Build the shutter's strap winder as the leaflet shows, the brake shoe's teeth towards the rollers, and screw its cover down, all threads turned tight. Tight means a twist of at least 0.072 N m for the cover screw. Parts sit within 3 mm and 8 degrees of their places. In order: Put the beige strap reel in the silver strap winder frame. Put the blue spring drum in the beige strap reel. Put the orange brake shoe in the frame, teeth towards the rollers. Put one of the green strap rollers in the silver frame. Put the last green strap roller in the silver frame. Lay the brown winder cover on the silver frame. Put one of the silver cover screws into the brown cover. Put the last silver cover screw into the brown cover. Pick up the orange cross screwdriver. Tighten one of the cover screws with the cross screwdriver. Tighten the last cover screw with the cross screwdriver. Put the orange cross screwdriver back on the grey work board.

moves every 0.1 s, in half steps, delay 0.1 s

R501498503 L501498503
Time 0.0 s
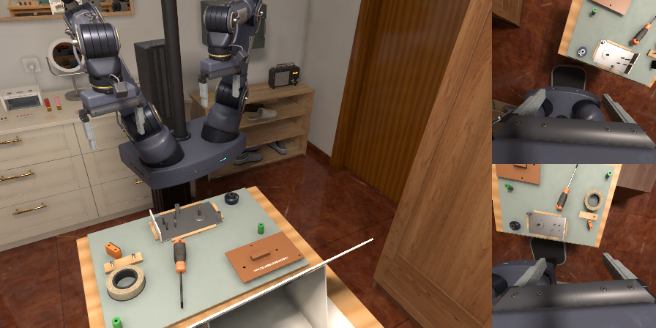C533 R424607432500600500426500433110e389554502 L483607495500600500426500432110e502552571

B501495494
B503483480
R496500500 L496500500 B506468463
B508455449
B508450444
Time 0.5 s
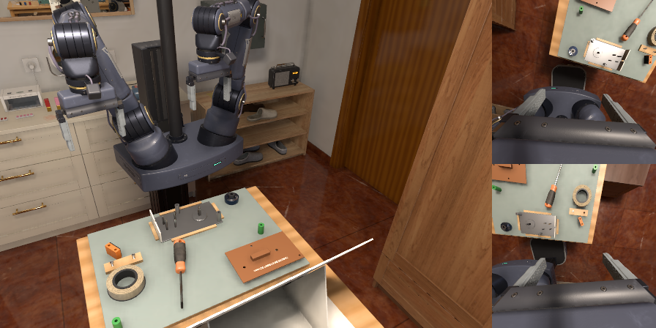C533 R409607426500600500421500439110e381554499 L472606484500600500421500438110e498552561

B507452445
B506461455
B505474469
B502489486
hold
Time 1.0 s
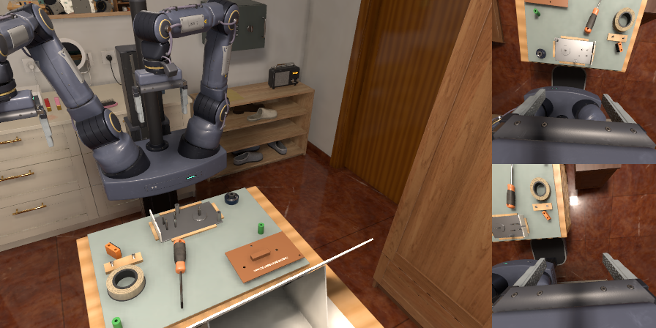C533 R373608417501600500412501452110e357554494 L444607464501600501412501452110e483552534

hold
hold
hold
hold
hold
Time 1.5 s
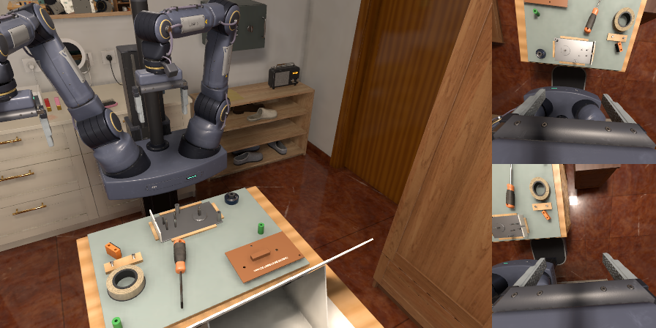C533 R373608417500600500412500452110e356554493 L445607464500600500412500452110e482552533

R506502501 L508498507
R528528488 L540498523
R553556473 L575500542
R566570467 L592500552
R566570467 L594498553
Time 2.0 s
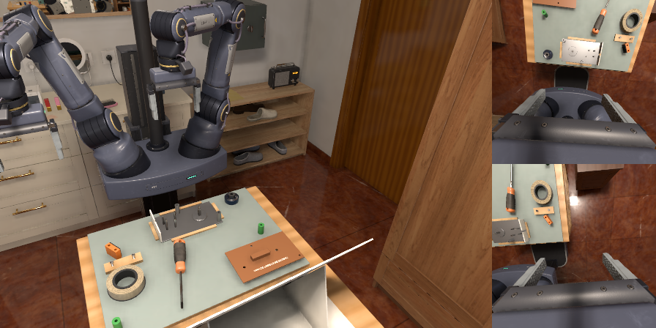C533 R381616413500600500412500452110e357555489 L456607470500600500412500452110e487552540

R563572468 L592498552
R563570468 L590500553
R563570468 L590500553
R563568468 L591498551
R564570466 L592498552
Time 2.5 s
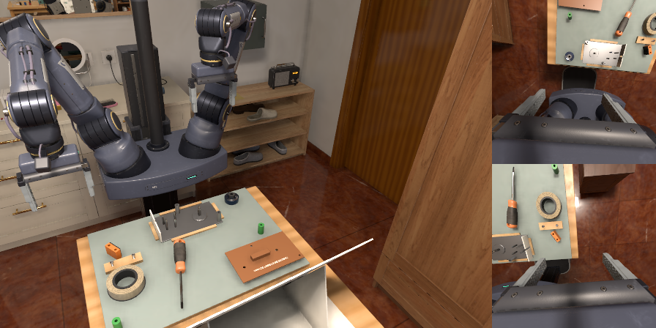C533 R399636403500600501412500452110e362557472 L481607484500600500412500452110e496554558

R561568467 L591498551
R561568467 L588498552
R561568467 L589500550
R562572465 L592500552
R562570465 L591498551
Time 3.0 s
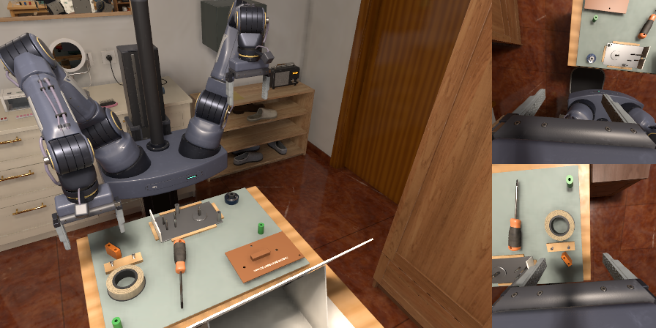C533 R416655394500600501412500452110e372565453 L506607497500600500412500452110e498558574

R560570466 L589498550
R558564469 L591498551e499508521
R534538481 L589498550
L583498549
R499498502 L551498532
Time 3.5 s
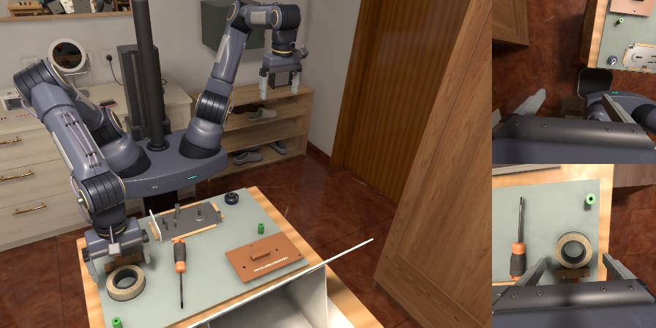C533 R430671386500600501412500452110e384576439 L531607511499600500412499452110e497560580

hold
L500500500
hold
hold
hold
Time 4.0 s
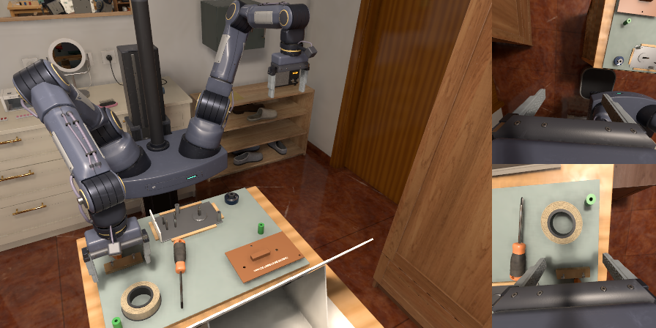C533 R429670386500600500412500452110e384576439 L535607513500600500412500452110e496560580

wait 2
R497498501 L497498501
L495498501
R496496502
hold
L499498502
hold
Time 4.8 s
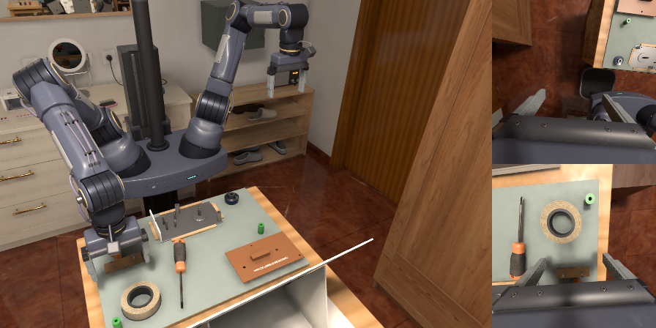C533 R429670386500600500412500452110e383575439 L535607513500600500412500452110e496560581

R504500498
R523500476
R545500455
R559502444
R554502448
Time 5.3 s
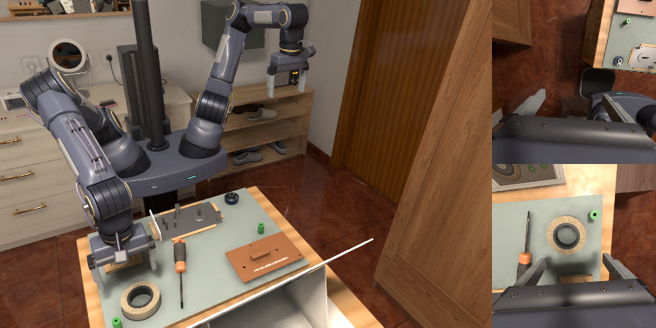C533 R436670380500600501412500452110e388580436 L535606513500600500412500452110e496560580

R532500470
R510498492
hold
hold
hold
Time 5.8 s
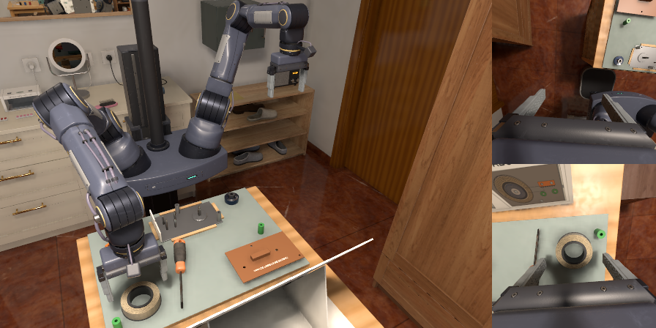C533 R442670374500600500412500452110e395586431 L535606513500600500412500452110e496560581

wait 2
R497528501
R498554499
R498560499
R499548502
R498528503
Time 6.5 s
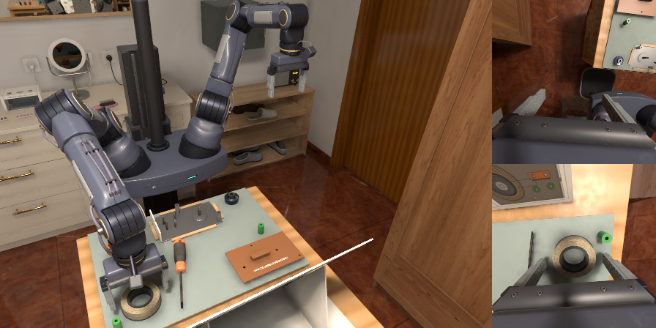C533 R442680374500600500412500452110e396590429 L535606513500600500412500452110e496560581

hold
hold
hold
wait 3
R497498501497500501460
R497498501499500502460
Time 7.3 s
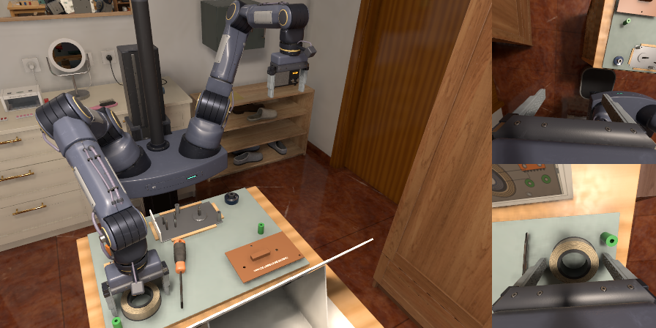C533 R442683374500600500412500452110e397591428 L535606513500600500412500452110e496560581

R499498502500500500460
hold
hold
R499500502500500500460
R499500502500500500490
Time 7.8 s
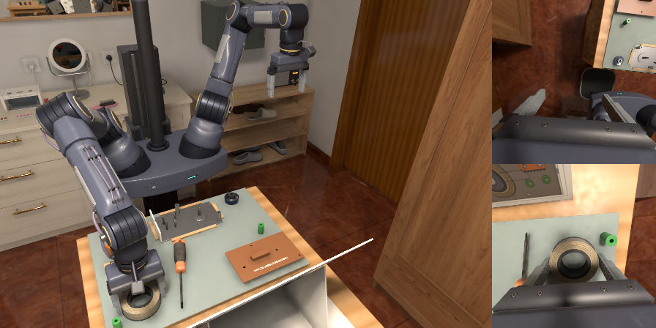C533 R442683374500600500412500452089e397591429 L535606513500600500412500452110e496560581

R499500502500500500490
R499474502500500500490e492496502
R499432502
R503412515
R515426546
R525456573
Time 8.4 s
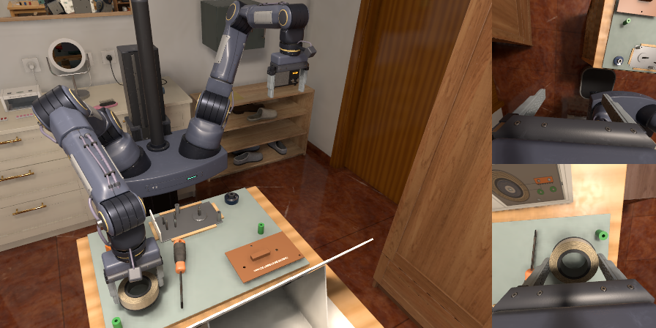C533 R442672375500600499412499452089e395586432 L535606513500600500412500452110e496560581

R530482592
R532496600
R532498603
R532498603
R532500603
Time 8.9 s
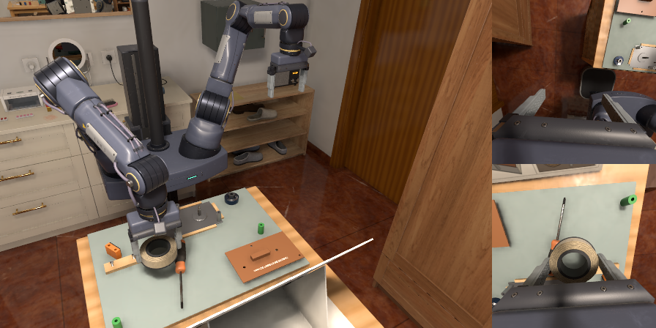C533 R451666399499600499412499452089e394574442 L535606513500600500412500452110e496560580

R534500604
R532498603
R531498602
R532498603
R533500601
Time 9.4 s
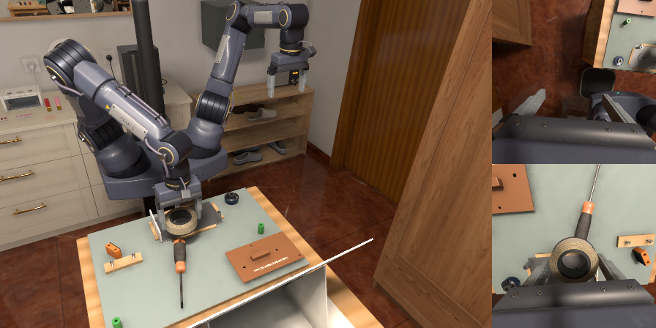C533 R460667427499600499412499452089e398567452 L535606513500600500412500452110e496560580

R533500605
R525522587
R514562550e541516489
R505572519
R499550506
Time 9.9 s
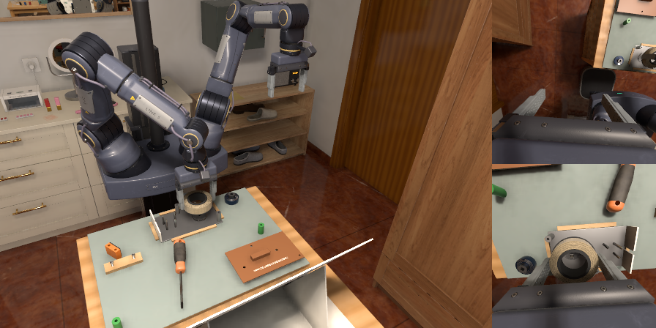C533 R467673450499600499412499452089e406566457 L535606514500600500412500452110e496560580

R496520502
R497504501
hold
hold
hold
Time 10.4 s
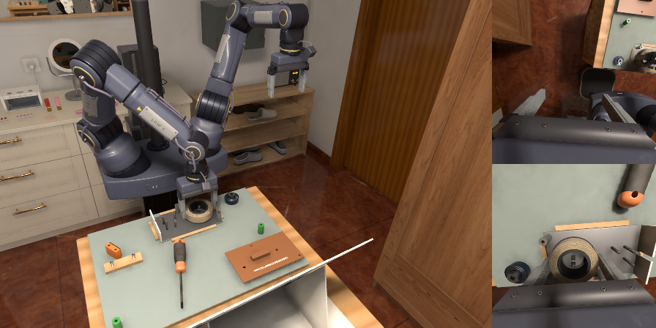C533 R467680450499600500412499452089e410568455 L535607513500600500412500452110e496560580

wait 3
R500500500
hold
R500504500
R500508500501500498500
R497508501
R497506501
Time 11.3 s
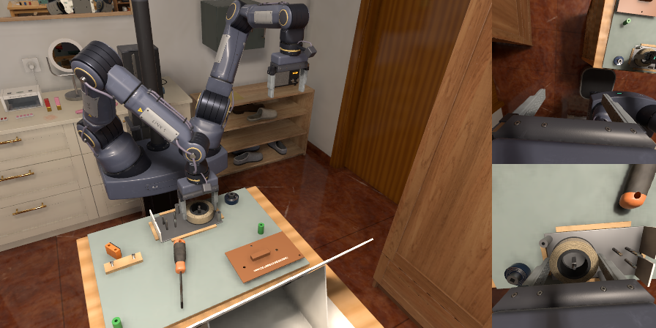C533 R468681450500600500412500452089e411569454 L535607513500600500412500452110e496560580

R497504501
hold
hold
R497500501500500500513
hold
hold
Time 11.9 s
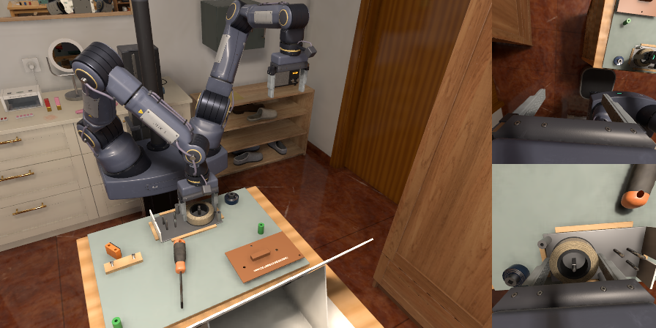C533 R468682450500600500412500452089e411569454 L535607513500600500412500452110e496560580

hold
hold
hold
R499486502
R499462502
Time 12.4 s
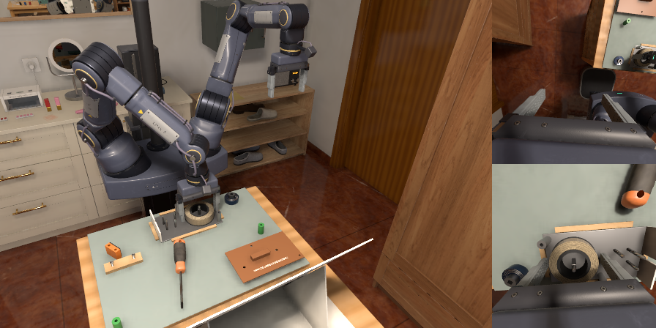C533 R468682450500600500412500452102e412569454 L535607513500600500412500452110e496560580

R497446501
R497440501
R497456501
R499478502
hold
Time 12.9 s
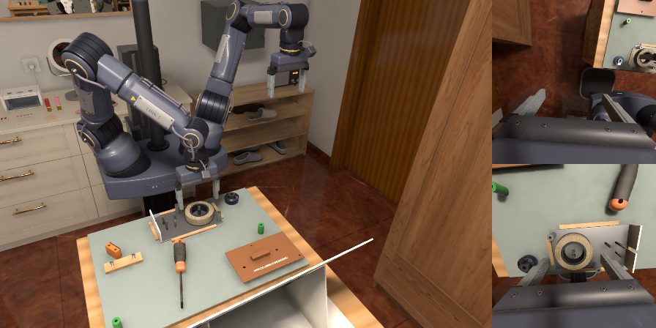C533 R468670450500600500412500452102e405565457 L535606514500600500412500452110e496560580

hold
hold
hold
R528500528500500500460
R561500554500500500460
R573500566500500500460
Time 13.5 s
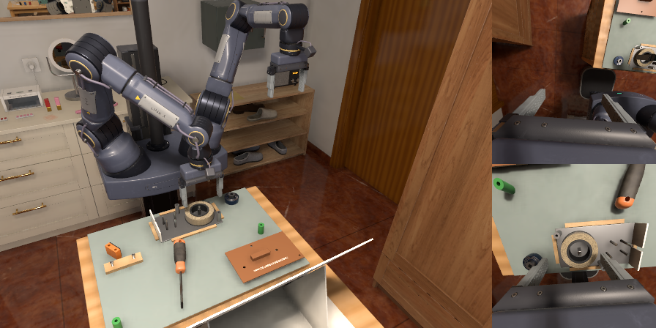C533 R472670454500600500412500452102e407565458 L535606513500600500412500452110e496560580

R573500566
R571500565501500498460
R567500560499500497470
R540500538
R511498513500500500500
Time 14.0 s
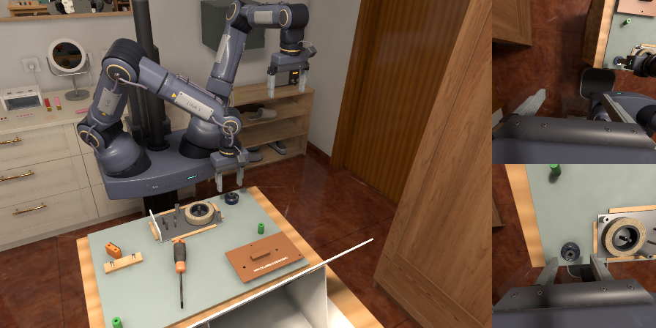C533 R492670471500600500412500452053e424569465 L535607514500600500412500452110e496560580

hold
hold
hold
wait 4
R498500499
hold
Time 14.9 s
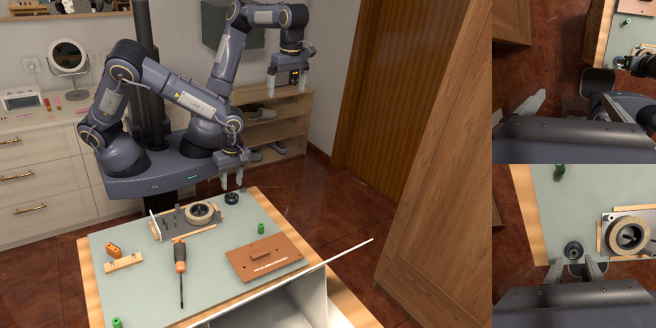C533 R492670471500600500412500452042e426570465 L535607513500600500412500452110e496560580

hold
hold
R497518501
R496538500
R496542500
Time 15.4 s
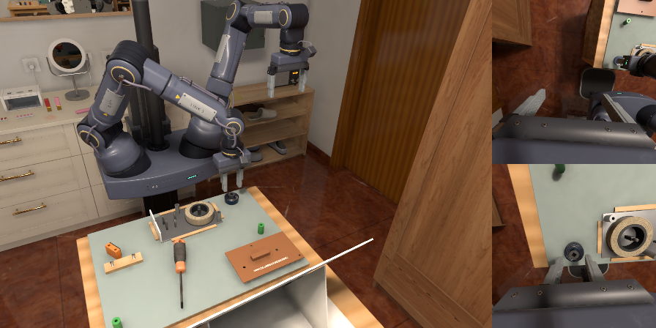C533 R492673471500600500412500452042e427571465 L535606514500600500412500452110e496560580

R497532501e512516491
R497516501
R497504501
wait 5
R497498501500500500460
R497500501500500500460
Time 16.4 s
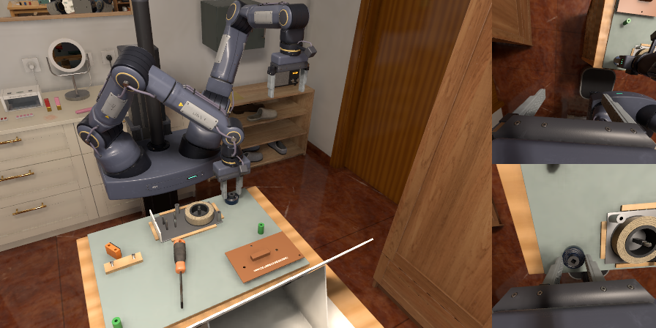C533 R492679471500600500412500452042e429574464 L535607513500600500412500452110e496560580

R497500501501500498460
R497498501500500500466
R497498501
hold
R497472501
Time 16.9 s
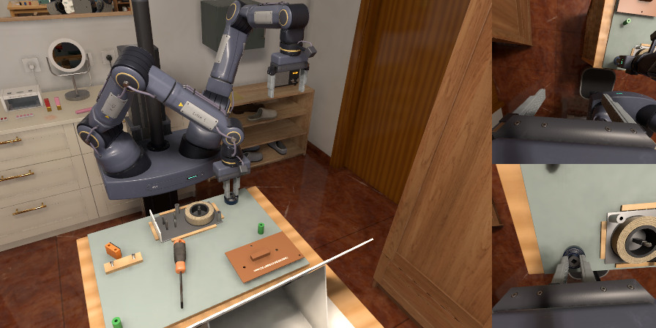C533 R492679471499600500412500452021e429574464 L535607513500600500412500452110e496560580

R497428501
R491410495499492497500
R475432483500480500500
R462462470500472500500
R457486463500466500500
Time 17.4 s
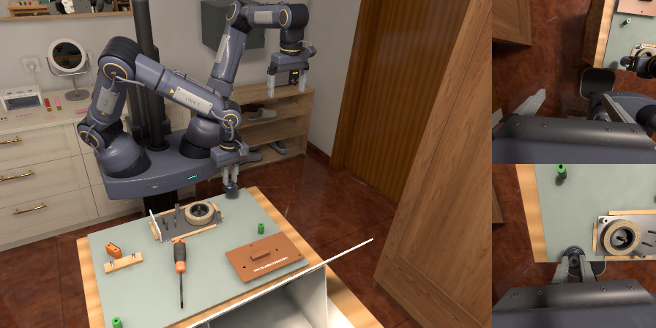C533 R490664469500600500416500446021e421568464 L535606514500600500412500452110e496560580

R454500464500462500500
R454504464500462500500
R452502463500462500500
R452502463500462500500
R452502463499462502500
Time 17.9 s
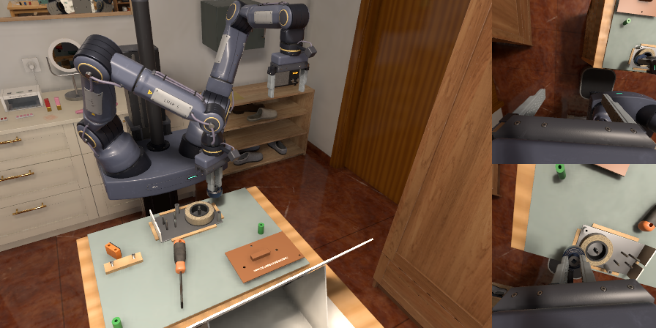C533 R478663459500600500439500421021e409566458 L535607513500600500412500452110e496560580

R454502464499462502500
R462506470500470500500
R475512483
R490512494
R496506500
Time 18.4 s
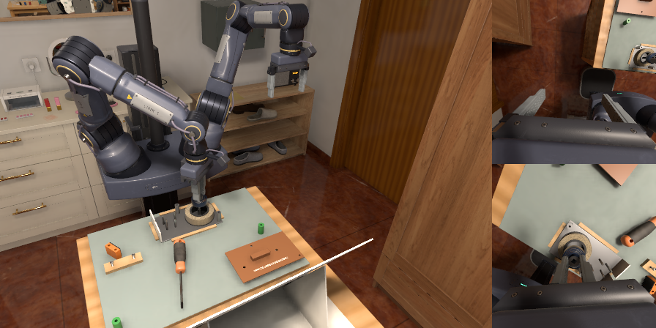C533 R468665450500600500464500407021e401566453 L535606513500600500412500452110e496560580

R497502501500500500500
hold
hold
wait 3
R499502502
R499506502
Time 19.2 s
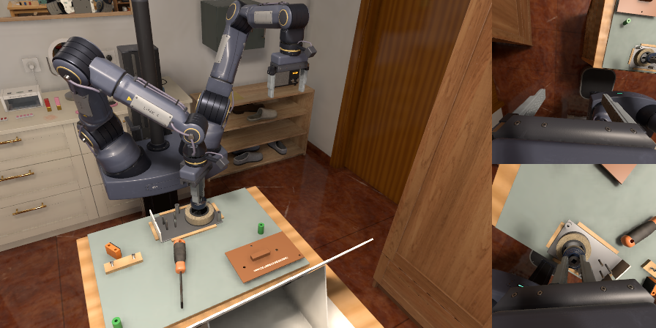C533 R468667450500600500464500407021e401566453 L535607513500600500412500452110e496560580

R496508502
R496510502
R497506501
hold
hold
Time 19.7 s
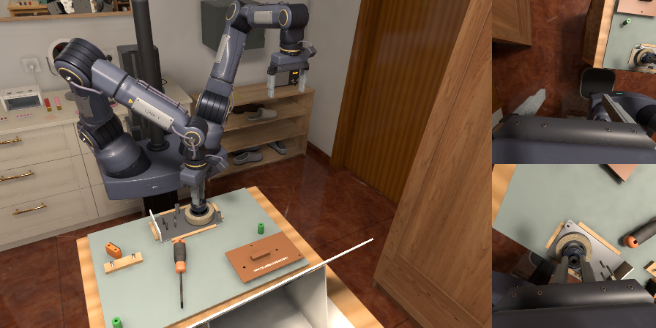C533 R468669450500600500463500407021e402567453 L535607513500600500412500452110e496560580

R497502501e500504493
R497506501
R498510499
R499510502
R499508502
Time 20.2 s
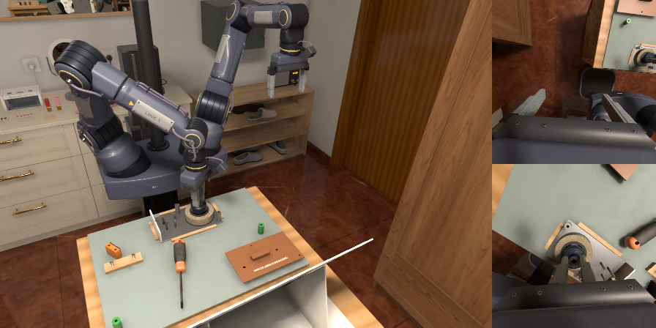C533 R468671450500600500464500407021e403568451 L535607513500600500412500452110e496560580

R497508501
hold
hold
hold
R497510501
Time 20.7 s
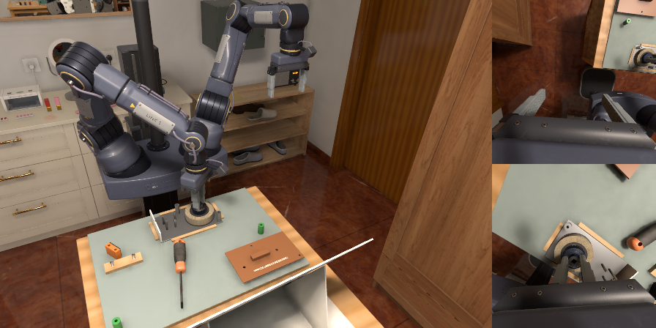C533 R468673450500600500464500407021e404569451 L535607513500600500412500452110e496560580

R497520501
R497520501
R497514501
R496508502
hold
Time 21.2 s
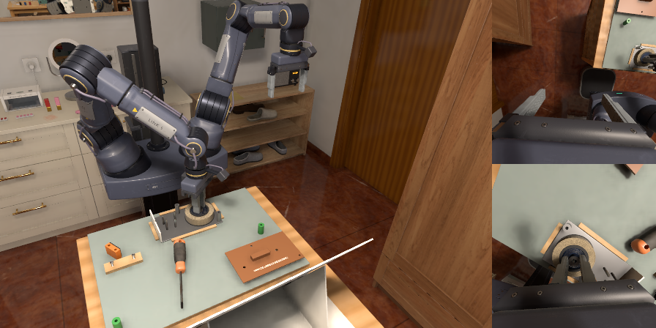C533 R468677450500600500463500407021e406570450 L535607513500600500412500452110e496560580

R497498501
hold
R497498501500500500510
R497498501500500500507
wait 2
R496492500
R490464494
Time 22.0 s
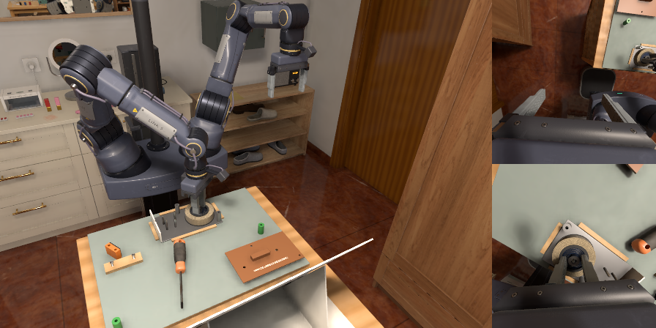C533 R468677450500600500463500407028e406570450 L535606513500600500412500452110e496560580

R476440486500502500500
R452456467500506500500
R431486452500508500500
R422500443500508500500
R420502443500508500500
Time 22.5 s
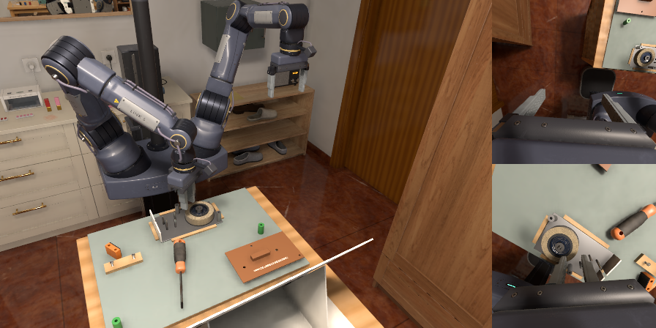C533 R458668443500600500460500408028e394566452 L535607514500600500412500452110e496560580

R418502442500508500500
R420502443500508500500
R420502443500508500500
R423502445499508502500
R420502443499508502500
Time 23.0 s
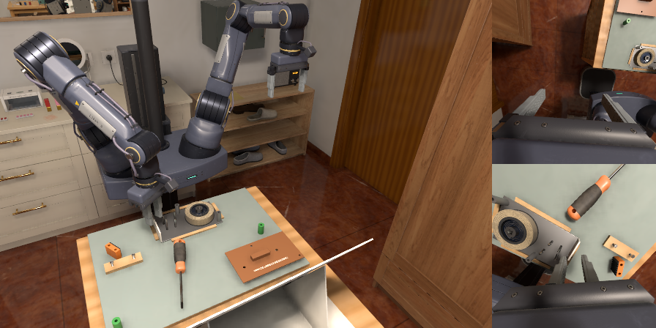C533 R437669427501600500453501412028e379564453 L535606513500600500412500452110e496560580

R421502444500508500500
R421502444500508500500
R426500447500508500500e466506499
R455500469
R483500490497502501500
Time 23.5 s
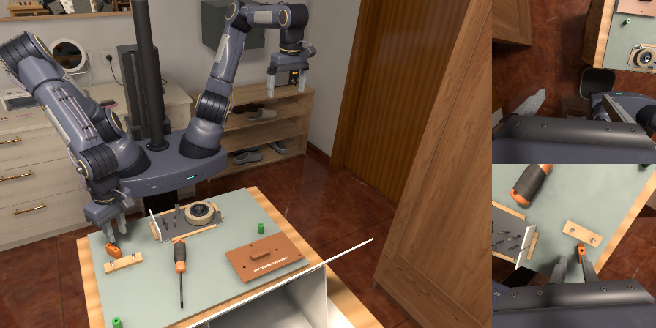C533 R416670412500600501447501415028e369565454 L535606513500600500412500452110e496560580

hold
hold
hold
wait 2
R499498502
hold
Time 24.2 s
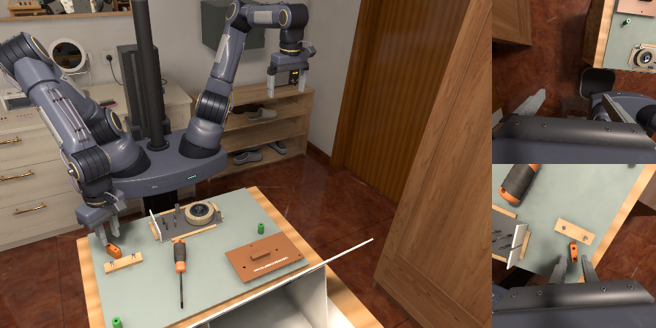C533 R414670410500600500446500416028e368565454 L535606513500600500412500452110e496560580

hold
R501498503
hold
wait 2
R499524502
R502546501500502500500
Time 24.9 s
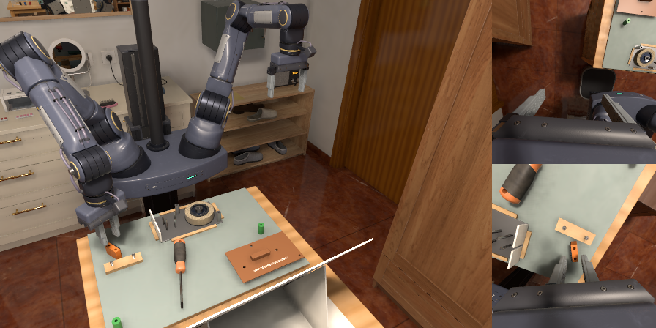C533 R414670410500600499446500416028e368565454 L535606513500600500412500452110e496560580

R502548501
R499538502
R498522503500500500500
hold
hold
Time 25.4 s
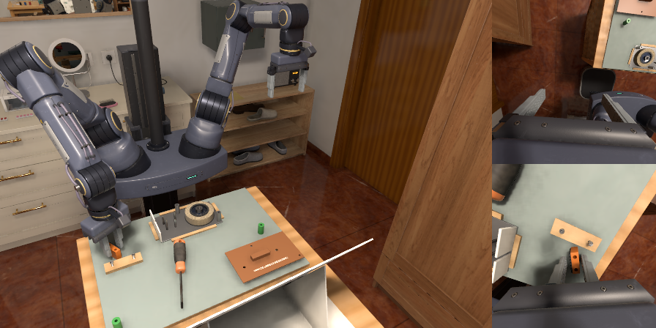C533 R415681411500600500445500416028e371568448 L535606513500600500412500452110e496560580

hold
hold
hold
hold
R499498502500500500472
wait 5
R498480499
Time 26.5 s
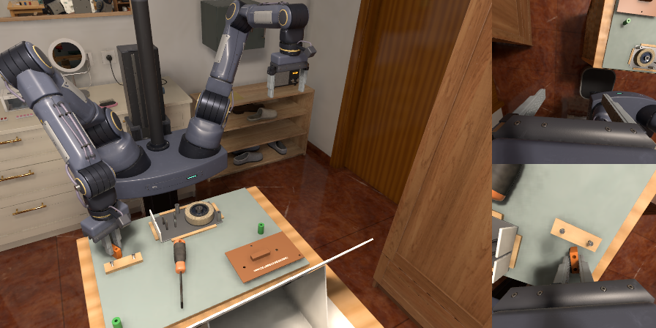C533 R415681411500600500445500416016e371568448 L535606513500600500412500452110e496560580

R498444499
R504422505500494500500
R514424515500484500500
R532446528500470500500
R552478542500452500500
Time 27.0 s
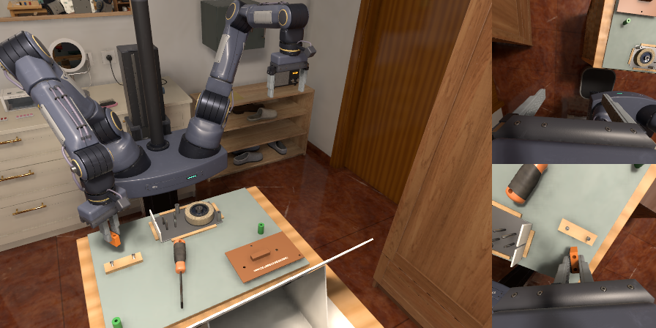C533 R416667412500600500450500413016e369564455 L535606513500600500412500452110e496560580

R565498552500440500500
R568504554500436500500
R568504554500436500500
R567504556501436498500
R567504556501436498500
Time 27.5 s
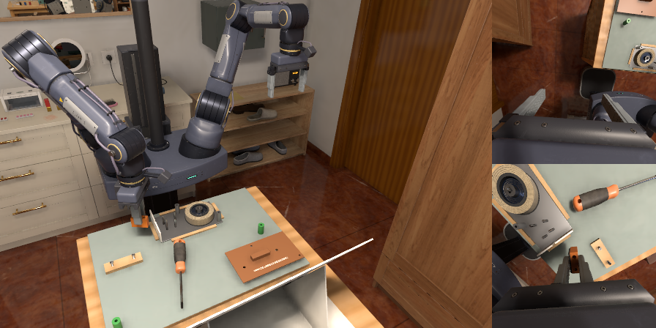C533 R433665425500600500501500400016e374564454 L535606513500600500412500452110e496560580

R567504556500436500500
R555506544500450500500
R530512524501476498500
R508514510
hold
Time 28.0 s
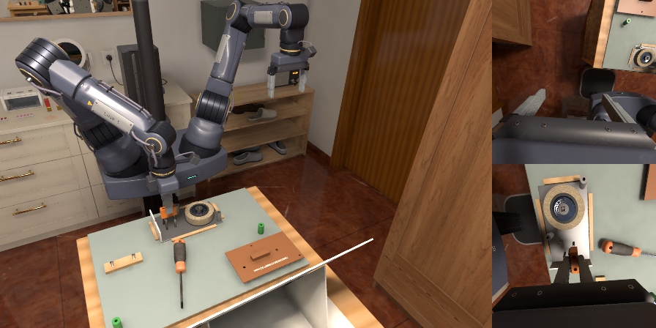C533 R448667436500600500547500412016e383567449 L535607513500600500412500452110e496560580

hold
hold
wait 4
R499504502
R499508502e502508492
R499510502e503508490
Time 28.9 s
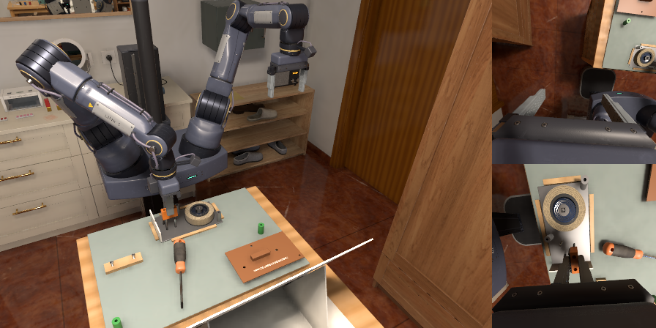C533 R448668437500600500546500411016e383567448 L535606513500600500412500452110e496560580

R497510501e504506493
R497506501e502504497
hold
hold
hold
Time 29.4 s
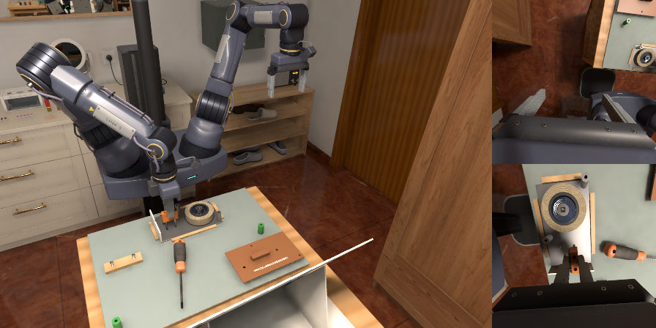C533 R448671437500600500546500411016e384569447 L535606513500600500412500452110e496560580

R499510502
R499520502
R497524501
R498522499
R499522502
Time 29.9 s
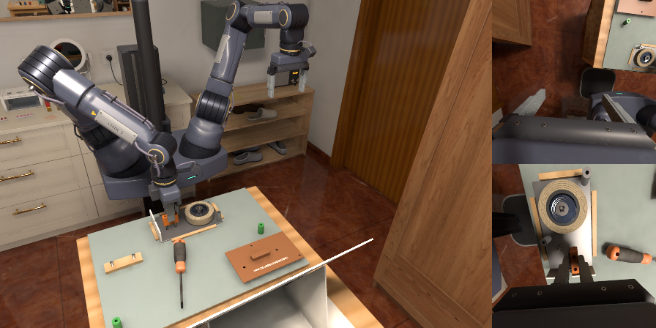C533 R448675437500600501546500411016e385570445 L535606513500600500412500452110e496560580

R499522502
R499518502
R497510501
R497504501
hold
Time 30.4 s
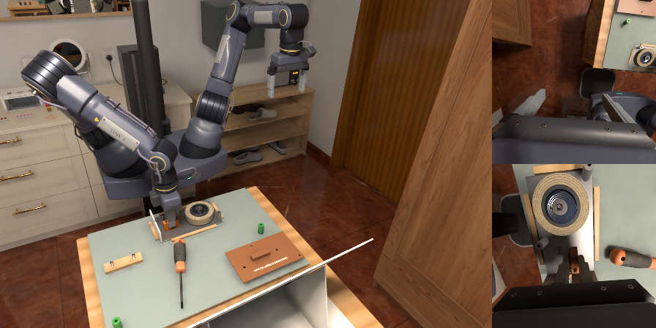C533 R448680437500600500546500411016e387572443 L535606513500600500412500452110e496560580

hold
R499500502500500500513
hold
hold
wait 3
R498478499
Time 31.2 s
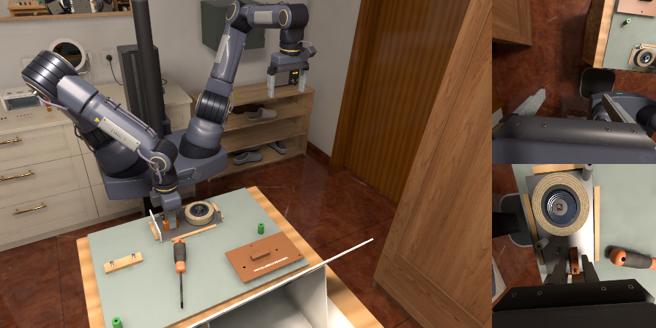C533 R448680437500600500546500411029e388572443 L535606513500600500412500452110e496560580

R498440499
R493432480498512499500
R488456446500532500500
R482486420502546501500
R481498410500550500500
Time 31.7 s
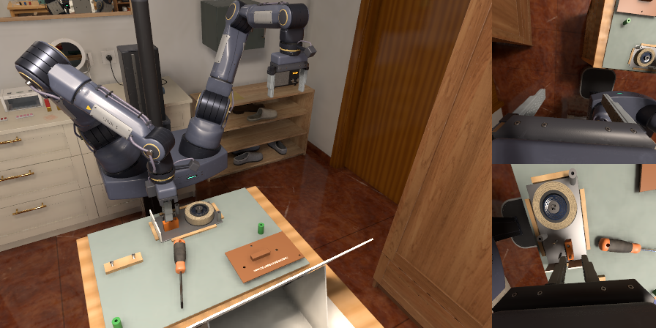C533 R447669431500600500536500407029e383568447 L535606514500600500412500452110e496560580

R481500410499552502500
R480500412500552500500
R481502410498552499500
R480502412498552499500
R480502412500552500500
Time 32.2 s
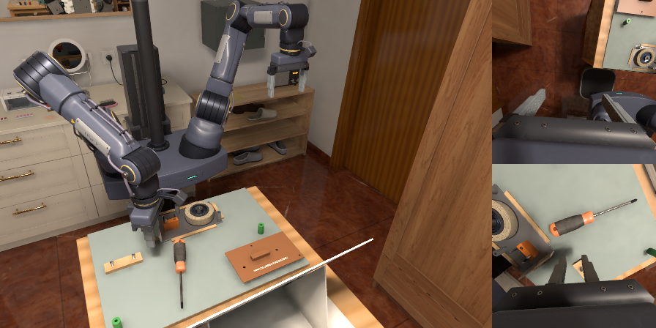C533 R443669406500600500488500401029e384573442 L535606513500600500412500452110e496560580

R481502410499550502500
R482502408497552501500
R481500410498552499500
R481500414500550500500
R480502412500552500500e520552463
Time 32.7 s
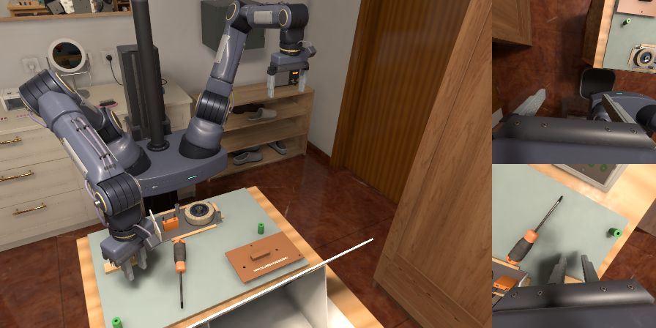C533 R438669381500600500443500418029e388581434 L535606513500600500412500452110e496560580

R481502410498552499500
R481502410497550501500
R485500431497540501500
R493498468498520499500
hold
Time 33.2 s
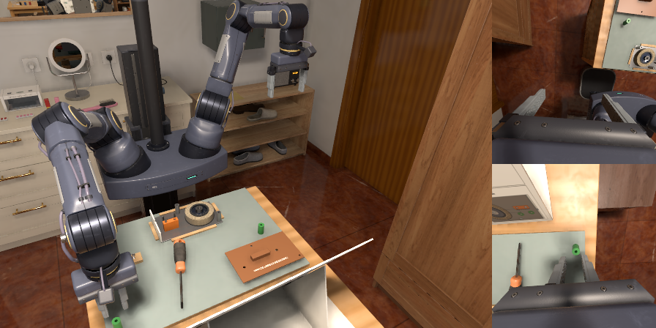C533 R434670358500600500412500452029e395597425 L535606513500600500412500452110e496560581

hold
R499498502
hold
hold
hold
R499520502
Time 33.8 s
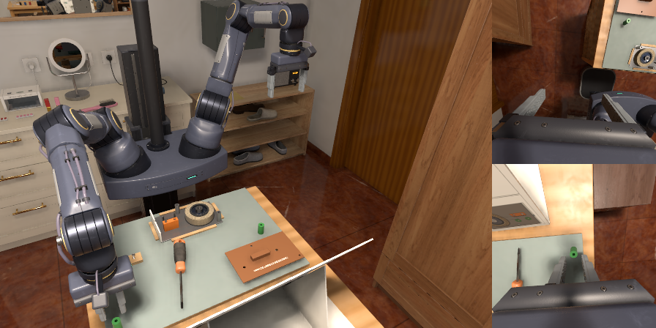C533 R433670357500600500411500454029e395597425 L535606513500600500412500452110e496560581

R499542502
R498548503
R499536502
R499520502500500500500
hold
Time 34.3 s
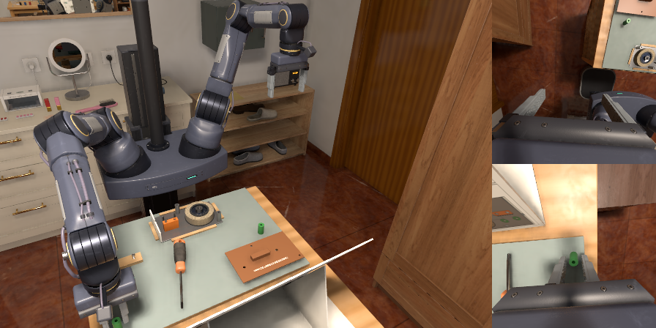C533 R433680357500600500411500454029e396600424 L535606513500600500412500452110e496560581

hold
hold
hold
hold
hold
R499498502500500500471
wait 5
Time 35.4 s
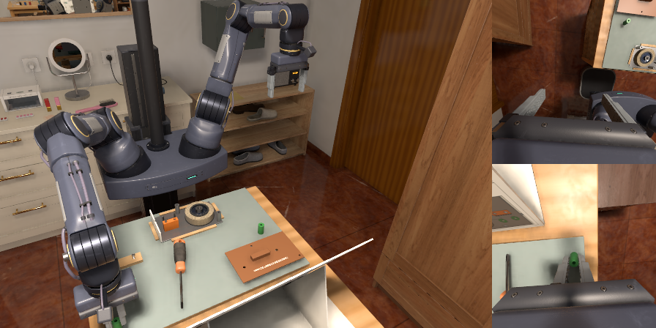C533 R433680357500600500411500454017e396601423 L535606513500600500412500452110e496560581

R499476502
R499432502
R502412517
R504426544
R505456570
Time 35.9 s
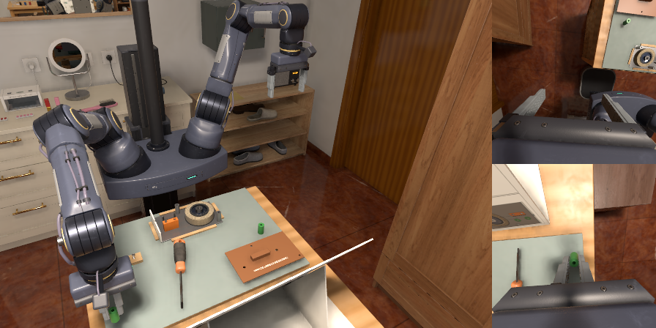C533 R434668359500600500411500454017e395595426 L535606513500600500412500452110e496560581

R509480591
R510494601
R509498603
R510498606
R511498608e477458542
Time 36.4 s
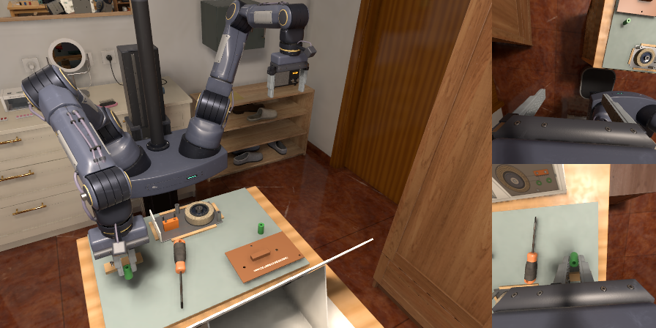C533 R436663382500600499411500454017e388576438 L535606513500600500412500452110e496560580

R510500606
R510500606
R511498604
R511498604
R509498603
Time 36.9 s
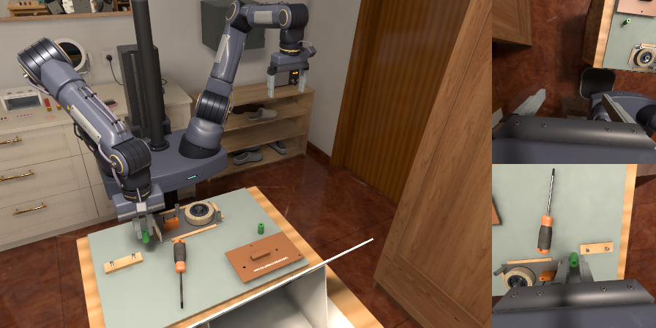C533 R439663411500600499411500454017e383565451 L535606513500600500412500452110e496560580

R510498606
R509508596
R508526588
R506532561
R501526526
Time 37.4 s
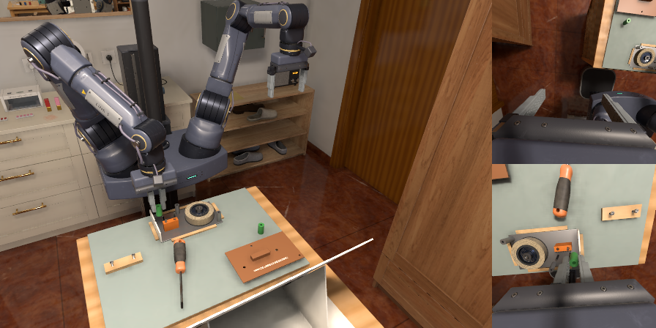C533 R442666437500600500411500454017e383560459 L535606513500600500412500452110e496560580

R499516506
hold
R497500501
hold
hold
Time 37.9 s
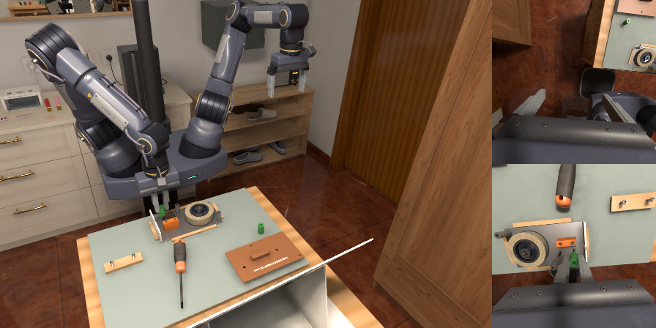C533 R442670441500600500411500454017e385560459 L535606513500600500412500452110e496560580

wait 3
R499502502
R500504500
R498506499
R497508501
R498508503
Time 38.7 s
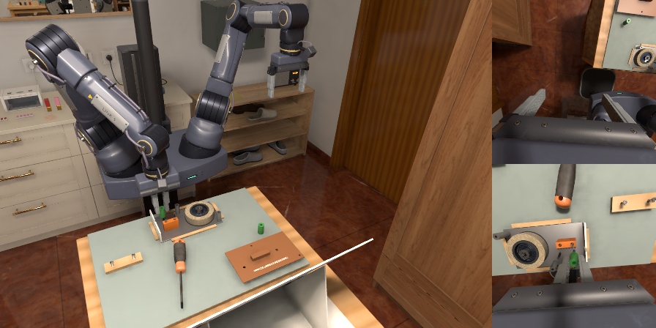C533 R442671440500600500411500454017e385561458 L535606513500600500412500452110e496560580

R499508502
hold
hold
hold
R497510501
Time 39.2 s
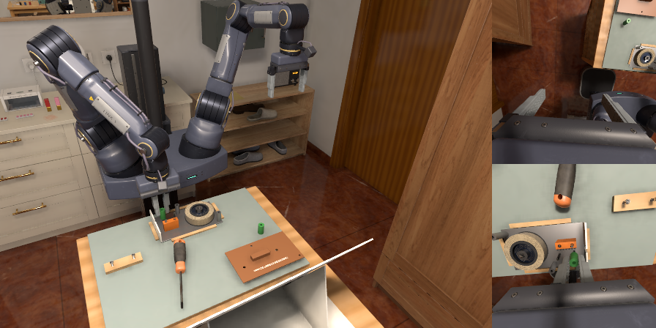C533 R442672440500600500411500454017e386561457 L535606513500600500412500452110e496560580

R497520501
R499524502
R499522502
R499518502
R497510501
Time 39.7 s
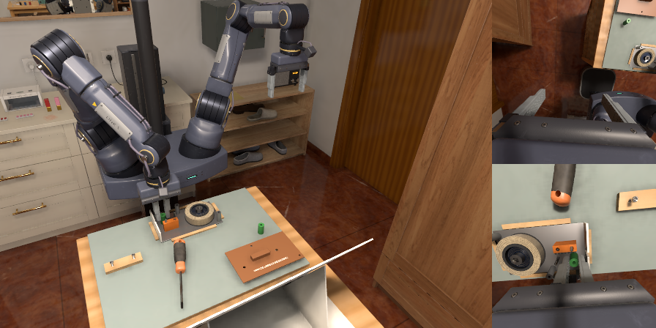C533 R442678440500600500411500454017e389563455 L535606513500600500412500452110e496560580

R497504501
hold
R499500502
hold
R499500502500500500510 L497498501500500500460
R499500502500500500509 L499498502500500500460
L499498502500500500460
hold
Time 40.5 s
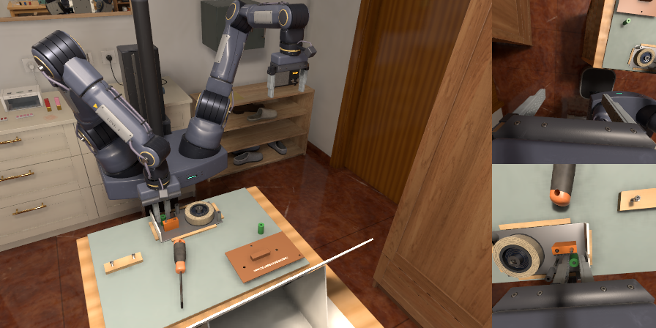C533 R442679440500600500411500454025e390563454 L535606513500600500412500452110e496560580

L496500502498500499460
L496500502498500499460
L497498501500500500461
hold
hold
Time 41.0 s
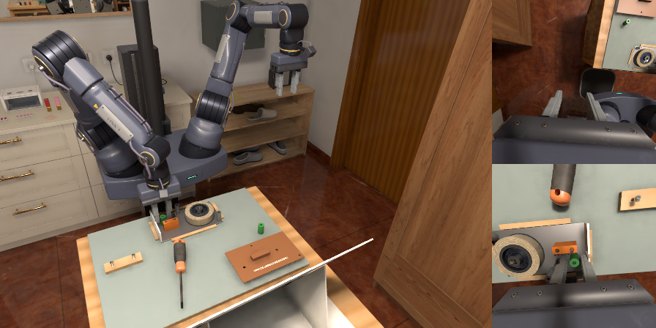C533 R442679440500600500411500454026e390563454 L535607513500600500412500452038e496560580

L498498503
R497492501 L497504498
R490456497 L489526468
R478420490 L481550438
R448426474 L477560424
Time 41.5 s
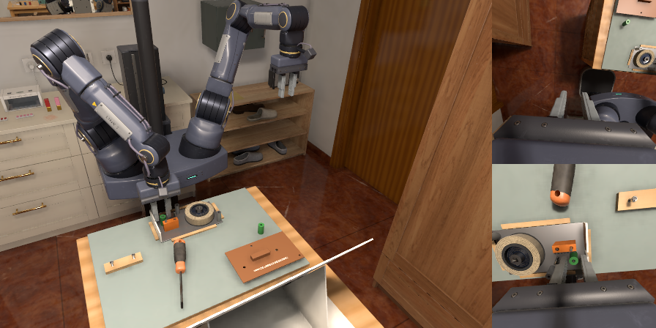C533 R441675440500600500411500454025e387562456 L534609510500600500412500452028e496559578

R419450460 L475562420
R407464452 L475562420
R404466450 L477564421
R406466451 L478562422
R406464451 L479562421
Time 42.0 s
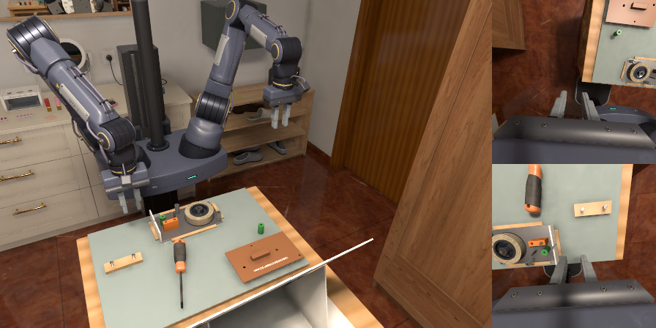C533 R422661429500600500411500454026e369557467 L528626489500600501412500452028e497554559

R407466452 L479562421
R412468455 L479564421
R442480473 L478564420
L478562422
R499498502 L479564421
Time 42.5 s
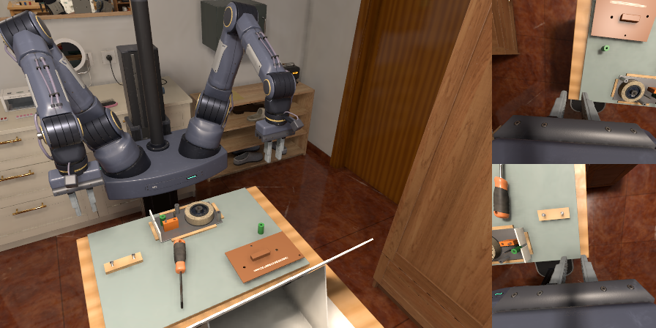C533 R399653417501600500411501454026e362556475 L523644467500600501412500452028e496555534

L480564419
L479562421
L478562422
L478564420
L481558426
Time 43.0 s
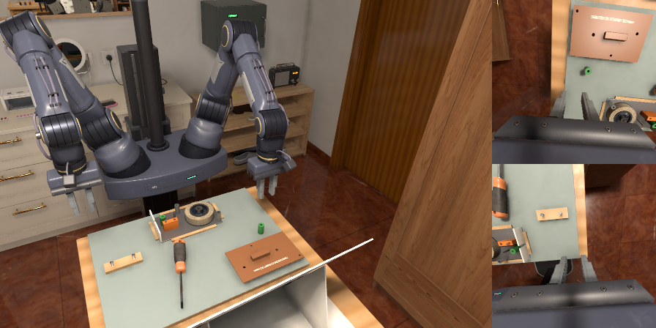C533 R399653417500600500411500454026e362556475 L517662445500600501412500452028e495563509

L490536454e490532450
L495512485
hold
hold
L502498501
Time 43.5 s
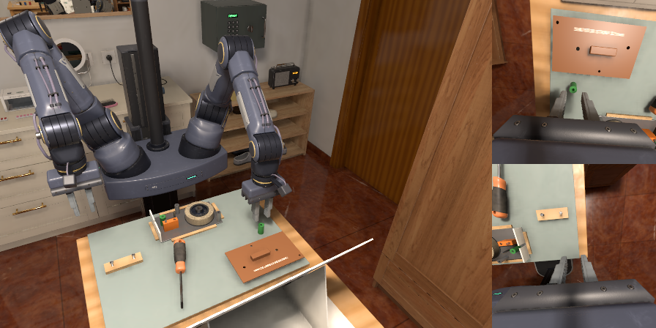C533 R399653417500600500411500454026e362556475 L515670435500600500412500452028e494570498

hold
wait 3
L501498503
L502498504
R502500504
hold
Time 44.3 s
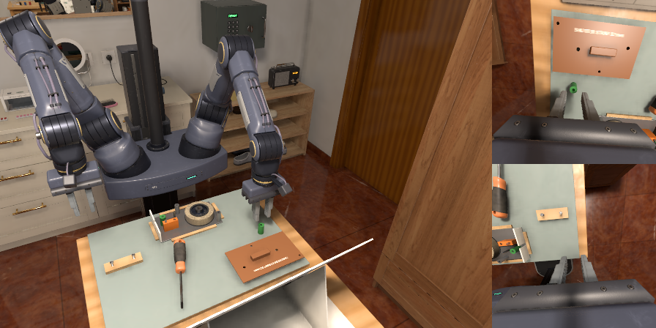C533 R399653417500600500411500454026e362556475 L515670434500600500412500452028e494570498

R501498503
hold
L501502503
L501520503
L500540504
L500546504
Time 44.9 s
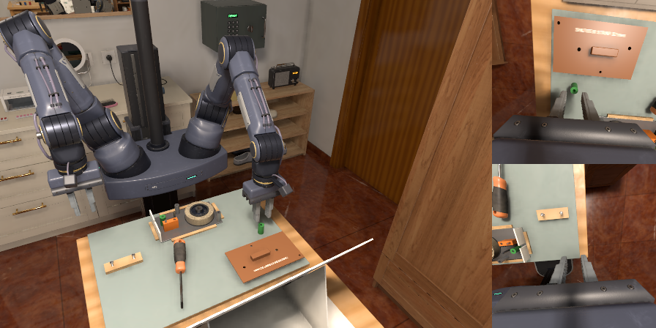C533 R400653417500600500411500454026e362556475 L515672435500600500412500452028e494571497

L501536503
L499520502
hold
hold
hold
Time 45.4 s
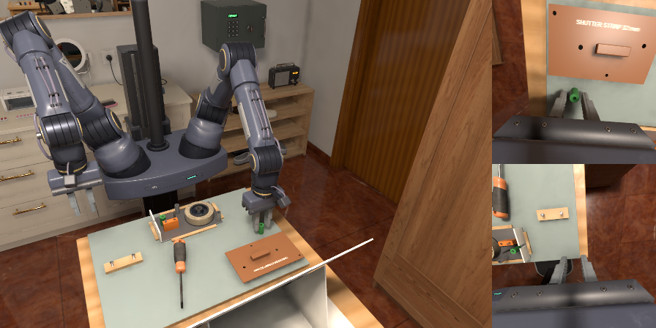C533 R400653417500600500411500454026e362556475 L515680435500600500412500452028e495574494

hold
hold
hold
L501498503500500500472
hold
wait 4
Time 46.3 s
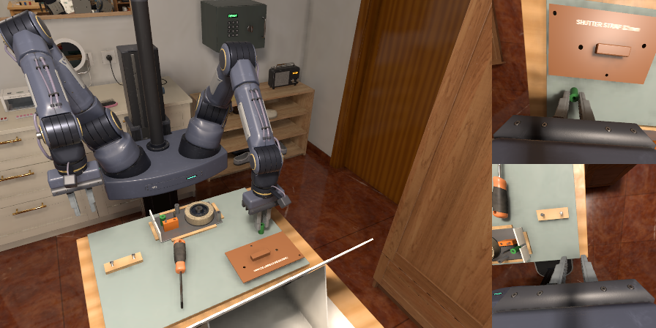C533 R400653417500600500411500454026e362556475 L515680435500600500412500452017e495574494

L499474502
L499428502
L483410506
L452430511
L421462516
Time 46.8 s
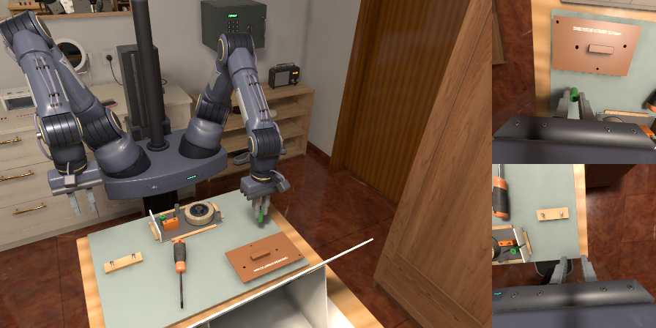C533 R400653417500600500411500454026e362556475 L512666435500600500412500452017e493569500

L400484520
L393496520
L392498522
L389498523
L389500523
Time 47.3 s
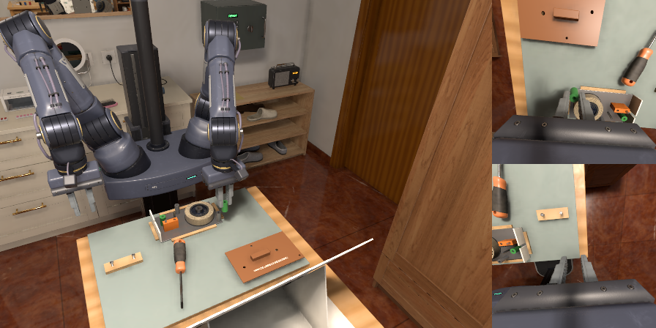C533 R400653417500600500411500454026e362556475 L485663440500600500412500452017e482562506

L388500520
L390500521
L397508521
L410524519
L434530514
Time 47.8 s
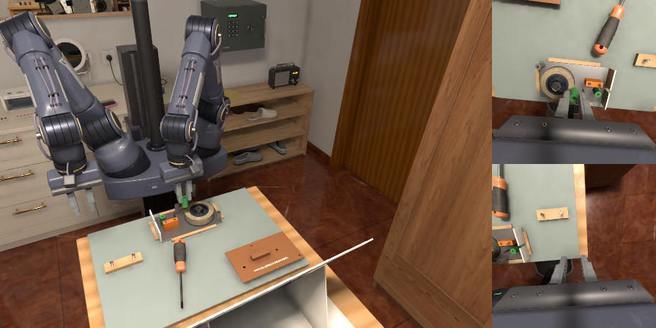C533 R399653417500600500411500454026e362556475 L456664445500600500412500452017e469560508

L470526508
L495516504
hold
hold
hold
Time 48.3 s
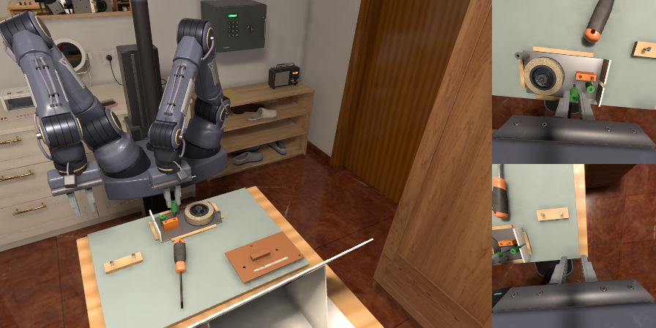C533 R400653417500600500411500454026e362556475 L450669446500600500412500452017e464562506

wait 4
L502502501
L500504500
L499506502
L501508503
L502510504
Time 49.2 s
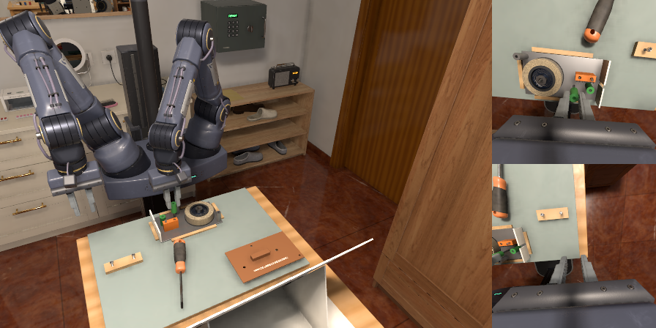C533 R399653417500600500411500454026e362556475 L449671446500600500412500452017e464562505

L501508503
L501504503
hold
hold
L501508503
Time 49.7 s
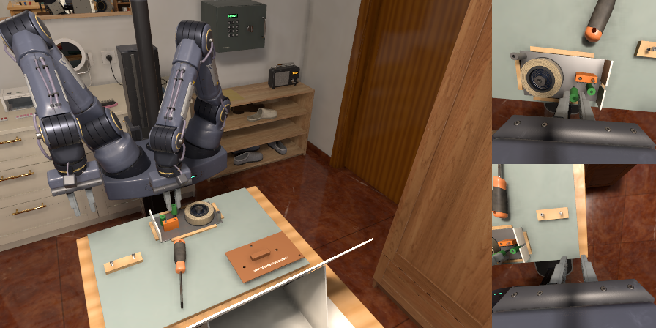C533 R399653417500600500411500454026e362556475 L449672446500600500412500452017e464563504

L501520503
L502524501
L501524503
L501518503
L501512503
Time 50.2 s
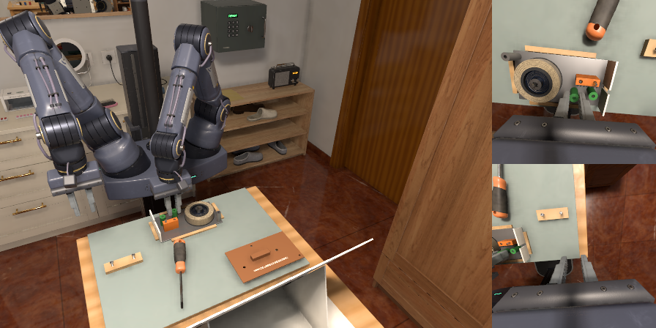C533 R399653417500600500411500454026e362556475 L449678446500600500412500452017e463564501

hold
hold
L501500503500500500515
hold
hold
hold
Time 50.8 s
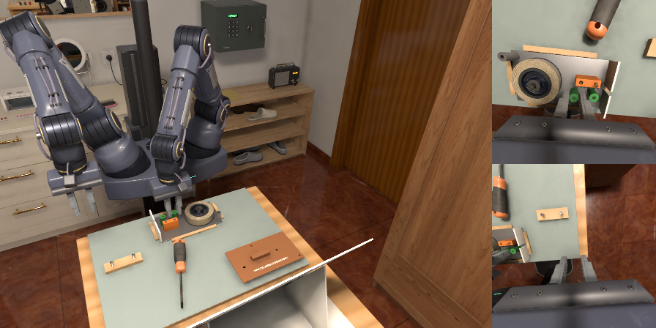C533 R399653417500600500411500454026e362556475 L449679446500600500412500452026e462565500

L502492501
L501464503
L501438503
L501452503
hold
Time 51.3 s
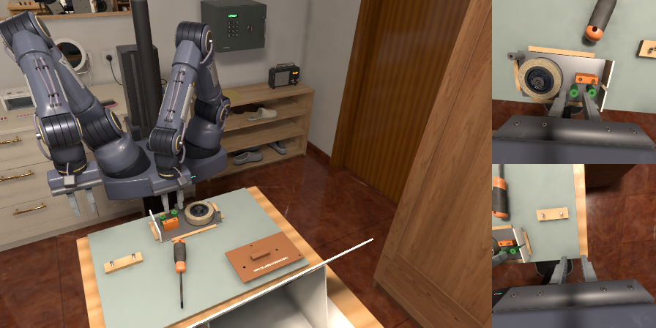C533 R399653417500600500411500454026e362556475 L449672446500600500412500452032e464562504

L501498503
hold
L507498500500500500538
L536498482
L569500462
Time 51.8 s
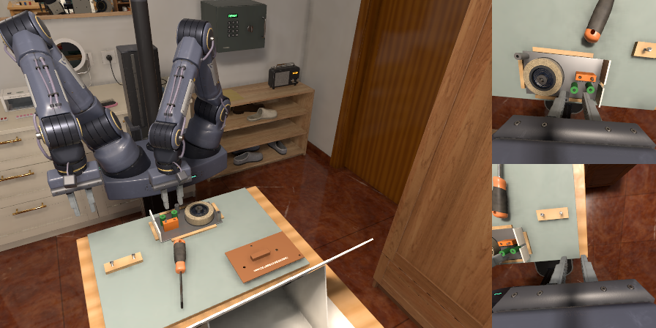C533 R399653417500600500411500454026e362556475 L450670446500600500412500452032e464562505

L586500453e532516473
L586500453
L585498455497502501500
L587500454
L585500455
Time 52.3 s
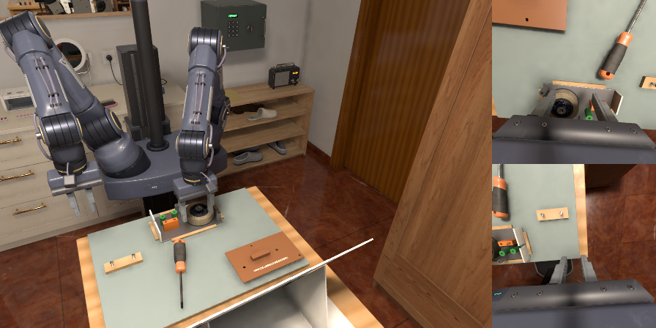C533 R399653417500600500411500454026e362556475 L471670433500600500412500452070e474566498

L586498453
L586498453
L584500452
L586500453500502500500
L585500455
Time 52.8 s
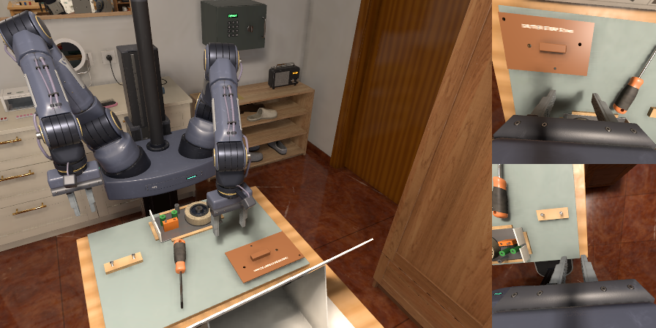C533 R399653417500600500411500454026e362556475 L494670420499600500412499453070e485575489

L583498454
L579498456
L550500474
L515500495
hold
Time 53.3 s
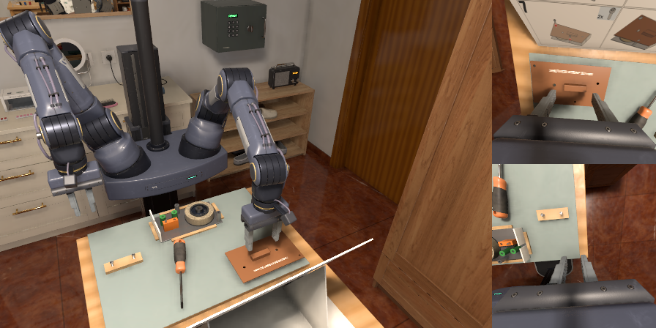C533 R400653417500600500411500454026e362556475 L515670409499600501412499453070e494588481

hold
hold
hold
hold
L497524501
L493548500
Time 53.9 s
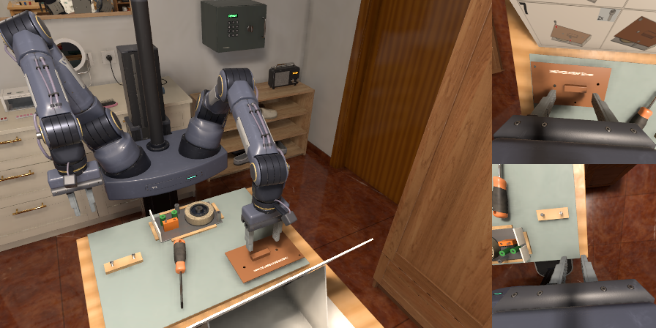C533 R400653417500600500411500454026e362556475 L515670409499600500412500453070e494588481

L495554501
L499542502498498499500
L501522503
L501506503
hold
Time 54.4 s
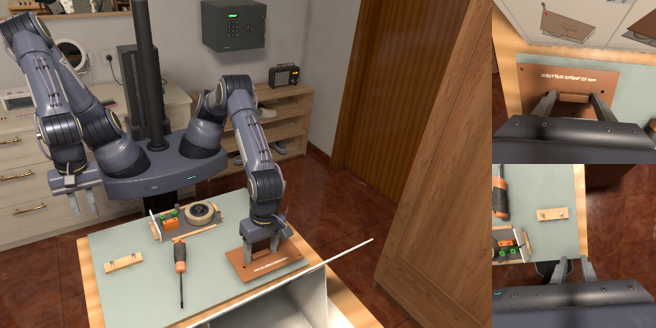C533 R400653417500600500411500454026e362556475 L514681408500600500412500453070e494592479

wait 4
L501498503500500500460
L501498503500500500460
L501498503500500500460
hold
L499498502500500500460
L499498502500500500460
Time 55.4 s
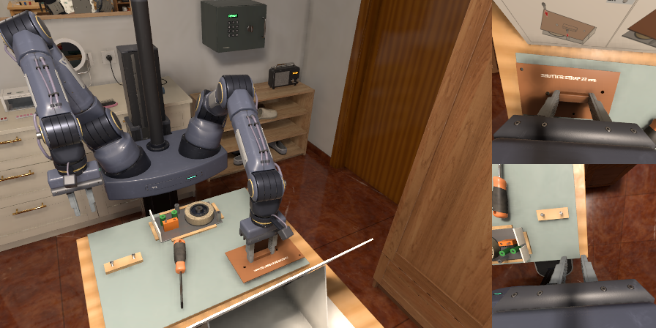C533 R400653417500600500411500454026e362556475 L514681409500600500412500453054e494592479

L501498503500500500490
L501498503500500500490
L501476503500500500490
L501434503
L483418513
L451440532
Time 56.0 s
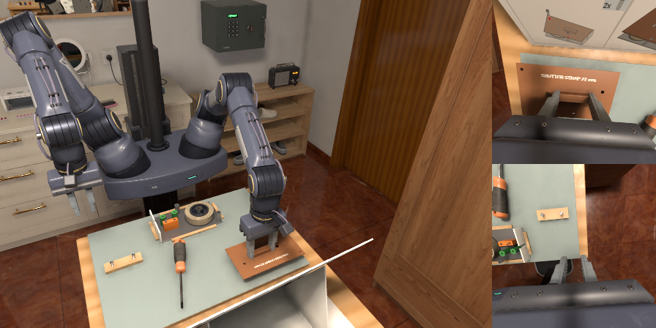C533 R400653417500600500411500454026e362556475 L514675409500600500412500453054e494590480

L428472548
L416490555
L413498558
L412502559
L413502558
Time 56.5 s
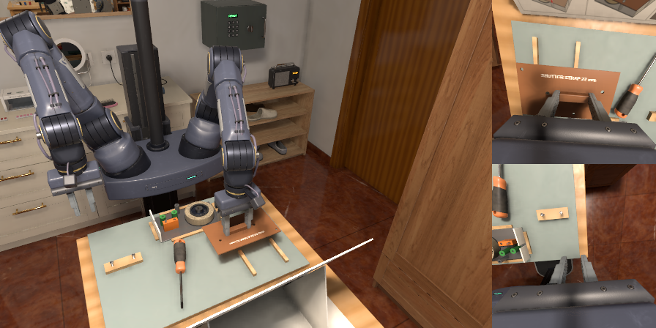C533 R399653417500600500411500454026e362556475 L495667420500600500412500453054e485574490

L413502558e455466534
L413500558
L414500556
L413502558
L414502556
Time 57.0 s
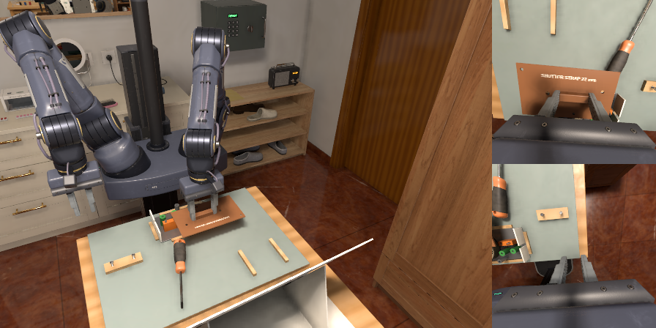C533 R399653417500600500411500454026e362556475 L471668435500600500412500453054e473565500

L430504547
L463512527
L489512510
hold
L501500503
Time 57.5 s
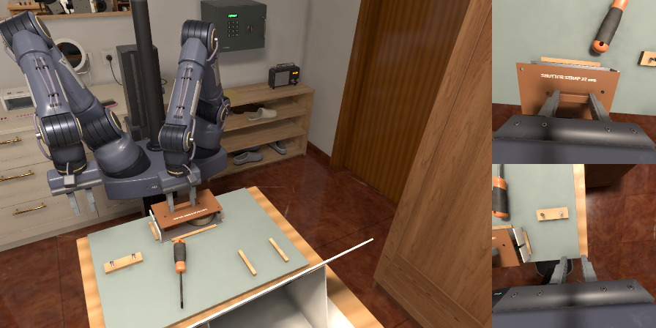C533 R399653417500600500411500454026e362556475 L456671444500600500412500453054e467562504

hold
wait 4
L502502504
L502506504
L501510503
L501510503
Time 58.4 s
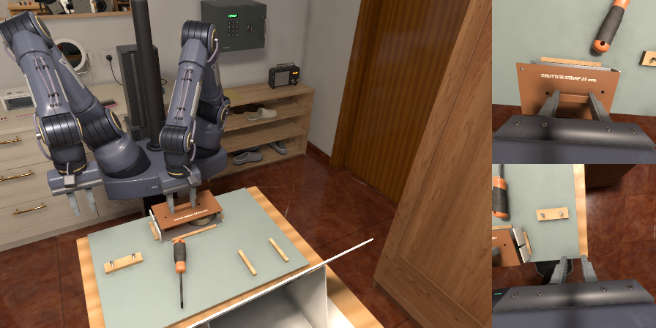C533 R399653417500600500411500454026e362556475 L456672444500600500412500453054e467563504

L501510503
L501510503
L501506503
hold
hold
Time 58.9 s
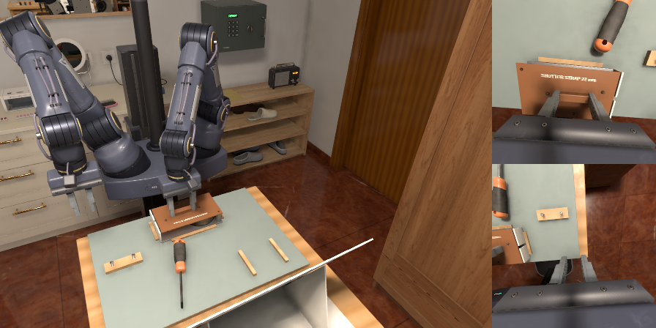C533 R399653417500600500411500454026e362556475 L456675444500600500412500453054e466564502

L502500501500500500514
hold
hold
L501500503
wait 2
R511504497500482500500 L511482509
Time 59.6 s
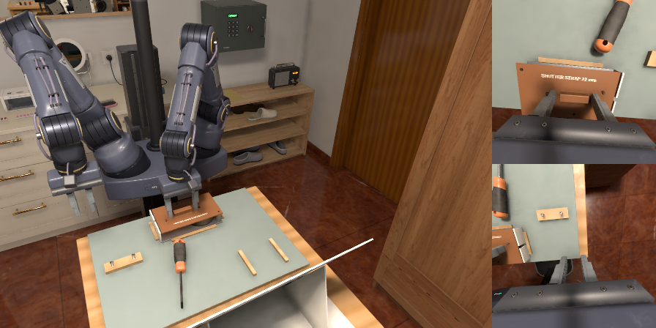C533 R399653417500600500411500454026e362556475 L456675444500600500412500453068e466564502

R528516491500452500500 L529454517
R542522488500430500500 L553444529
R548524486500424500500 L575462542
R549524484498422499500 L585476548
R546526485498422499500 L591480551
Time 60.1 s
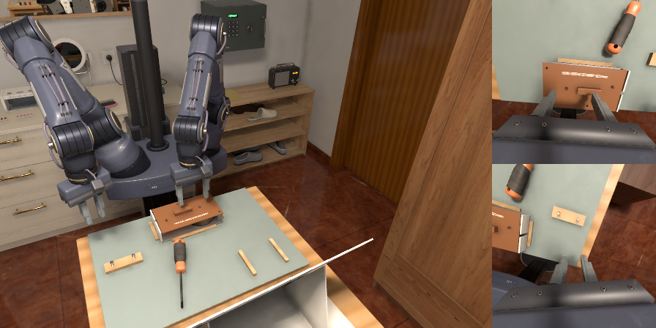C533 R407657414500600501441501420026e365558467 L467666450500600500412500453068e474558511

R543524486498426499500 L587480549
R544524484500424500500e515524451 L587480549
R544524484500422500500e515528451 L589480550
R543524486498424499500e517528455 L587480549
R546524485498424499500 L589480550
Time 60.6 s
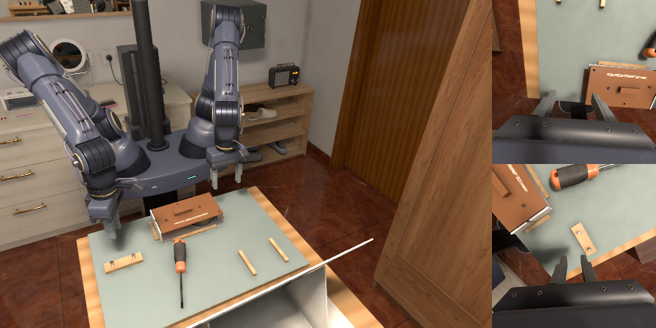C533 R420664410500600501510501400026e370564454 L491661463499600500412499453068e487554525

R546524485498424499500 L589480550
R534520490500442500500 L587480549
R516508496500472500500 L589480550
R503500499 L587480549
R499498502498500499500 L589478550
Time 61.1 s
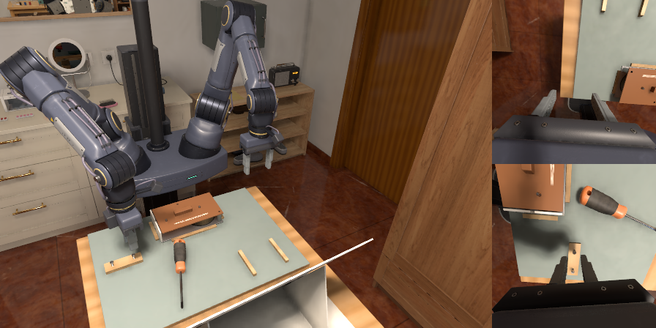C533 R429670406500600501561501421026e375571445 L515656476499600500412499453068e495554539

L567484537
L533492519
hold
hold
hold
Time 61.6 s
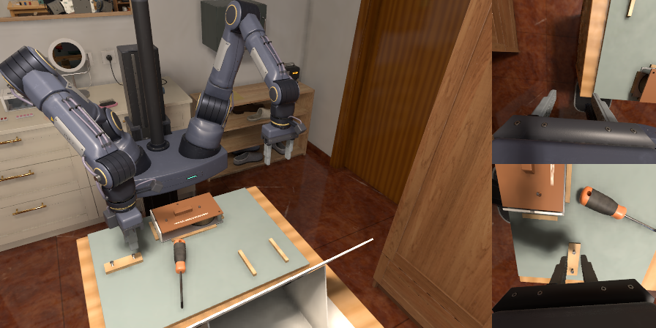C533 R429670406500600500561500421026e375570445 L529652484499600500412500453068e497554544

hold
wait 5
L498500499
hold
L499498502
hold
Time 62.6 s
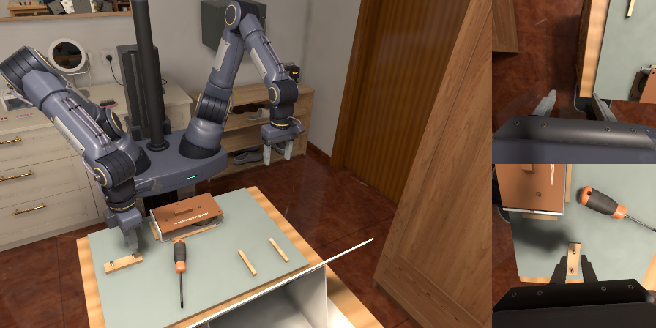C533 R429670406500600500561500421026e375570445 L528653483500600500412500453068e497554543

R499502502
R499520502
R497542501
R497546501
R499538502
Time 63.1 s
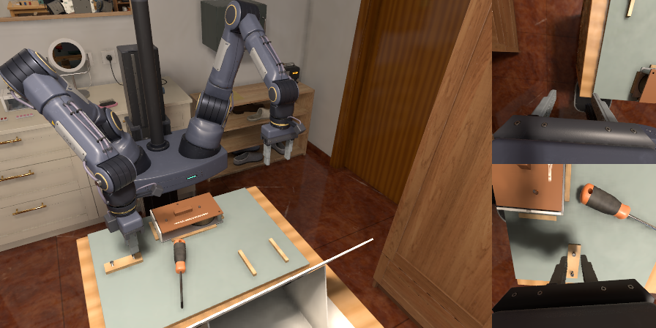C533 R429675406500600500561500421026e376572443 L529652483500600500412500453068e497554543

R501520503
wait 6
R499498502500500500474
hold
hold
hold
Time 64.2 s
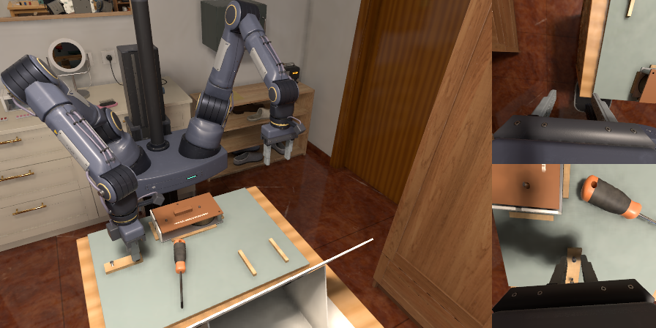C533 R429680406500600500561500421026e377574441 L529652483500600500412500453068e497554543

hold
hold
hold
hold
R499480502
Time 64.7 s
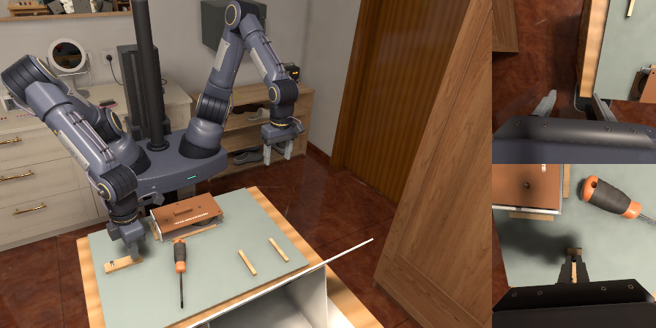C533 R429680406500600500561500421007e377574441 L529652483500600500412500453068e497554543

R499442502
R502420508500492500500
R508426521500478500500
R515448537500460500500
R522480553500442500500
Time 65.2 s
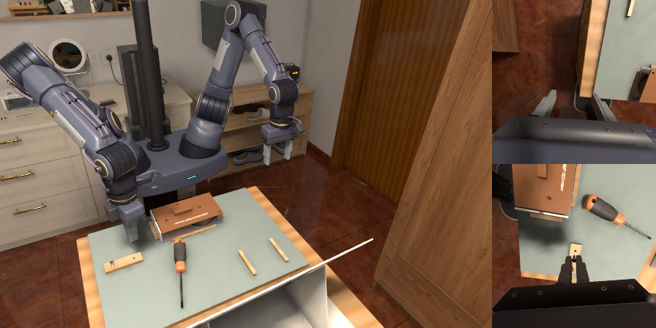C533 R431664409500600500570499428007e374569447 L528652483500600500412500453068e497554543

R527498565500430500500
R529502568500428500500
R528502570500426500500
R528504567502428501500
R528504567502428501500
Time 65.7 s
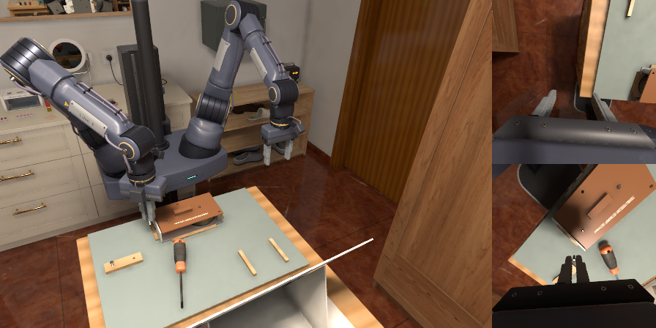C533 R438664426500600500599500486007e374567450 L529652483500600500412500453068e497554543

R529504568500426500500
R529502568500426500500
R529502568500426500500
R528502570501426498500
R528502567501428498500e521514480
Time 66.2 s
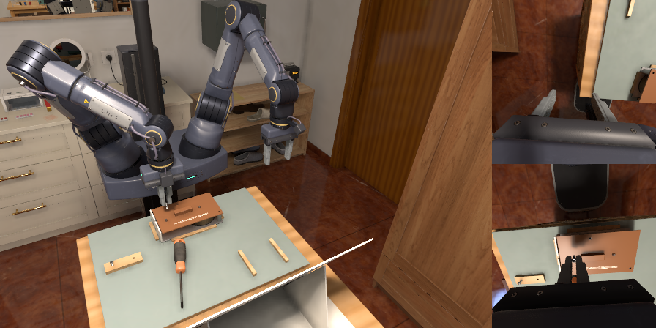C533 R446665444500600500585501553007e378568448 L529652483500600500412500453068e497554543

R523506555500444500500
R511514529500474500500
R504514514
hold
hold
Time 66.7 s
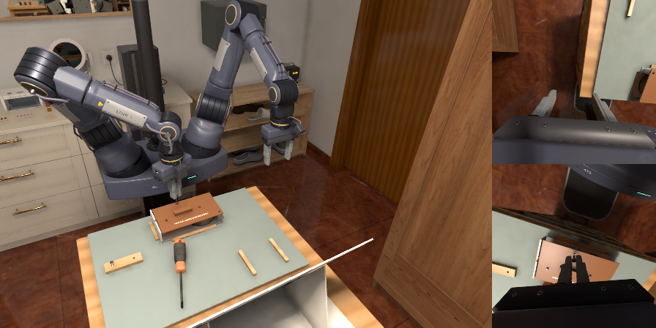C533 R450668454500600500563500578007e383570445 L529653483500600500412500453068e497554543

hold
R499500502
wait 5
R498498499
hold
R497500501
hold
hold
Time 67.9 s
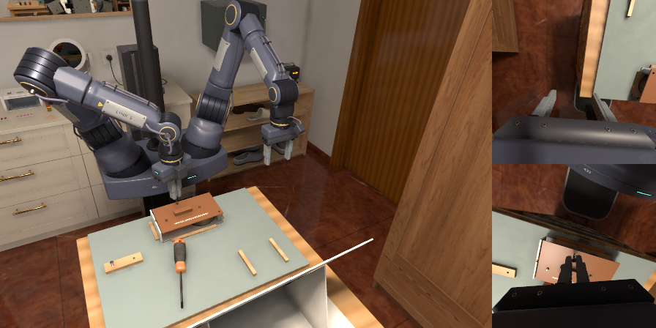C533 R450668454500600500563500577007e383570445 L529652483500600500412500453068e497554543

R502502501
R502504501
R502508501
R499510502
R499512502
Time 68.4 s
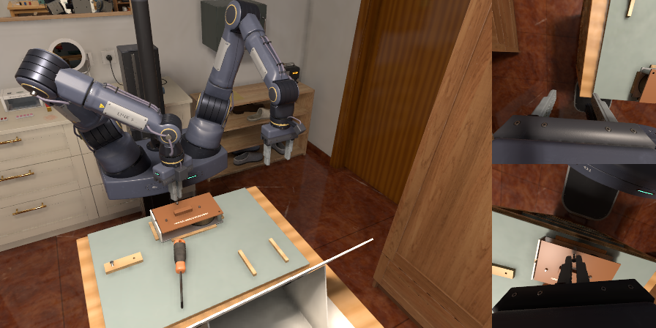C533 R450669454500600500563500577007e384571444 L529652483500600500412500453068e497554543

R497510501
R497506501
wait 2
R499498502
hold
R499504502
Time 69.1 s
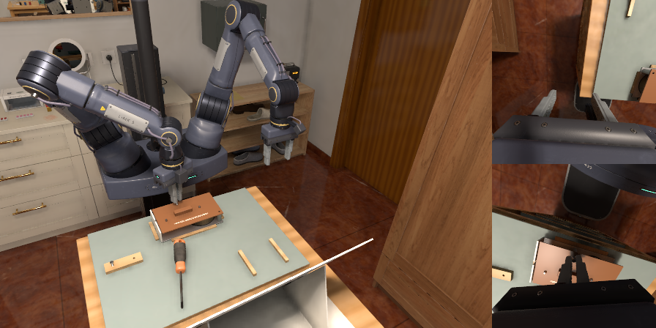C533 R450671454500600500563500577007e384572443 L529652483500600500412500453068e497554543

R499510502
R499512502
R499510502
R499506502
hold
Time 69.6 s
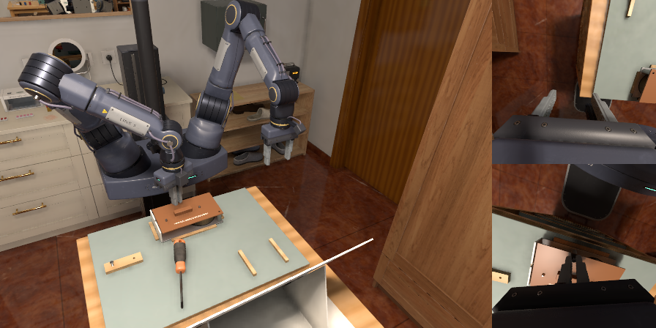C533 R450674454500600500563500577007e386573442 L529652483500600500412500453068e497554543

hold
R498502499500544500500
R500502500500588500500
R500502500500604500500
R500502500500606500500
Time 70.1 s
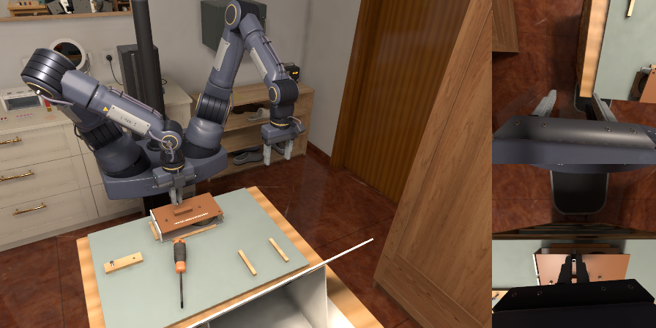C533 R450674454500600500589500545007e387571444 L529652483500600500412500453068e497554543

R500502500500606500500
R498502499498606499500
R498502499498606499500
R498502499500606500500
R498502499500606500500
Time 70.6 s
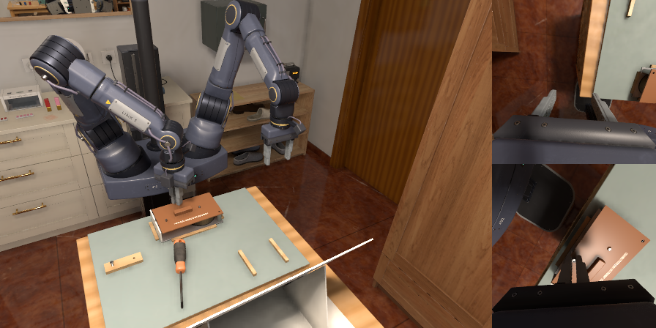C533 R451674454500600500587500451007e390566451 L529653483500600500412500453068e497554543

R497502501499608502500
R497502501499608502500
R497502501500608500500
R497502501500606500500
R497502501500608500500
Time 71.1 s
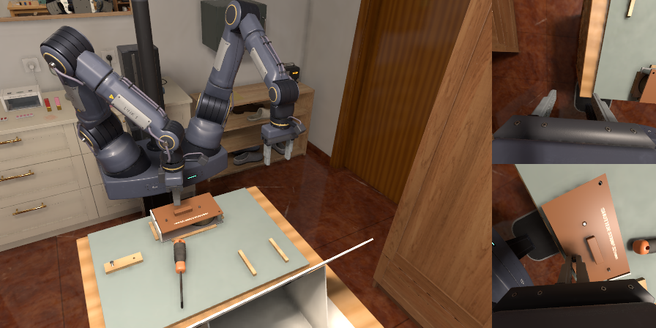C533 R451674454500600500506500400007e394562458 L529653483500600500412500453068e497554543

R497502501500608500500
R497502501500606500500
R497502501500606500500
R497502501500606500500
R497502501500606500500
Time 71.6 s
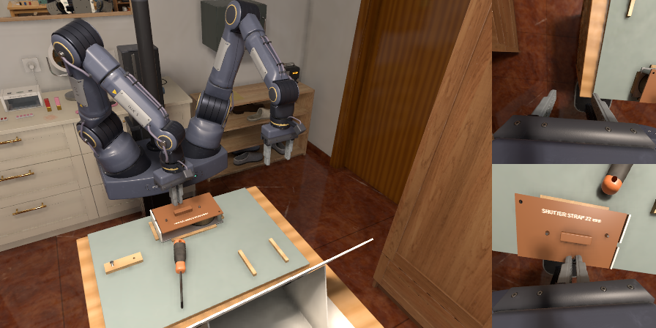C533 R451674454500600500420500440007e398559465 L529653483500600500412500453068e497554543

R497502501500608500500
R497502501500608500500
R497502501500606500500
R497502501500606500500
R499504502500606500500e518498525
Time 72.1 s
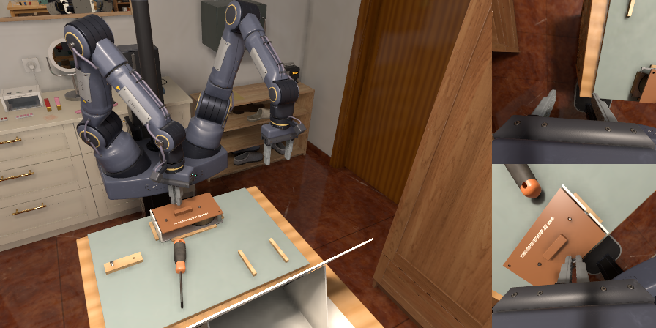C533 R450674453500600500406500535007e402557472 L529652483500600500412500453068e497554543

R499504502500606500500
R499504502500608500500
R499504502500608500500
R499504502500598500500
R499504502500562500500
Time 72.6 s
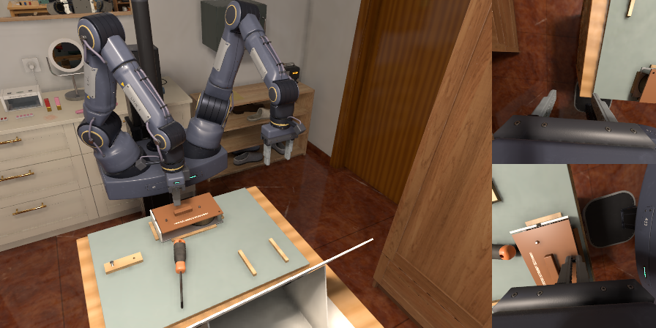C533 R450674454500600501478499597007e407556480 L529652483500600500412500453068e497554543

hold
R499502502498504499500
hold
hold
R499502502500500500516
hold
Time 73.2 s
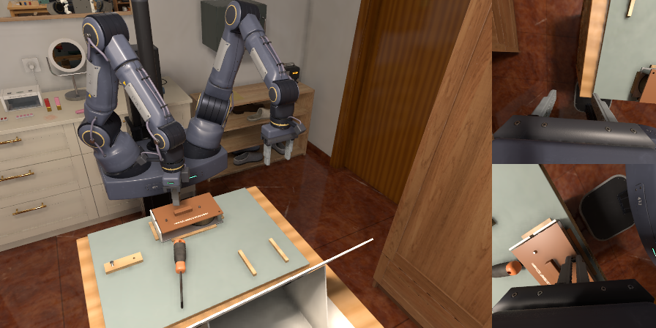C533 R450674454500600500496500600007e409556483 L529653483500600500412500453068e497554543

hold
hold
hold
R497500501
R497496498500498500500
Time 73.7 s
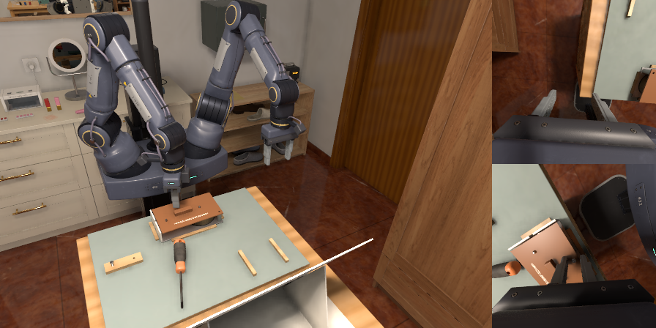C533 R450675454500600500496500600023e409556483 L529653483500600500412500453068e497554543

R491474488500482500500
R482456475500462500500
R473468463500444500500
R467488453500430500500
R467500450500424500500
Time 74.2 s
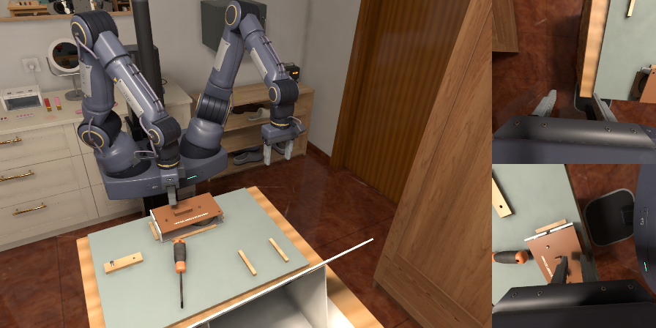C533 R447668448500600500470500595023e401554480 L529652483500600500412500453068e497554543

R467502450500422500500
R467502450500424500500
R467500450500422500500
R467500450500422500500
R466502452500424500500
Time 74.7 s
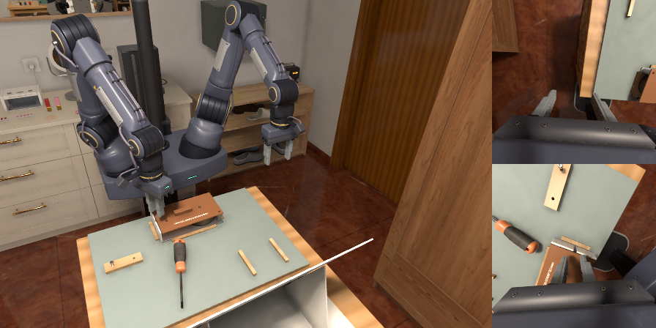C533 R439669434500600500414500551023e394556469 L529652483500600500412500453068e497554543

R467502450498424499500
R465500449498422499500
R465500449500422500500
R467502450500422500500
R468502448500422500500
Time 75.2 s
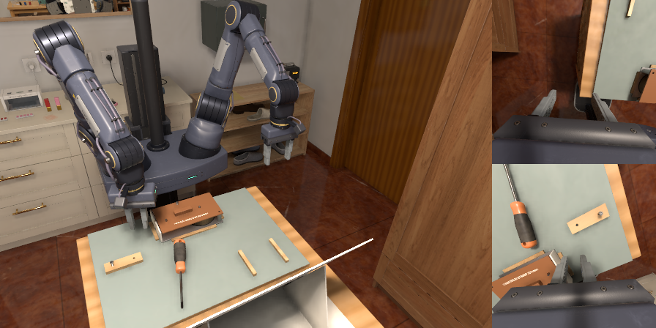C533 R430669420500600500402500482023e387559461 L529652483500600500412500453068e497554543

R467500450499424502500
R467500450499422502500
R467500450498422499500
R466502452500424500500
R469502454500428500500
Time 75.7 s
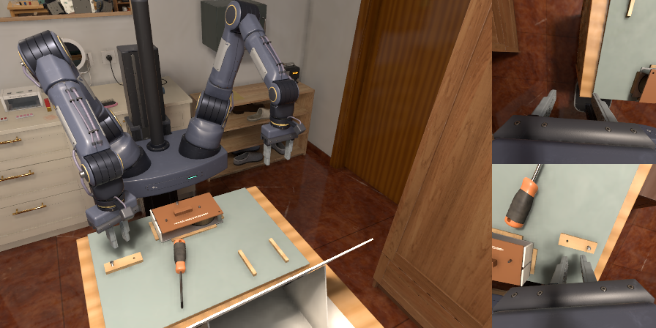C533 R421670406500600500439500420023e381563454 L529652483500600500412500453068e497554543

R481500473500454500500
hold
hold
hold
hold
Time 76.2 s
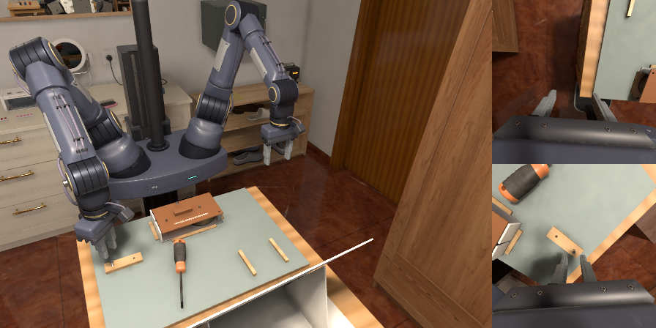C533 R417670400500600500470500405023e378566450 L529652483500600500412500453068e497554543

hold
hold
R500520500
R500542500
R499548502
R499536502498500499500
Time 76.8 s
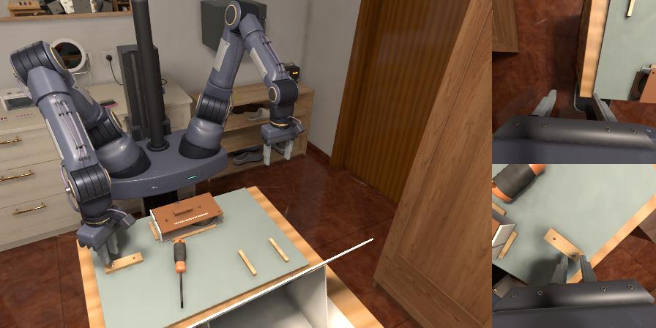C533 R417676399500600500470500405023e380568448 L529652483500600500412500453068e497554543

R499520502
hold
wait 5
R499500502500500500477
R500500504
hold
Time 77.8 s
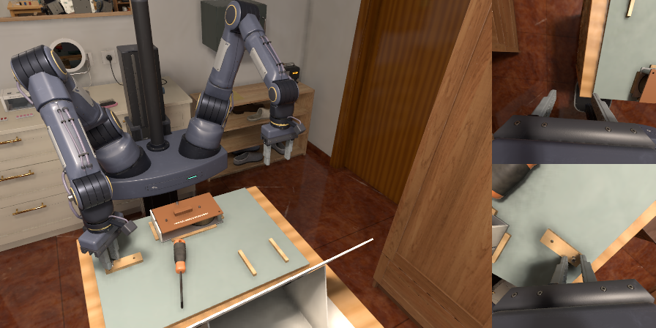C533 R417680399500600500470500405023e381569446 L529652483500600500412500453068e497554543

hold
hold
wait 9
R499476502
R499438502
R508418507500490500500
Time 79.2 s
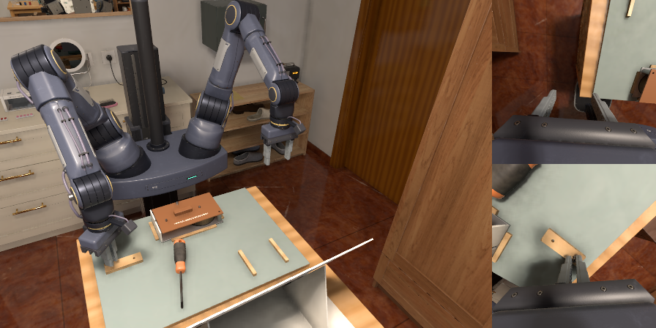C533 R417678400500600500470500405008e380569447 L529653483500600500412500453068e497554543

R522426518500472500500
R539454528500452500500
R553480536500434500500
R561496543500424500500
R563502546500420500500
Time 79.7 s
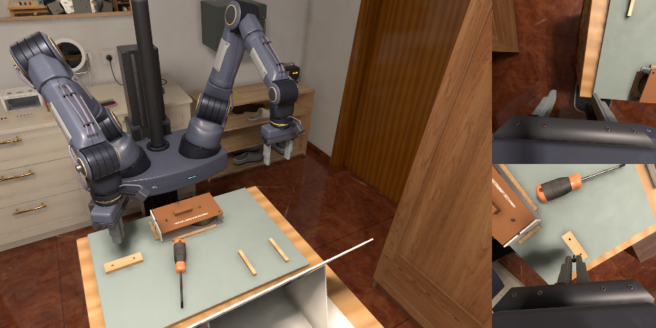C533 R425663405500600500503500400008e378564453 L528652483500600500412500453068e497554543

R561502545500422500500
R561502545500422500500
R561502545500422500500
R563502546500420500500
R561500545501422498500
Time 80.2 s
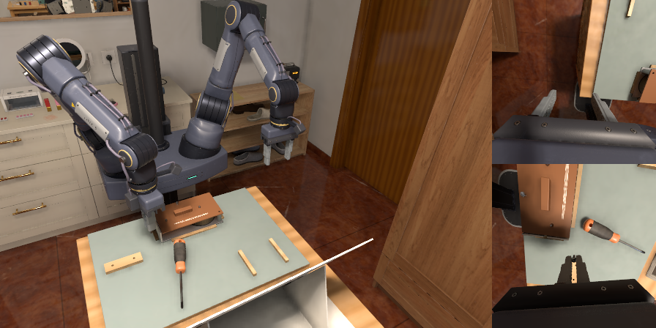C533 R442664417500600500570500429008e383566451 L529652483500600500412500453068e497554543

R560502544501424498500
R561502545500422500500
R562500544500422500500
R562500544498422499500
R561502545499422497500
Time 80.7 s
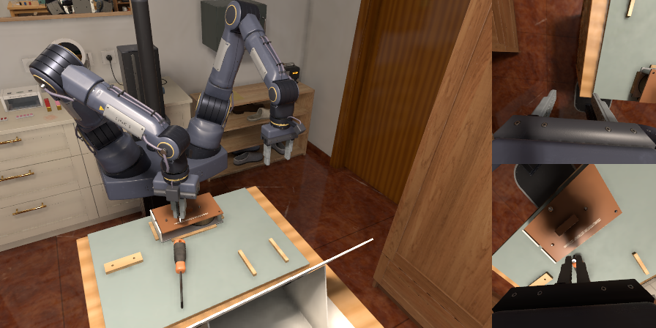C533 R459665429500600500600500496008e392570446 L529652483500600500412500453068e497554543

R563502546501420498500
R561502543500422500500
R561502543500422500500
R561500545500422500500
R549504538498438499500
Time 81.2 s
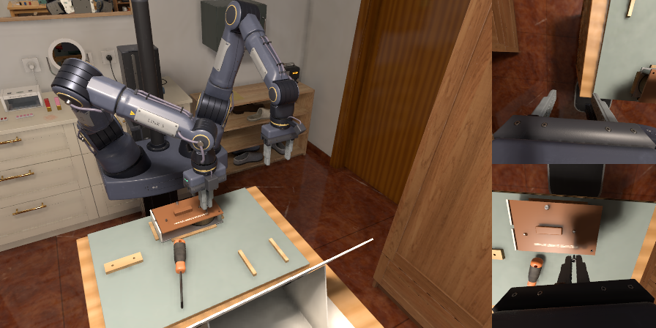C533 R476665441500600500576500565008e404576442 L529653483500600500412500453068e497554543

R525514521499472497500
R507514509501494498500
hold
R498500499
R498498499500500500500
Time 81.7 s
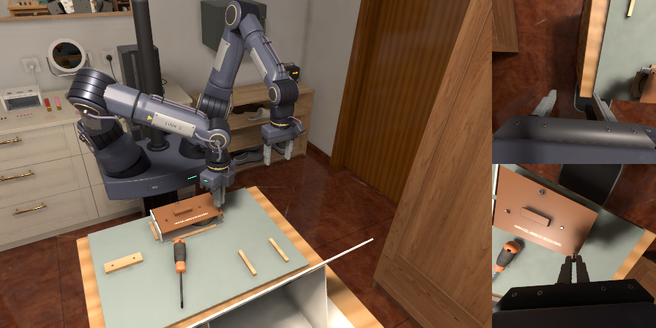C533 R483668446500600500555500584008e411580441 L529653483500600500412500453068e497554543

hold
hold
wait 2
R498502503
R498506503
R496510502
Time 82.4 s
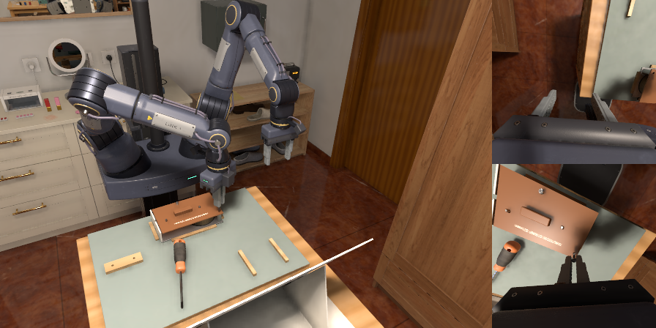C533 R484668446500600500555500584008e411580441 L529653483500600500412500453068e497554543

R497510501
R497510501
R497510501
hold
R499502502
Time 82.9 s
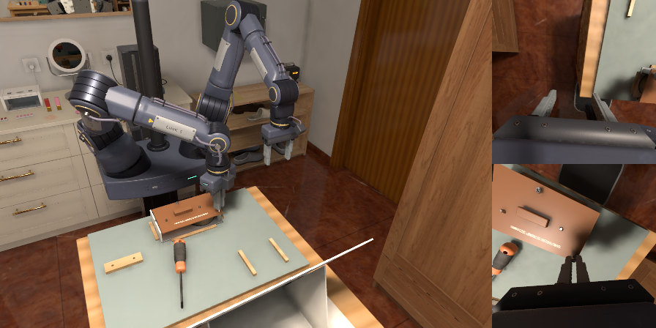C533 R483671446500600500555500584008e411581441 L529653483500600500412500453068e497554543

hold
hold
R497504501
R497510501
R497512501
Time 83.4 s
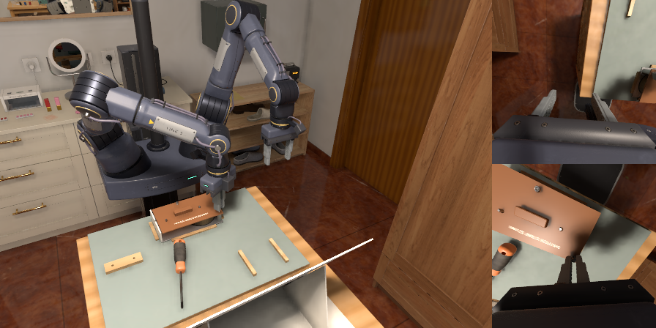C533 R483672446500600500555500584008e412582441 L529653483500600500412500453068e497554543

R499510502
R499506502
hold
hold
R499500502500546500500
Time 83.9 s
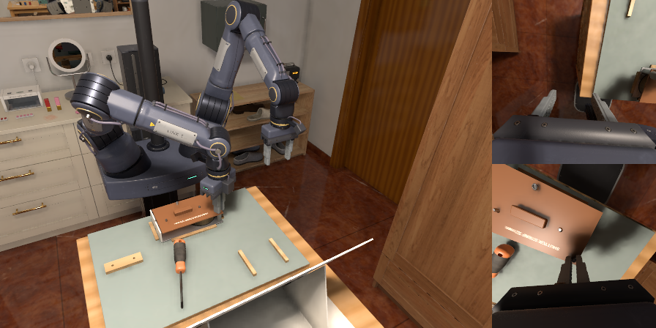C533 R483674446500600500555500584008e412582440 L529652483500600500412500453068e497554543

R499500502500592500500
R499500502500608500500
R499500502500610500500
R499500502500608500500
R499500502500610500500
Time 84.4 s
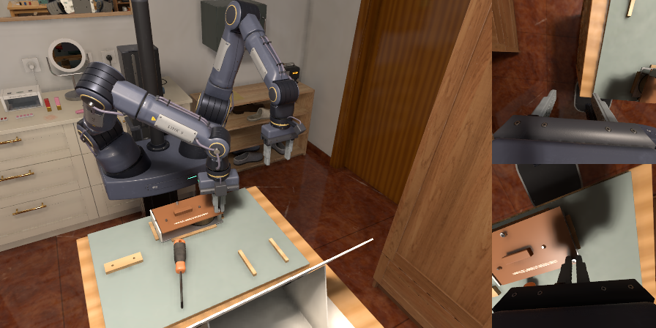C533 R483674446500600500599500513008e414578445 L529653483500600500412500453068e497554543

R499502502500606500500
R499502502500606500500
R499502502500610500500
R499502502500612500500
R499502502500610500500
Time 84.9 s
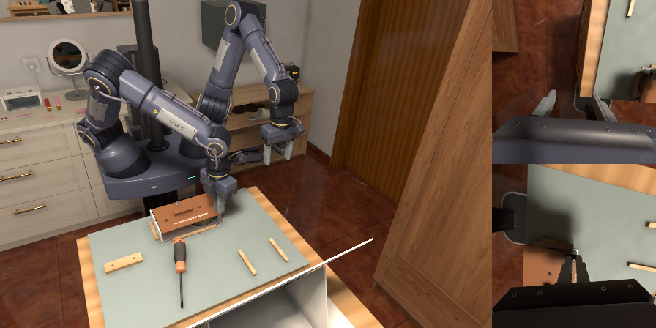C533 R483674446500600500563500422008e418573453 L529653483500600500412500453068e497554543

R497502501500610500500
R497502501500610500500
R497502501500608500500
R497502501500608500500
R497502501500610500500
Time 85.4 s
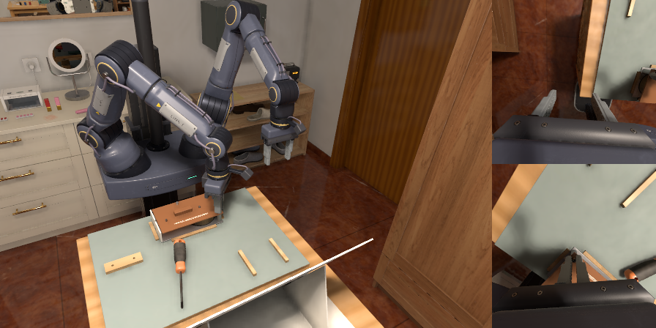C533 R483674446500600500467500406008e422569462 L529653483500600500412500453068e497554543

R497502501500610500500
R497502501500608500500
R497502501500608500500
R497502501500610500500
R497502501500608500500
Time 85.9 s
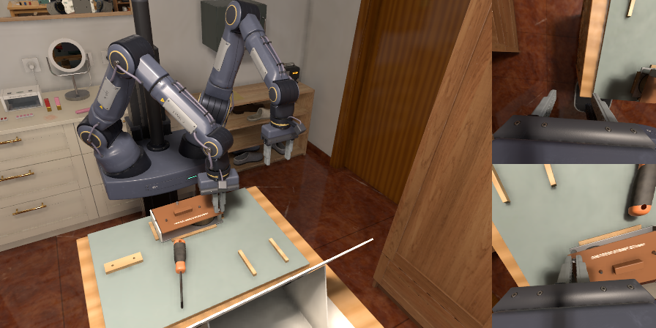C533 R483674446500600500402500481008e426568472 L529653483500600500412500453068e497554543

R497502501500608500500
R497502501500608500500
R497502501500606500500
R497502501500610500500
R499502502500610500500
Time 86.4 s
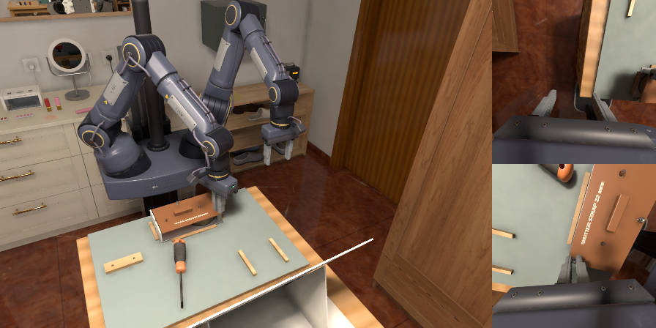C533 R483674446500600500432500574008e432568482 L529653483500600500412500453068e497554543

R499502502500610500500
R499502502500604500500
R499502502500564500500
hold
hold
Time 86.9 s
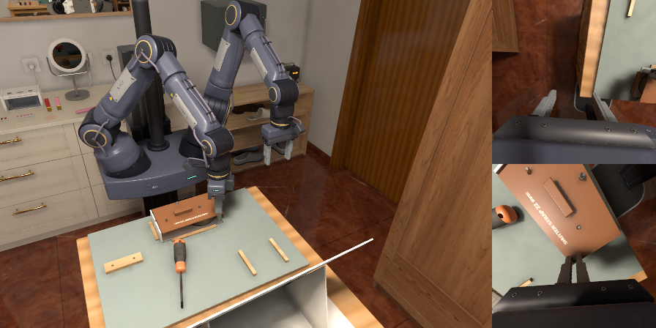C533 R483674446500600500507500600008e437570491 L529653483500600500412500453068e497554543

R499502502500500500500
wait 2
R499502502500498500540
R499502502500498500540
R499502502500498500540
R499502502500498500540
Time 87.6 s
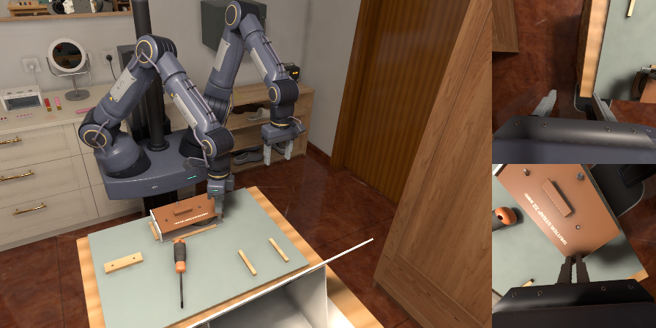C533 R483674446500600500508500600008e438571491 L529653483500600500412500453068e497554543

R499502502500498500540
R496500502500498500529
hold
hold
R497494498500496500500
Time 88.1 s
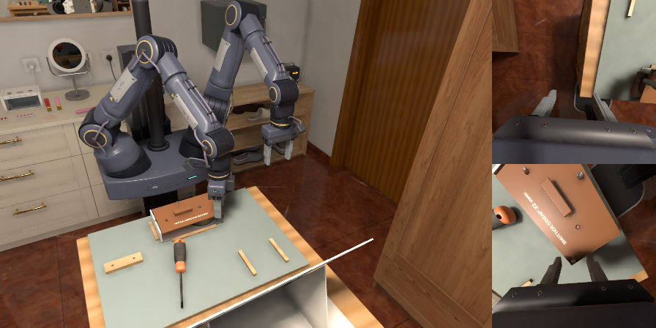C533 R484675446500600500507500600048e438571491 L529653483500600500412500453068e497554543

R493474491500476500500
R490458485500454500500
R487466479500434500500
R485488475500424500500
R484498472500416500500
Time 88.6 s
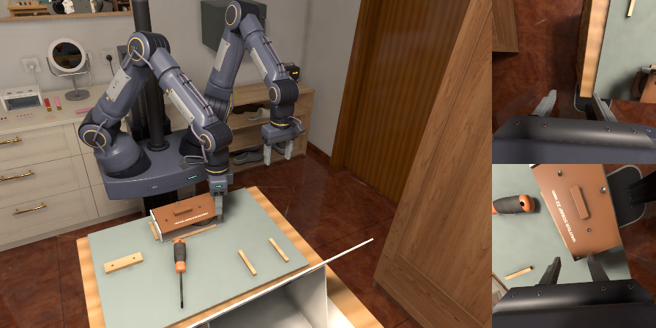C533 R482669443500600500476500597051e433567487 L529652483500600500412500453068e497554543

R486500473500416500500
R485500475500418500500
R485500475500418500500
R484500472500416500500
R486500473500418500500
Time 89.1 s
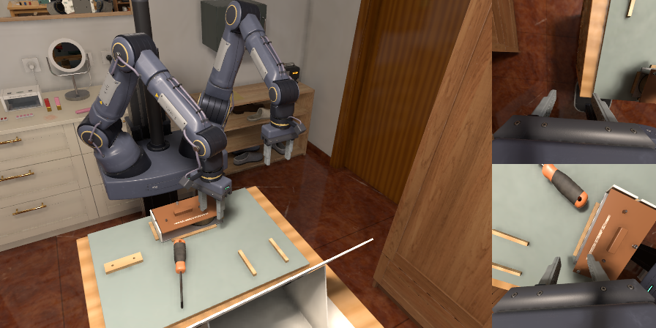C533 R479669436500600500414500551051e427566475 L529653483500600500412500453068e497554543

R486500473500416500500
R483498474500414500500
R483500474500416500500
R486500473500416500500
R486500473500418500500
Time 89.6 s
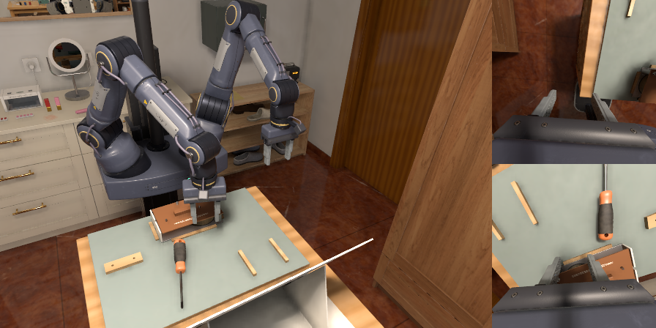C533 R475669428500600500403500474051e420567465 L529653483500600500412500453068e497554543

R485500475500416500500
R483500474500416500500
R486500473500418500500
R486500473500418500500
R485500475500416500500
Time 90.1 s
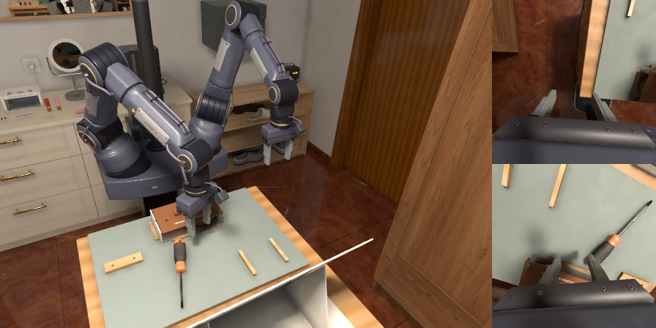C533 R471669420500600500450500413051e414570455 L529653483500600500412500453068e497554543

R485500475500416500500
R485500475500416500500
R486500473500416500500
R486500473500416500500
R486500473500416500500
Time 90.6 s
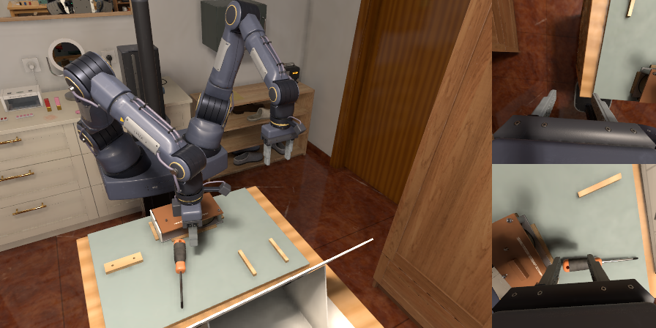C533 R468670413500600500527500404051e408573447 L529653483500600500412500453068e497554543

R486500473498416499500
R485500475498416499500
R485500475500416500500
R484500472500416500500
R484500472500416500500
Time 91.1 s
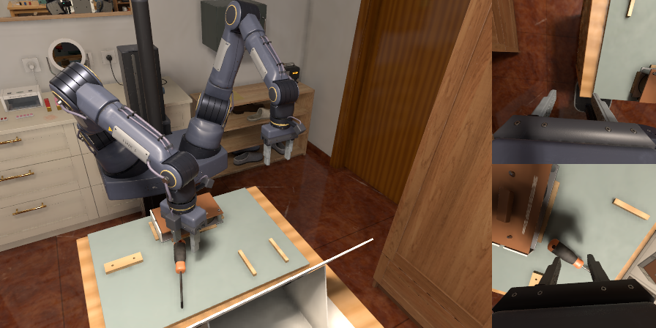C533 R464670405500600500587500451051e402578440 L529652483500600500412500453068e497554544

R486500473500416500500
R488500477500422500500
R492500486500452500500
hold
R499498502498498499500
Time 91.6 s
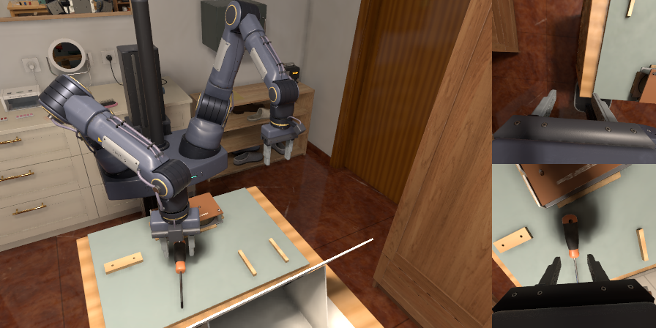C533 R461670399500600500599500517051e398583435 L529652483500600500412500453068e497554544

hold
R498498503500500500500
hold
hold
R499520502
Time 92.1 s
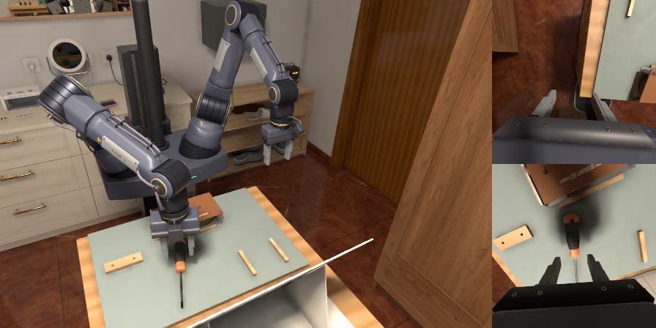C533 R461670399500600500598500518051e398583435 L529652483500600500412500453068e497554544

R499542502
R498546499
R498538499
R499534502
R498532503
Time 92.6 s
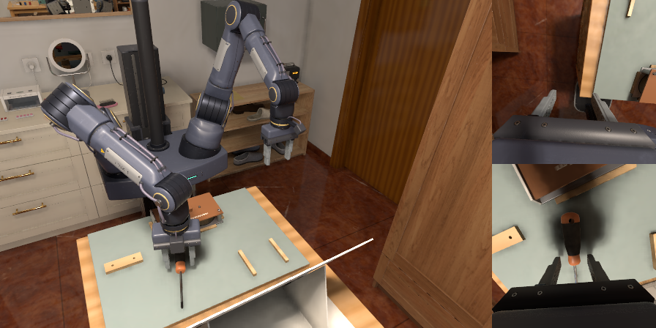C533 R461680399500600500598500518051e399586432 L529652483500600500412500453068e497554543

R499520502
hold
hold
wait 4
R499498502500500500460 L499500502498500499488
R499498502500500500460
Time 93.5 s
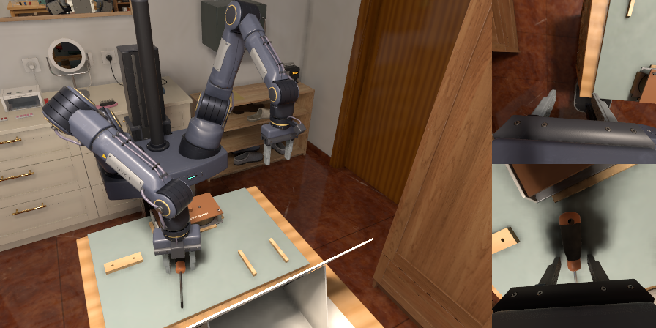C533 R461684399500600500598500518051e400588431 L529652483500600500412500453068e497554544

R499498502500500500460
hold
hold
R497500501500500500460
hold
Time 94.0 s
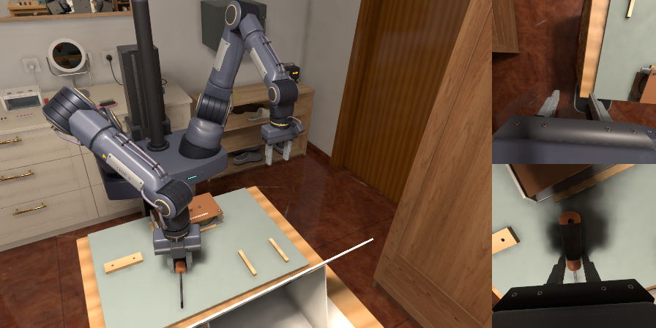C533 R461684399500600500598500518027e400588431 L529653483500600500412500453056e497554544

hold
R499478502 L497498501
R499444502
R500416504499502497500
R500410512502508497500
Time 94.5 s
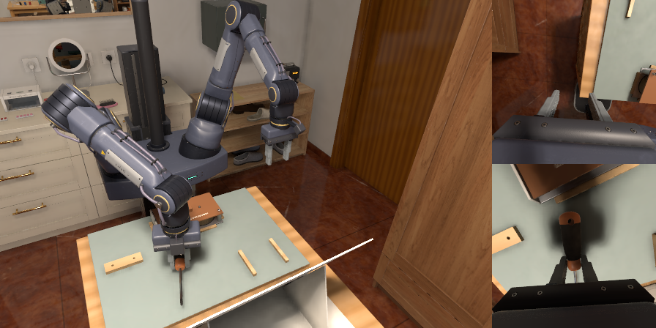C533 R461678398500600500598500518026e399586433 L529653483500600500412500453056e497554544

R504424525508524491500
R511450544514546480500
R514466555518560473500 L485490486499502506500
R515470557519562472500 L458472461493506519500
R515468557522562471500 L439460441489510526500
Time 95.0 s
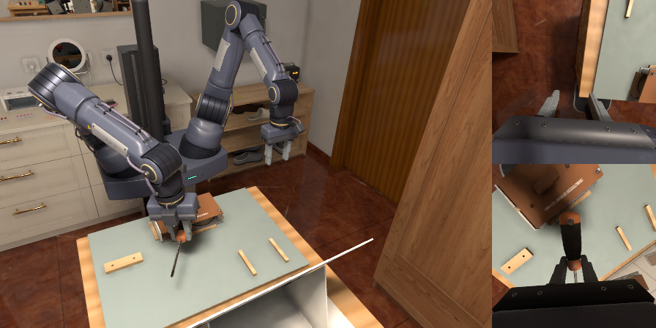C533 R463662407514599507598487487026e391576439 L527652482498600499412498453056e497554543

R516470556522560471500 L435458436488512528500
R517470559528562472500 L434458435489512531500
R514470559535556476500 L436458439489510531500e499504462
R514468559541552478500 L437458437489510531500
R514466559544554477500 L434456435486510531500
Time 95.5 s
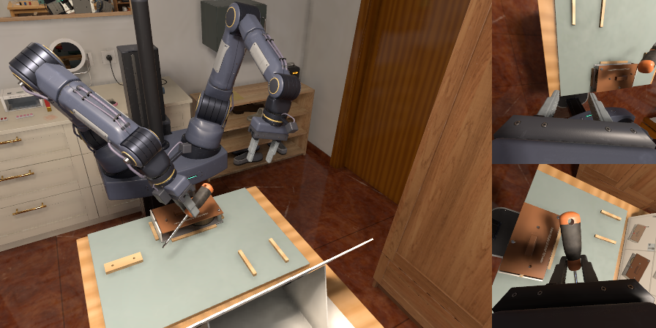C533 R468654422544589513569476432026e379568447 L511641465472595491412470464056e498555537

R514468555541552478500 L436458439487510530500
R515468557542554476500 L436454439489512531500
R510476543532540482500 L438456440489510531500
R504488521517518491500 L436454439489510531500
L450464454490508524500
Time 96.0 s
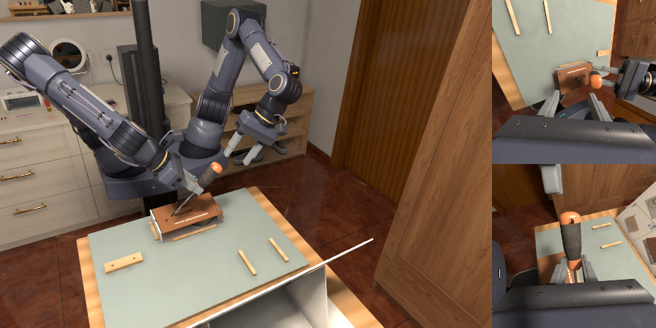C533 R472646437568572516525498403026e369564454 L493629447445582486421443477056e499558526

L475482479
hold
hold
hold
R499498502
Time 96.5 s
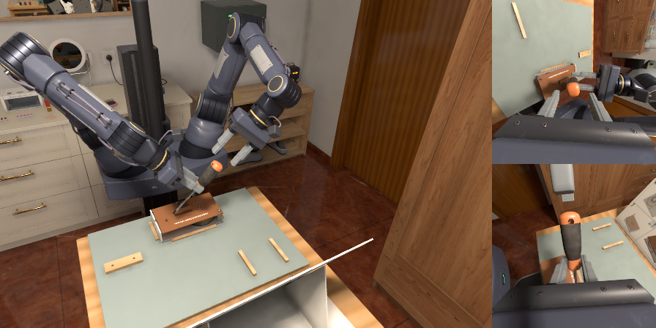C533 R472645437569571517524500403026e369565454 L487624441436575484427434482056e500559522

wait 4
R501498503
hold
hold
hold
R498498503 L485518498
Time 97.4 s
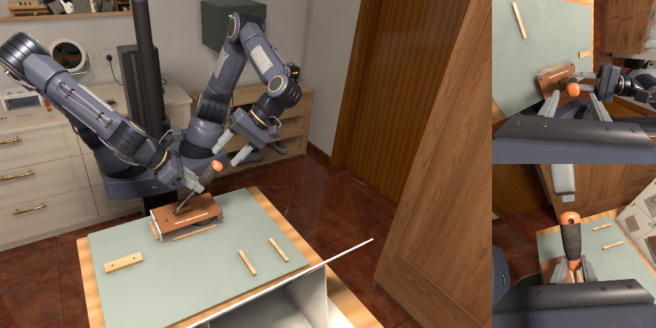C533 R472645437569571517524500403026e369565454 L487625441436575484427434482056e500559522

L469536493
L460542493
L462542494
L464542495
L466538494
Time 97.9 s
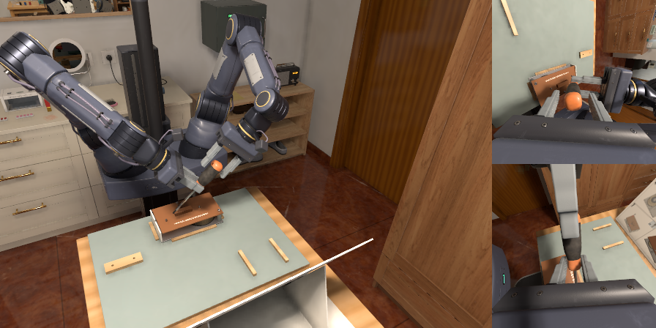C533 R472645437569571517524500403026e369565454 L479635439436575484427434482056e499560519

L479522497
hold
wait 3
L501500503500500500460
L499500502500500500460
L499498502500500500460
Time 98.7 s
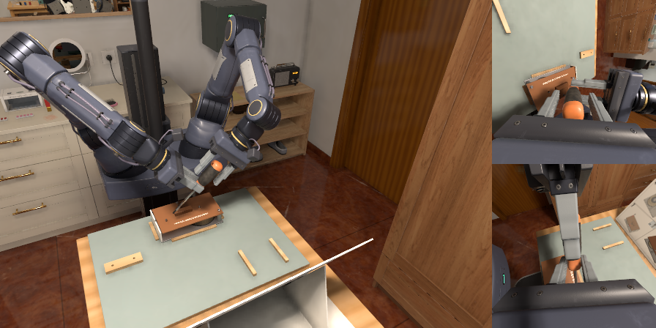C533 R472645437569571517524500403026e369565454 L475639438436575484427434482056e498561517

L499498502
L501498503500500500460
L498498503500500500469
L498498503
hold
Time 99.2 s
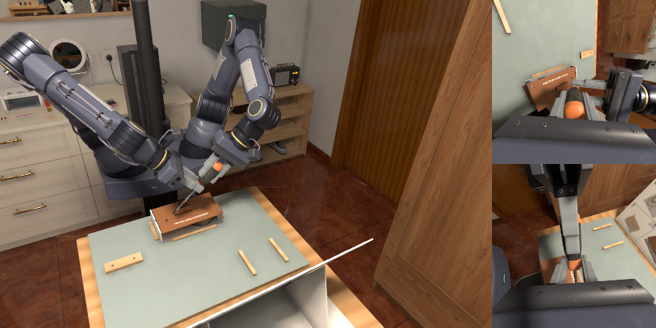C533 R472645437569571517524500403026e369565454 L475639438436575484427434482029e498561517

hold
R500498500500500500530
hold
L499498502500502500500
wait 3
R482482499
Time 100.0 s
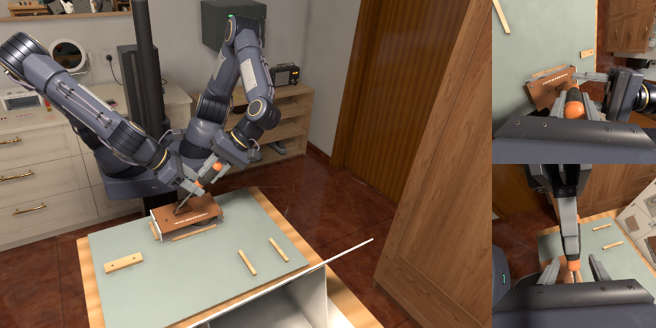C533 R472645437569571517524500403056e369565454 L475639438436575485427434482029e498561516

R451450492
R425438481
R410452468
R404472458500500500500
R405490453
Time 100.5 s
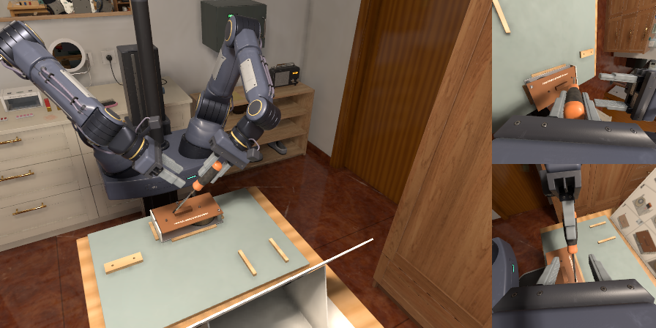C533 R458635433569571517524500403056e361560466 L475639438436575485427434482029e498561516

R402498449 L491498507508488495500
R402500449 L476496516524466486500
R401498451 L465492524533452480500e445472530
R399498450 L460490528537446477500
R423500462 L460490528539446477500
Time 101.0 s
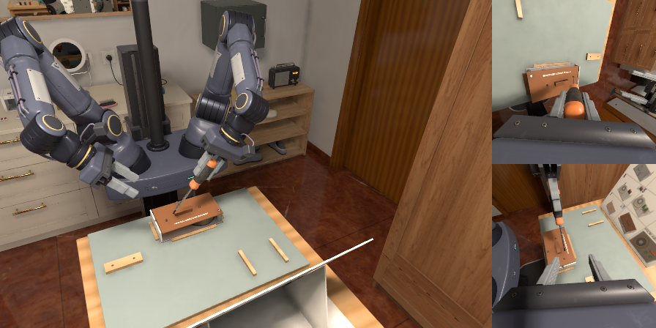C533 R431633419569570517524500403056e356559471 L471638441446583484428445458029e491557521

R463502483 L463490527539446477500
L463490527534444478500
L463490527526440476500
R502498504 L463490527520438474500
L463490527518438473500
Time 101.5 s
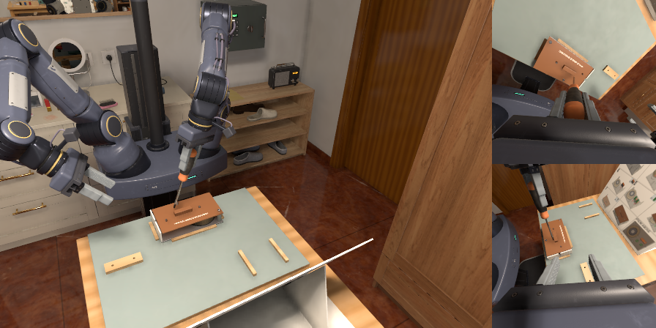C533 R421634413569570517524500403056e355560470 L460636447473596492455480413029e476553526

L463488527518436473500
L465488528516438472500
L472494523512452479500
L486506512505478491500
L499512506
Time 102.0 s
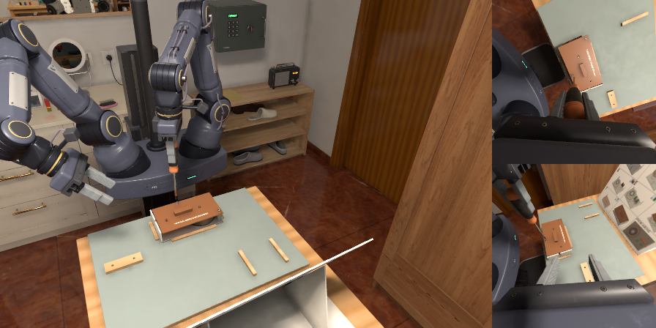C533 R421634413569571517524500403056e355560470 L451634454500600499505499400029e460553529

hold
L501500503500500500500
hold
hold
hold
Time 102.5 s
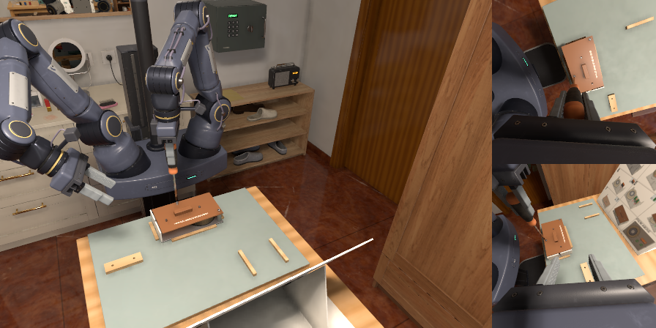C533 R421634413569571517524500403056e355560470 L450635454500600500508500400029e459553529

R501498503
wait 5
L502498504
hold
L502498504
hold
hold
L503502502
L504508500
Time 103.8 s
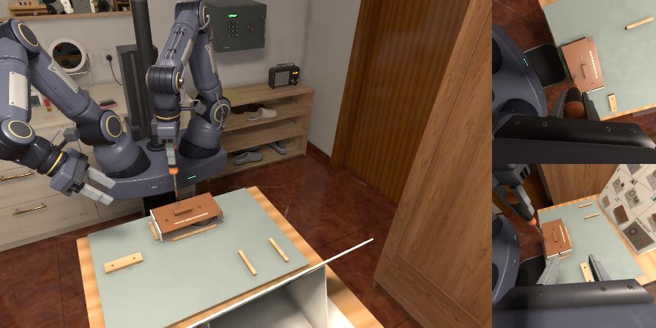C533 R421634413569571517524500403056e355560470 L451635454500600500508500400029e459553529

L502508501
L501508503
L501508503e490502497
L502506504
L502506504
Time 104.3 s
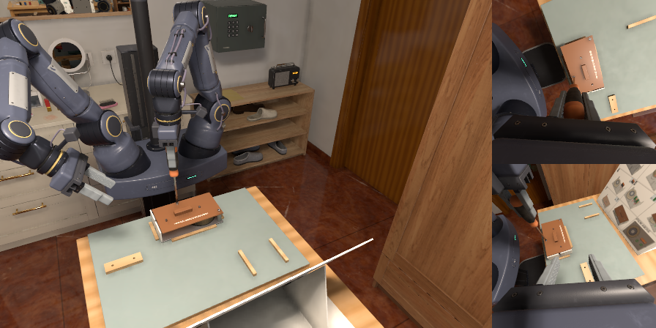C533 R421634413569571517524500403056e355560470 L451637454500600500508500400029e459553528

hold
hold
L502492504
L502482504
L501484503
L500492504
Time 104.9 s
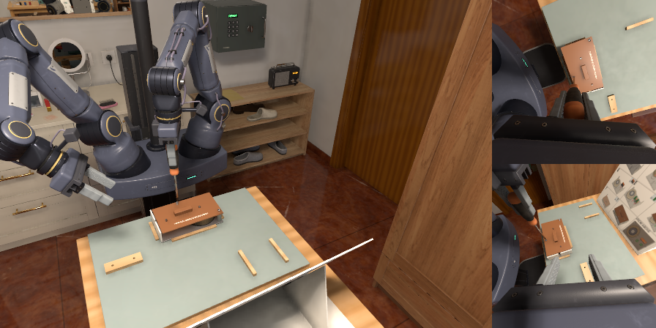C533 R421634413569571517524500403056e355560470 L451636454500600500508500400029e458553528

hold
hold
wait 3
L499504502
L499508502
L499510502
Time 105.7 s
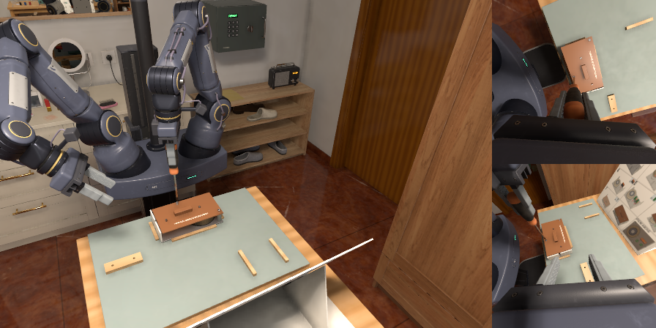C533 R421634413569571517524500403056e355560470 L451636454500600500508500400029e458553528

L501508503
L501506503
L501506503
hold
hold
L503492502
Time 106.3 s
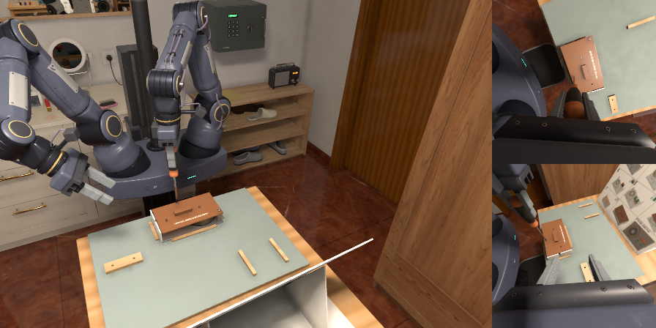C533 R421634413569571517524500403056e355560470 L451637454500600500508500400029e458553528

L502482504
L502482504
hold
hold
hold
hold
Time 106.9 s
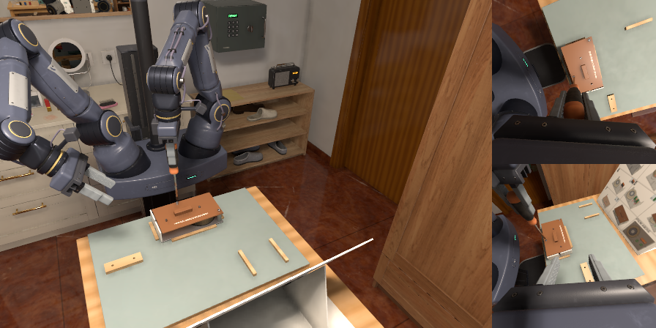C533 R421634413569571517524500403056e355560470 L451635454500600500508500400029e459553528

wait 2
L499504502
L498508503
L498510503
L501508503
L501508503
L501506503
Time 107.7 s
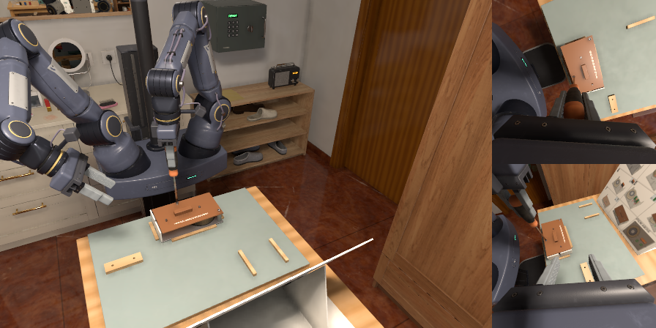C533 R421634413569571517524500403056e355560470 L451637454500600500508500400029e458553528

L501506503
hold
hold
L501506503499544502500
L501506503500590500500
L501506503500610500500
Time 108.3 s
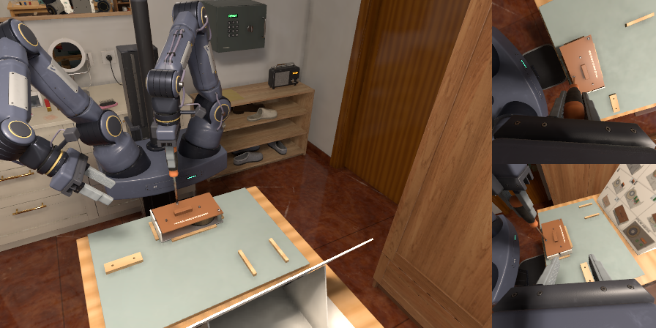C533 R421634413569571517524500403056e355560470 L451637454501600500496500400029e459553527

L502504501501608503500
L502504501501610503500
L501504503500608500500
L500504504500610500500e524500495
L501504503500612500500
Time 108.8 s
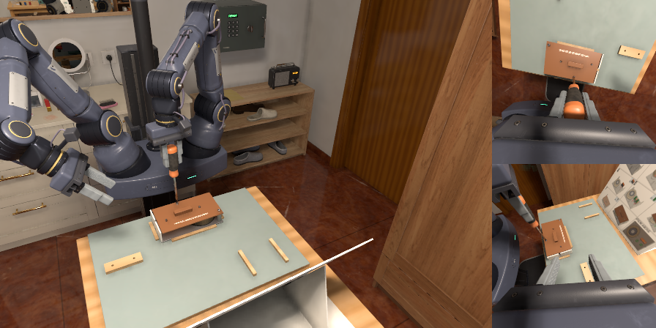C533 R421634413569571517524500403056e355560470 L450638453501600500413501451029e468553525

L501504503500610500500
L501504503500610500500
L501504503500610500500
L501504503500612500500
L502504504499610502500
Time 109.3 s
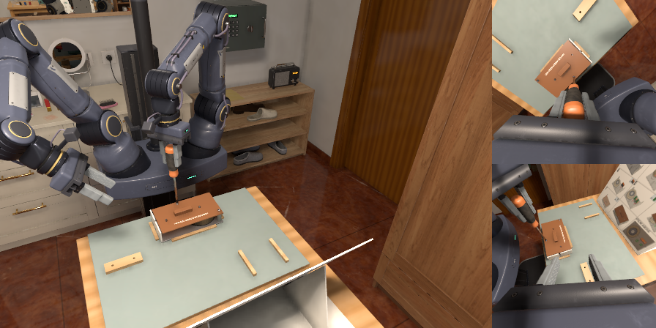C533 R421634413569571517524500403056e355560470 L450638453501600500413501550029e475554523

L501504505499608502500
L500504504500612500500e517504494
L500504504500610500500
L501504503500610500500
L502504504500608500500
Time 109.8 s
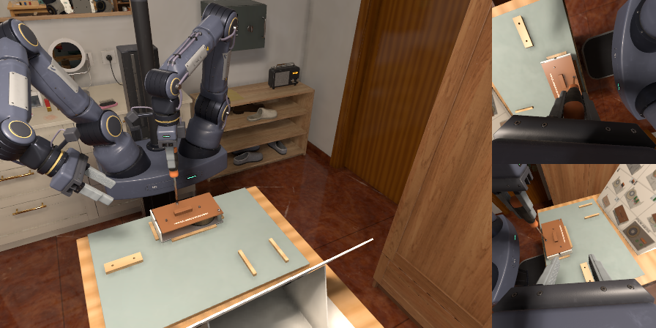C533 R421634413569571517524500403056e355560470 L450638454501600500498500600029e481555521

L502504504500608500500
L502504504500608500500
L502504504500610500500
L502504504500608500500
L502504504500612500500
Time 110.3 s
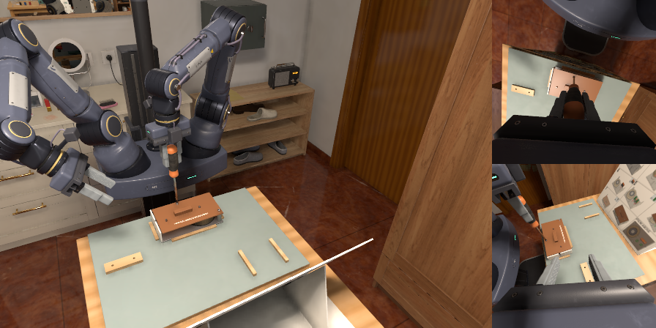C533 R421634413569571517524500403056e355560470 L450638454501600500584499555029e488557519

L503504502500600500500e517508491
L503504502500562500500
L501504503500522500500
hold
hold
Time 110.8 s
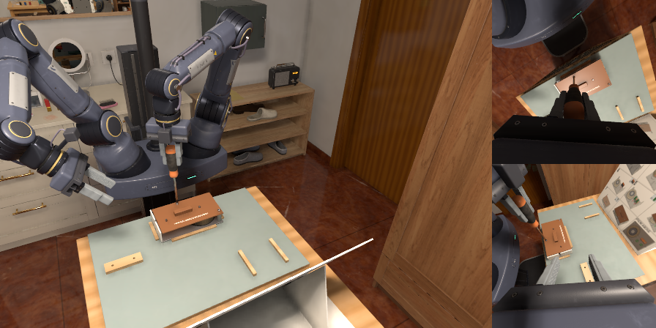C533 R421634413569571517524500403056e355560470 L450638454501600500599499488029e491558517

L502498504
L502492504499494502500
L501490503499454502500
L501492503500412500500
L499496502500394500500
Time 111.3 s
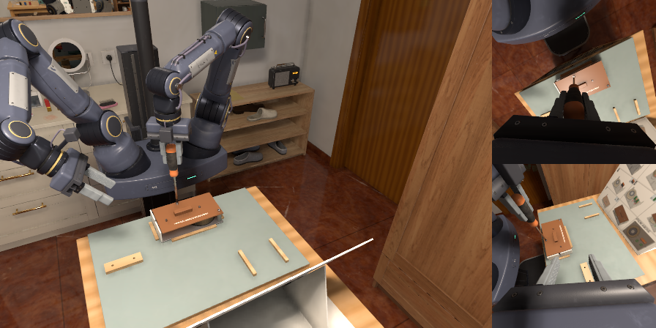C533 R421634413569571517524500403056e355560470 L451637454500600500600500503029e491558518

L499498502500388500500
L501500503500388500500
L501498503500388500500
L501498503500390500500e472492509
L499498502500392500500
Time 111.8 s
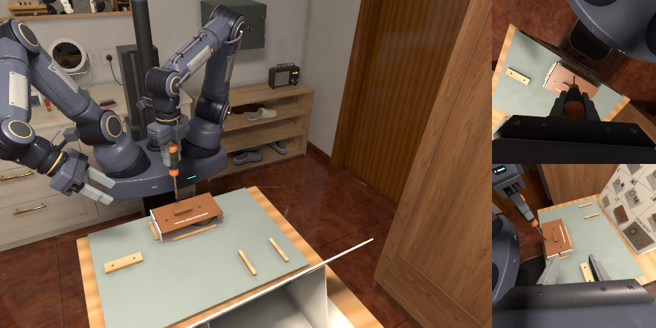C533 R421634413569571517524500403056e355560470 L450637454500600500549500587029e486556520

L500498500498388499500
L502498501498390499500
L501498503500388500500
L502500504500388500500
L503500502500390500500
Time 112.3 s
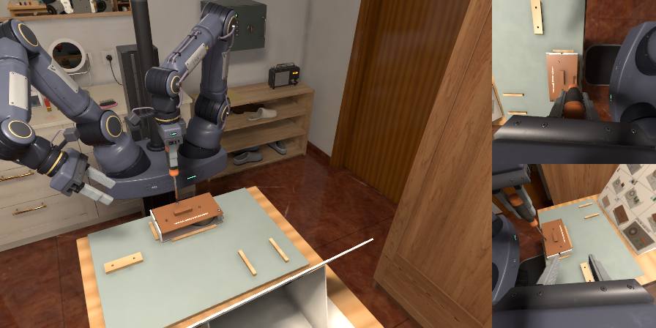C533 R421634413569571517524500403056e355560470 L450637454500600500450500586029e479554523

L502498501500390500500
L501498503500388500500e470496508
L501498503499388502500
L502498504499390502500
L502498504500390500500
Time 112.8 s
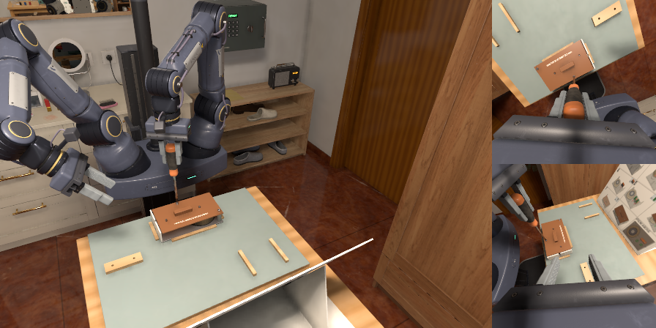C533 R421634413569571517524500403056e355560470 L450637453500600500400500499029e472553525

L502498504500388500500
L501498503500390500500
L501500503500390500500e463500508
L501500503498390499500
L501498505498388499500
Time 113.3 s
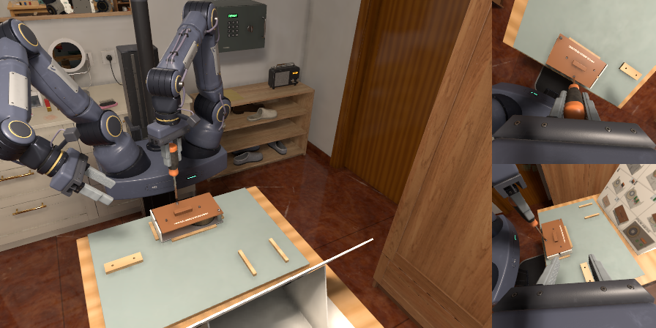C533 R421634413569571517524500403056e355560470 L451637454500600500450500414029e464553526

L501498505500388500500
L502498504500388500500
L501498503500392500500
L501498503498390499500
L500500504498388499500
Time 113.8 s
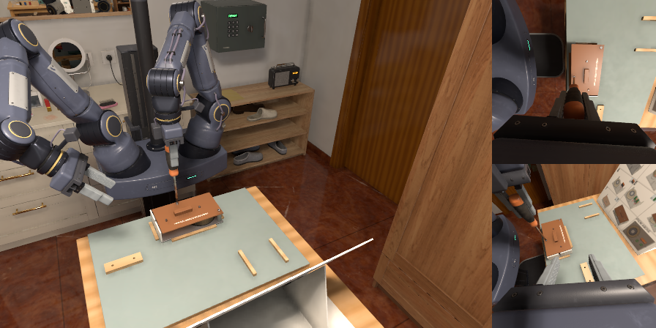C533 R421634413569571517524500403056e355560470 L451637454500600500550500413029e455554528

L500500504500390500500e447514504
L501502503500396500500e437520500
L499506502500436500500e450520498
L501508503500484500500
L502506504500544500500e508496498
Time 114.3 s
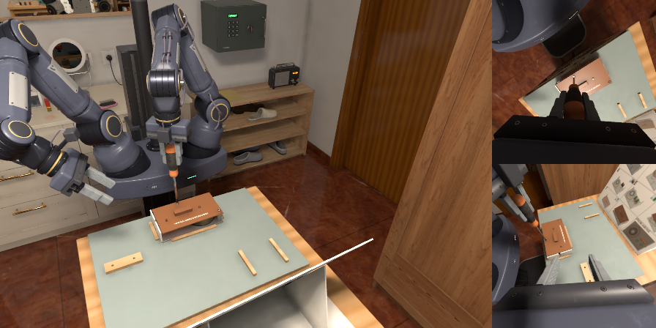C533 R421634413569571517524500403056e355560470 L450638454500600500599500486029e441558529

L502504504500588500500
L502504504500608500500
L503504502500612500500e561484494
L503504502502616501500
L503504502502612501500
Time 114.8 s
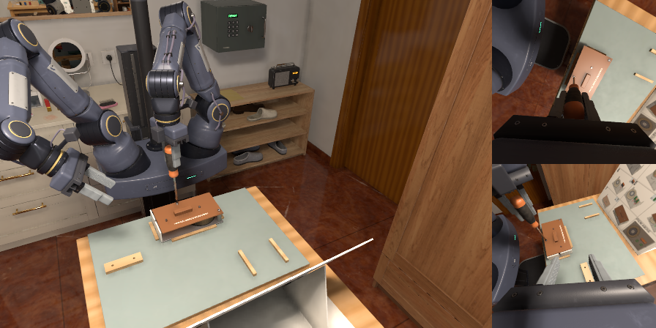C533 R421634413569571517524500403056e355560470 L450638454501600500564499423029e450555529

L502504501500612500500
L501504503500612500500
L501504503500612500500
L501504503500614500500
L502504501502614501500
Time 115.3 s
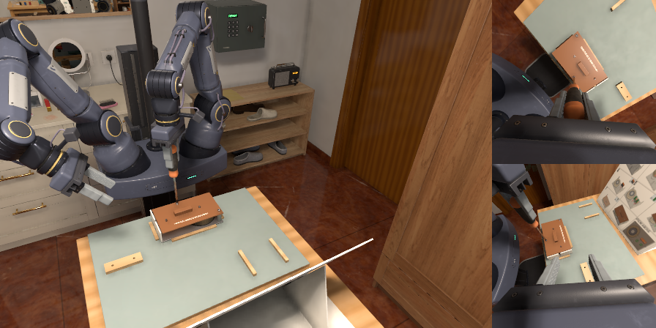C533 R421634413569571517524500403056e355560470 L450638454501600500465500406029e462553527

L502504501502612501500
L501504503499612502500e527500493
L501504503499612502500
L500504504500614500500
L501504503500612500500
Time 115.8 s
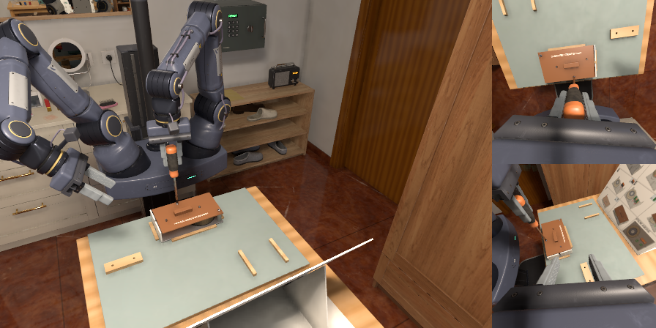C533 R421634413569571517524500403056e355560470 L450638453501600500401501483029e470553525

L501504503500614500500
L501504503500614500500
L500504504500612500500
L501504505500612500500
L502504504500612500500
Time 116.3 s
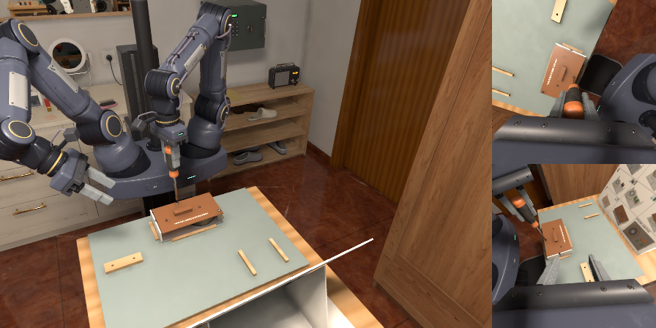C533 R421634413569571517524500403056e355560470 L450638453501600500436500577029e478554522

L502504504500616500500e520506493
L502504504500614500500
L501504505500614500500
L502504504500612500500
L502506504500612500500
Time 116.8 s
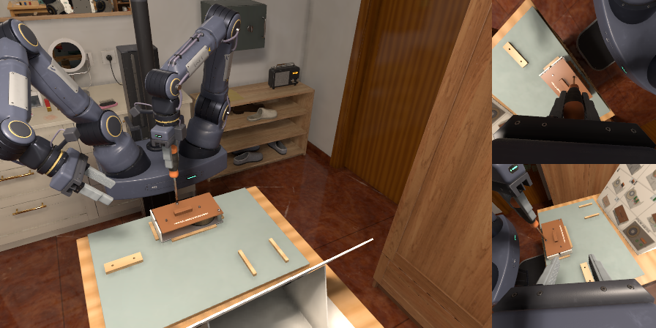C533 R421634413569571517524500403056e355560470 L450638454500600500535500594029e484555520

L502506504500616500500
L502506504500616500500
L502506504500614500500e519508491
L502506504500606500500
L502506504500566500500
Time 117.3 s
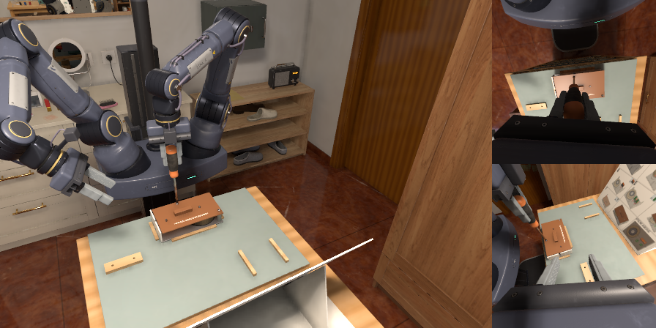C533 R421634413569571517524500403056e355560470 L450638454500600500599500517029e490557518

L502506501500526500500
hold
hold
L502498504
L502492504500494500500
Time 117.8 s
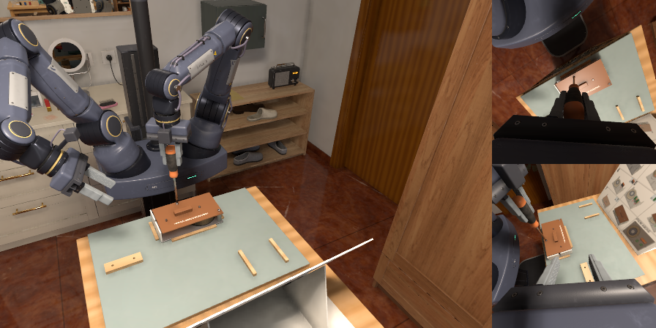C533 R421634413569571517524500403056e355560470 L450638454501600500599499488029e491558517

L501492503500456500500
L501494503500412500500
L499496502497392501500
L499496502498390499500
L501498503500390500500
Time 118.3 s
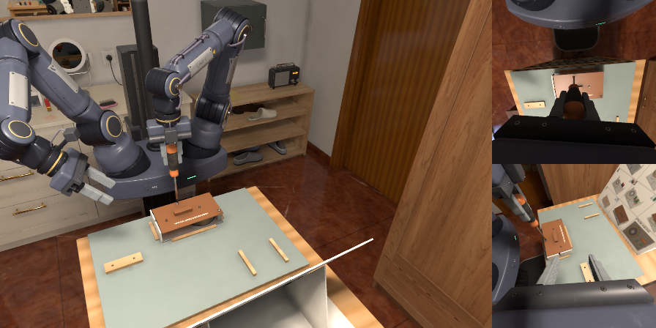C533 R421634413569571517524500403056e355560470 L450637454500600500591500541029e489557519

L501498503500390500500
L501498503500390500500e473492510
L499498502498390499500
L500498500498388499500
L502500501500388500500
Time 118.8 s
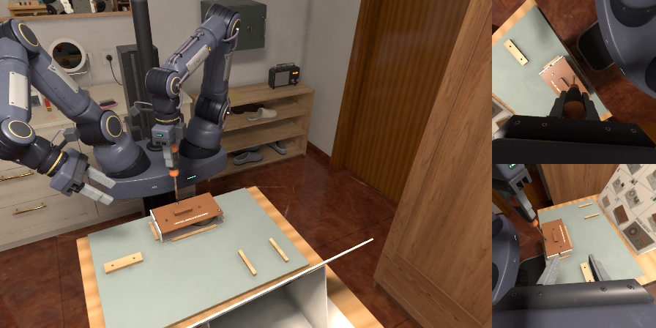C533 R421634413569571517524500403056e355560470 L450637454500600500511500599029e482555521

L501500503499390502500
L501498503500388500500
L502498504500390500500
L503498502500390500500
L502498501500390500500e470496508
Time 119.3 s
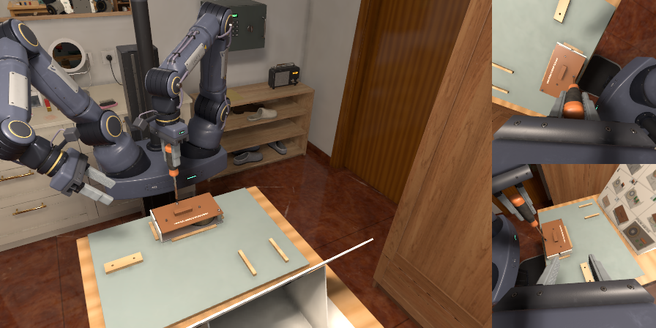C533 R421634413569571517524500403056e355560470 L450637454500600500419500559029e477554523

L501498503500390500500
L501498503498388499500
L502500504498390499500
L502500504499388502500
L501498503499390502500
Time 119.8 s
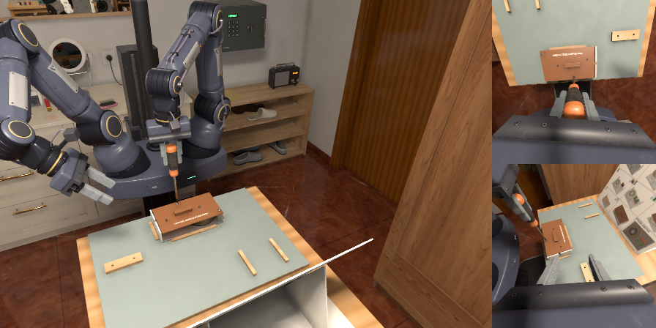C533 R421634413569571517524500403056e355560470 L451637454501600500409501458029e469553525

L501498503500388500500
L502498504500388500500e461502507
L502498504500390500500
L500498504498390499500
L500498504498390499500
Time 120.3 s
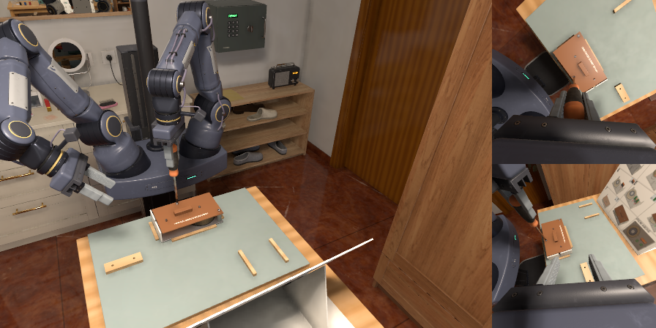C533 R421634413569571517524500403056e355560470 L451637454500600500490500401029e460553527

L501500505500388500500
L502500504500388500500
L501498503500390500500
L498498503500390500500e447514504
L498502503498396499500e436520502
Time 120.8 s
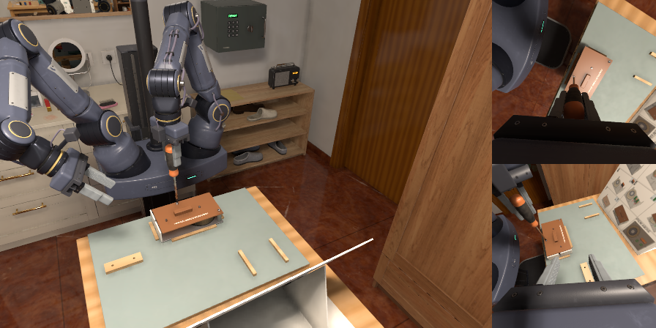C533 R421634413569571517524500403056e355560470 L451637454500600500581500441029e450555529

L501506503498436499500e449518500
L502508504500486500500
L502506504500542500500e509498496
L502506504500588500500
L503506502500608500500
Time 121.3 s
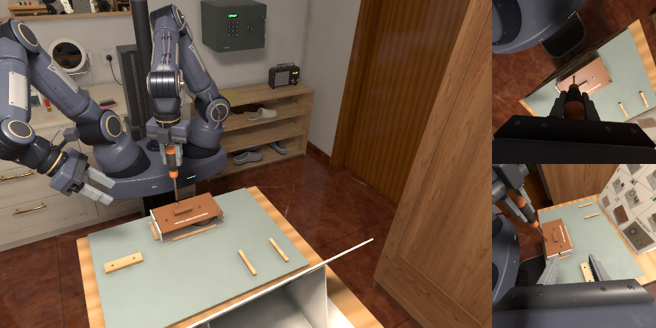C533 R421634413569571517524500403056e355560470 L450638454501600500596499474029e441558529

L503506502502614501500e561484492
L502506501500614500500
L502506501500614500500
L502506501500614500500
L502506501500612500500
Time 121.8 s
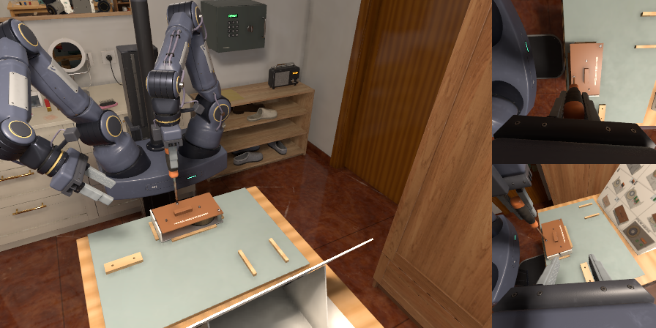C533 R421634413569571517524500403056e355560470 L451638454501600500527500404029e455554528

L501506503500616500500
L501506503500616500500
L502506501500614500500
L502506501502612501500
L501506503500612500500
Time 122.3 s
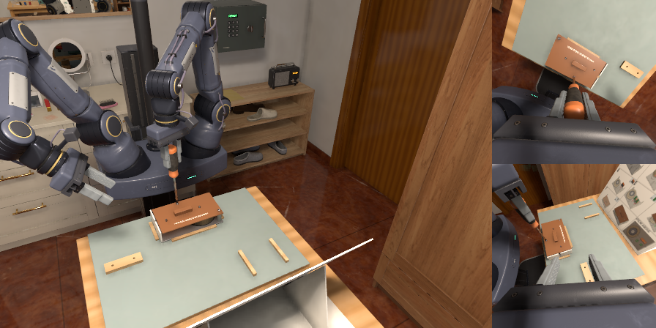C533 R421634413569571517524500403056e355560470 L450638454501600500430501429029e466553526

L501506503499614502500e526500495
L501506503499614502500
L501506503500614500500
L501506503500612500500
L501506503500614500500
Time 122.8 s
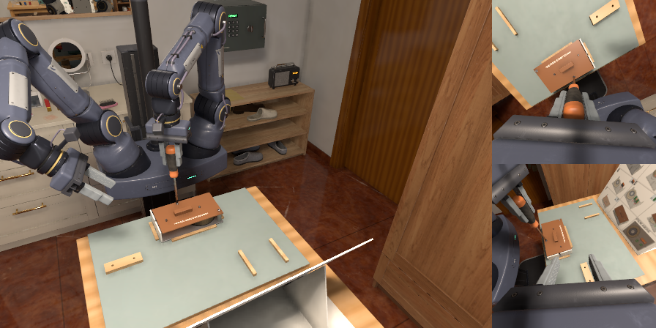C533 R421634413569571517524500403056e355560470 L450638453501600500403501525029e473553524

L501506503500616500500
L501506503500612500500
L501506505500614500500
L501506505500614500500
L502506504500616500500e520506493
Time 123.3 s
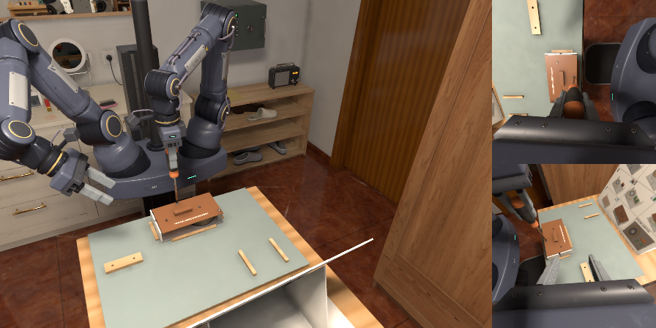C533 R421634413569571517524500403056e355560470 L450638454501600500472500596029e480554521

L502506504502616501500
L502506504500614500500
L501506505500612500500
L502506504500614500500
L502506504500614500500
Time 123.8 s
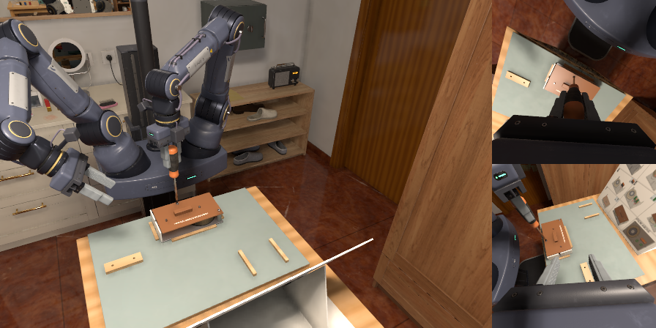C533 R421634413569571517524500403056e355560470 L450638454501600500570500572029e486556519

L502506504500614500500
L502506504500604500500
L502506504500566500500e509504493
L502506504500524500500
L501506503
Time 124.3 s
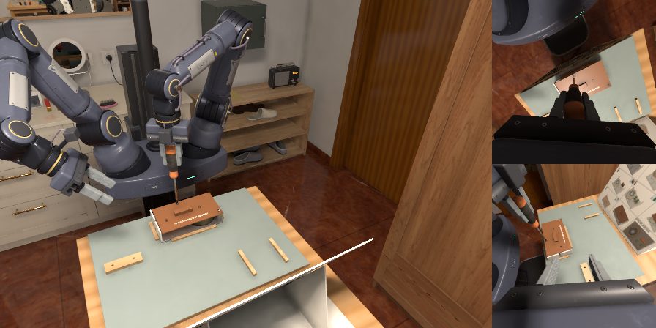C533 R421634413569571517524500403056e355560470 L450638454500600500600500490029e491558517

hold
hold
L502500504
L502494504500494500500
L501492503500456500500
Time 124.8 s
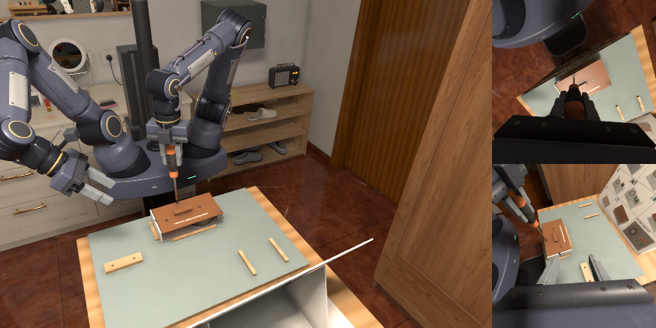C533 R421634413569571517524500403056e355560470 L450638454500600500599500489029e491558517

L501494503500414500500
L499496502498392499500
L499498502498388499500
L499498502499388502500
L501498503499388502500
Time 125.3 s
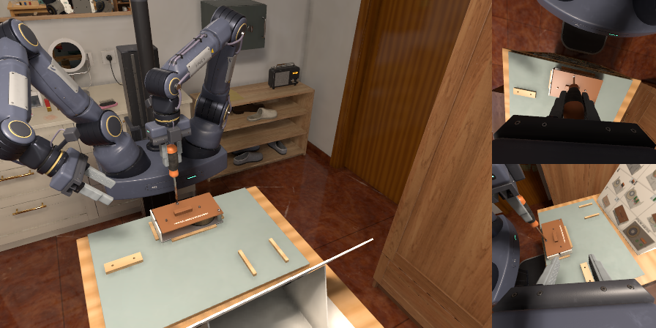C533 R421634413569571517524500403056e355560470 L450638454501600500574500567029e487556519

L501498503500390500500
L501498503500390500500e472494509
L502498501500390500500
L502498501500388500500
L502500501500388500500
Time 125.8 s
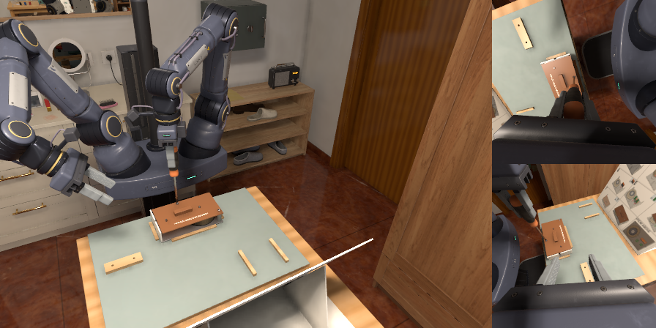C533 R421634413569571517524500403056e355560470 L450637454500600500480500598029e481555522

L501500503500388500500
L501498503500390500500
L501498503500388500500
L502498501500390500500
L501498503500388500500e467496509
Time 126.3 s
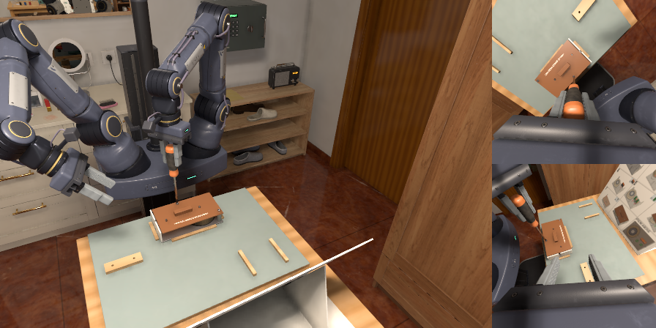C533 R421634413569571517524500403056e355560470 L450637454500600500405500531029e475554524

L502498504500390500500
L502498504498388499500
L502500504498388499500
L501500503500390500500
L501498503500390500500
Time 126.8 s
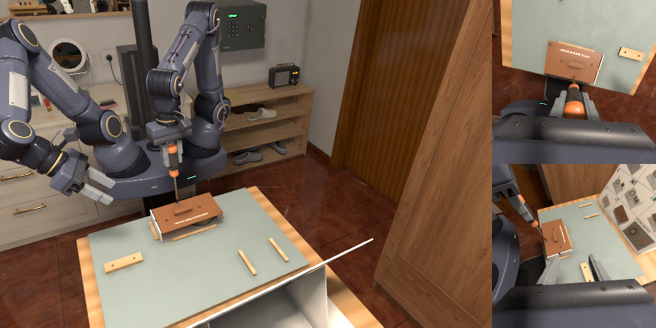C533 R421634413569571517524500403056e355560470 L451638454500600500425500433029e467553526

L501498503500388500500
L501498505497388501500
L502498504498390499500e460504509
L501498503500390500500
L500498504500388500500
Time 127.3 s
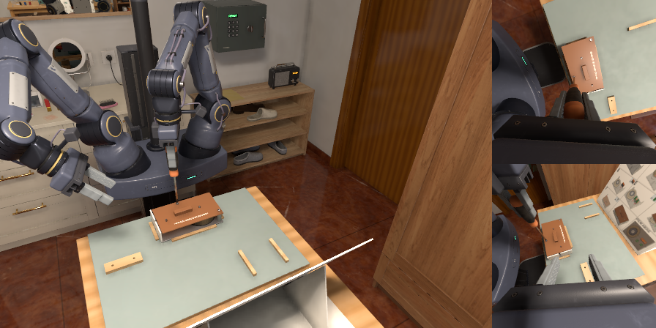C533 R421634413569571517524500403056e355560470 L451637454501600500521500402029e459553528

L500498504500388500500
L500500504500390500500
L501500503498390499500e447514504
L501502503498396499500e436520502
L501506503500436500500e450518498
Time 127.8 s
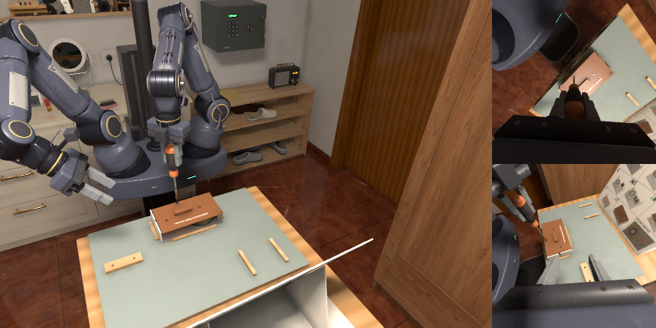C533 R421634413569571517524500403056e355560470 L451638454500600500595500469029e446556529

L501508503500486500500
L501506503500544500500e508496498
L502506504500588500500
L502508504500608500500
L503508502500614500500e561484494
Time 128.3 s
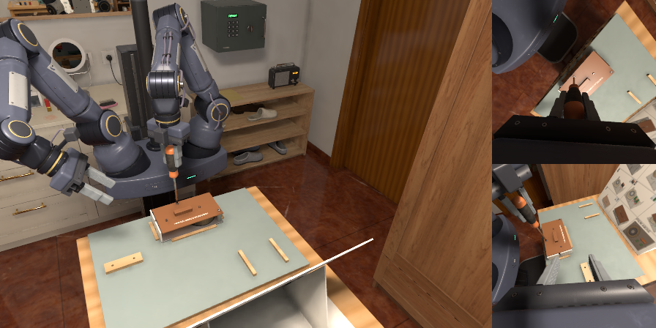C533 R421634413569571517524500403056e355560470 L450638454501600500585499447029e443557529

L503506502502612501500
L503506502502614501500
L502508501500616500500
L501508503500616500500
L501508503500616500500
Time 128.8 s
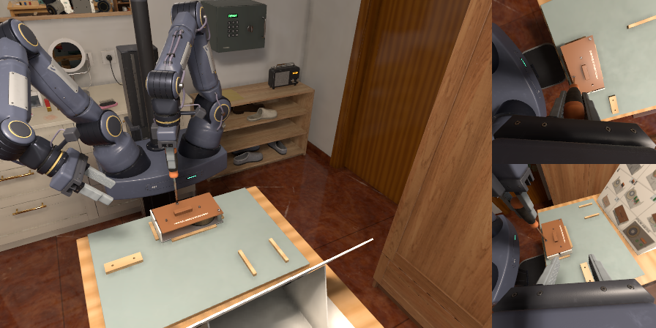C533 R421634413569571517524500403056e355560470 L450638454501600500496500400029e457554527

L502508501500612500500
L502508501502614501500
L502508501502614501500
L501508503499614502500e527500493
L502508504499616502500
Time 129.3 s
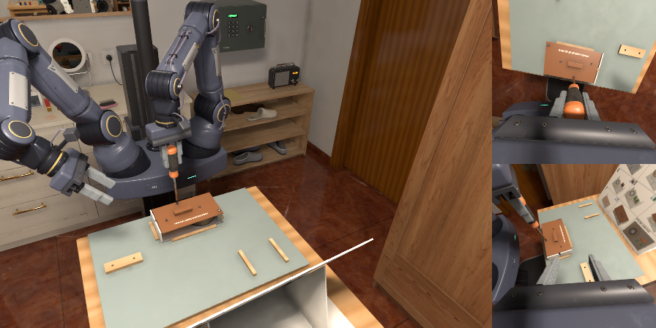C533 R421634413569571517524500403056e355560470 L450638453501600501412501453029e467553525

L501508503500614500500
L501508503500612500500
L500508504500614500500
L500508504500614500500
L500508504500616500500
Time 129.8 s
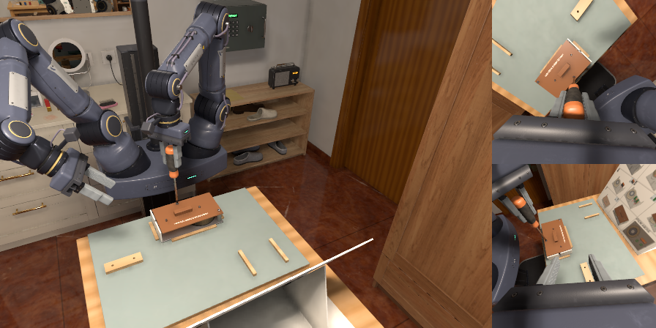C533 R421634413569571517524500403056e355560470 L450638454501600500415501553029e475553523

L502508504500616500500
L502508504502614501500
L502508504500614500500e519506491
L501508505500614500500e518506492
L501508505500616500500e521506492
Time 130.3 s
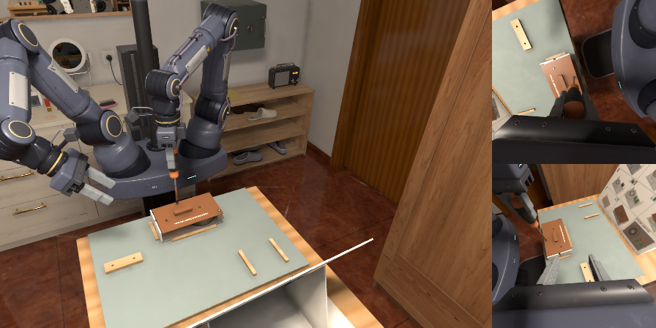C533 R421634413569571517524500403056e355560470 L450638454501600500503500600029e481555521

L502508504500614500500
L502508504500614500500
L502508504500616500500
L502508504500616500500
L502508504500614500500
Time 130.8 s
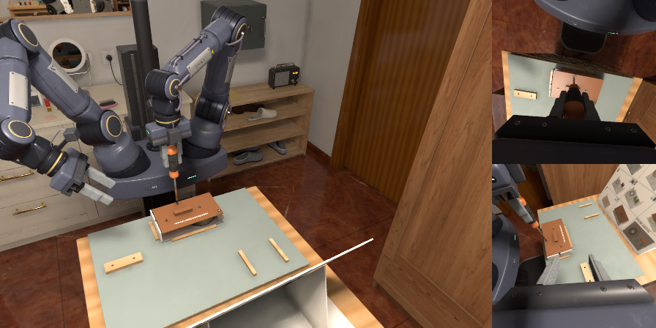C533 R421634413569571517524500403056e355560470 L450638454501600500588500547029e487557519

L502508504500608500500
L502508504500570500500
hold
hold
L501508503
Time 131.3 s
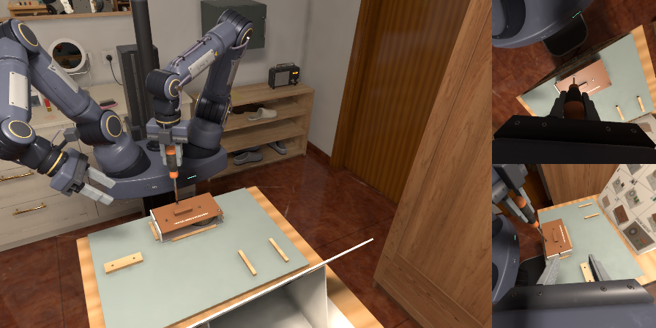C533 R421634413569571517524500403056e355560470 L450638454500600500599500488029e492558517

L501506503500500500500
L501502503500486500500
L501496503500468500500
L501494503500438500500
L501494503500410500500
L501496503500398500500e474490513
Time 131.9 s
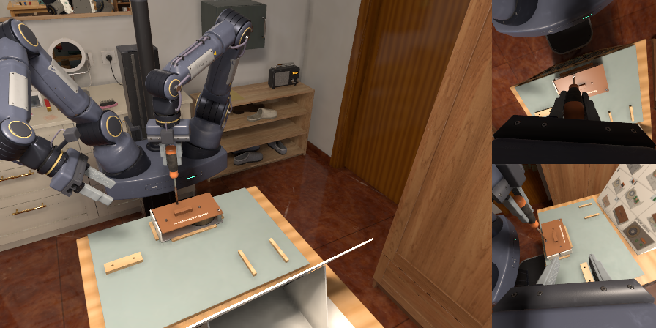C533 R421634413569571517524500403056e355560470 L450638454500600500599500515029e490558518

L499498502498396499500
L499498502498398499500
L501498503500396500500
L502498501500396500500
L502498501498396499500
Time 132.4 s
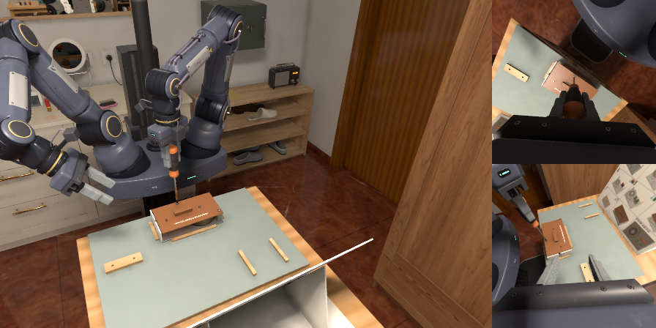C533 R421634413569571517524500403056e355560470 L450638454500600500544500590029e484556520

L499498502498394499500
L501498503500398500500
L501500503499398502500
L502500501499396502500
L501498503500396500500e473494507
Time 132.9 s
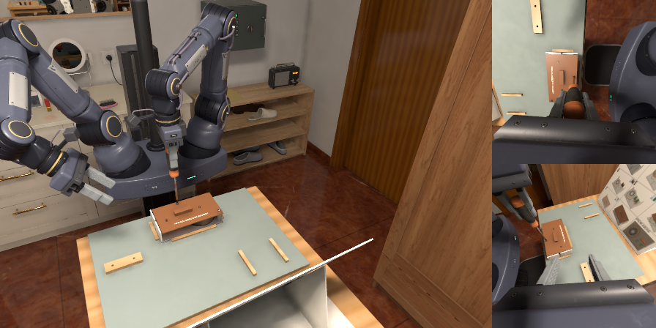C533 R421634413569571517524500403056e355560470 L450638454500600500450500587029e479554522

L502498501500396500500
L502498501500394500500
L502498504500396500500
L502498504500396500500
L502498504498398499500
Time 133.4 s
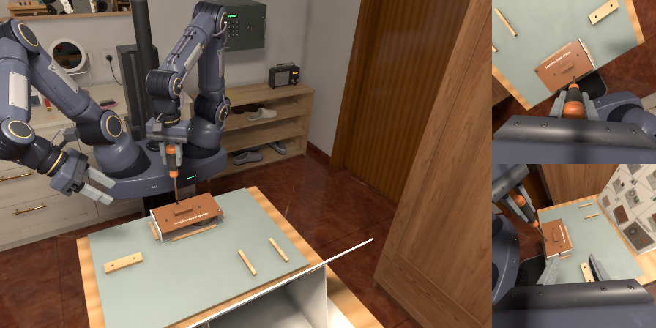C533 R421634413569571517524500403056e355560470 L450638453500600500400500506029e473553524

L501498503498396499500e469498510
L501500503500396500500
L502500504499398502500
L502498504499396502500
L501498505500396500500
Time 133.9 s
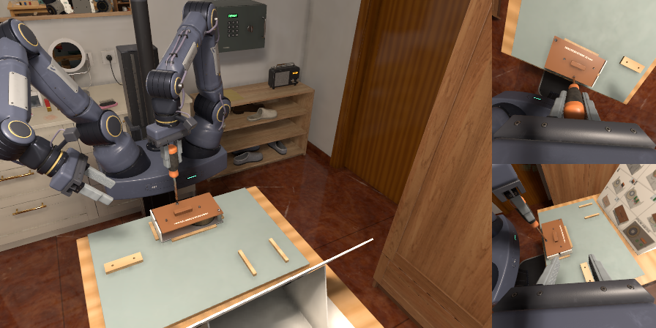C533 R421634413569571517524500403056e355560470 L451638453500600500439500421029e465553526

L500502504500402500500
L501506503500438500500e471504502
L501510503500484500500
L501508503500540500500
L501508503500582500500
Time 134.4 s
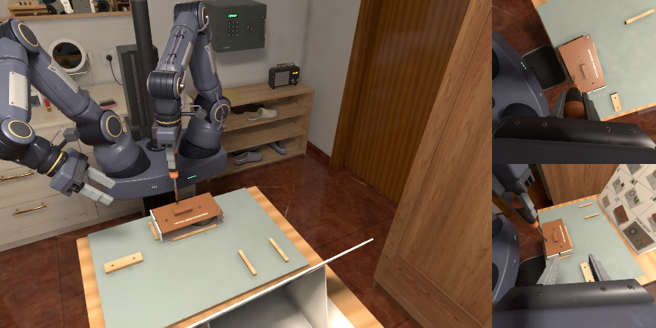C533 R421634413569571517524500403056e355560470 L451638454500600500500500400029e459553527

L501508503500600500500
L501508503500600500500
L501508503500600500500
L501508503500602500500
L501508503499602502500
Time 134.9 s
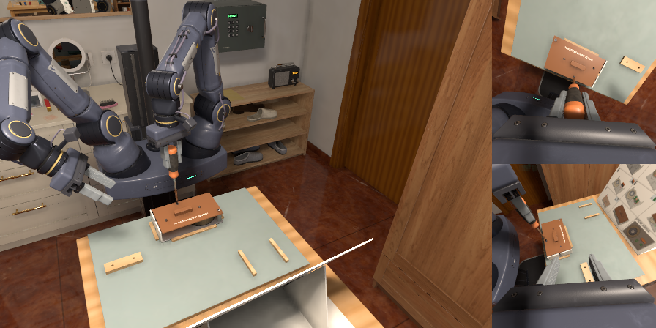C533 R421634413569571517524500403056e355560470 L450638454501600500425501434029e467553525

L501508503499604502500
L501508503500602500500
L501508503500602500500
L501508503500602500500e518504492
L501508503500602500500e517504491
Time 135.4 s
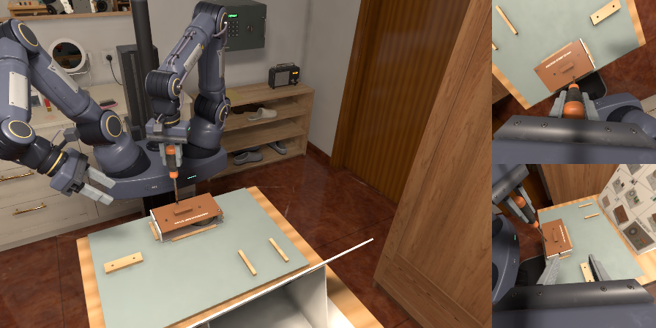C533 R421634413569571517524500403056e355560470 L450638453501600500403501523029e474553523

L501508503500604500500e521504492
L501508503500604500500e524504491
L502508504500602500500e524504491
L501508505500602500500e521504492
L502508504500602500500
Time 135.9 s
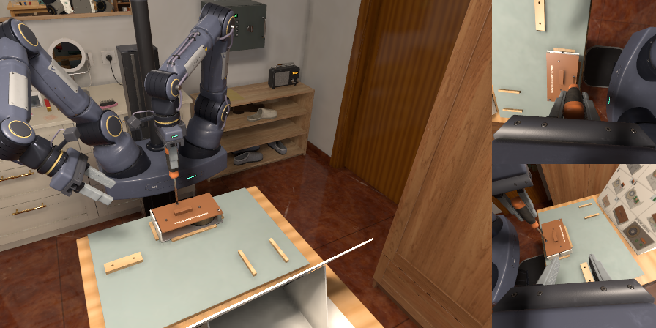C533 R421634413569571517524500403056e355560470 L450638454501600500461500592029e479554522

L502508504500604500500
L502508504500604500500
L502508504500596500500
L502508504500562500500
L501508503500526500500
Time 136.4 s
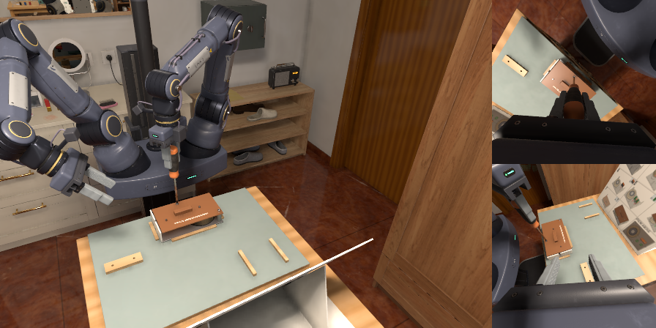C533 R421634413569571517524500403056e355560470 L450638454500600500549500587029e485556520

hold
hold
L501508503500500500500
L502502504500492500500
L505478503499476502500
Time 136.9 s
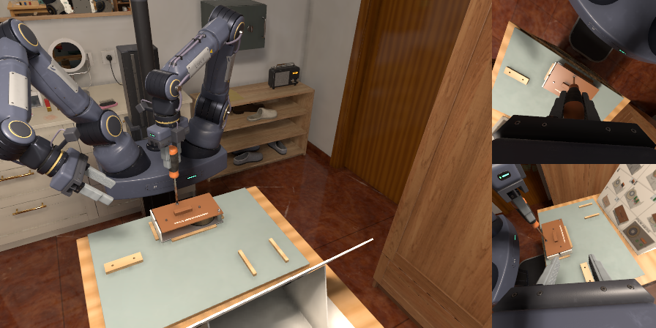C533 R421634413569571517524500403056e355560470 L450638454500600500556499583029e486556519

L511454502500460500500
L516458500498440499500
L520480498498424499500
L522496499500418500500
L523500497500416500500
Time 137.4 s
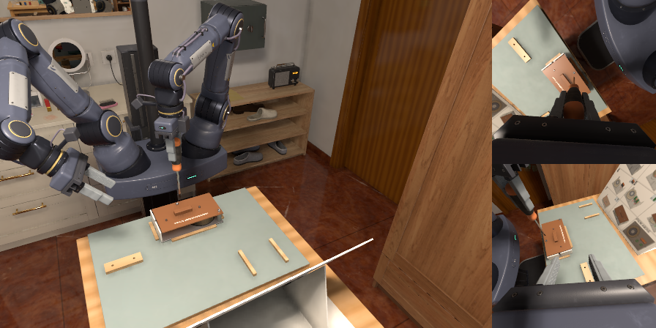C533 R421634413569571517524500403056e355560470 L453632453500600500514500599029e485555523

L523500497500416500500
L522498499500416500500e484496507
L522500499500416500500
L520500498498416499500
L523500497500414500500
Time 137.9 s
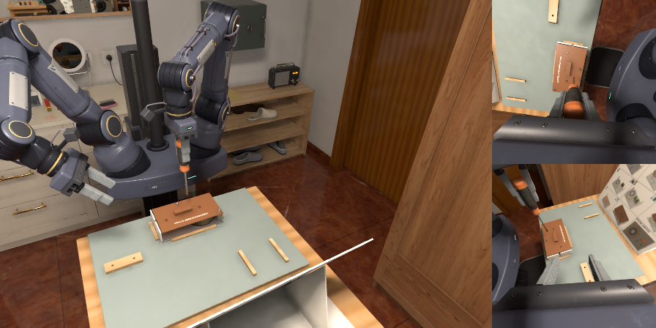C533 R421634413569571517524500403056e355560470 L459632452500600500440500580029e482554524

L522500499500416500500
L522500499500414500500
L522500499500416500500
L522500499500416500500
L520500498498418499500
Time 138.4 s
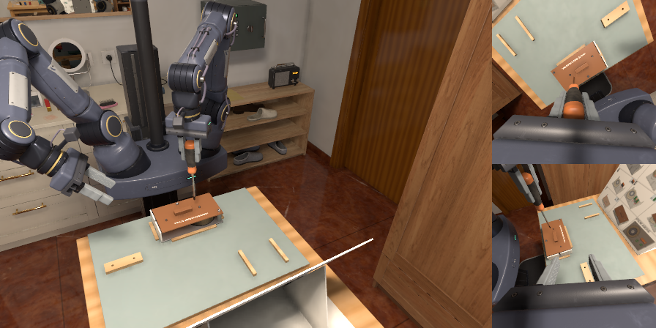C533 R421634413569571517524500403056e355560470 L465632451500600501401500511029e480553525

L523500497498416499500
L522500499499414502500
L522500499499414502500e480500498
L523500497500416500500
L521500496500418500500
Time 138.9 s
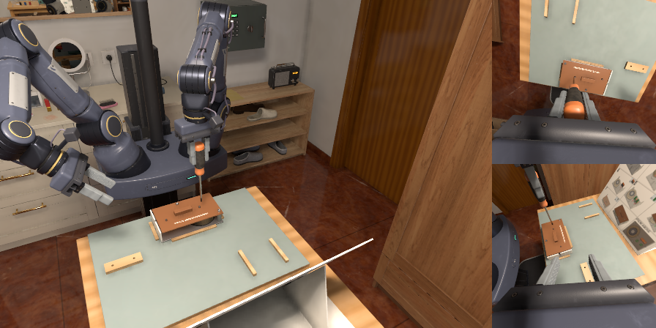C533 R421634413569571517524500403056e355560470 L471633450500600500423500437029e476553525

L522500499500416500500
L522500499498414499500
L520500498498414499500
L522500499500416500500
L522500499500416500500
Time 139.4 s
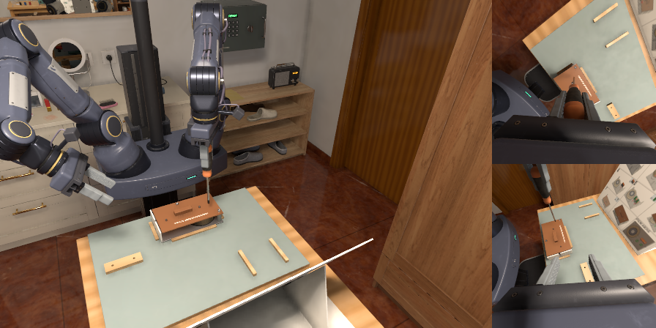C533 R421634413569571517524500403056e355560470 L476633448500600500491500400029e472553524

L523500497500416500500
L523498497500416500500
L522500499500414500500
L519502499498420499500
L513506501498450499500
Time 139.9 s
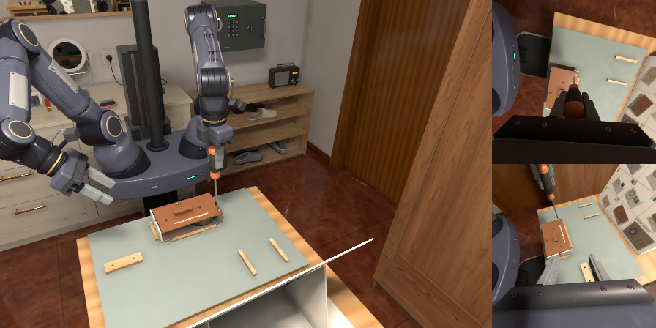C533 R421634413569571517524500403056e355560470 L482634447500600500564500423029e467554521

L506512501
L501508503500498500500
hold
hold
hold
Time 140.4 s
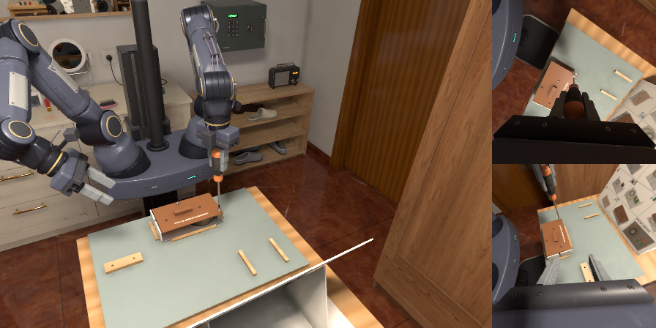C533 R421634413569571517524500403056e355560470 L483636447500600500580500440029e465555520

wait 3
L502504501
L502508501
L502508501
L501506503e492502493
L501506503
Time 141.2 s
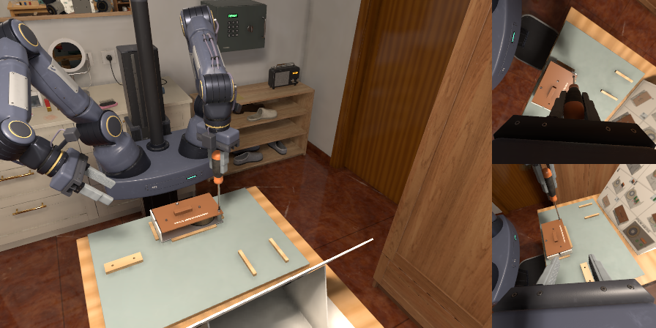C533 R421634413569571517524500403056e355560470 L484637446500600500580500440029e465555519

L501506503
hold
hold
L503508502499546502500
L503508502500592500500
L503508502500610500500
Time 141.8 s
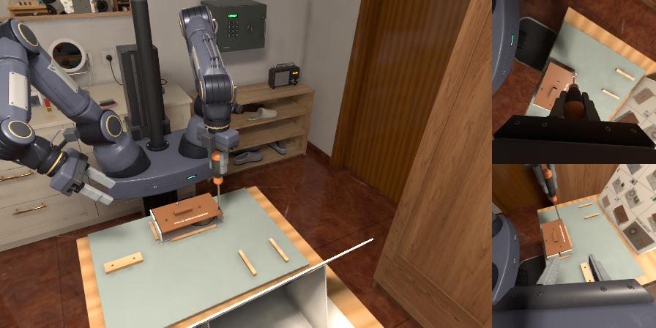C533 R421634413569571517524500403056e355560470 L484637446500600500571500430029e465555519

L502506504500612500500
L502506504499610502500
L502506504499610502500
L501506503500610500500
L501506503500612500500
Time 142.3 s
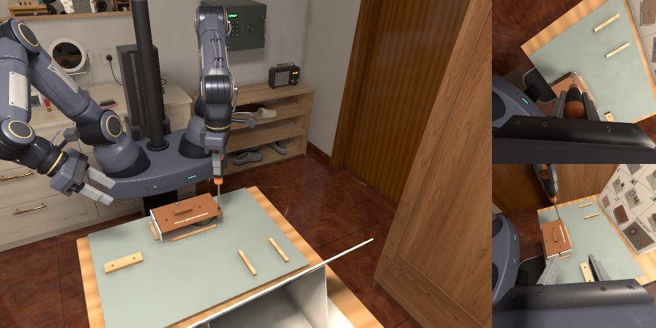C533 R421634413569571517524500403056e355560470 L484638446500600500476500403029e476555520

L501506503500612500500
L501506503500612500500
L501506503500610500500
L501506503500610500500e519504499
L501506503500614500500
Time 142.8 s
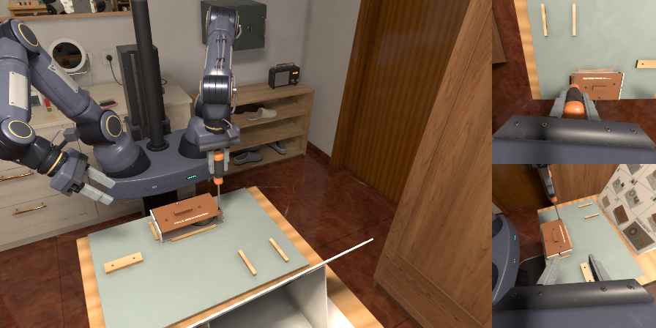C533 R421634413569571517524500403056e355560470 L483638446500600500404500471029e484555520

L501506503500614500500
L502506504500610500500
L502506504500610500500
L502506504500614500500
L502506504500612500500
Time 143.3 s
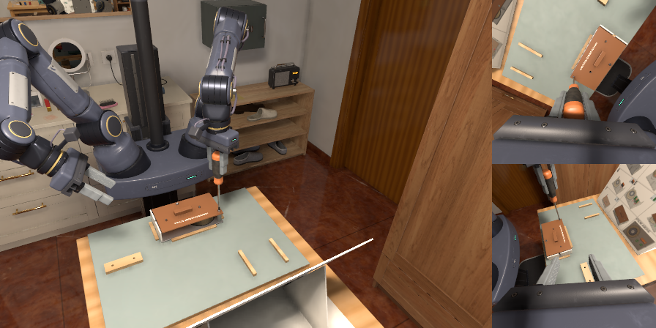C533 R421634413569571517524500403056e355560470 L483638446500600500428500569029e489556521

L502506504498612499500
L502506504498612499500
L502506504500610500500
L502506504500610500500e515506497
L502506504500612500500
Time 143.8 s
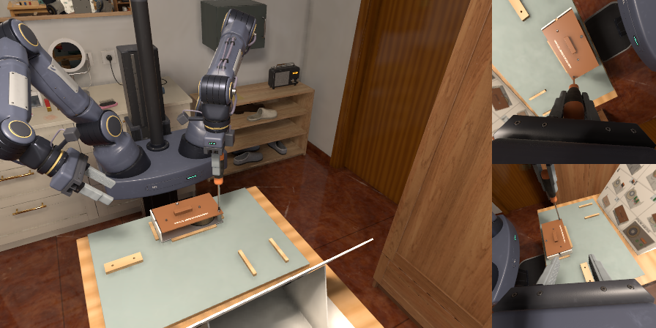C533 R421634413569571517524500403056e355560470 L483638446500600500523500597029e496558520

L502506504498614499500
L502506504500610500500
L503506502500604500500
L503506502499566502500
hold
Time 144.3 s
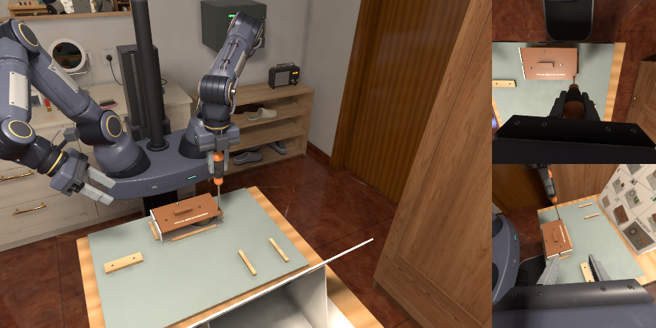C533 R421634413569571517524500403056e355560470 L483638446500600501595500531029e501560520

L501506503498504499500
hold
hold
L501498503
L501492503500492500500
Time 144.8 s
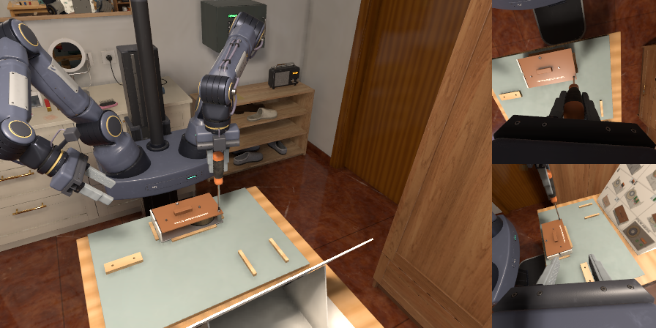C533 R421634413569571517524500403056e355560470 L483638446500600500598500521029e501560520

L501490503500454500500
L501494503498412499500
L499498502498392499500
L499498502500390500500
L500498500500390500500
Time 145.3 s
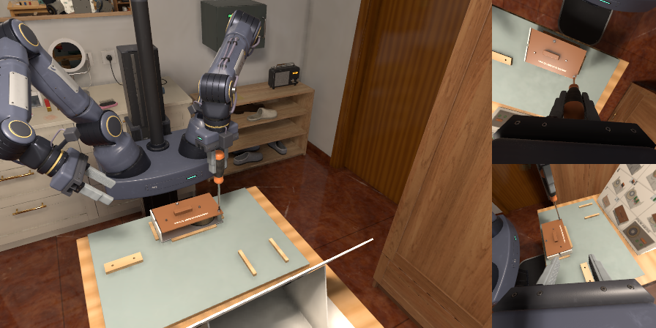C533 R421634413569571517524500403056e355560470 L483637446500600500564500577029e498559521

L501498503500392500500
L501498503500388500500e474492501
L501498503500390500500
L500498500500388500500
L502500501500388500500
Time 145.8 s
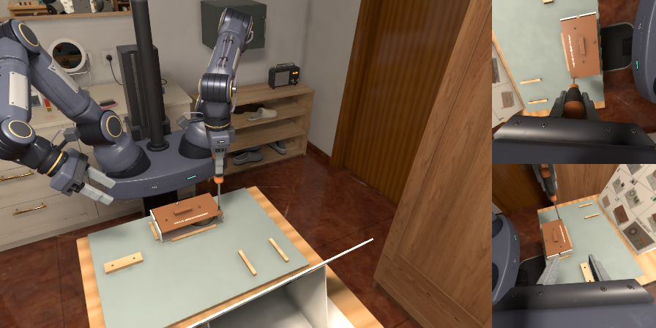C533 R421634413569571517524500403056e355560470 L483637446500600500467500594029e493557521

L502500501500390500500
L501498503500388500500
L501498503500390500500
L501498503500388500500
L501498503500390500500
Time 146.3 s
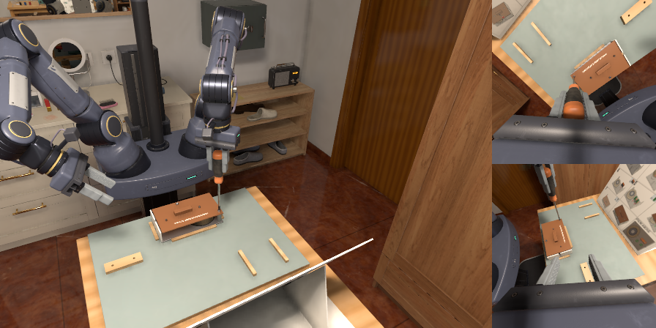C533 R421634413569571517524500403056e355560470 L483637446500600500402500519029e487556521

L501498503500388500500e470494499
L502498504498390499500
L501498503498388499500
L501500503500390500500
L501500503500392500500
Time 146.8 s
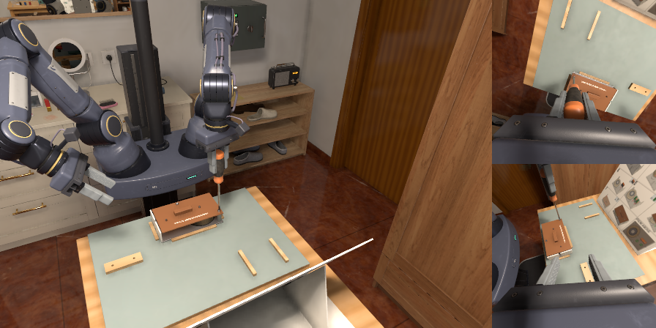C533 R421634413569571517524500403056e355560470 L484637446500600500435500424029e480555521

L502498504500388500500
L500498504499388502500
L500498504499390502500e463502497
L501498503500390500500
L501498503501390498500
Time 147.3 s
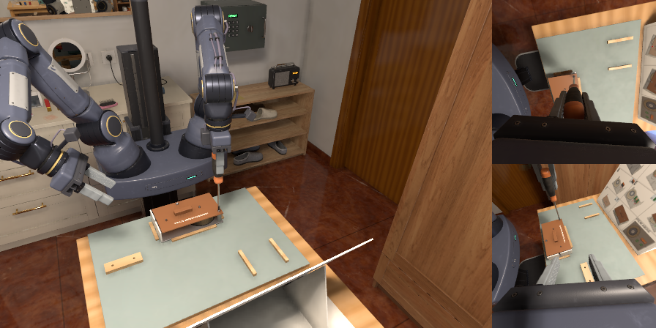C533 R421634413569571517524500403056e355560470 L484637446499600500533500405029e472554520

L501498503500388500500
L500498504498388499500
L500500504500388500500
L500500504500390500500
L501502503500396500500e446516482
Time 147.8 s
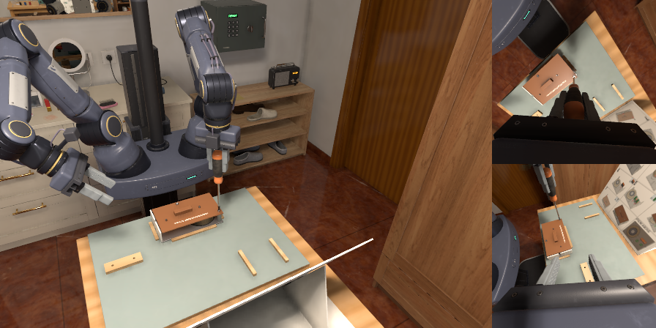C533 R421634413569571517524500403056e355560470 L484637446500600500598500481029e461556518

L501506503500436500500
L501510503500484500500
L501506503500542500500
L501504503500588500500
L503504502500610500500
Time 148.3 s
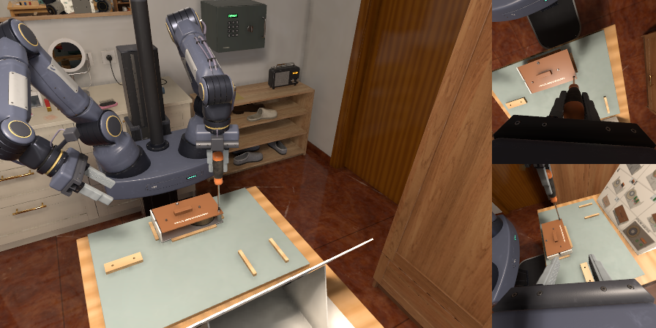C533 R421634413569571517524500403056e355560470 L483638446500600500600500497029e455558516

L503506502499612502500
L502506504499616502500
L502506504500614500500
L502506504500612500500
L503506502500612500500
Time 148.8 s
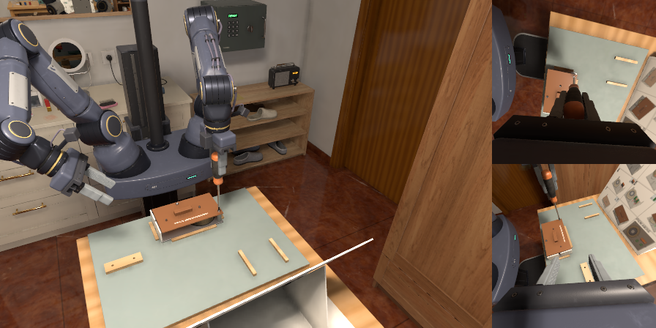C533 R421634413569571517524500403056e355560470 L483638446500600500548500412029e467555519

L503506502500612500500
L503506502500612500500
L501506503500616500500
L501506503498614499500
L501506503498616499500e524502503
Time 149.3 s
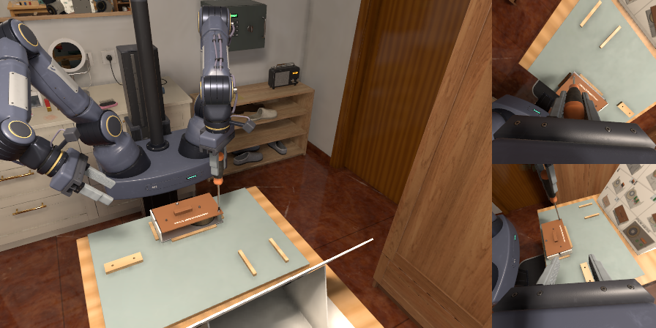C533 R421634413569571517524500403056e355560470 L484638446500600501449501414029e477555520

L503506502500612500500
L502506501500612500500
L501506503500614500500
L501506503498612499500
L501506503498614499500
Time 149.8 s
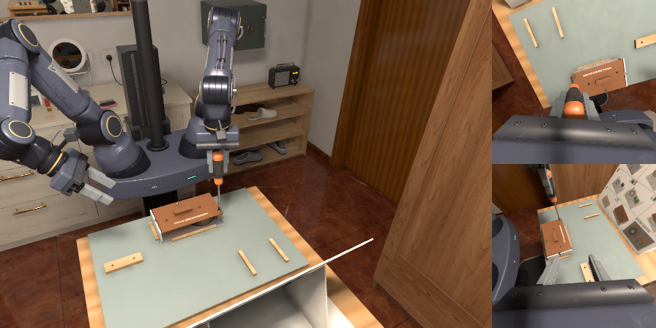C533 R421634413569571517524500403056e355560470 L483638446500600501400500501029e484556520

L501506503500616500500
L502506504500614500500
L502506504500614500500
L502506504500612500500
L502506504498614499500e516504500
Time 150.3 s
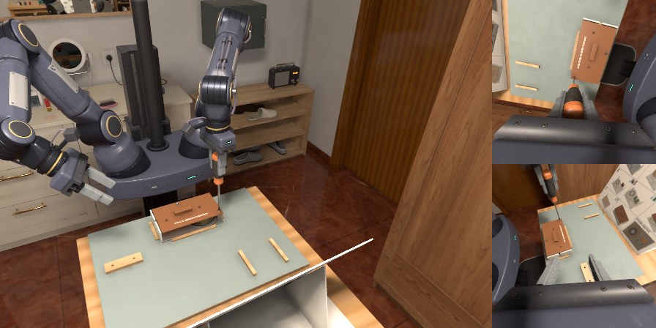C533 R421634413569571517524500403056e355560470 L483638446500600501452500588029e491557520

L502506504498612499500
L501506503500614500500
L502506504500614500500
L502506504500614500500
L502506504498614499500
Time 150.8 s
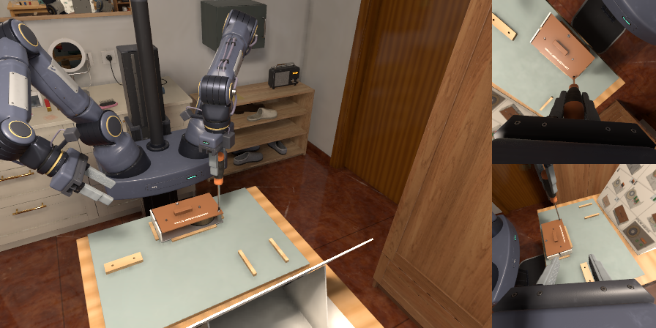C533 R421634413569571517524500403056e355560470 L483638446500600501551500586029e496558520

L502506504500614500500
L502506504500608500500
L502506504500570500500
hold
hold
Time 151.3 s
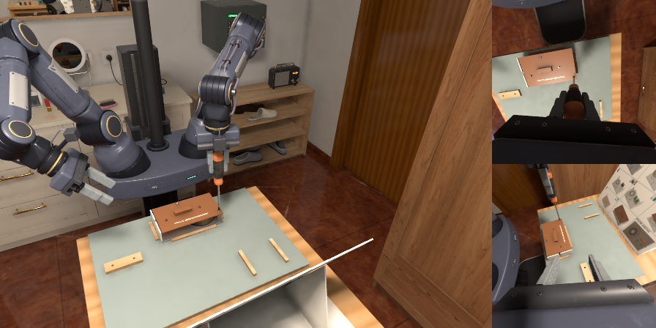C533 R421634413569571517524500403056e355560470 L483638446500600500598500522029e501560520

hold
L501500503
L501494503500494500500
L501492503500456500500
L501492503498414499500
L499496502498394499500
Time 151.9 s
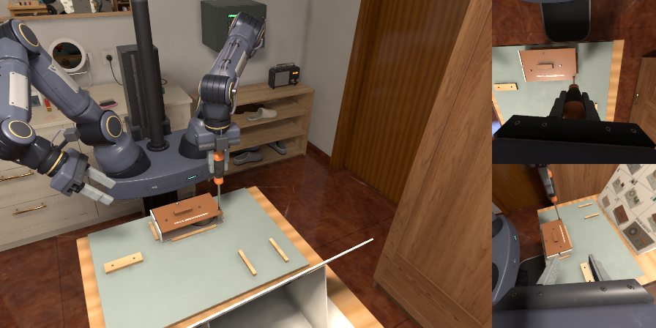C533 R421634413569571517524500403056e355560470 L483637446500600501590500543029e501560520

L499498502500388500500
L501498503500390500500e474490501
L502498501500390500500
L499498502498388499500
L499500502500388500500
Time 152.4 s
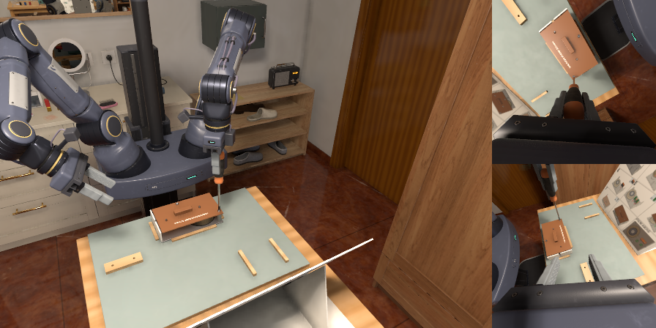C533 R421634413569571517524500403056e355560470 L483637446500600500508500600029e495558521

L501498503500388500500
L502498501500390500500
L502498501500390500500
L502498501500392500500
L501498503500388500500
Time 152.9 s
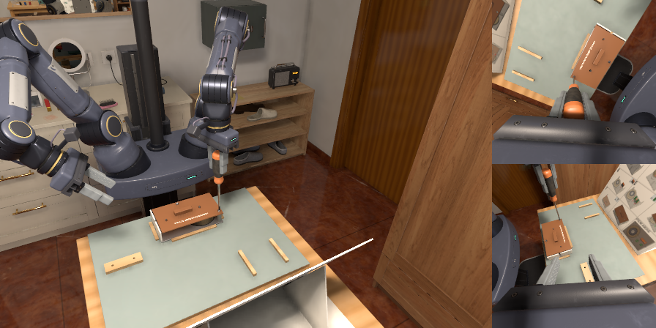C533 R421634413569571517524500403056e355560470 L483637446500600500418500557029e489556521

L501498503500388500500
L501500503500390500500e470496499
L501498503500390500500
L501498503500388500500
L502498504498390499500
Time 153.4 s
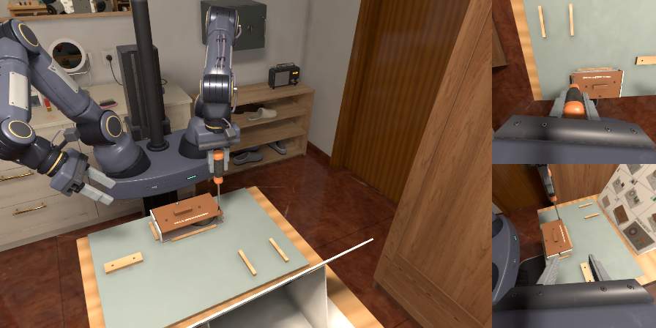C533 R421634413569571517524500403056e355560470 L483637446500600500410500457029e483555521

L502500504498390499500
L501498503500390500500
L501498503500390500500
L500498504500388500500
L500500504499390502500e463500497
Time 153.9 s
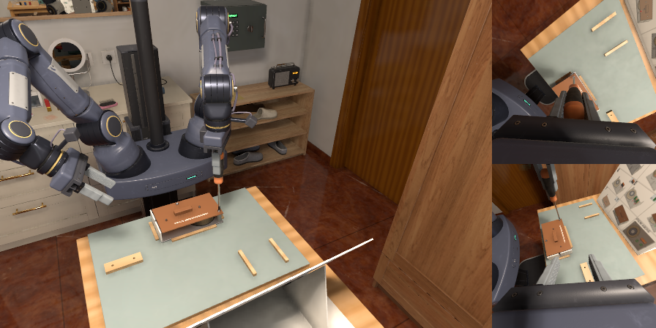C533 R421634413569571517524500403056e355560470 L484637446500600500492500400029e476555520

L500498504499392502500
L501498503500388500500
L501498503501388498500
L501500503501388498500
L500500504498388499500
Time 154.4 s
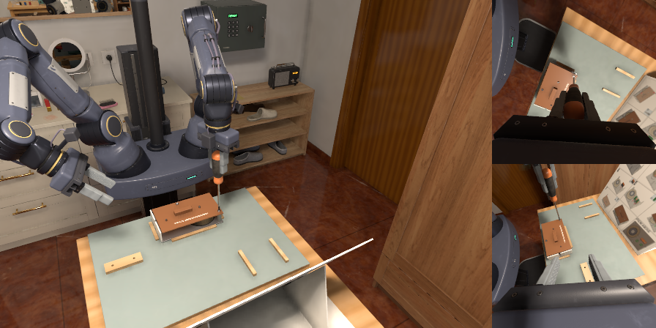C533 R421634413569571517524500403056e355560470 L484637446500600500582500443029e465555519

L500500504498390499500
L500500504500398500500e446516482
L501506503500436500500
L501510503500486500500
L503508502500544500500
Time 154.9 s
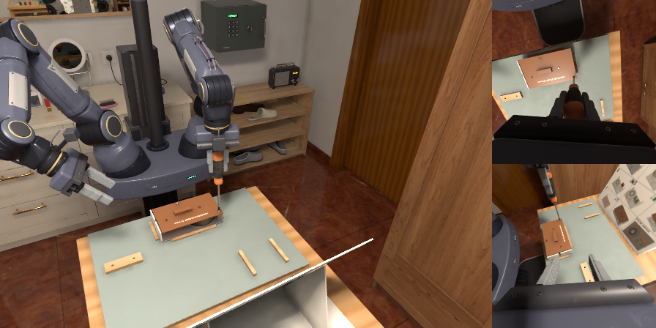C533 R421634413569571517524500403056e355560470 L483638446500600500598500520029e453558516

L503506502500588500500
L503506502500606500500
L502506504500614500500
L502506504499614502500
L502506504499612502500
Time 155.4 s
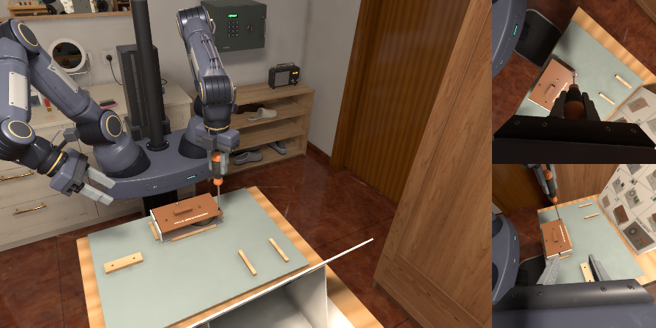C533 R421634413569571517524500403056e355560470 L483638446500600500580500440029e462556518

L502506504500614500500
L501506503500616500500
L503506502500616500500
L503506502500612500500
L502506504500614500500
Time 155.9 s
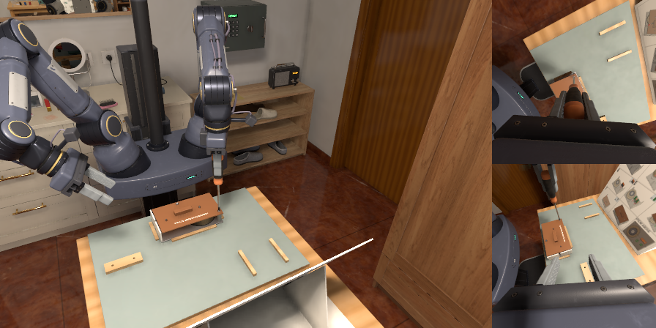C533 R421634413569571517524500403056e355560470 L484638446500600500488500401029e473555520

L501506503500616500500e527502502
L501506503500616500500
L501506503500612500500
L501506503500612500500
L501506503500614500500
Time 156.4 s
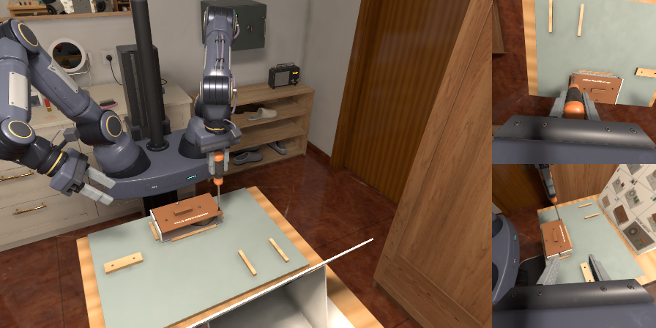C533 R421634413569571517524500403056e355560470 L483638446500600501408500460029e481555520

L502506504500616500500
L502506504499614502500
L501506503500612500500
L501506503498614499500
L501506503498614499500e518504501
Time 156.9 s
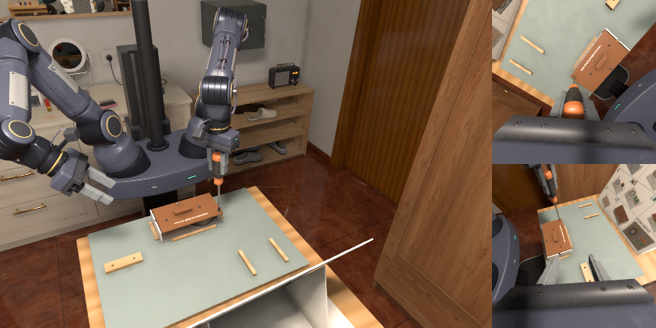C533 R421634413569571517524500403056e355560470 L483638446500600501420500560029e489556520

L502506504500614500500
L501508503500612500500
L502508504500612500500
L501508505498616499500
L502508504497614501500
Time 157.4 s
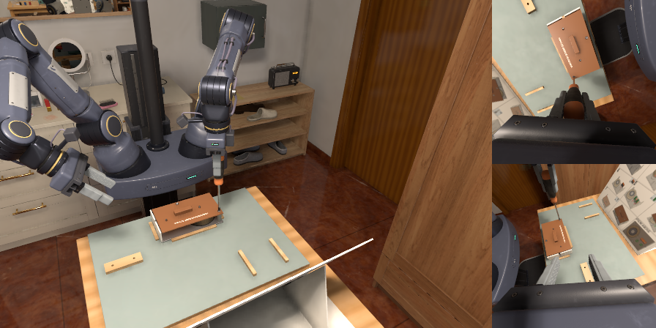C533 R421634413569571517524500403056e355560470 L483638446500600501512499599029e494558520

L502508504500612500500
L501508503500614500500
L502508504500614500500
L502508504500604500500
L502508504500570500500
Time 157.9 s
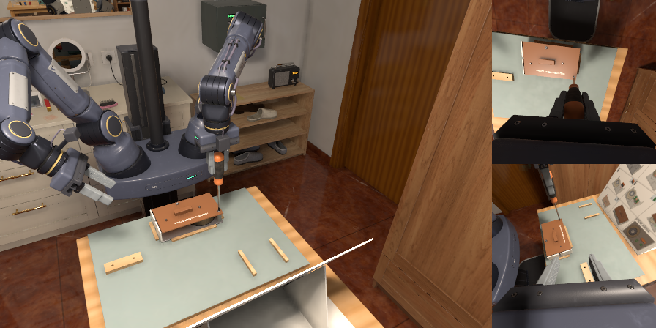C533 R421634413569571517524500403056e355560470 L483638446500600500592500540029e500560520

hold
hold
hold
L501500503
L501494503500494500500e492496505
L501494503500456500500
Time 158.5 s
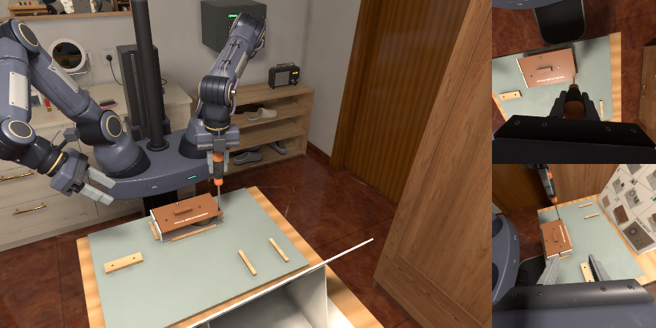C533 R421634413569571517524500403056e355560470 L483638446500600501598500522029e502561520

L501494503498414499500
L501496503498392499500
L499498502500388500500
L499498502500392500500
L499498502500390500500
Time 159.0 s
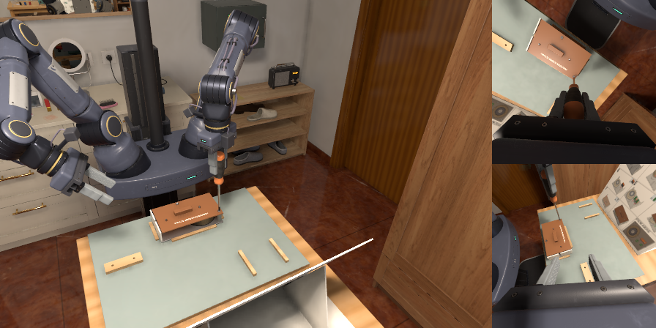C533 R421634413569571517524500403056e355560470 L483638446500600500548500588029e497559521

L501498503500388500500
L502498501500390500500
L502498501498388499500
L499498502500392500500
L501498503500390500500e473494498
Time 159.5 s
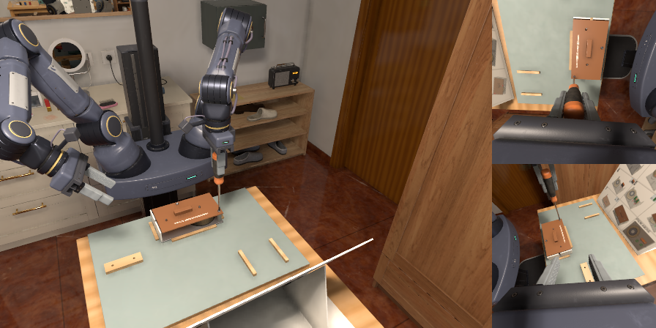C533 R421634413569571517524500403056e355560470 L483637446500600500448500585029e492557521

L502500501500388500500
L501498503500388500500
L501498503500388500500
L501498503500388500500
L501498503500390500500
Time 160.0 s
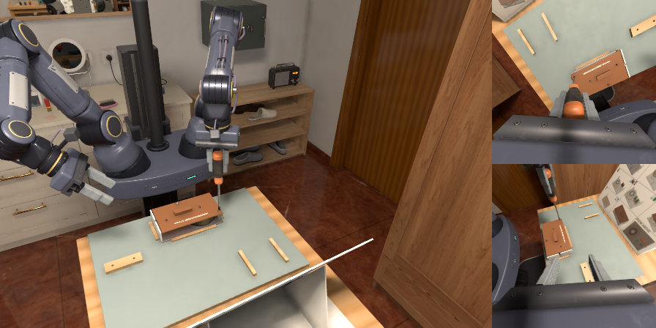C533 R421634413569571517524500403056e355560470 L483637446500600500400500497029e486556521

L501498503500392500500
L501500503498390499500
L502500504498388499500e466496499
L502498504500390500500
L501498503499390502500
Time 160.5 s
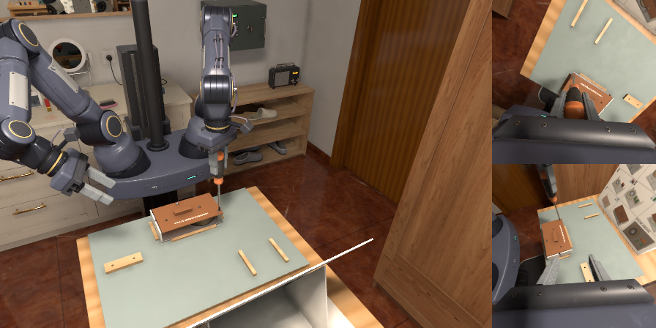C533 R421634413569571517524500403056e355560470 L484637446500600500452500412029e478555521

L501498503500390500500
L500498504500390500500
L500498504500390500500
L500500504500390500500
L501498503500392500500
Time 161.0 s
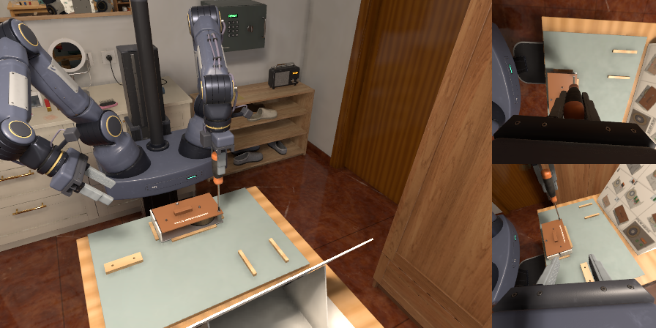C533 R421634413569571517524500403056e355560470 L484637446500600500552500414029e470555520

L501498503500388500500e452508490
L501498503498388499500
L500500504498390499500
L500502504500396500500e447516483
L501506503500434500500
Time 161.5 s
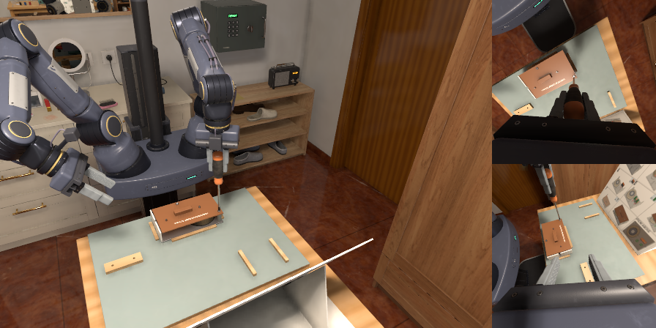C533 R421634413569571517524500403056e355560470 L484638446500600500600500501029e458557518

L499510502500484500500
L502508501500544500500
L503508502500590500500
L503508502500610500500
L502508504500614500500
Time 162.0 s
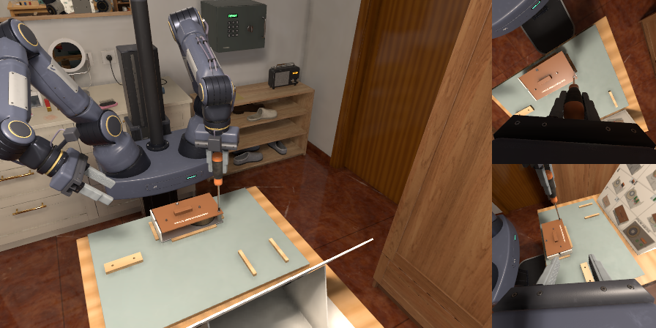C533 R421634413569571517524500403056e355560470 L483638446500600501598500478029e457557516

L502508504499616502500
L503508502499614502500
L503508502500612500500
L502508504500614500500
L502508504499614502500
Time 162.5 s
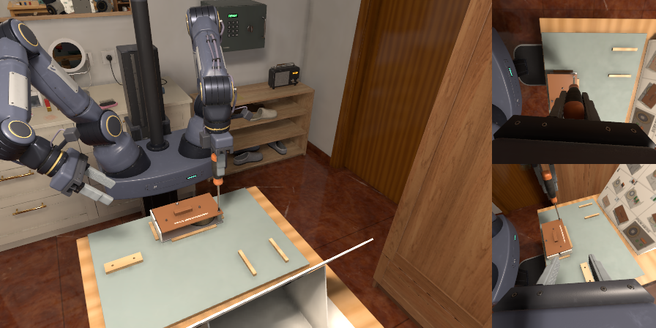C533 R421634413569571517524500403056e355560470 L483638446500600501530501405029e469555519

L502508504499616502500
L502508501500616500500
L501508503500612500500e525502501
L501508503498614499500e524502503
L501508503498616499500e527502502
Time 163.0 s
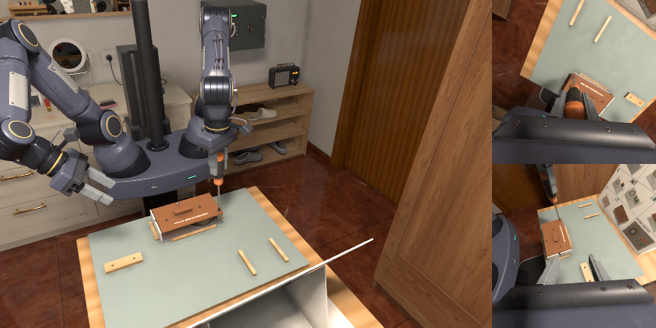C533 R421634413569571517524500403056e355560470 L484638446500600500432500426029e478555520

L502508501500614500500
L502508501500616500500
L501508503500616500500
L501508503497612501500
L502508504499612502500
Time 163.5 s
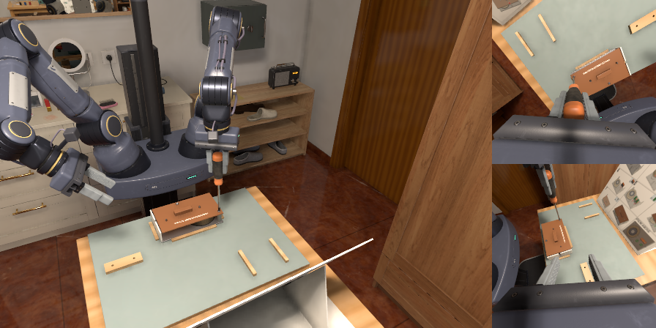C533 R421634413569571517524500403056e355560470 L483638446500600501403500522029e485556520

L501508503500614500500
L501508503498614499500
L500508504498614499500
L502508504500614500500
L502508504500614500500e519506499
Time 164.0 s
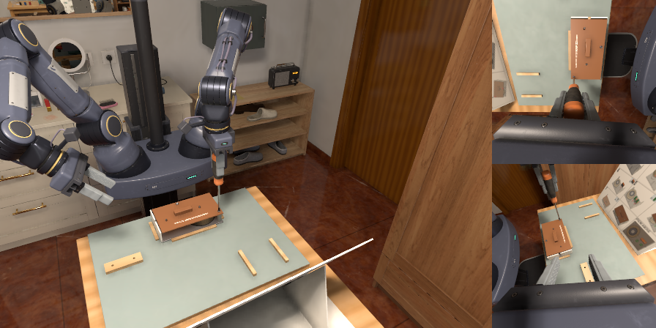C533 R421634413569571517524500403056e355560470 L483638446500600500470500595029e492557520

L502508504500616500500e518506501
L501508505498616499500e519506499
L502508504500616500500
L502508504500612500500
L502508504500614500500
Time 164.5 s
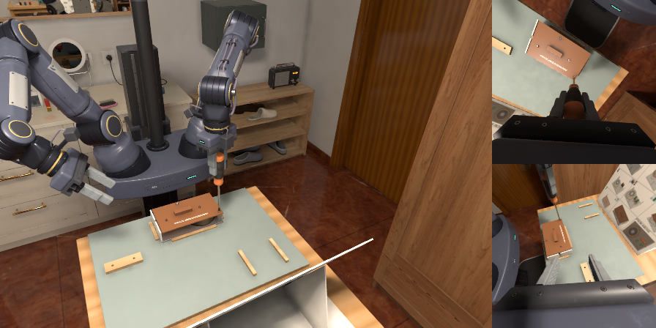C533 R421634413569571517524500403056e355560470 L483638446500600501568499573029e497559520

L502508504500606500500
L502508504500568500500
hold
hold
hold
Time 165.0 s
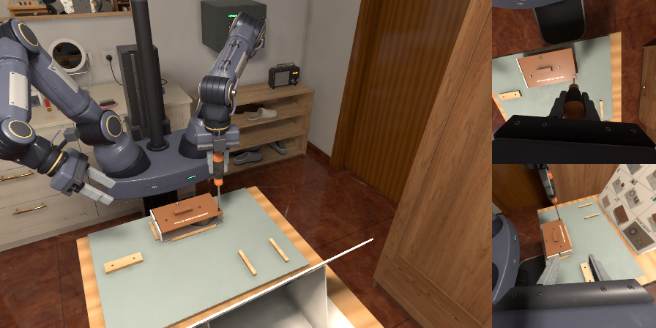C533 R421634413569571517524500403056e355560470 L483638446500600500598500522029e501560520

L502502504500486500500
L502496504500466500500
L501494503498438499500
L499494502498412499500
L499496502498400499500
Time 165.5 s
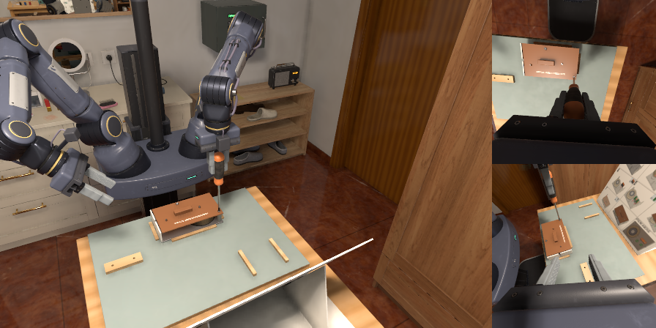C533 R421634413569571517524500403056e355560470 L483638446500600500584500554029e500560520

L499498502500396500500
L501498503500398500500
L500498500500394500500e475492499
L502498501500396500500
L501498503500396500500
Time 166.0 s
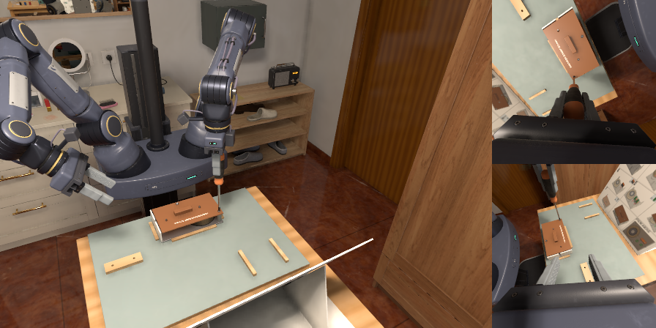C533 R421634413569571517524500403056e355560470 L483638446500600500502500600029e495558521

L501498503500396500500
L501498503500396500500
L499500502500396500500
L502500501500396500500
L502498501500396500500
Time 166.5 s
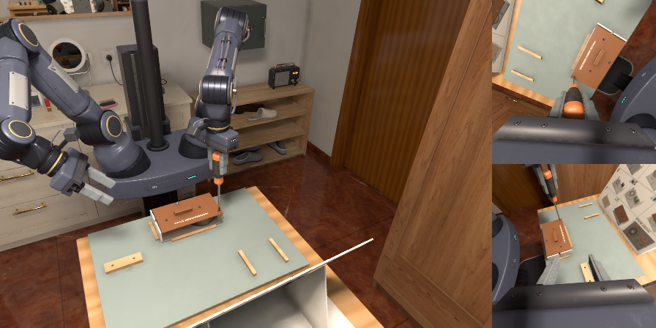C533 R421634413569571517524500403056e355560470 L483638446500600500418500557029e489556521

L501498503500396500500
L501500503500396500500e472496500
L502502504500402500500
L501506503500440500500
L501510503500486500500
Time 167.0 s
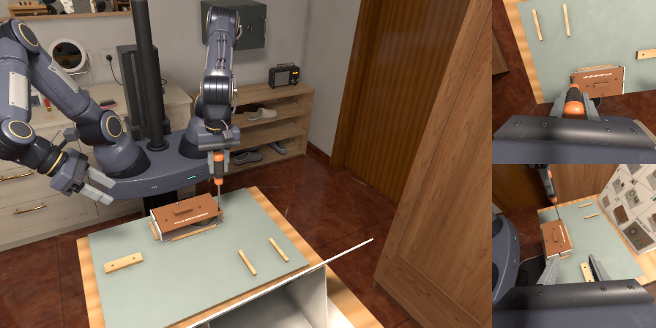C533 R421634413569571517524500403056e355560470 L484638446500600500405500469029e483555521

L501508503500538500500
L501508503500582500500
L501508503500602500500
L501508503500604500500
L501508503500604500500
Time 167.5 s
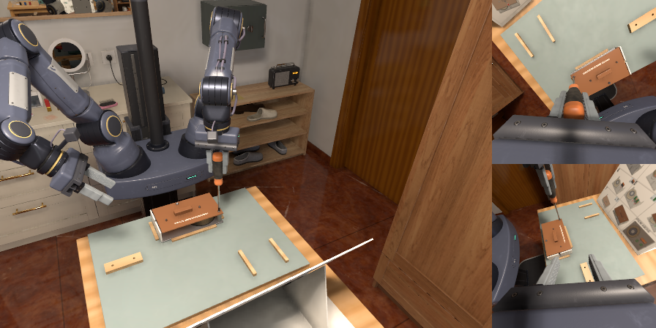C533 R421634413569571517524500403056e355560470 L483638446500600501403500523029e486556520

L501508503499604502500
L502508504497604501500
L500508504497604501500
L500508504498604499500
L501508503500604500500
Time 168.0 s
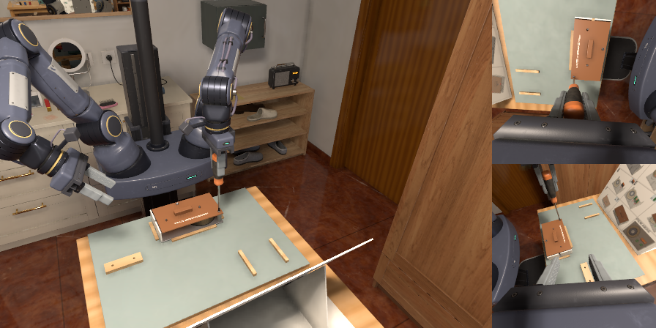C533 R421634413569571517524500403056e355560470 L483638446500600500463500593029e492557520

L502508504500604500500e514504499
L502508504499606502500
L502508504498604499500
L501508503498604499500
L501508503498606499500
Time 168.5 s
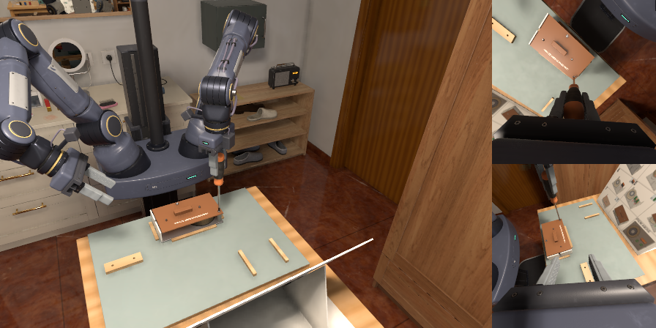C533 R421634413569571517524500403056e355560470 L483638446500600500553500585029e497559520

L502508504500600500500
L502508504499564502500
hold
L501508503498510499500
hold
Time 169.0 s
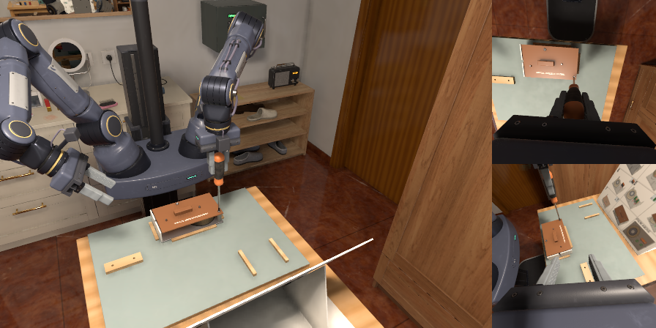C533 R421634413569571517524500403056e355560470 L483638446500600500589500545029e500560520

hold
L501508503500500500500
L501502503500494500500
L501470503499488502500
L499438502500482504500
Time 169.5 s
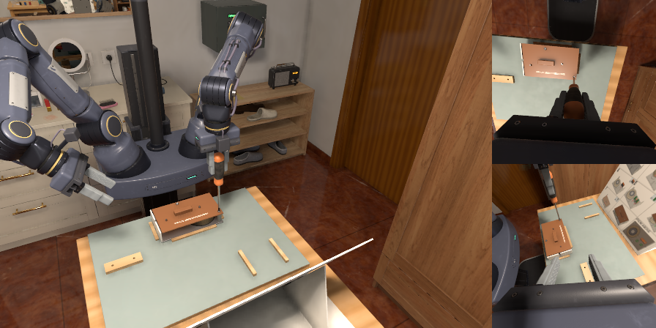C533 R421634413569571517524500403056e355560470 L483638446500600501588500548029e500560520

L495442501501460510500
L492472498504436516500
L491488495505426519500
L494496494505426519500
L494496494505424519500
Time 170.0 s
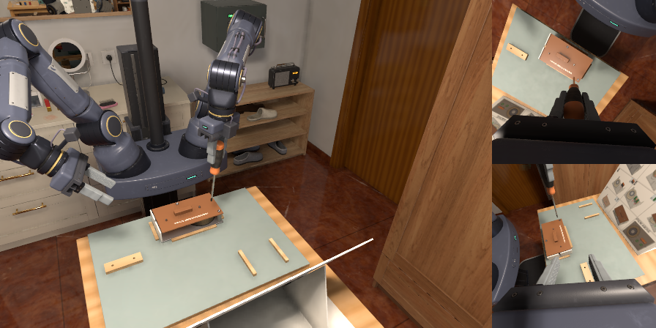C533 R421634413569571517524500403056e355560470 L482628445487599500553507585029e500559522

L493498496505424519500
L491498495511426520500
L491496495517428522500
L493498496522428522500
L493498496524426523500e494500494
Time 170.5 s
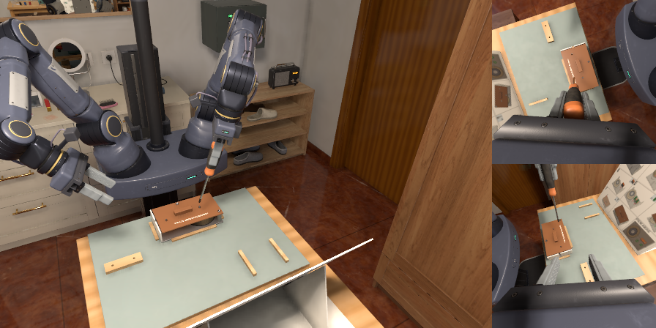C533 R421634413569571517524500403056e355560470 L480628443470595495484500599029e500559523

L494496494523428525500
L492496493523428525500
L494496494527430525500
L493496496531432525500
L493498496536434526500
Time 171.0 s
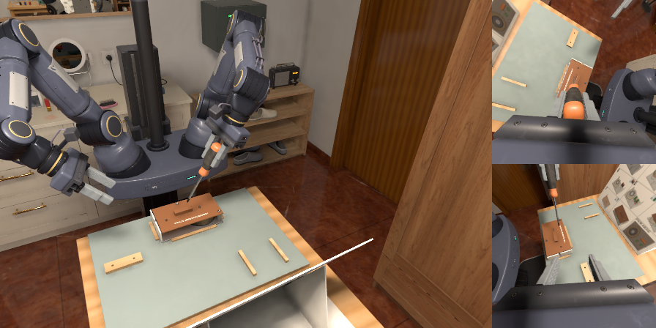C533 R421634413569571517524500403056e355560470 L478627441453588491430469564029e499559523

R506498506 L493498496538436527500
R540498523 L493500496538438527500
R577498543 L493504496538438527500
R596498554 L496518495532446524500
R594498553 L496532495527456518500
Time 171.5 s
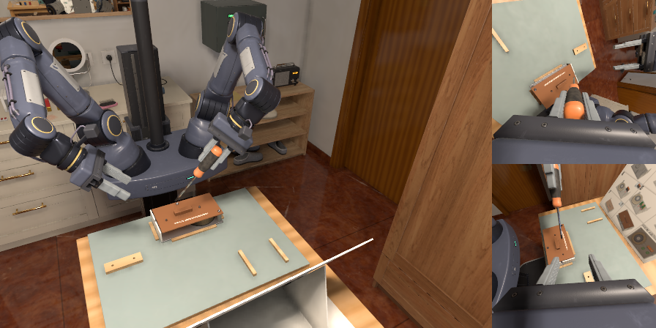C533 R432634419569571517524500403056e356560471 L476628439439578487421438501029e500560521

R596498554 L497550498516474512500
R592500552 L499556502
R590504548 L501538503500500500500
R583512544
R568524531
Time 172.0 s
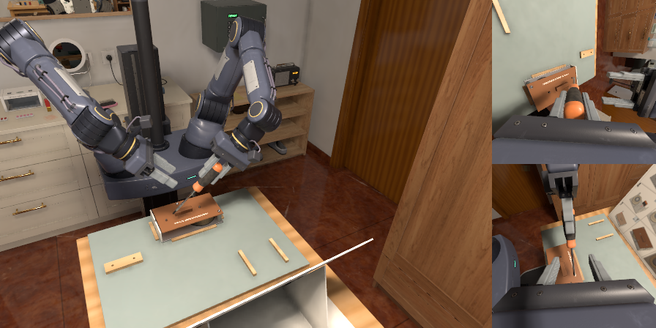C533 R458635433569571517524500403056e360560467 L475639438435575485427434482029e502562517

R553536520
R546544513
R540542512
R525526508
hold
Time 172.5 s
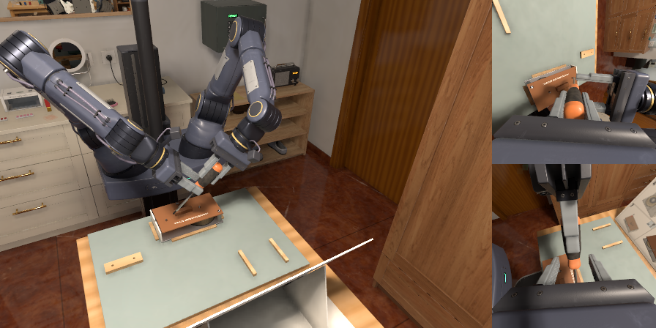C533 R472645437569571517524500403056e368564455 L475639438436575485427434483029e502562517

L498498503
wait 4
L499498502
hold
hold
R501500503500500500460
R501500503500500500460
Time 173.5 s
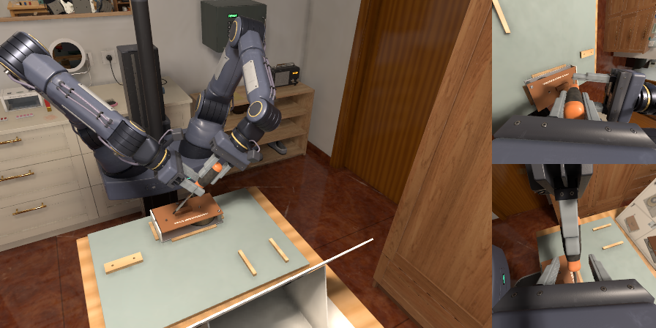C533 R472645437569571517524500403056e369564454 L475639438435575485427434483029e501562517

R499498502500500500460
R499498502
hold
R499500502500500500460
R499498502500500500472
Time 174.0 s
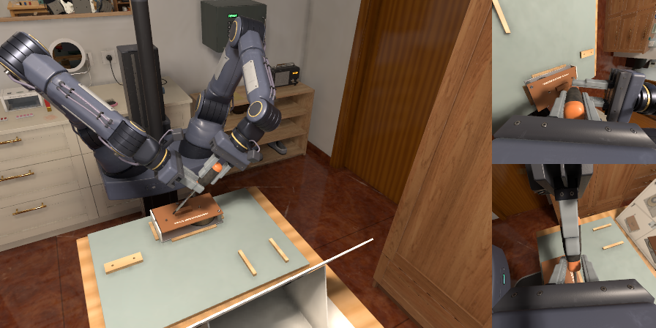C533 R472645437569571517524500403027e369564454 L475639438436575485427434483029e501562517

hold
hold
hold
hold
hold
L499500502500500500527
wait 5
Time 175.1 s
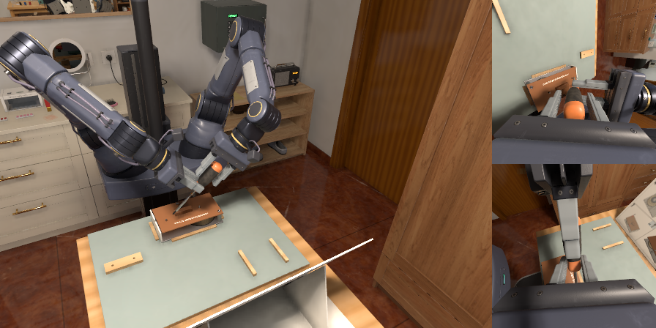C533 R472645437569571517524500403026e369564454 L475640438436575485427434483056e501562517

L510484506
L533460510
L550442513
L554438515
R495506488490488506500 L558450520
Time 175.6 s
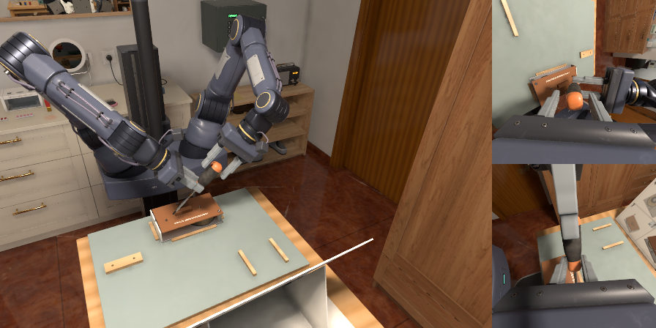C533 R472645437569571517524500403026e369564454 L481632439436575485427434483056e502561520

R488520465470464515500 L564466529
R486530450459448522500 L550484525
R483532441455444525500 L526492515e499500502
R482532440455444525500 L504498505
R480530439455442525500
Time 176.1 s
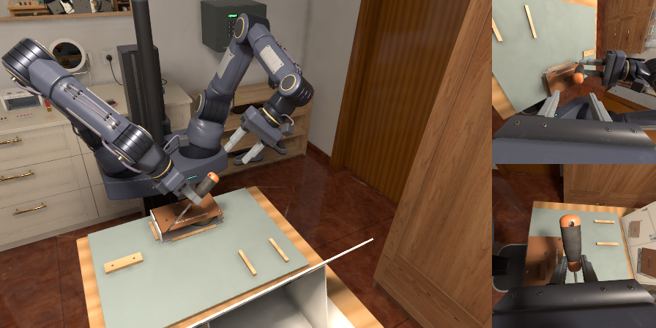C533 R470651427552584517556482419026e376567449 L495624445435575485427434482056e505560524

R482528443461440523500
R482528443470438527500
R482528443477436528500
R482528443478434529500
R480532444478436529500
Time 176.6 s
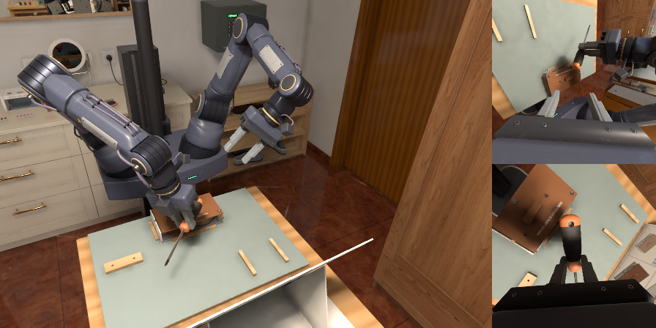C533 R465659411522597509594481472026e387574440 L495625445436575485427434483056e504560524

R483538446480440526500
R488546461486456520500
R494556483492480509500
R497562498
R498564503
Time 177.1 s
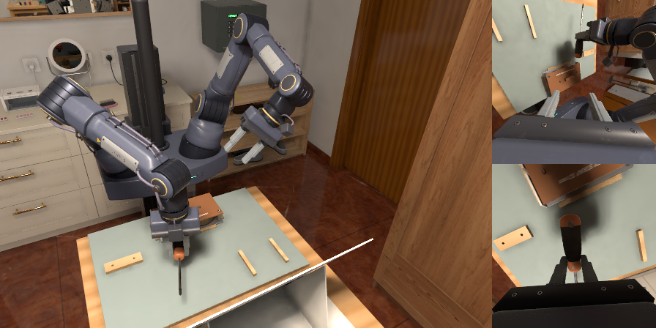C533 R461672399500600500598500518026e397584434 L495625444436575485427434483056e504560524

R499552502
R499526502
R499510502
R499504502
R499502502
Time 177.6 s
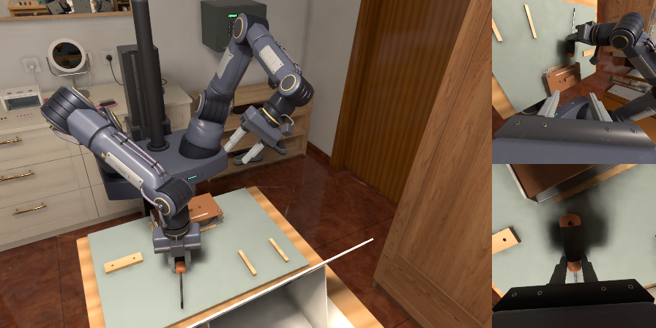C533 R461683399500600499598500518026e399588431 L495624445436575485427434483056e504560524

R499500502
hold
hold
R499500502500500500526
hold
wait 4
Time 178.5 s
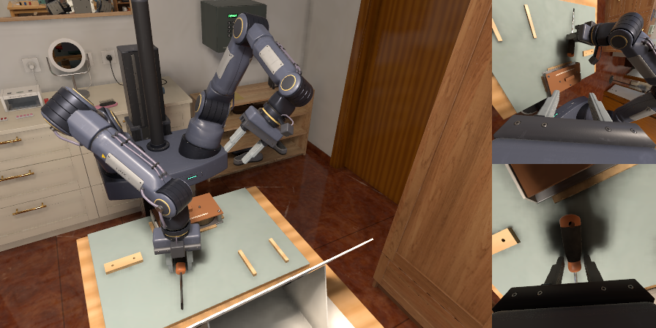C533 R461684399500600500598500518044e399588431 L495625445435575485427434483056e504560524

hold
hold
R499478502
R499442502
R499416502
R499412502
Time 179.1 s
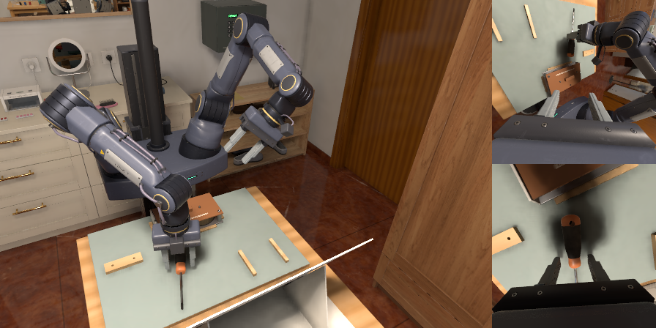C533 R461678399500600500598500518052e398586432 L495625444435575485427434483056e504560524

R499412502
R499412502
R501432503
R499468502
hold
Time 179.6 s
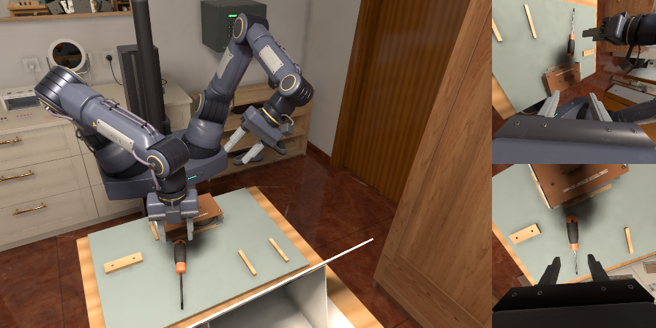C533 R461655399500600500598500518052e395578438 L495624445435575485427434483056e504560524

hold
hold
hold
hold
hold
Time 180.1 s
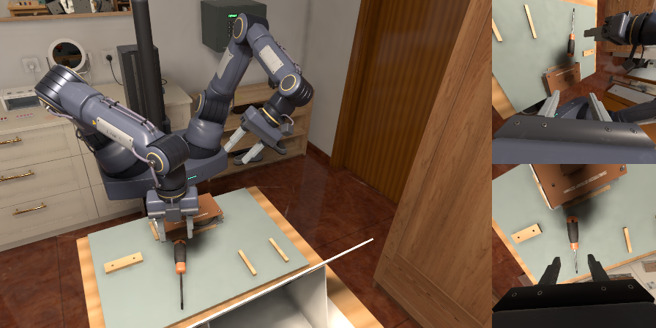C533 R461655399500600500598500518052e395578438 L495625445436575485427434483056e504560524

hold
hold
hold
hold
hold
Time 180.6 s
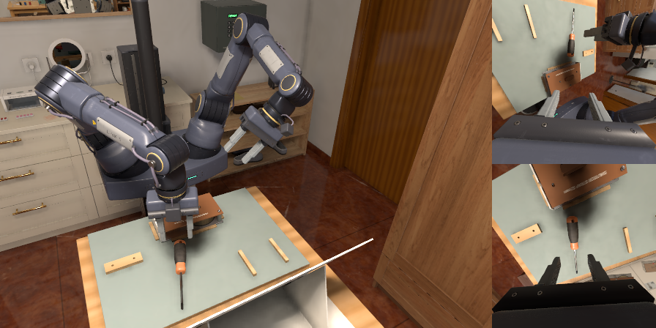C533 R461655399500600500598500518052e395578438 L495625445436575485427434483056e504560524

done
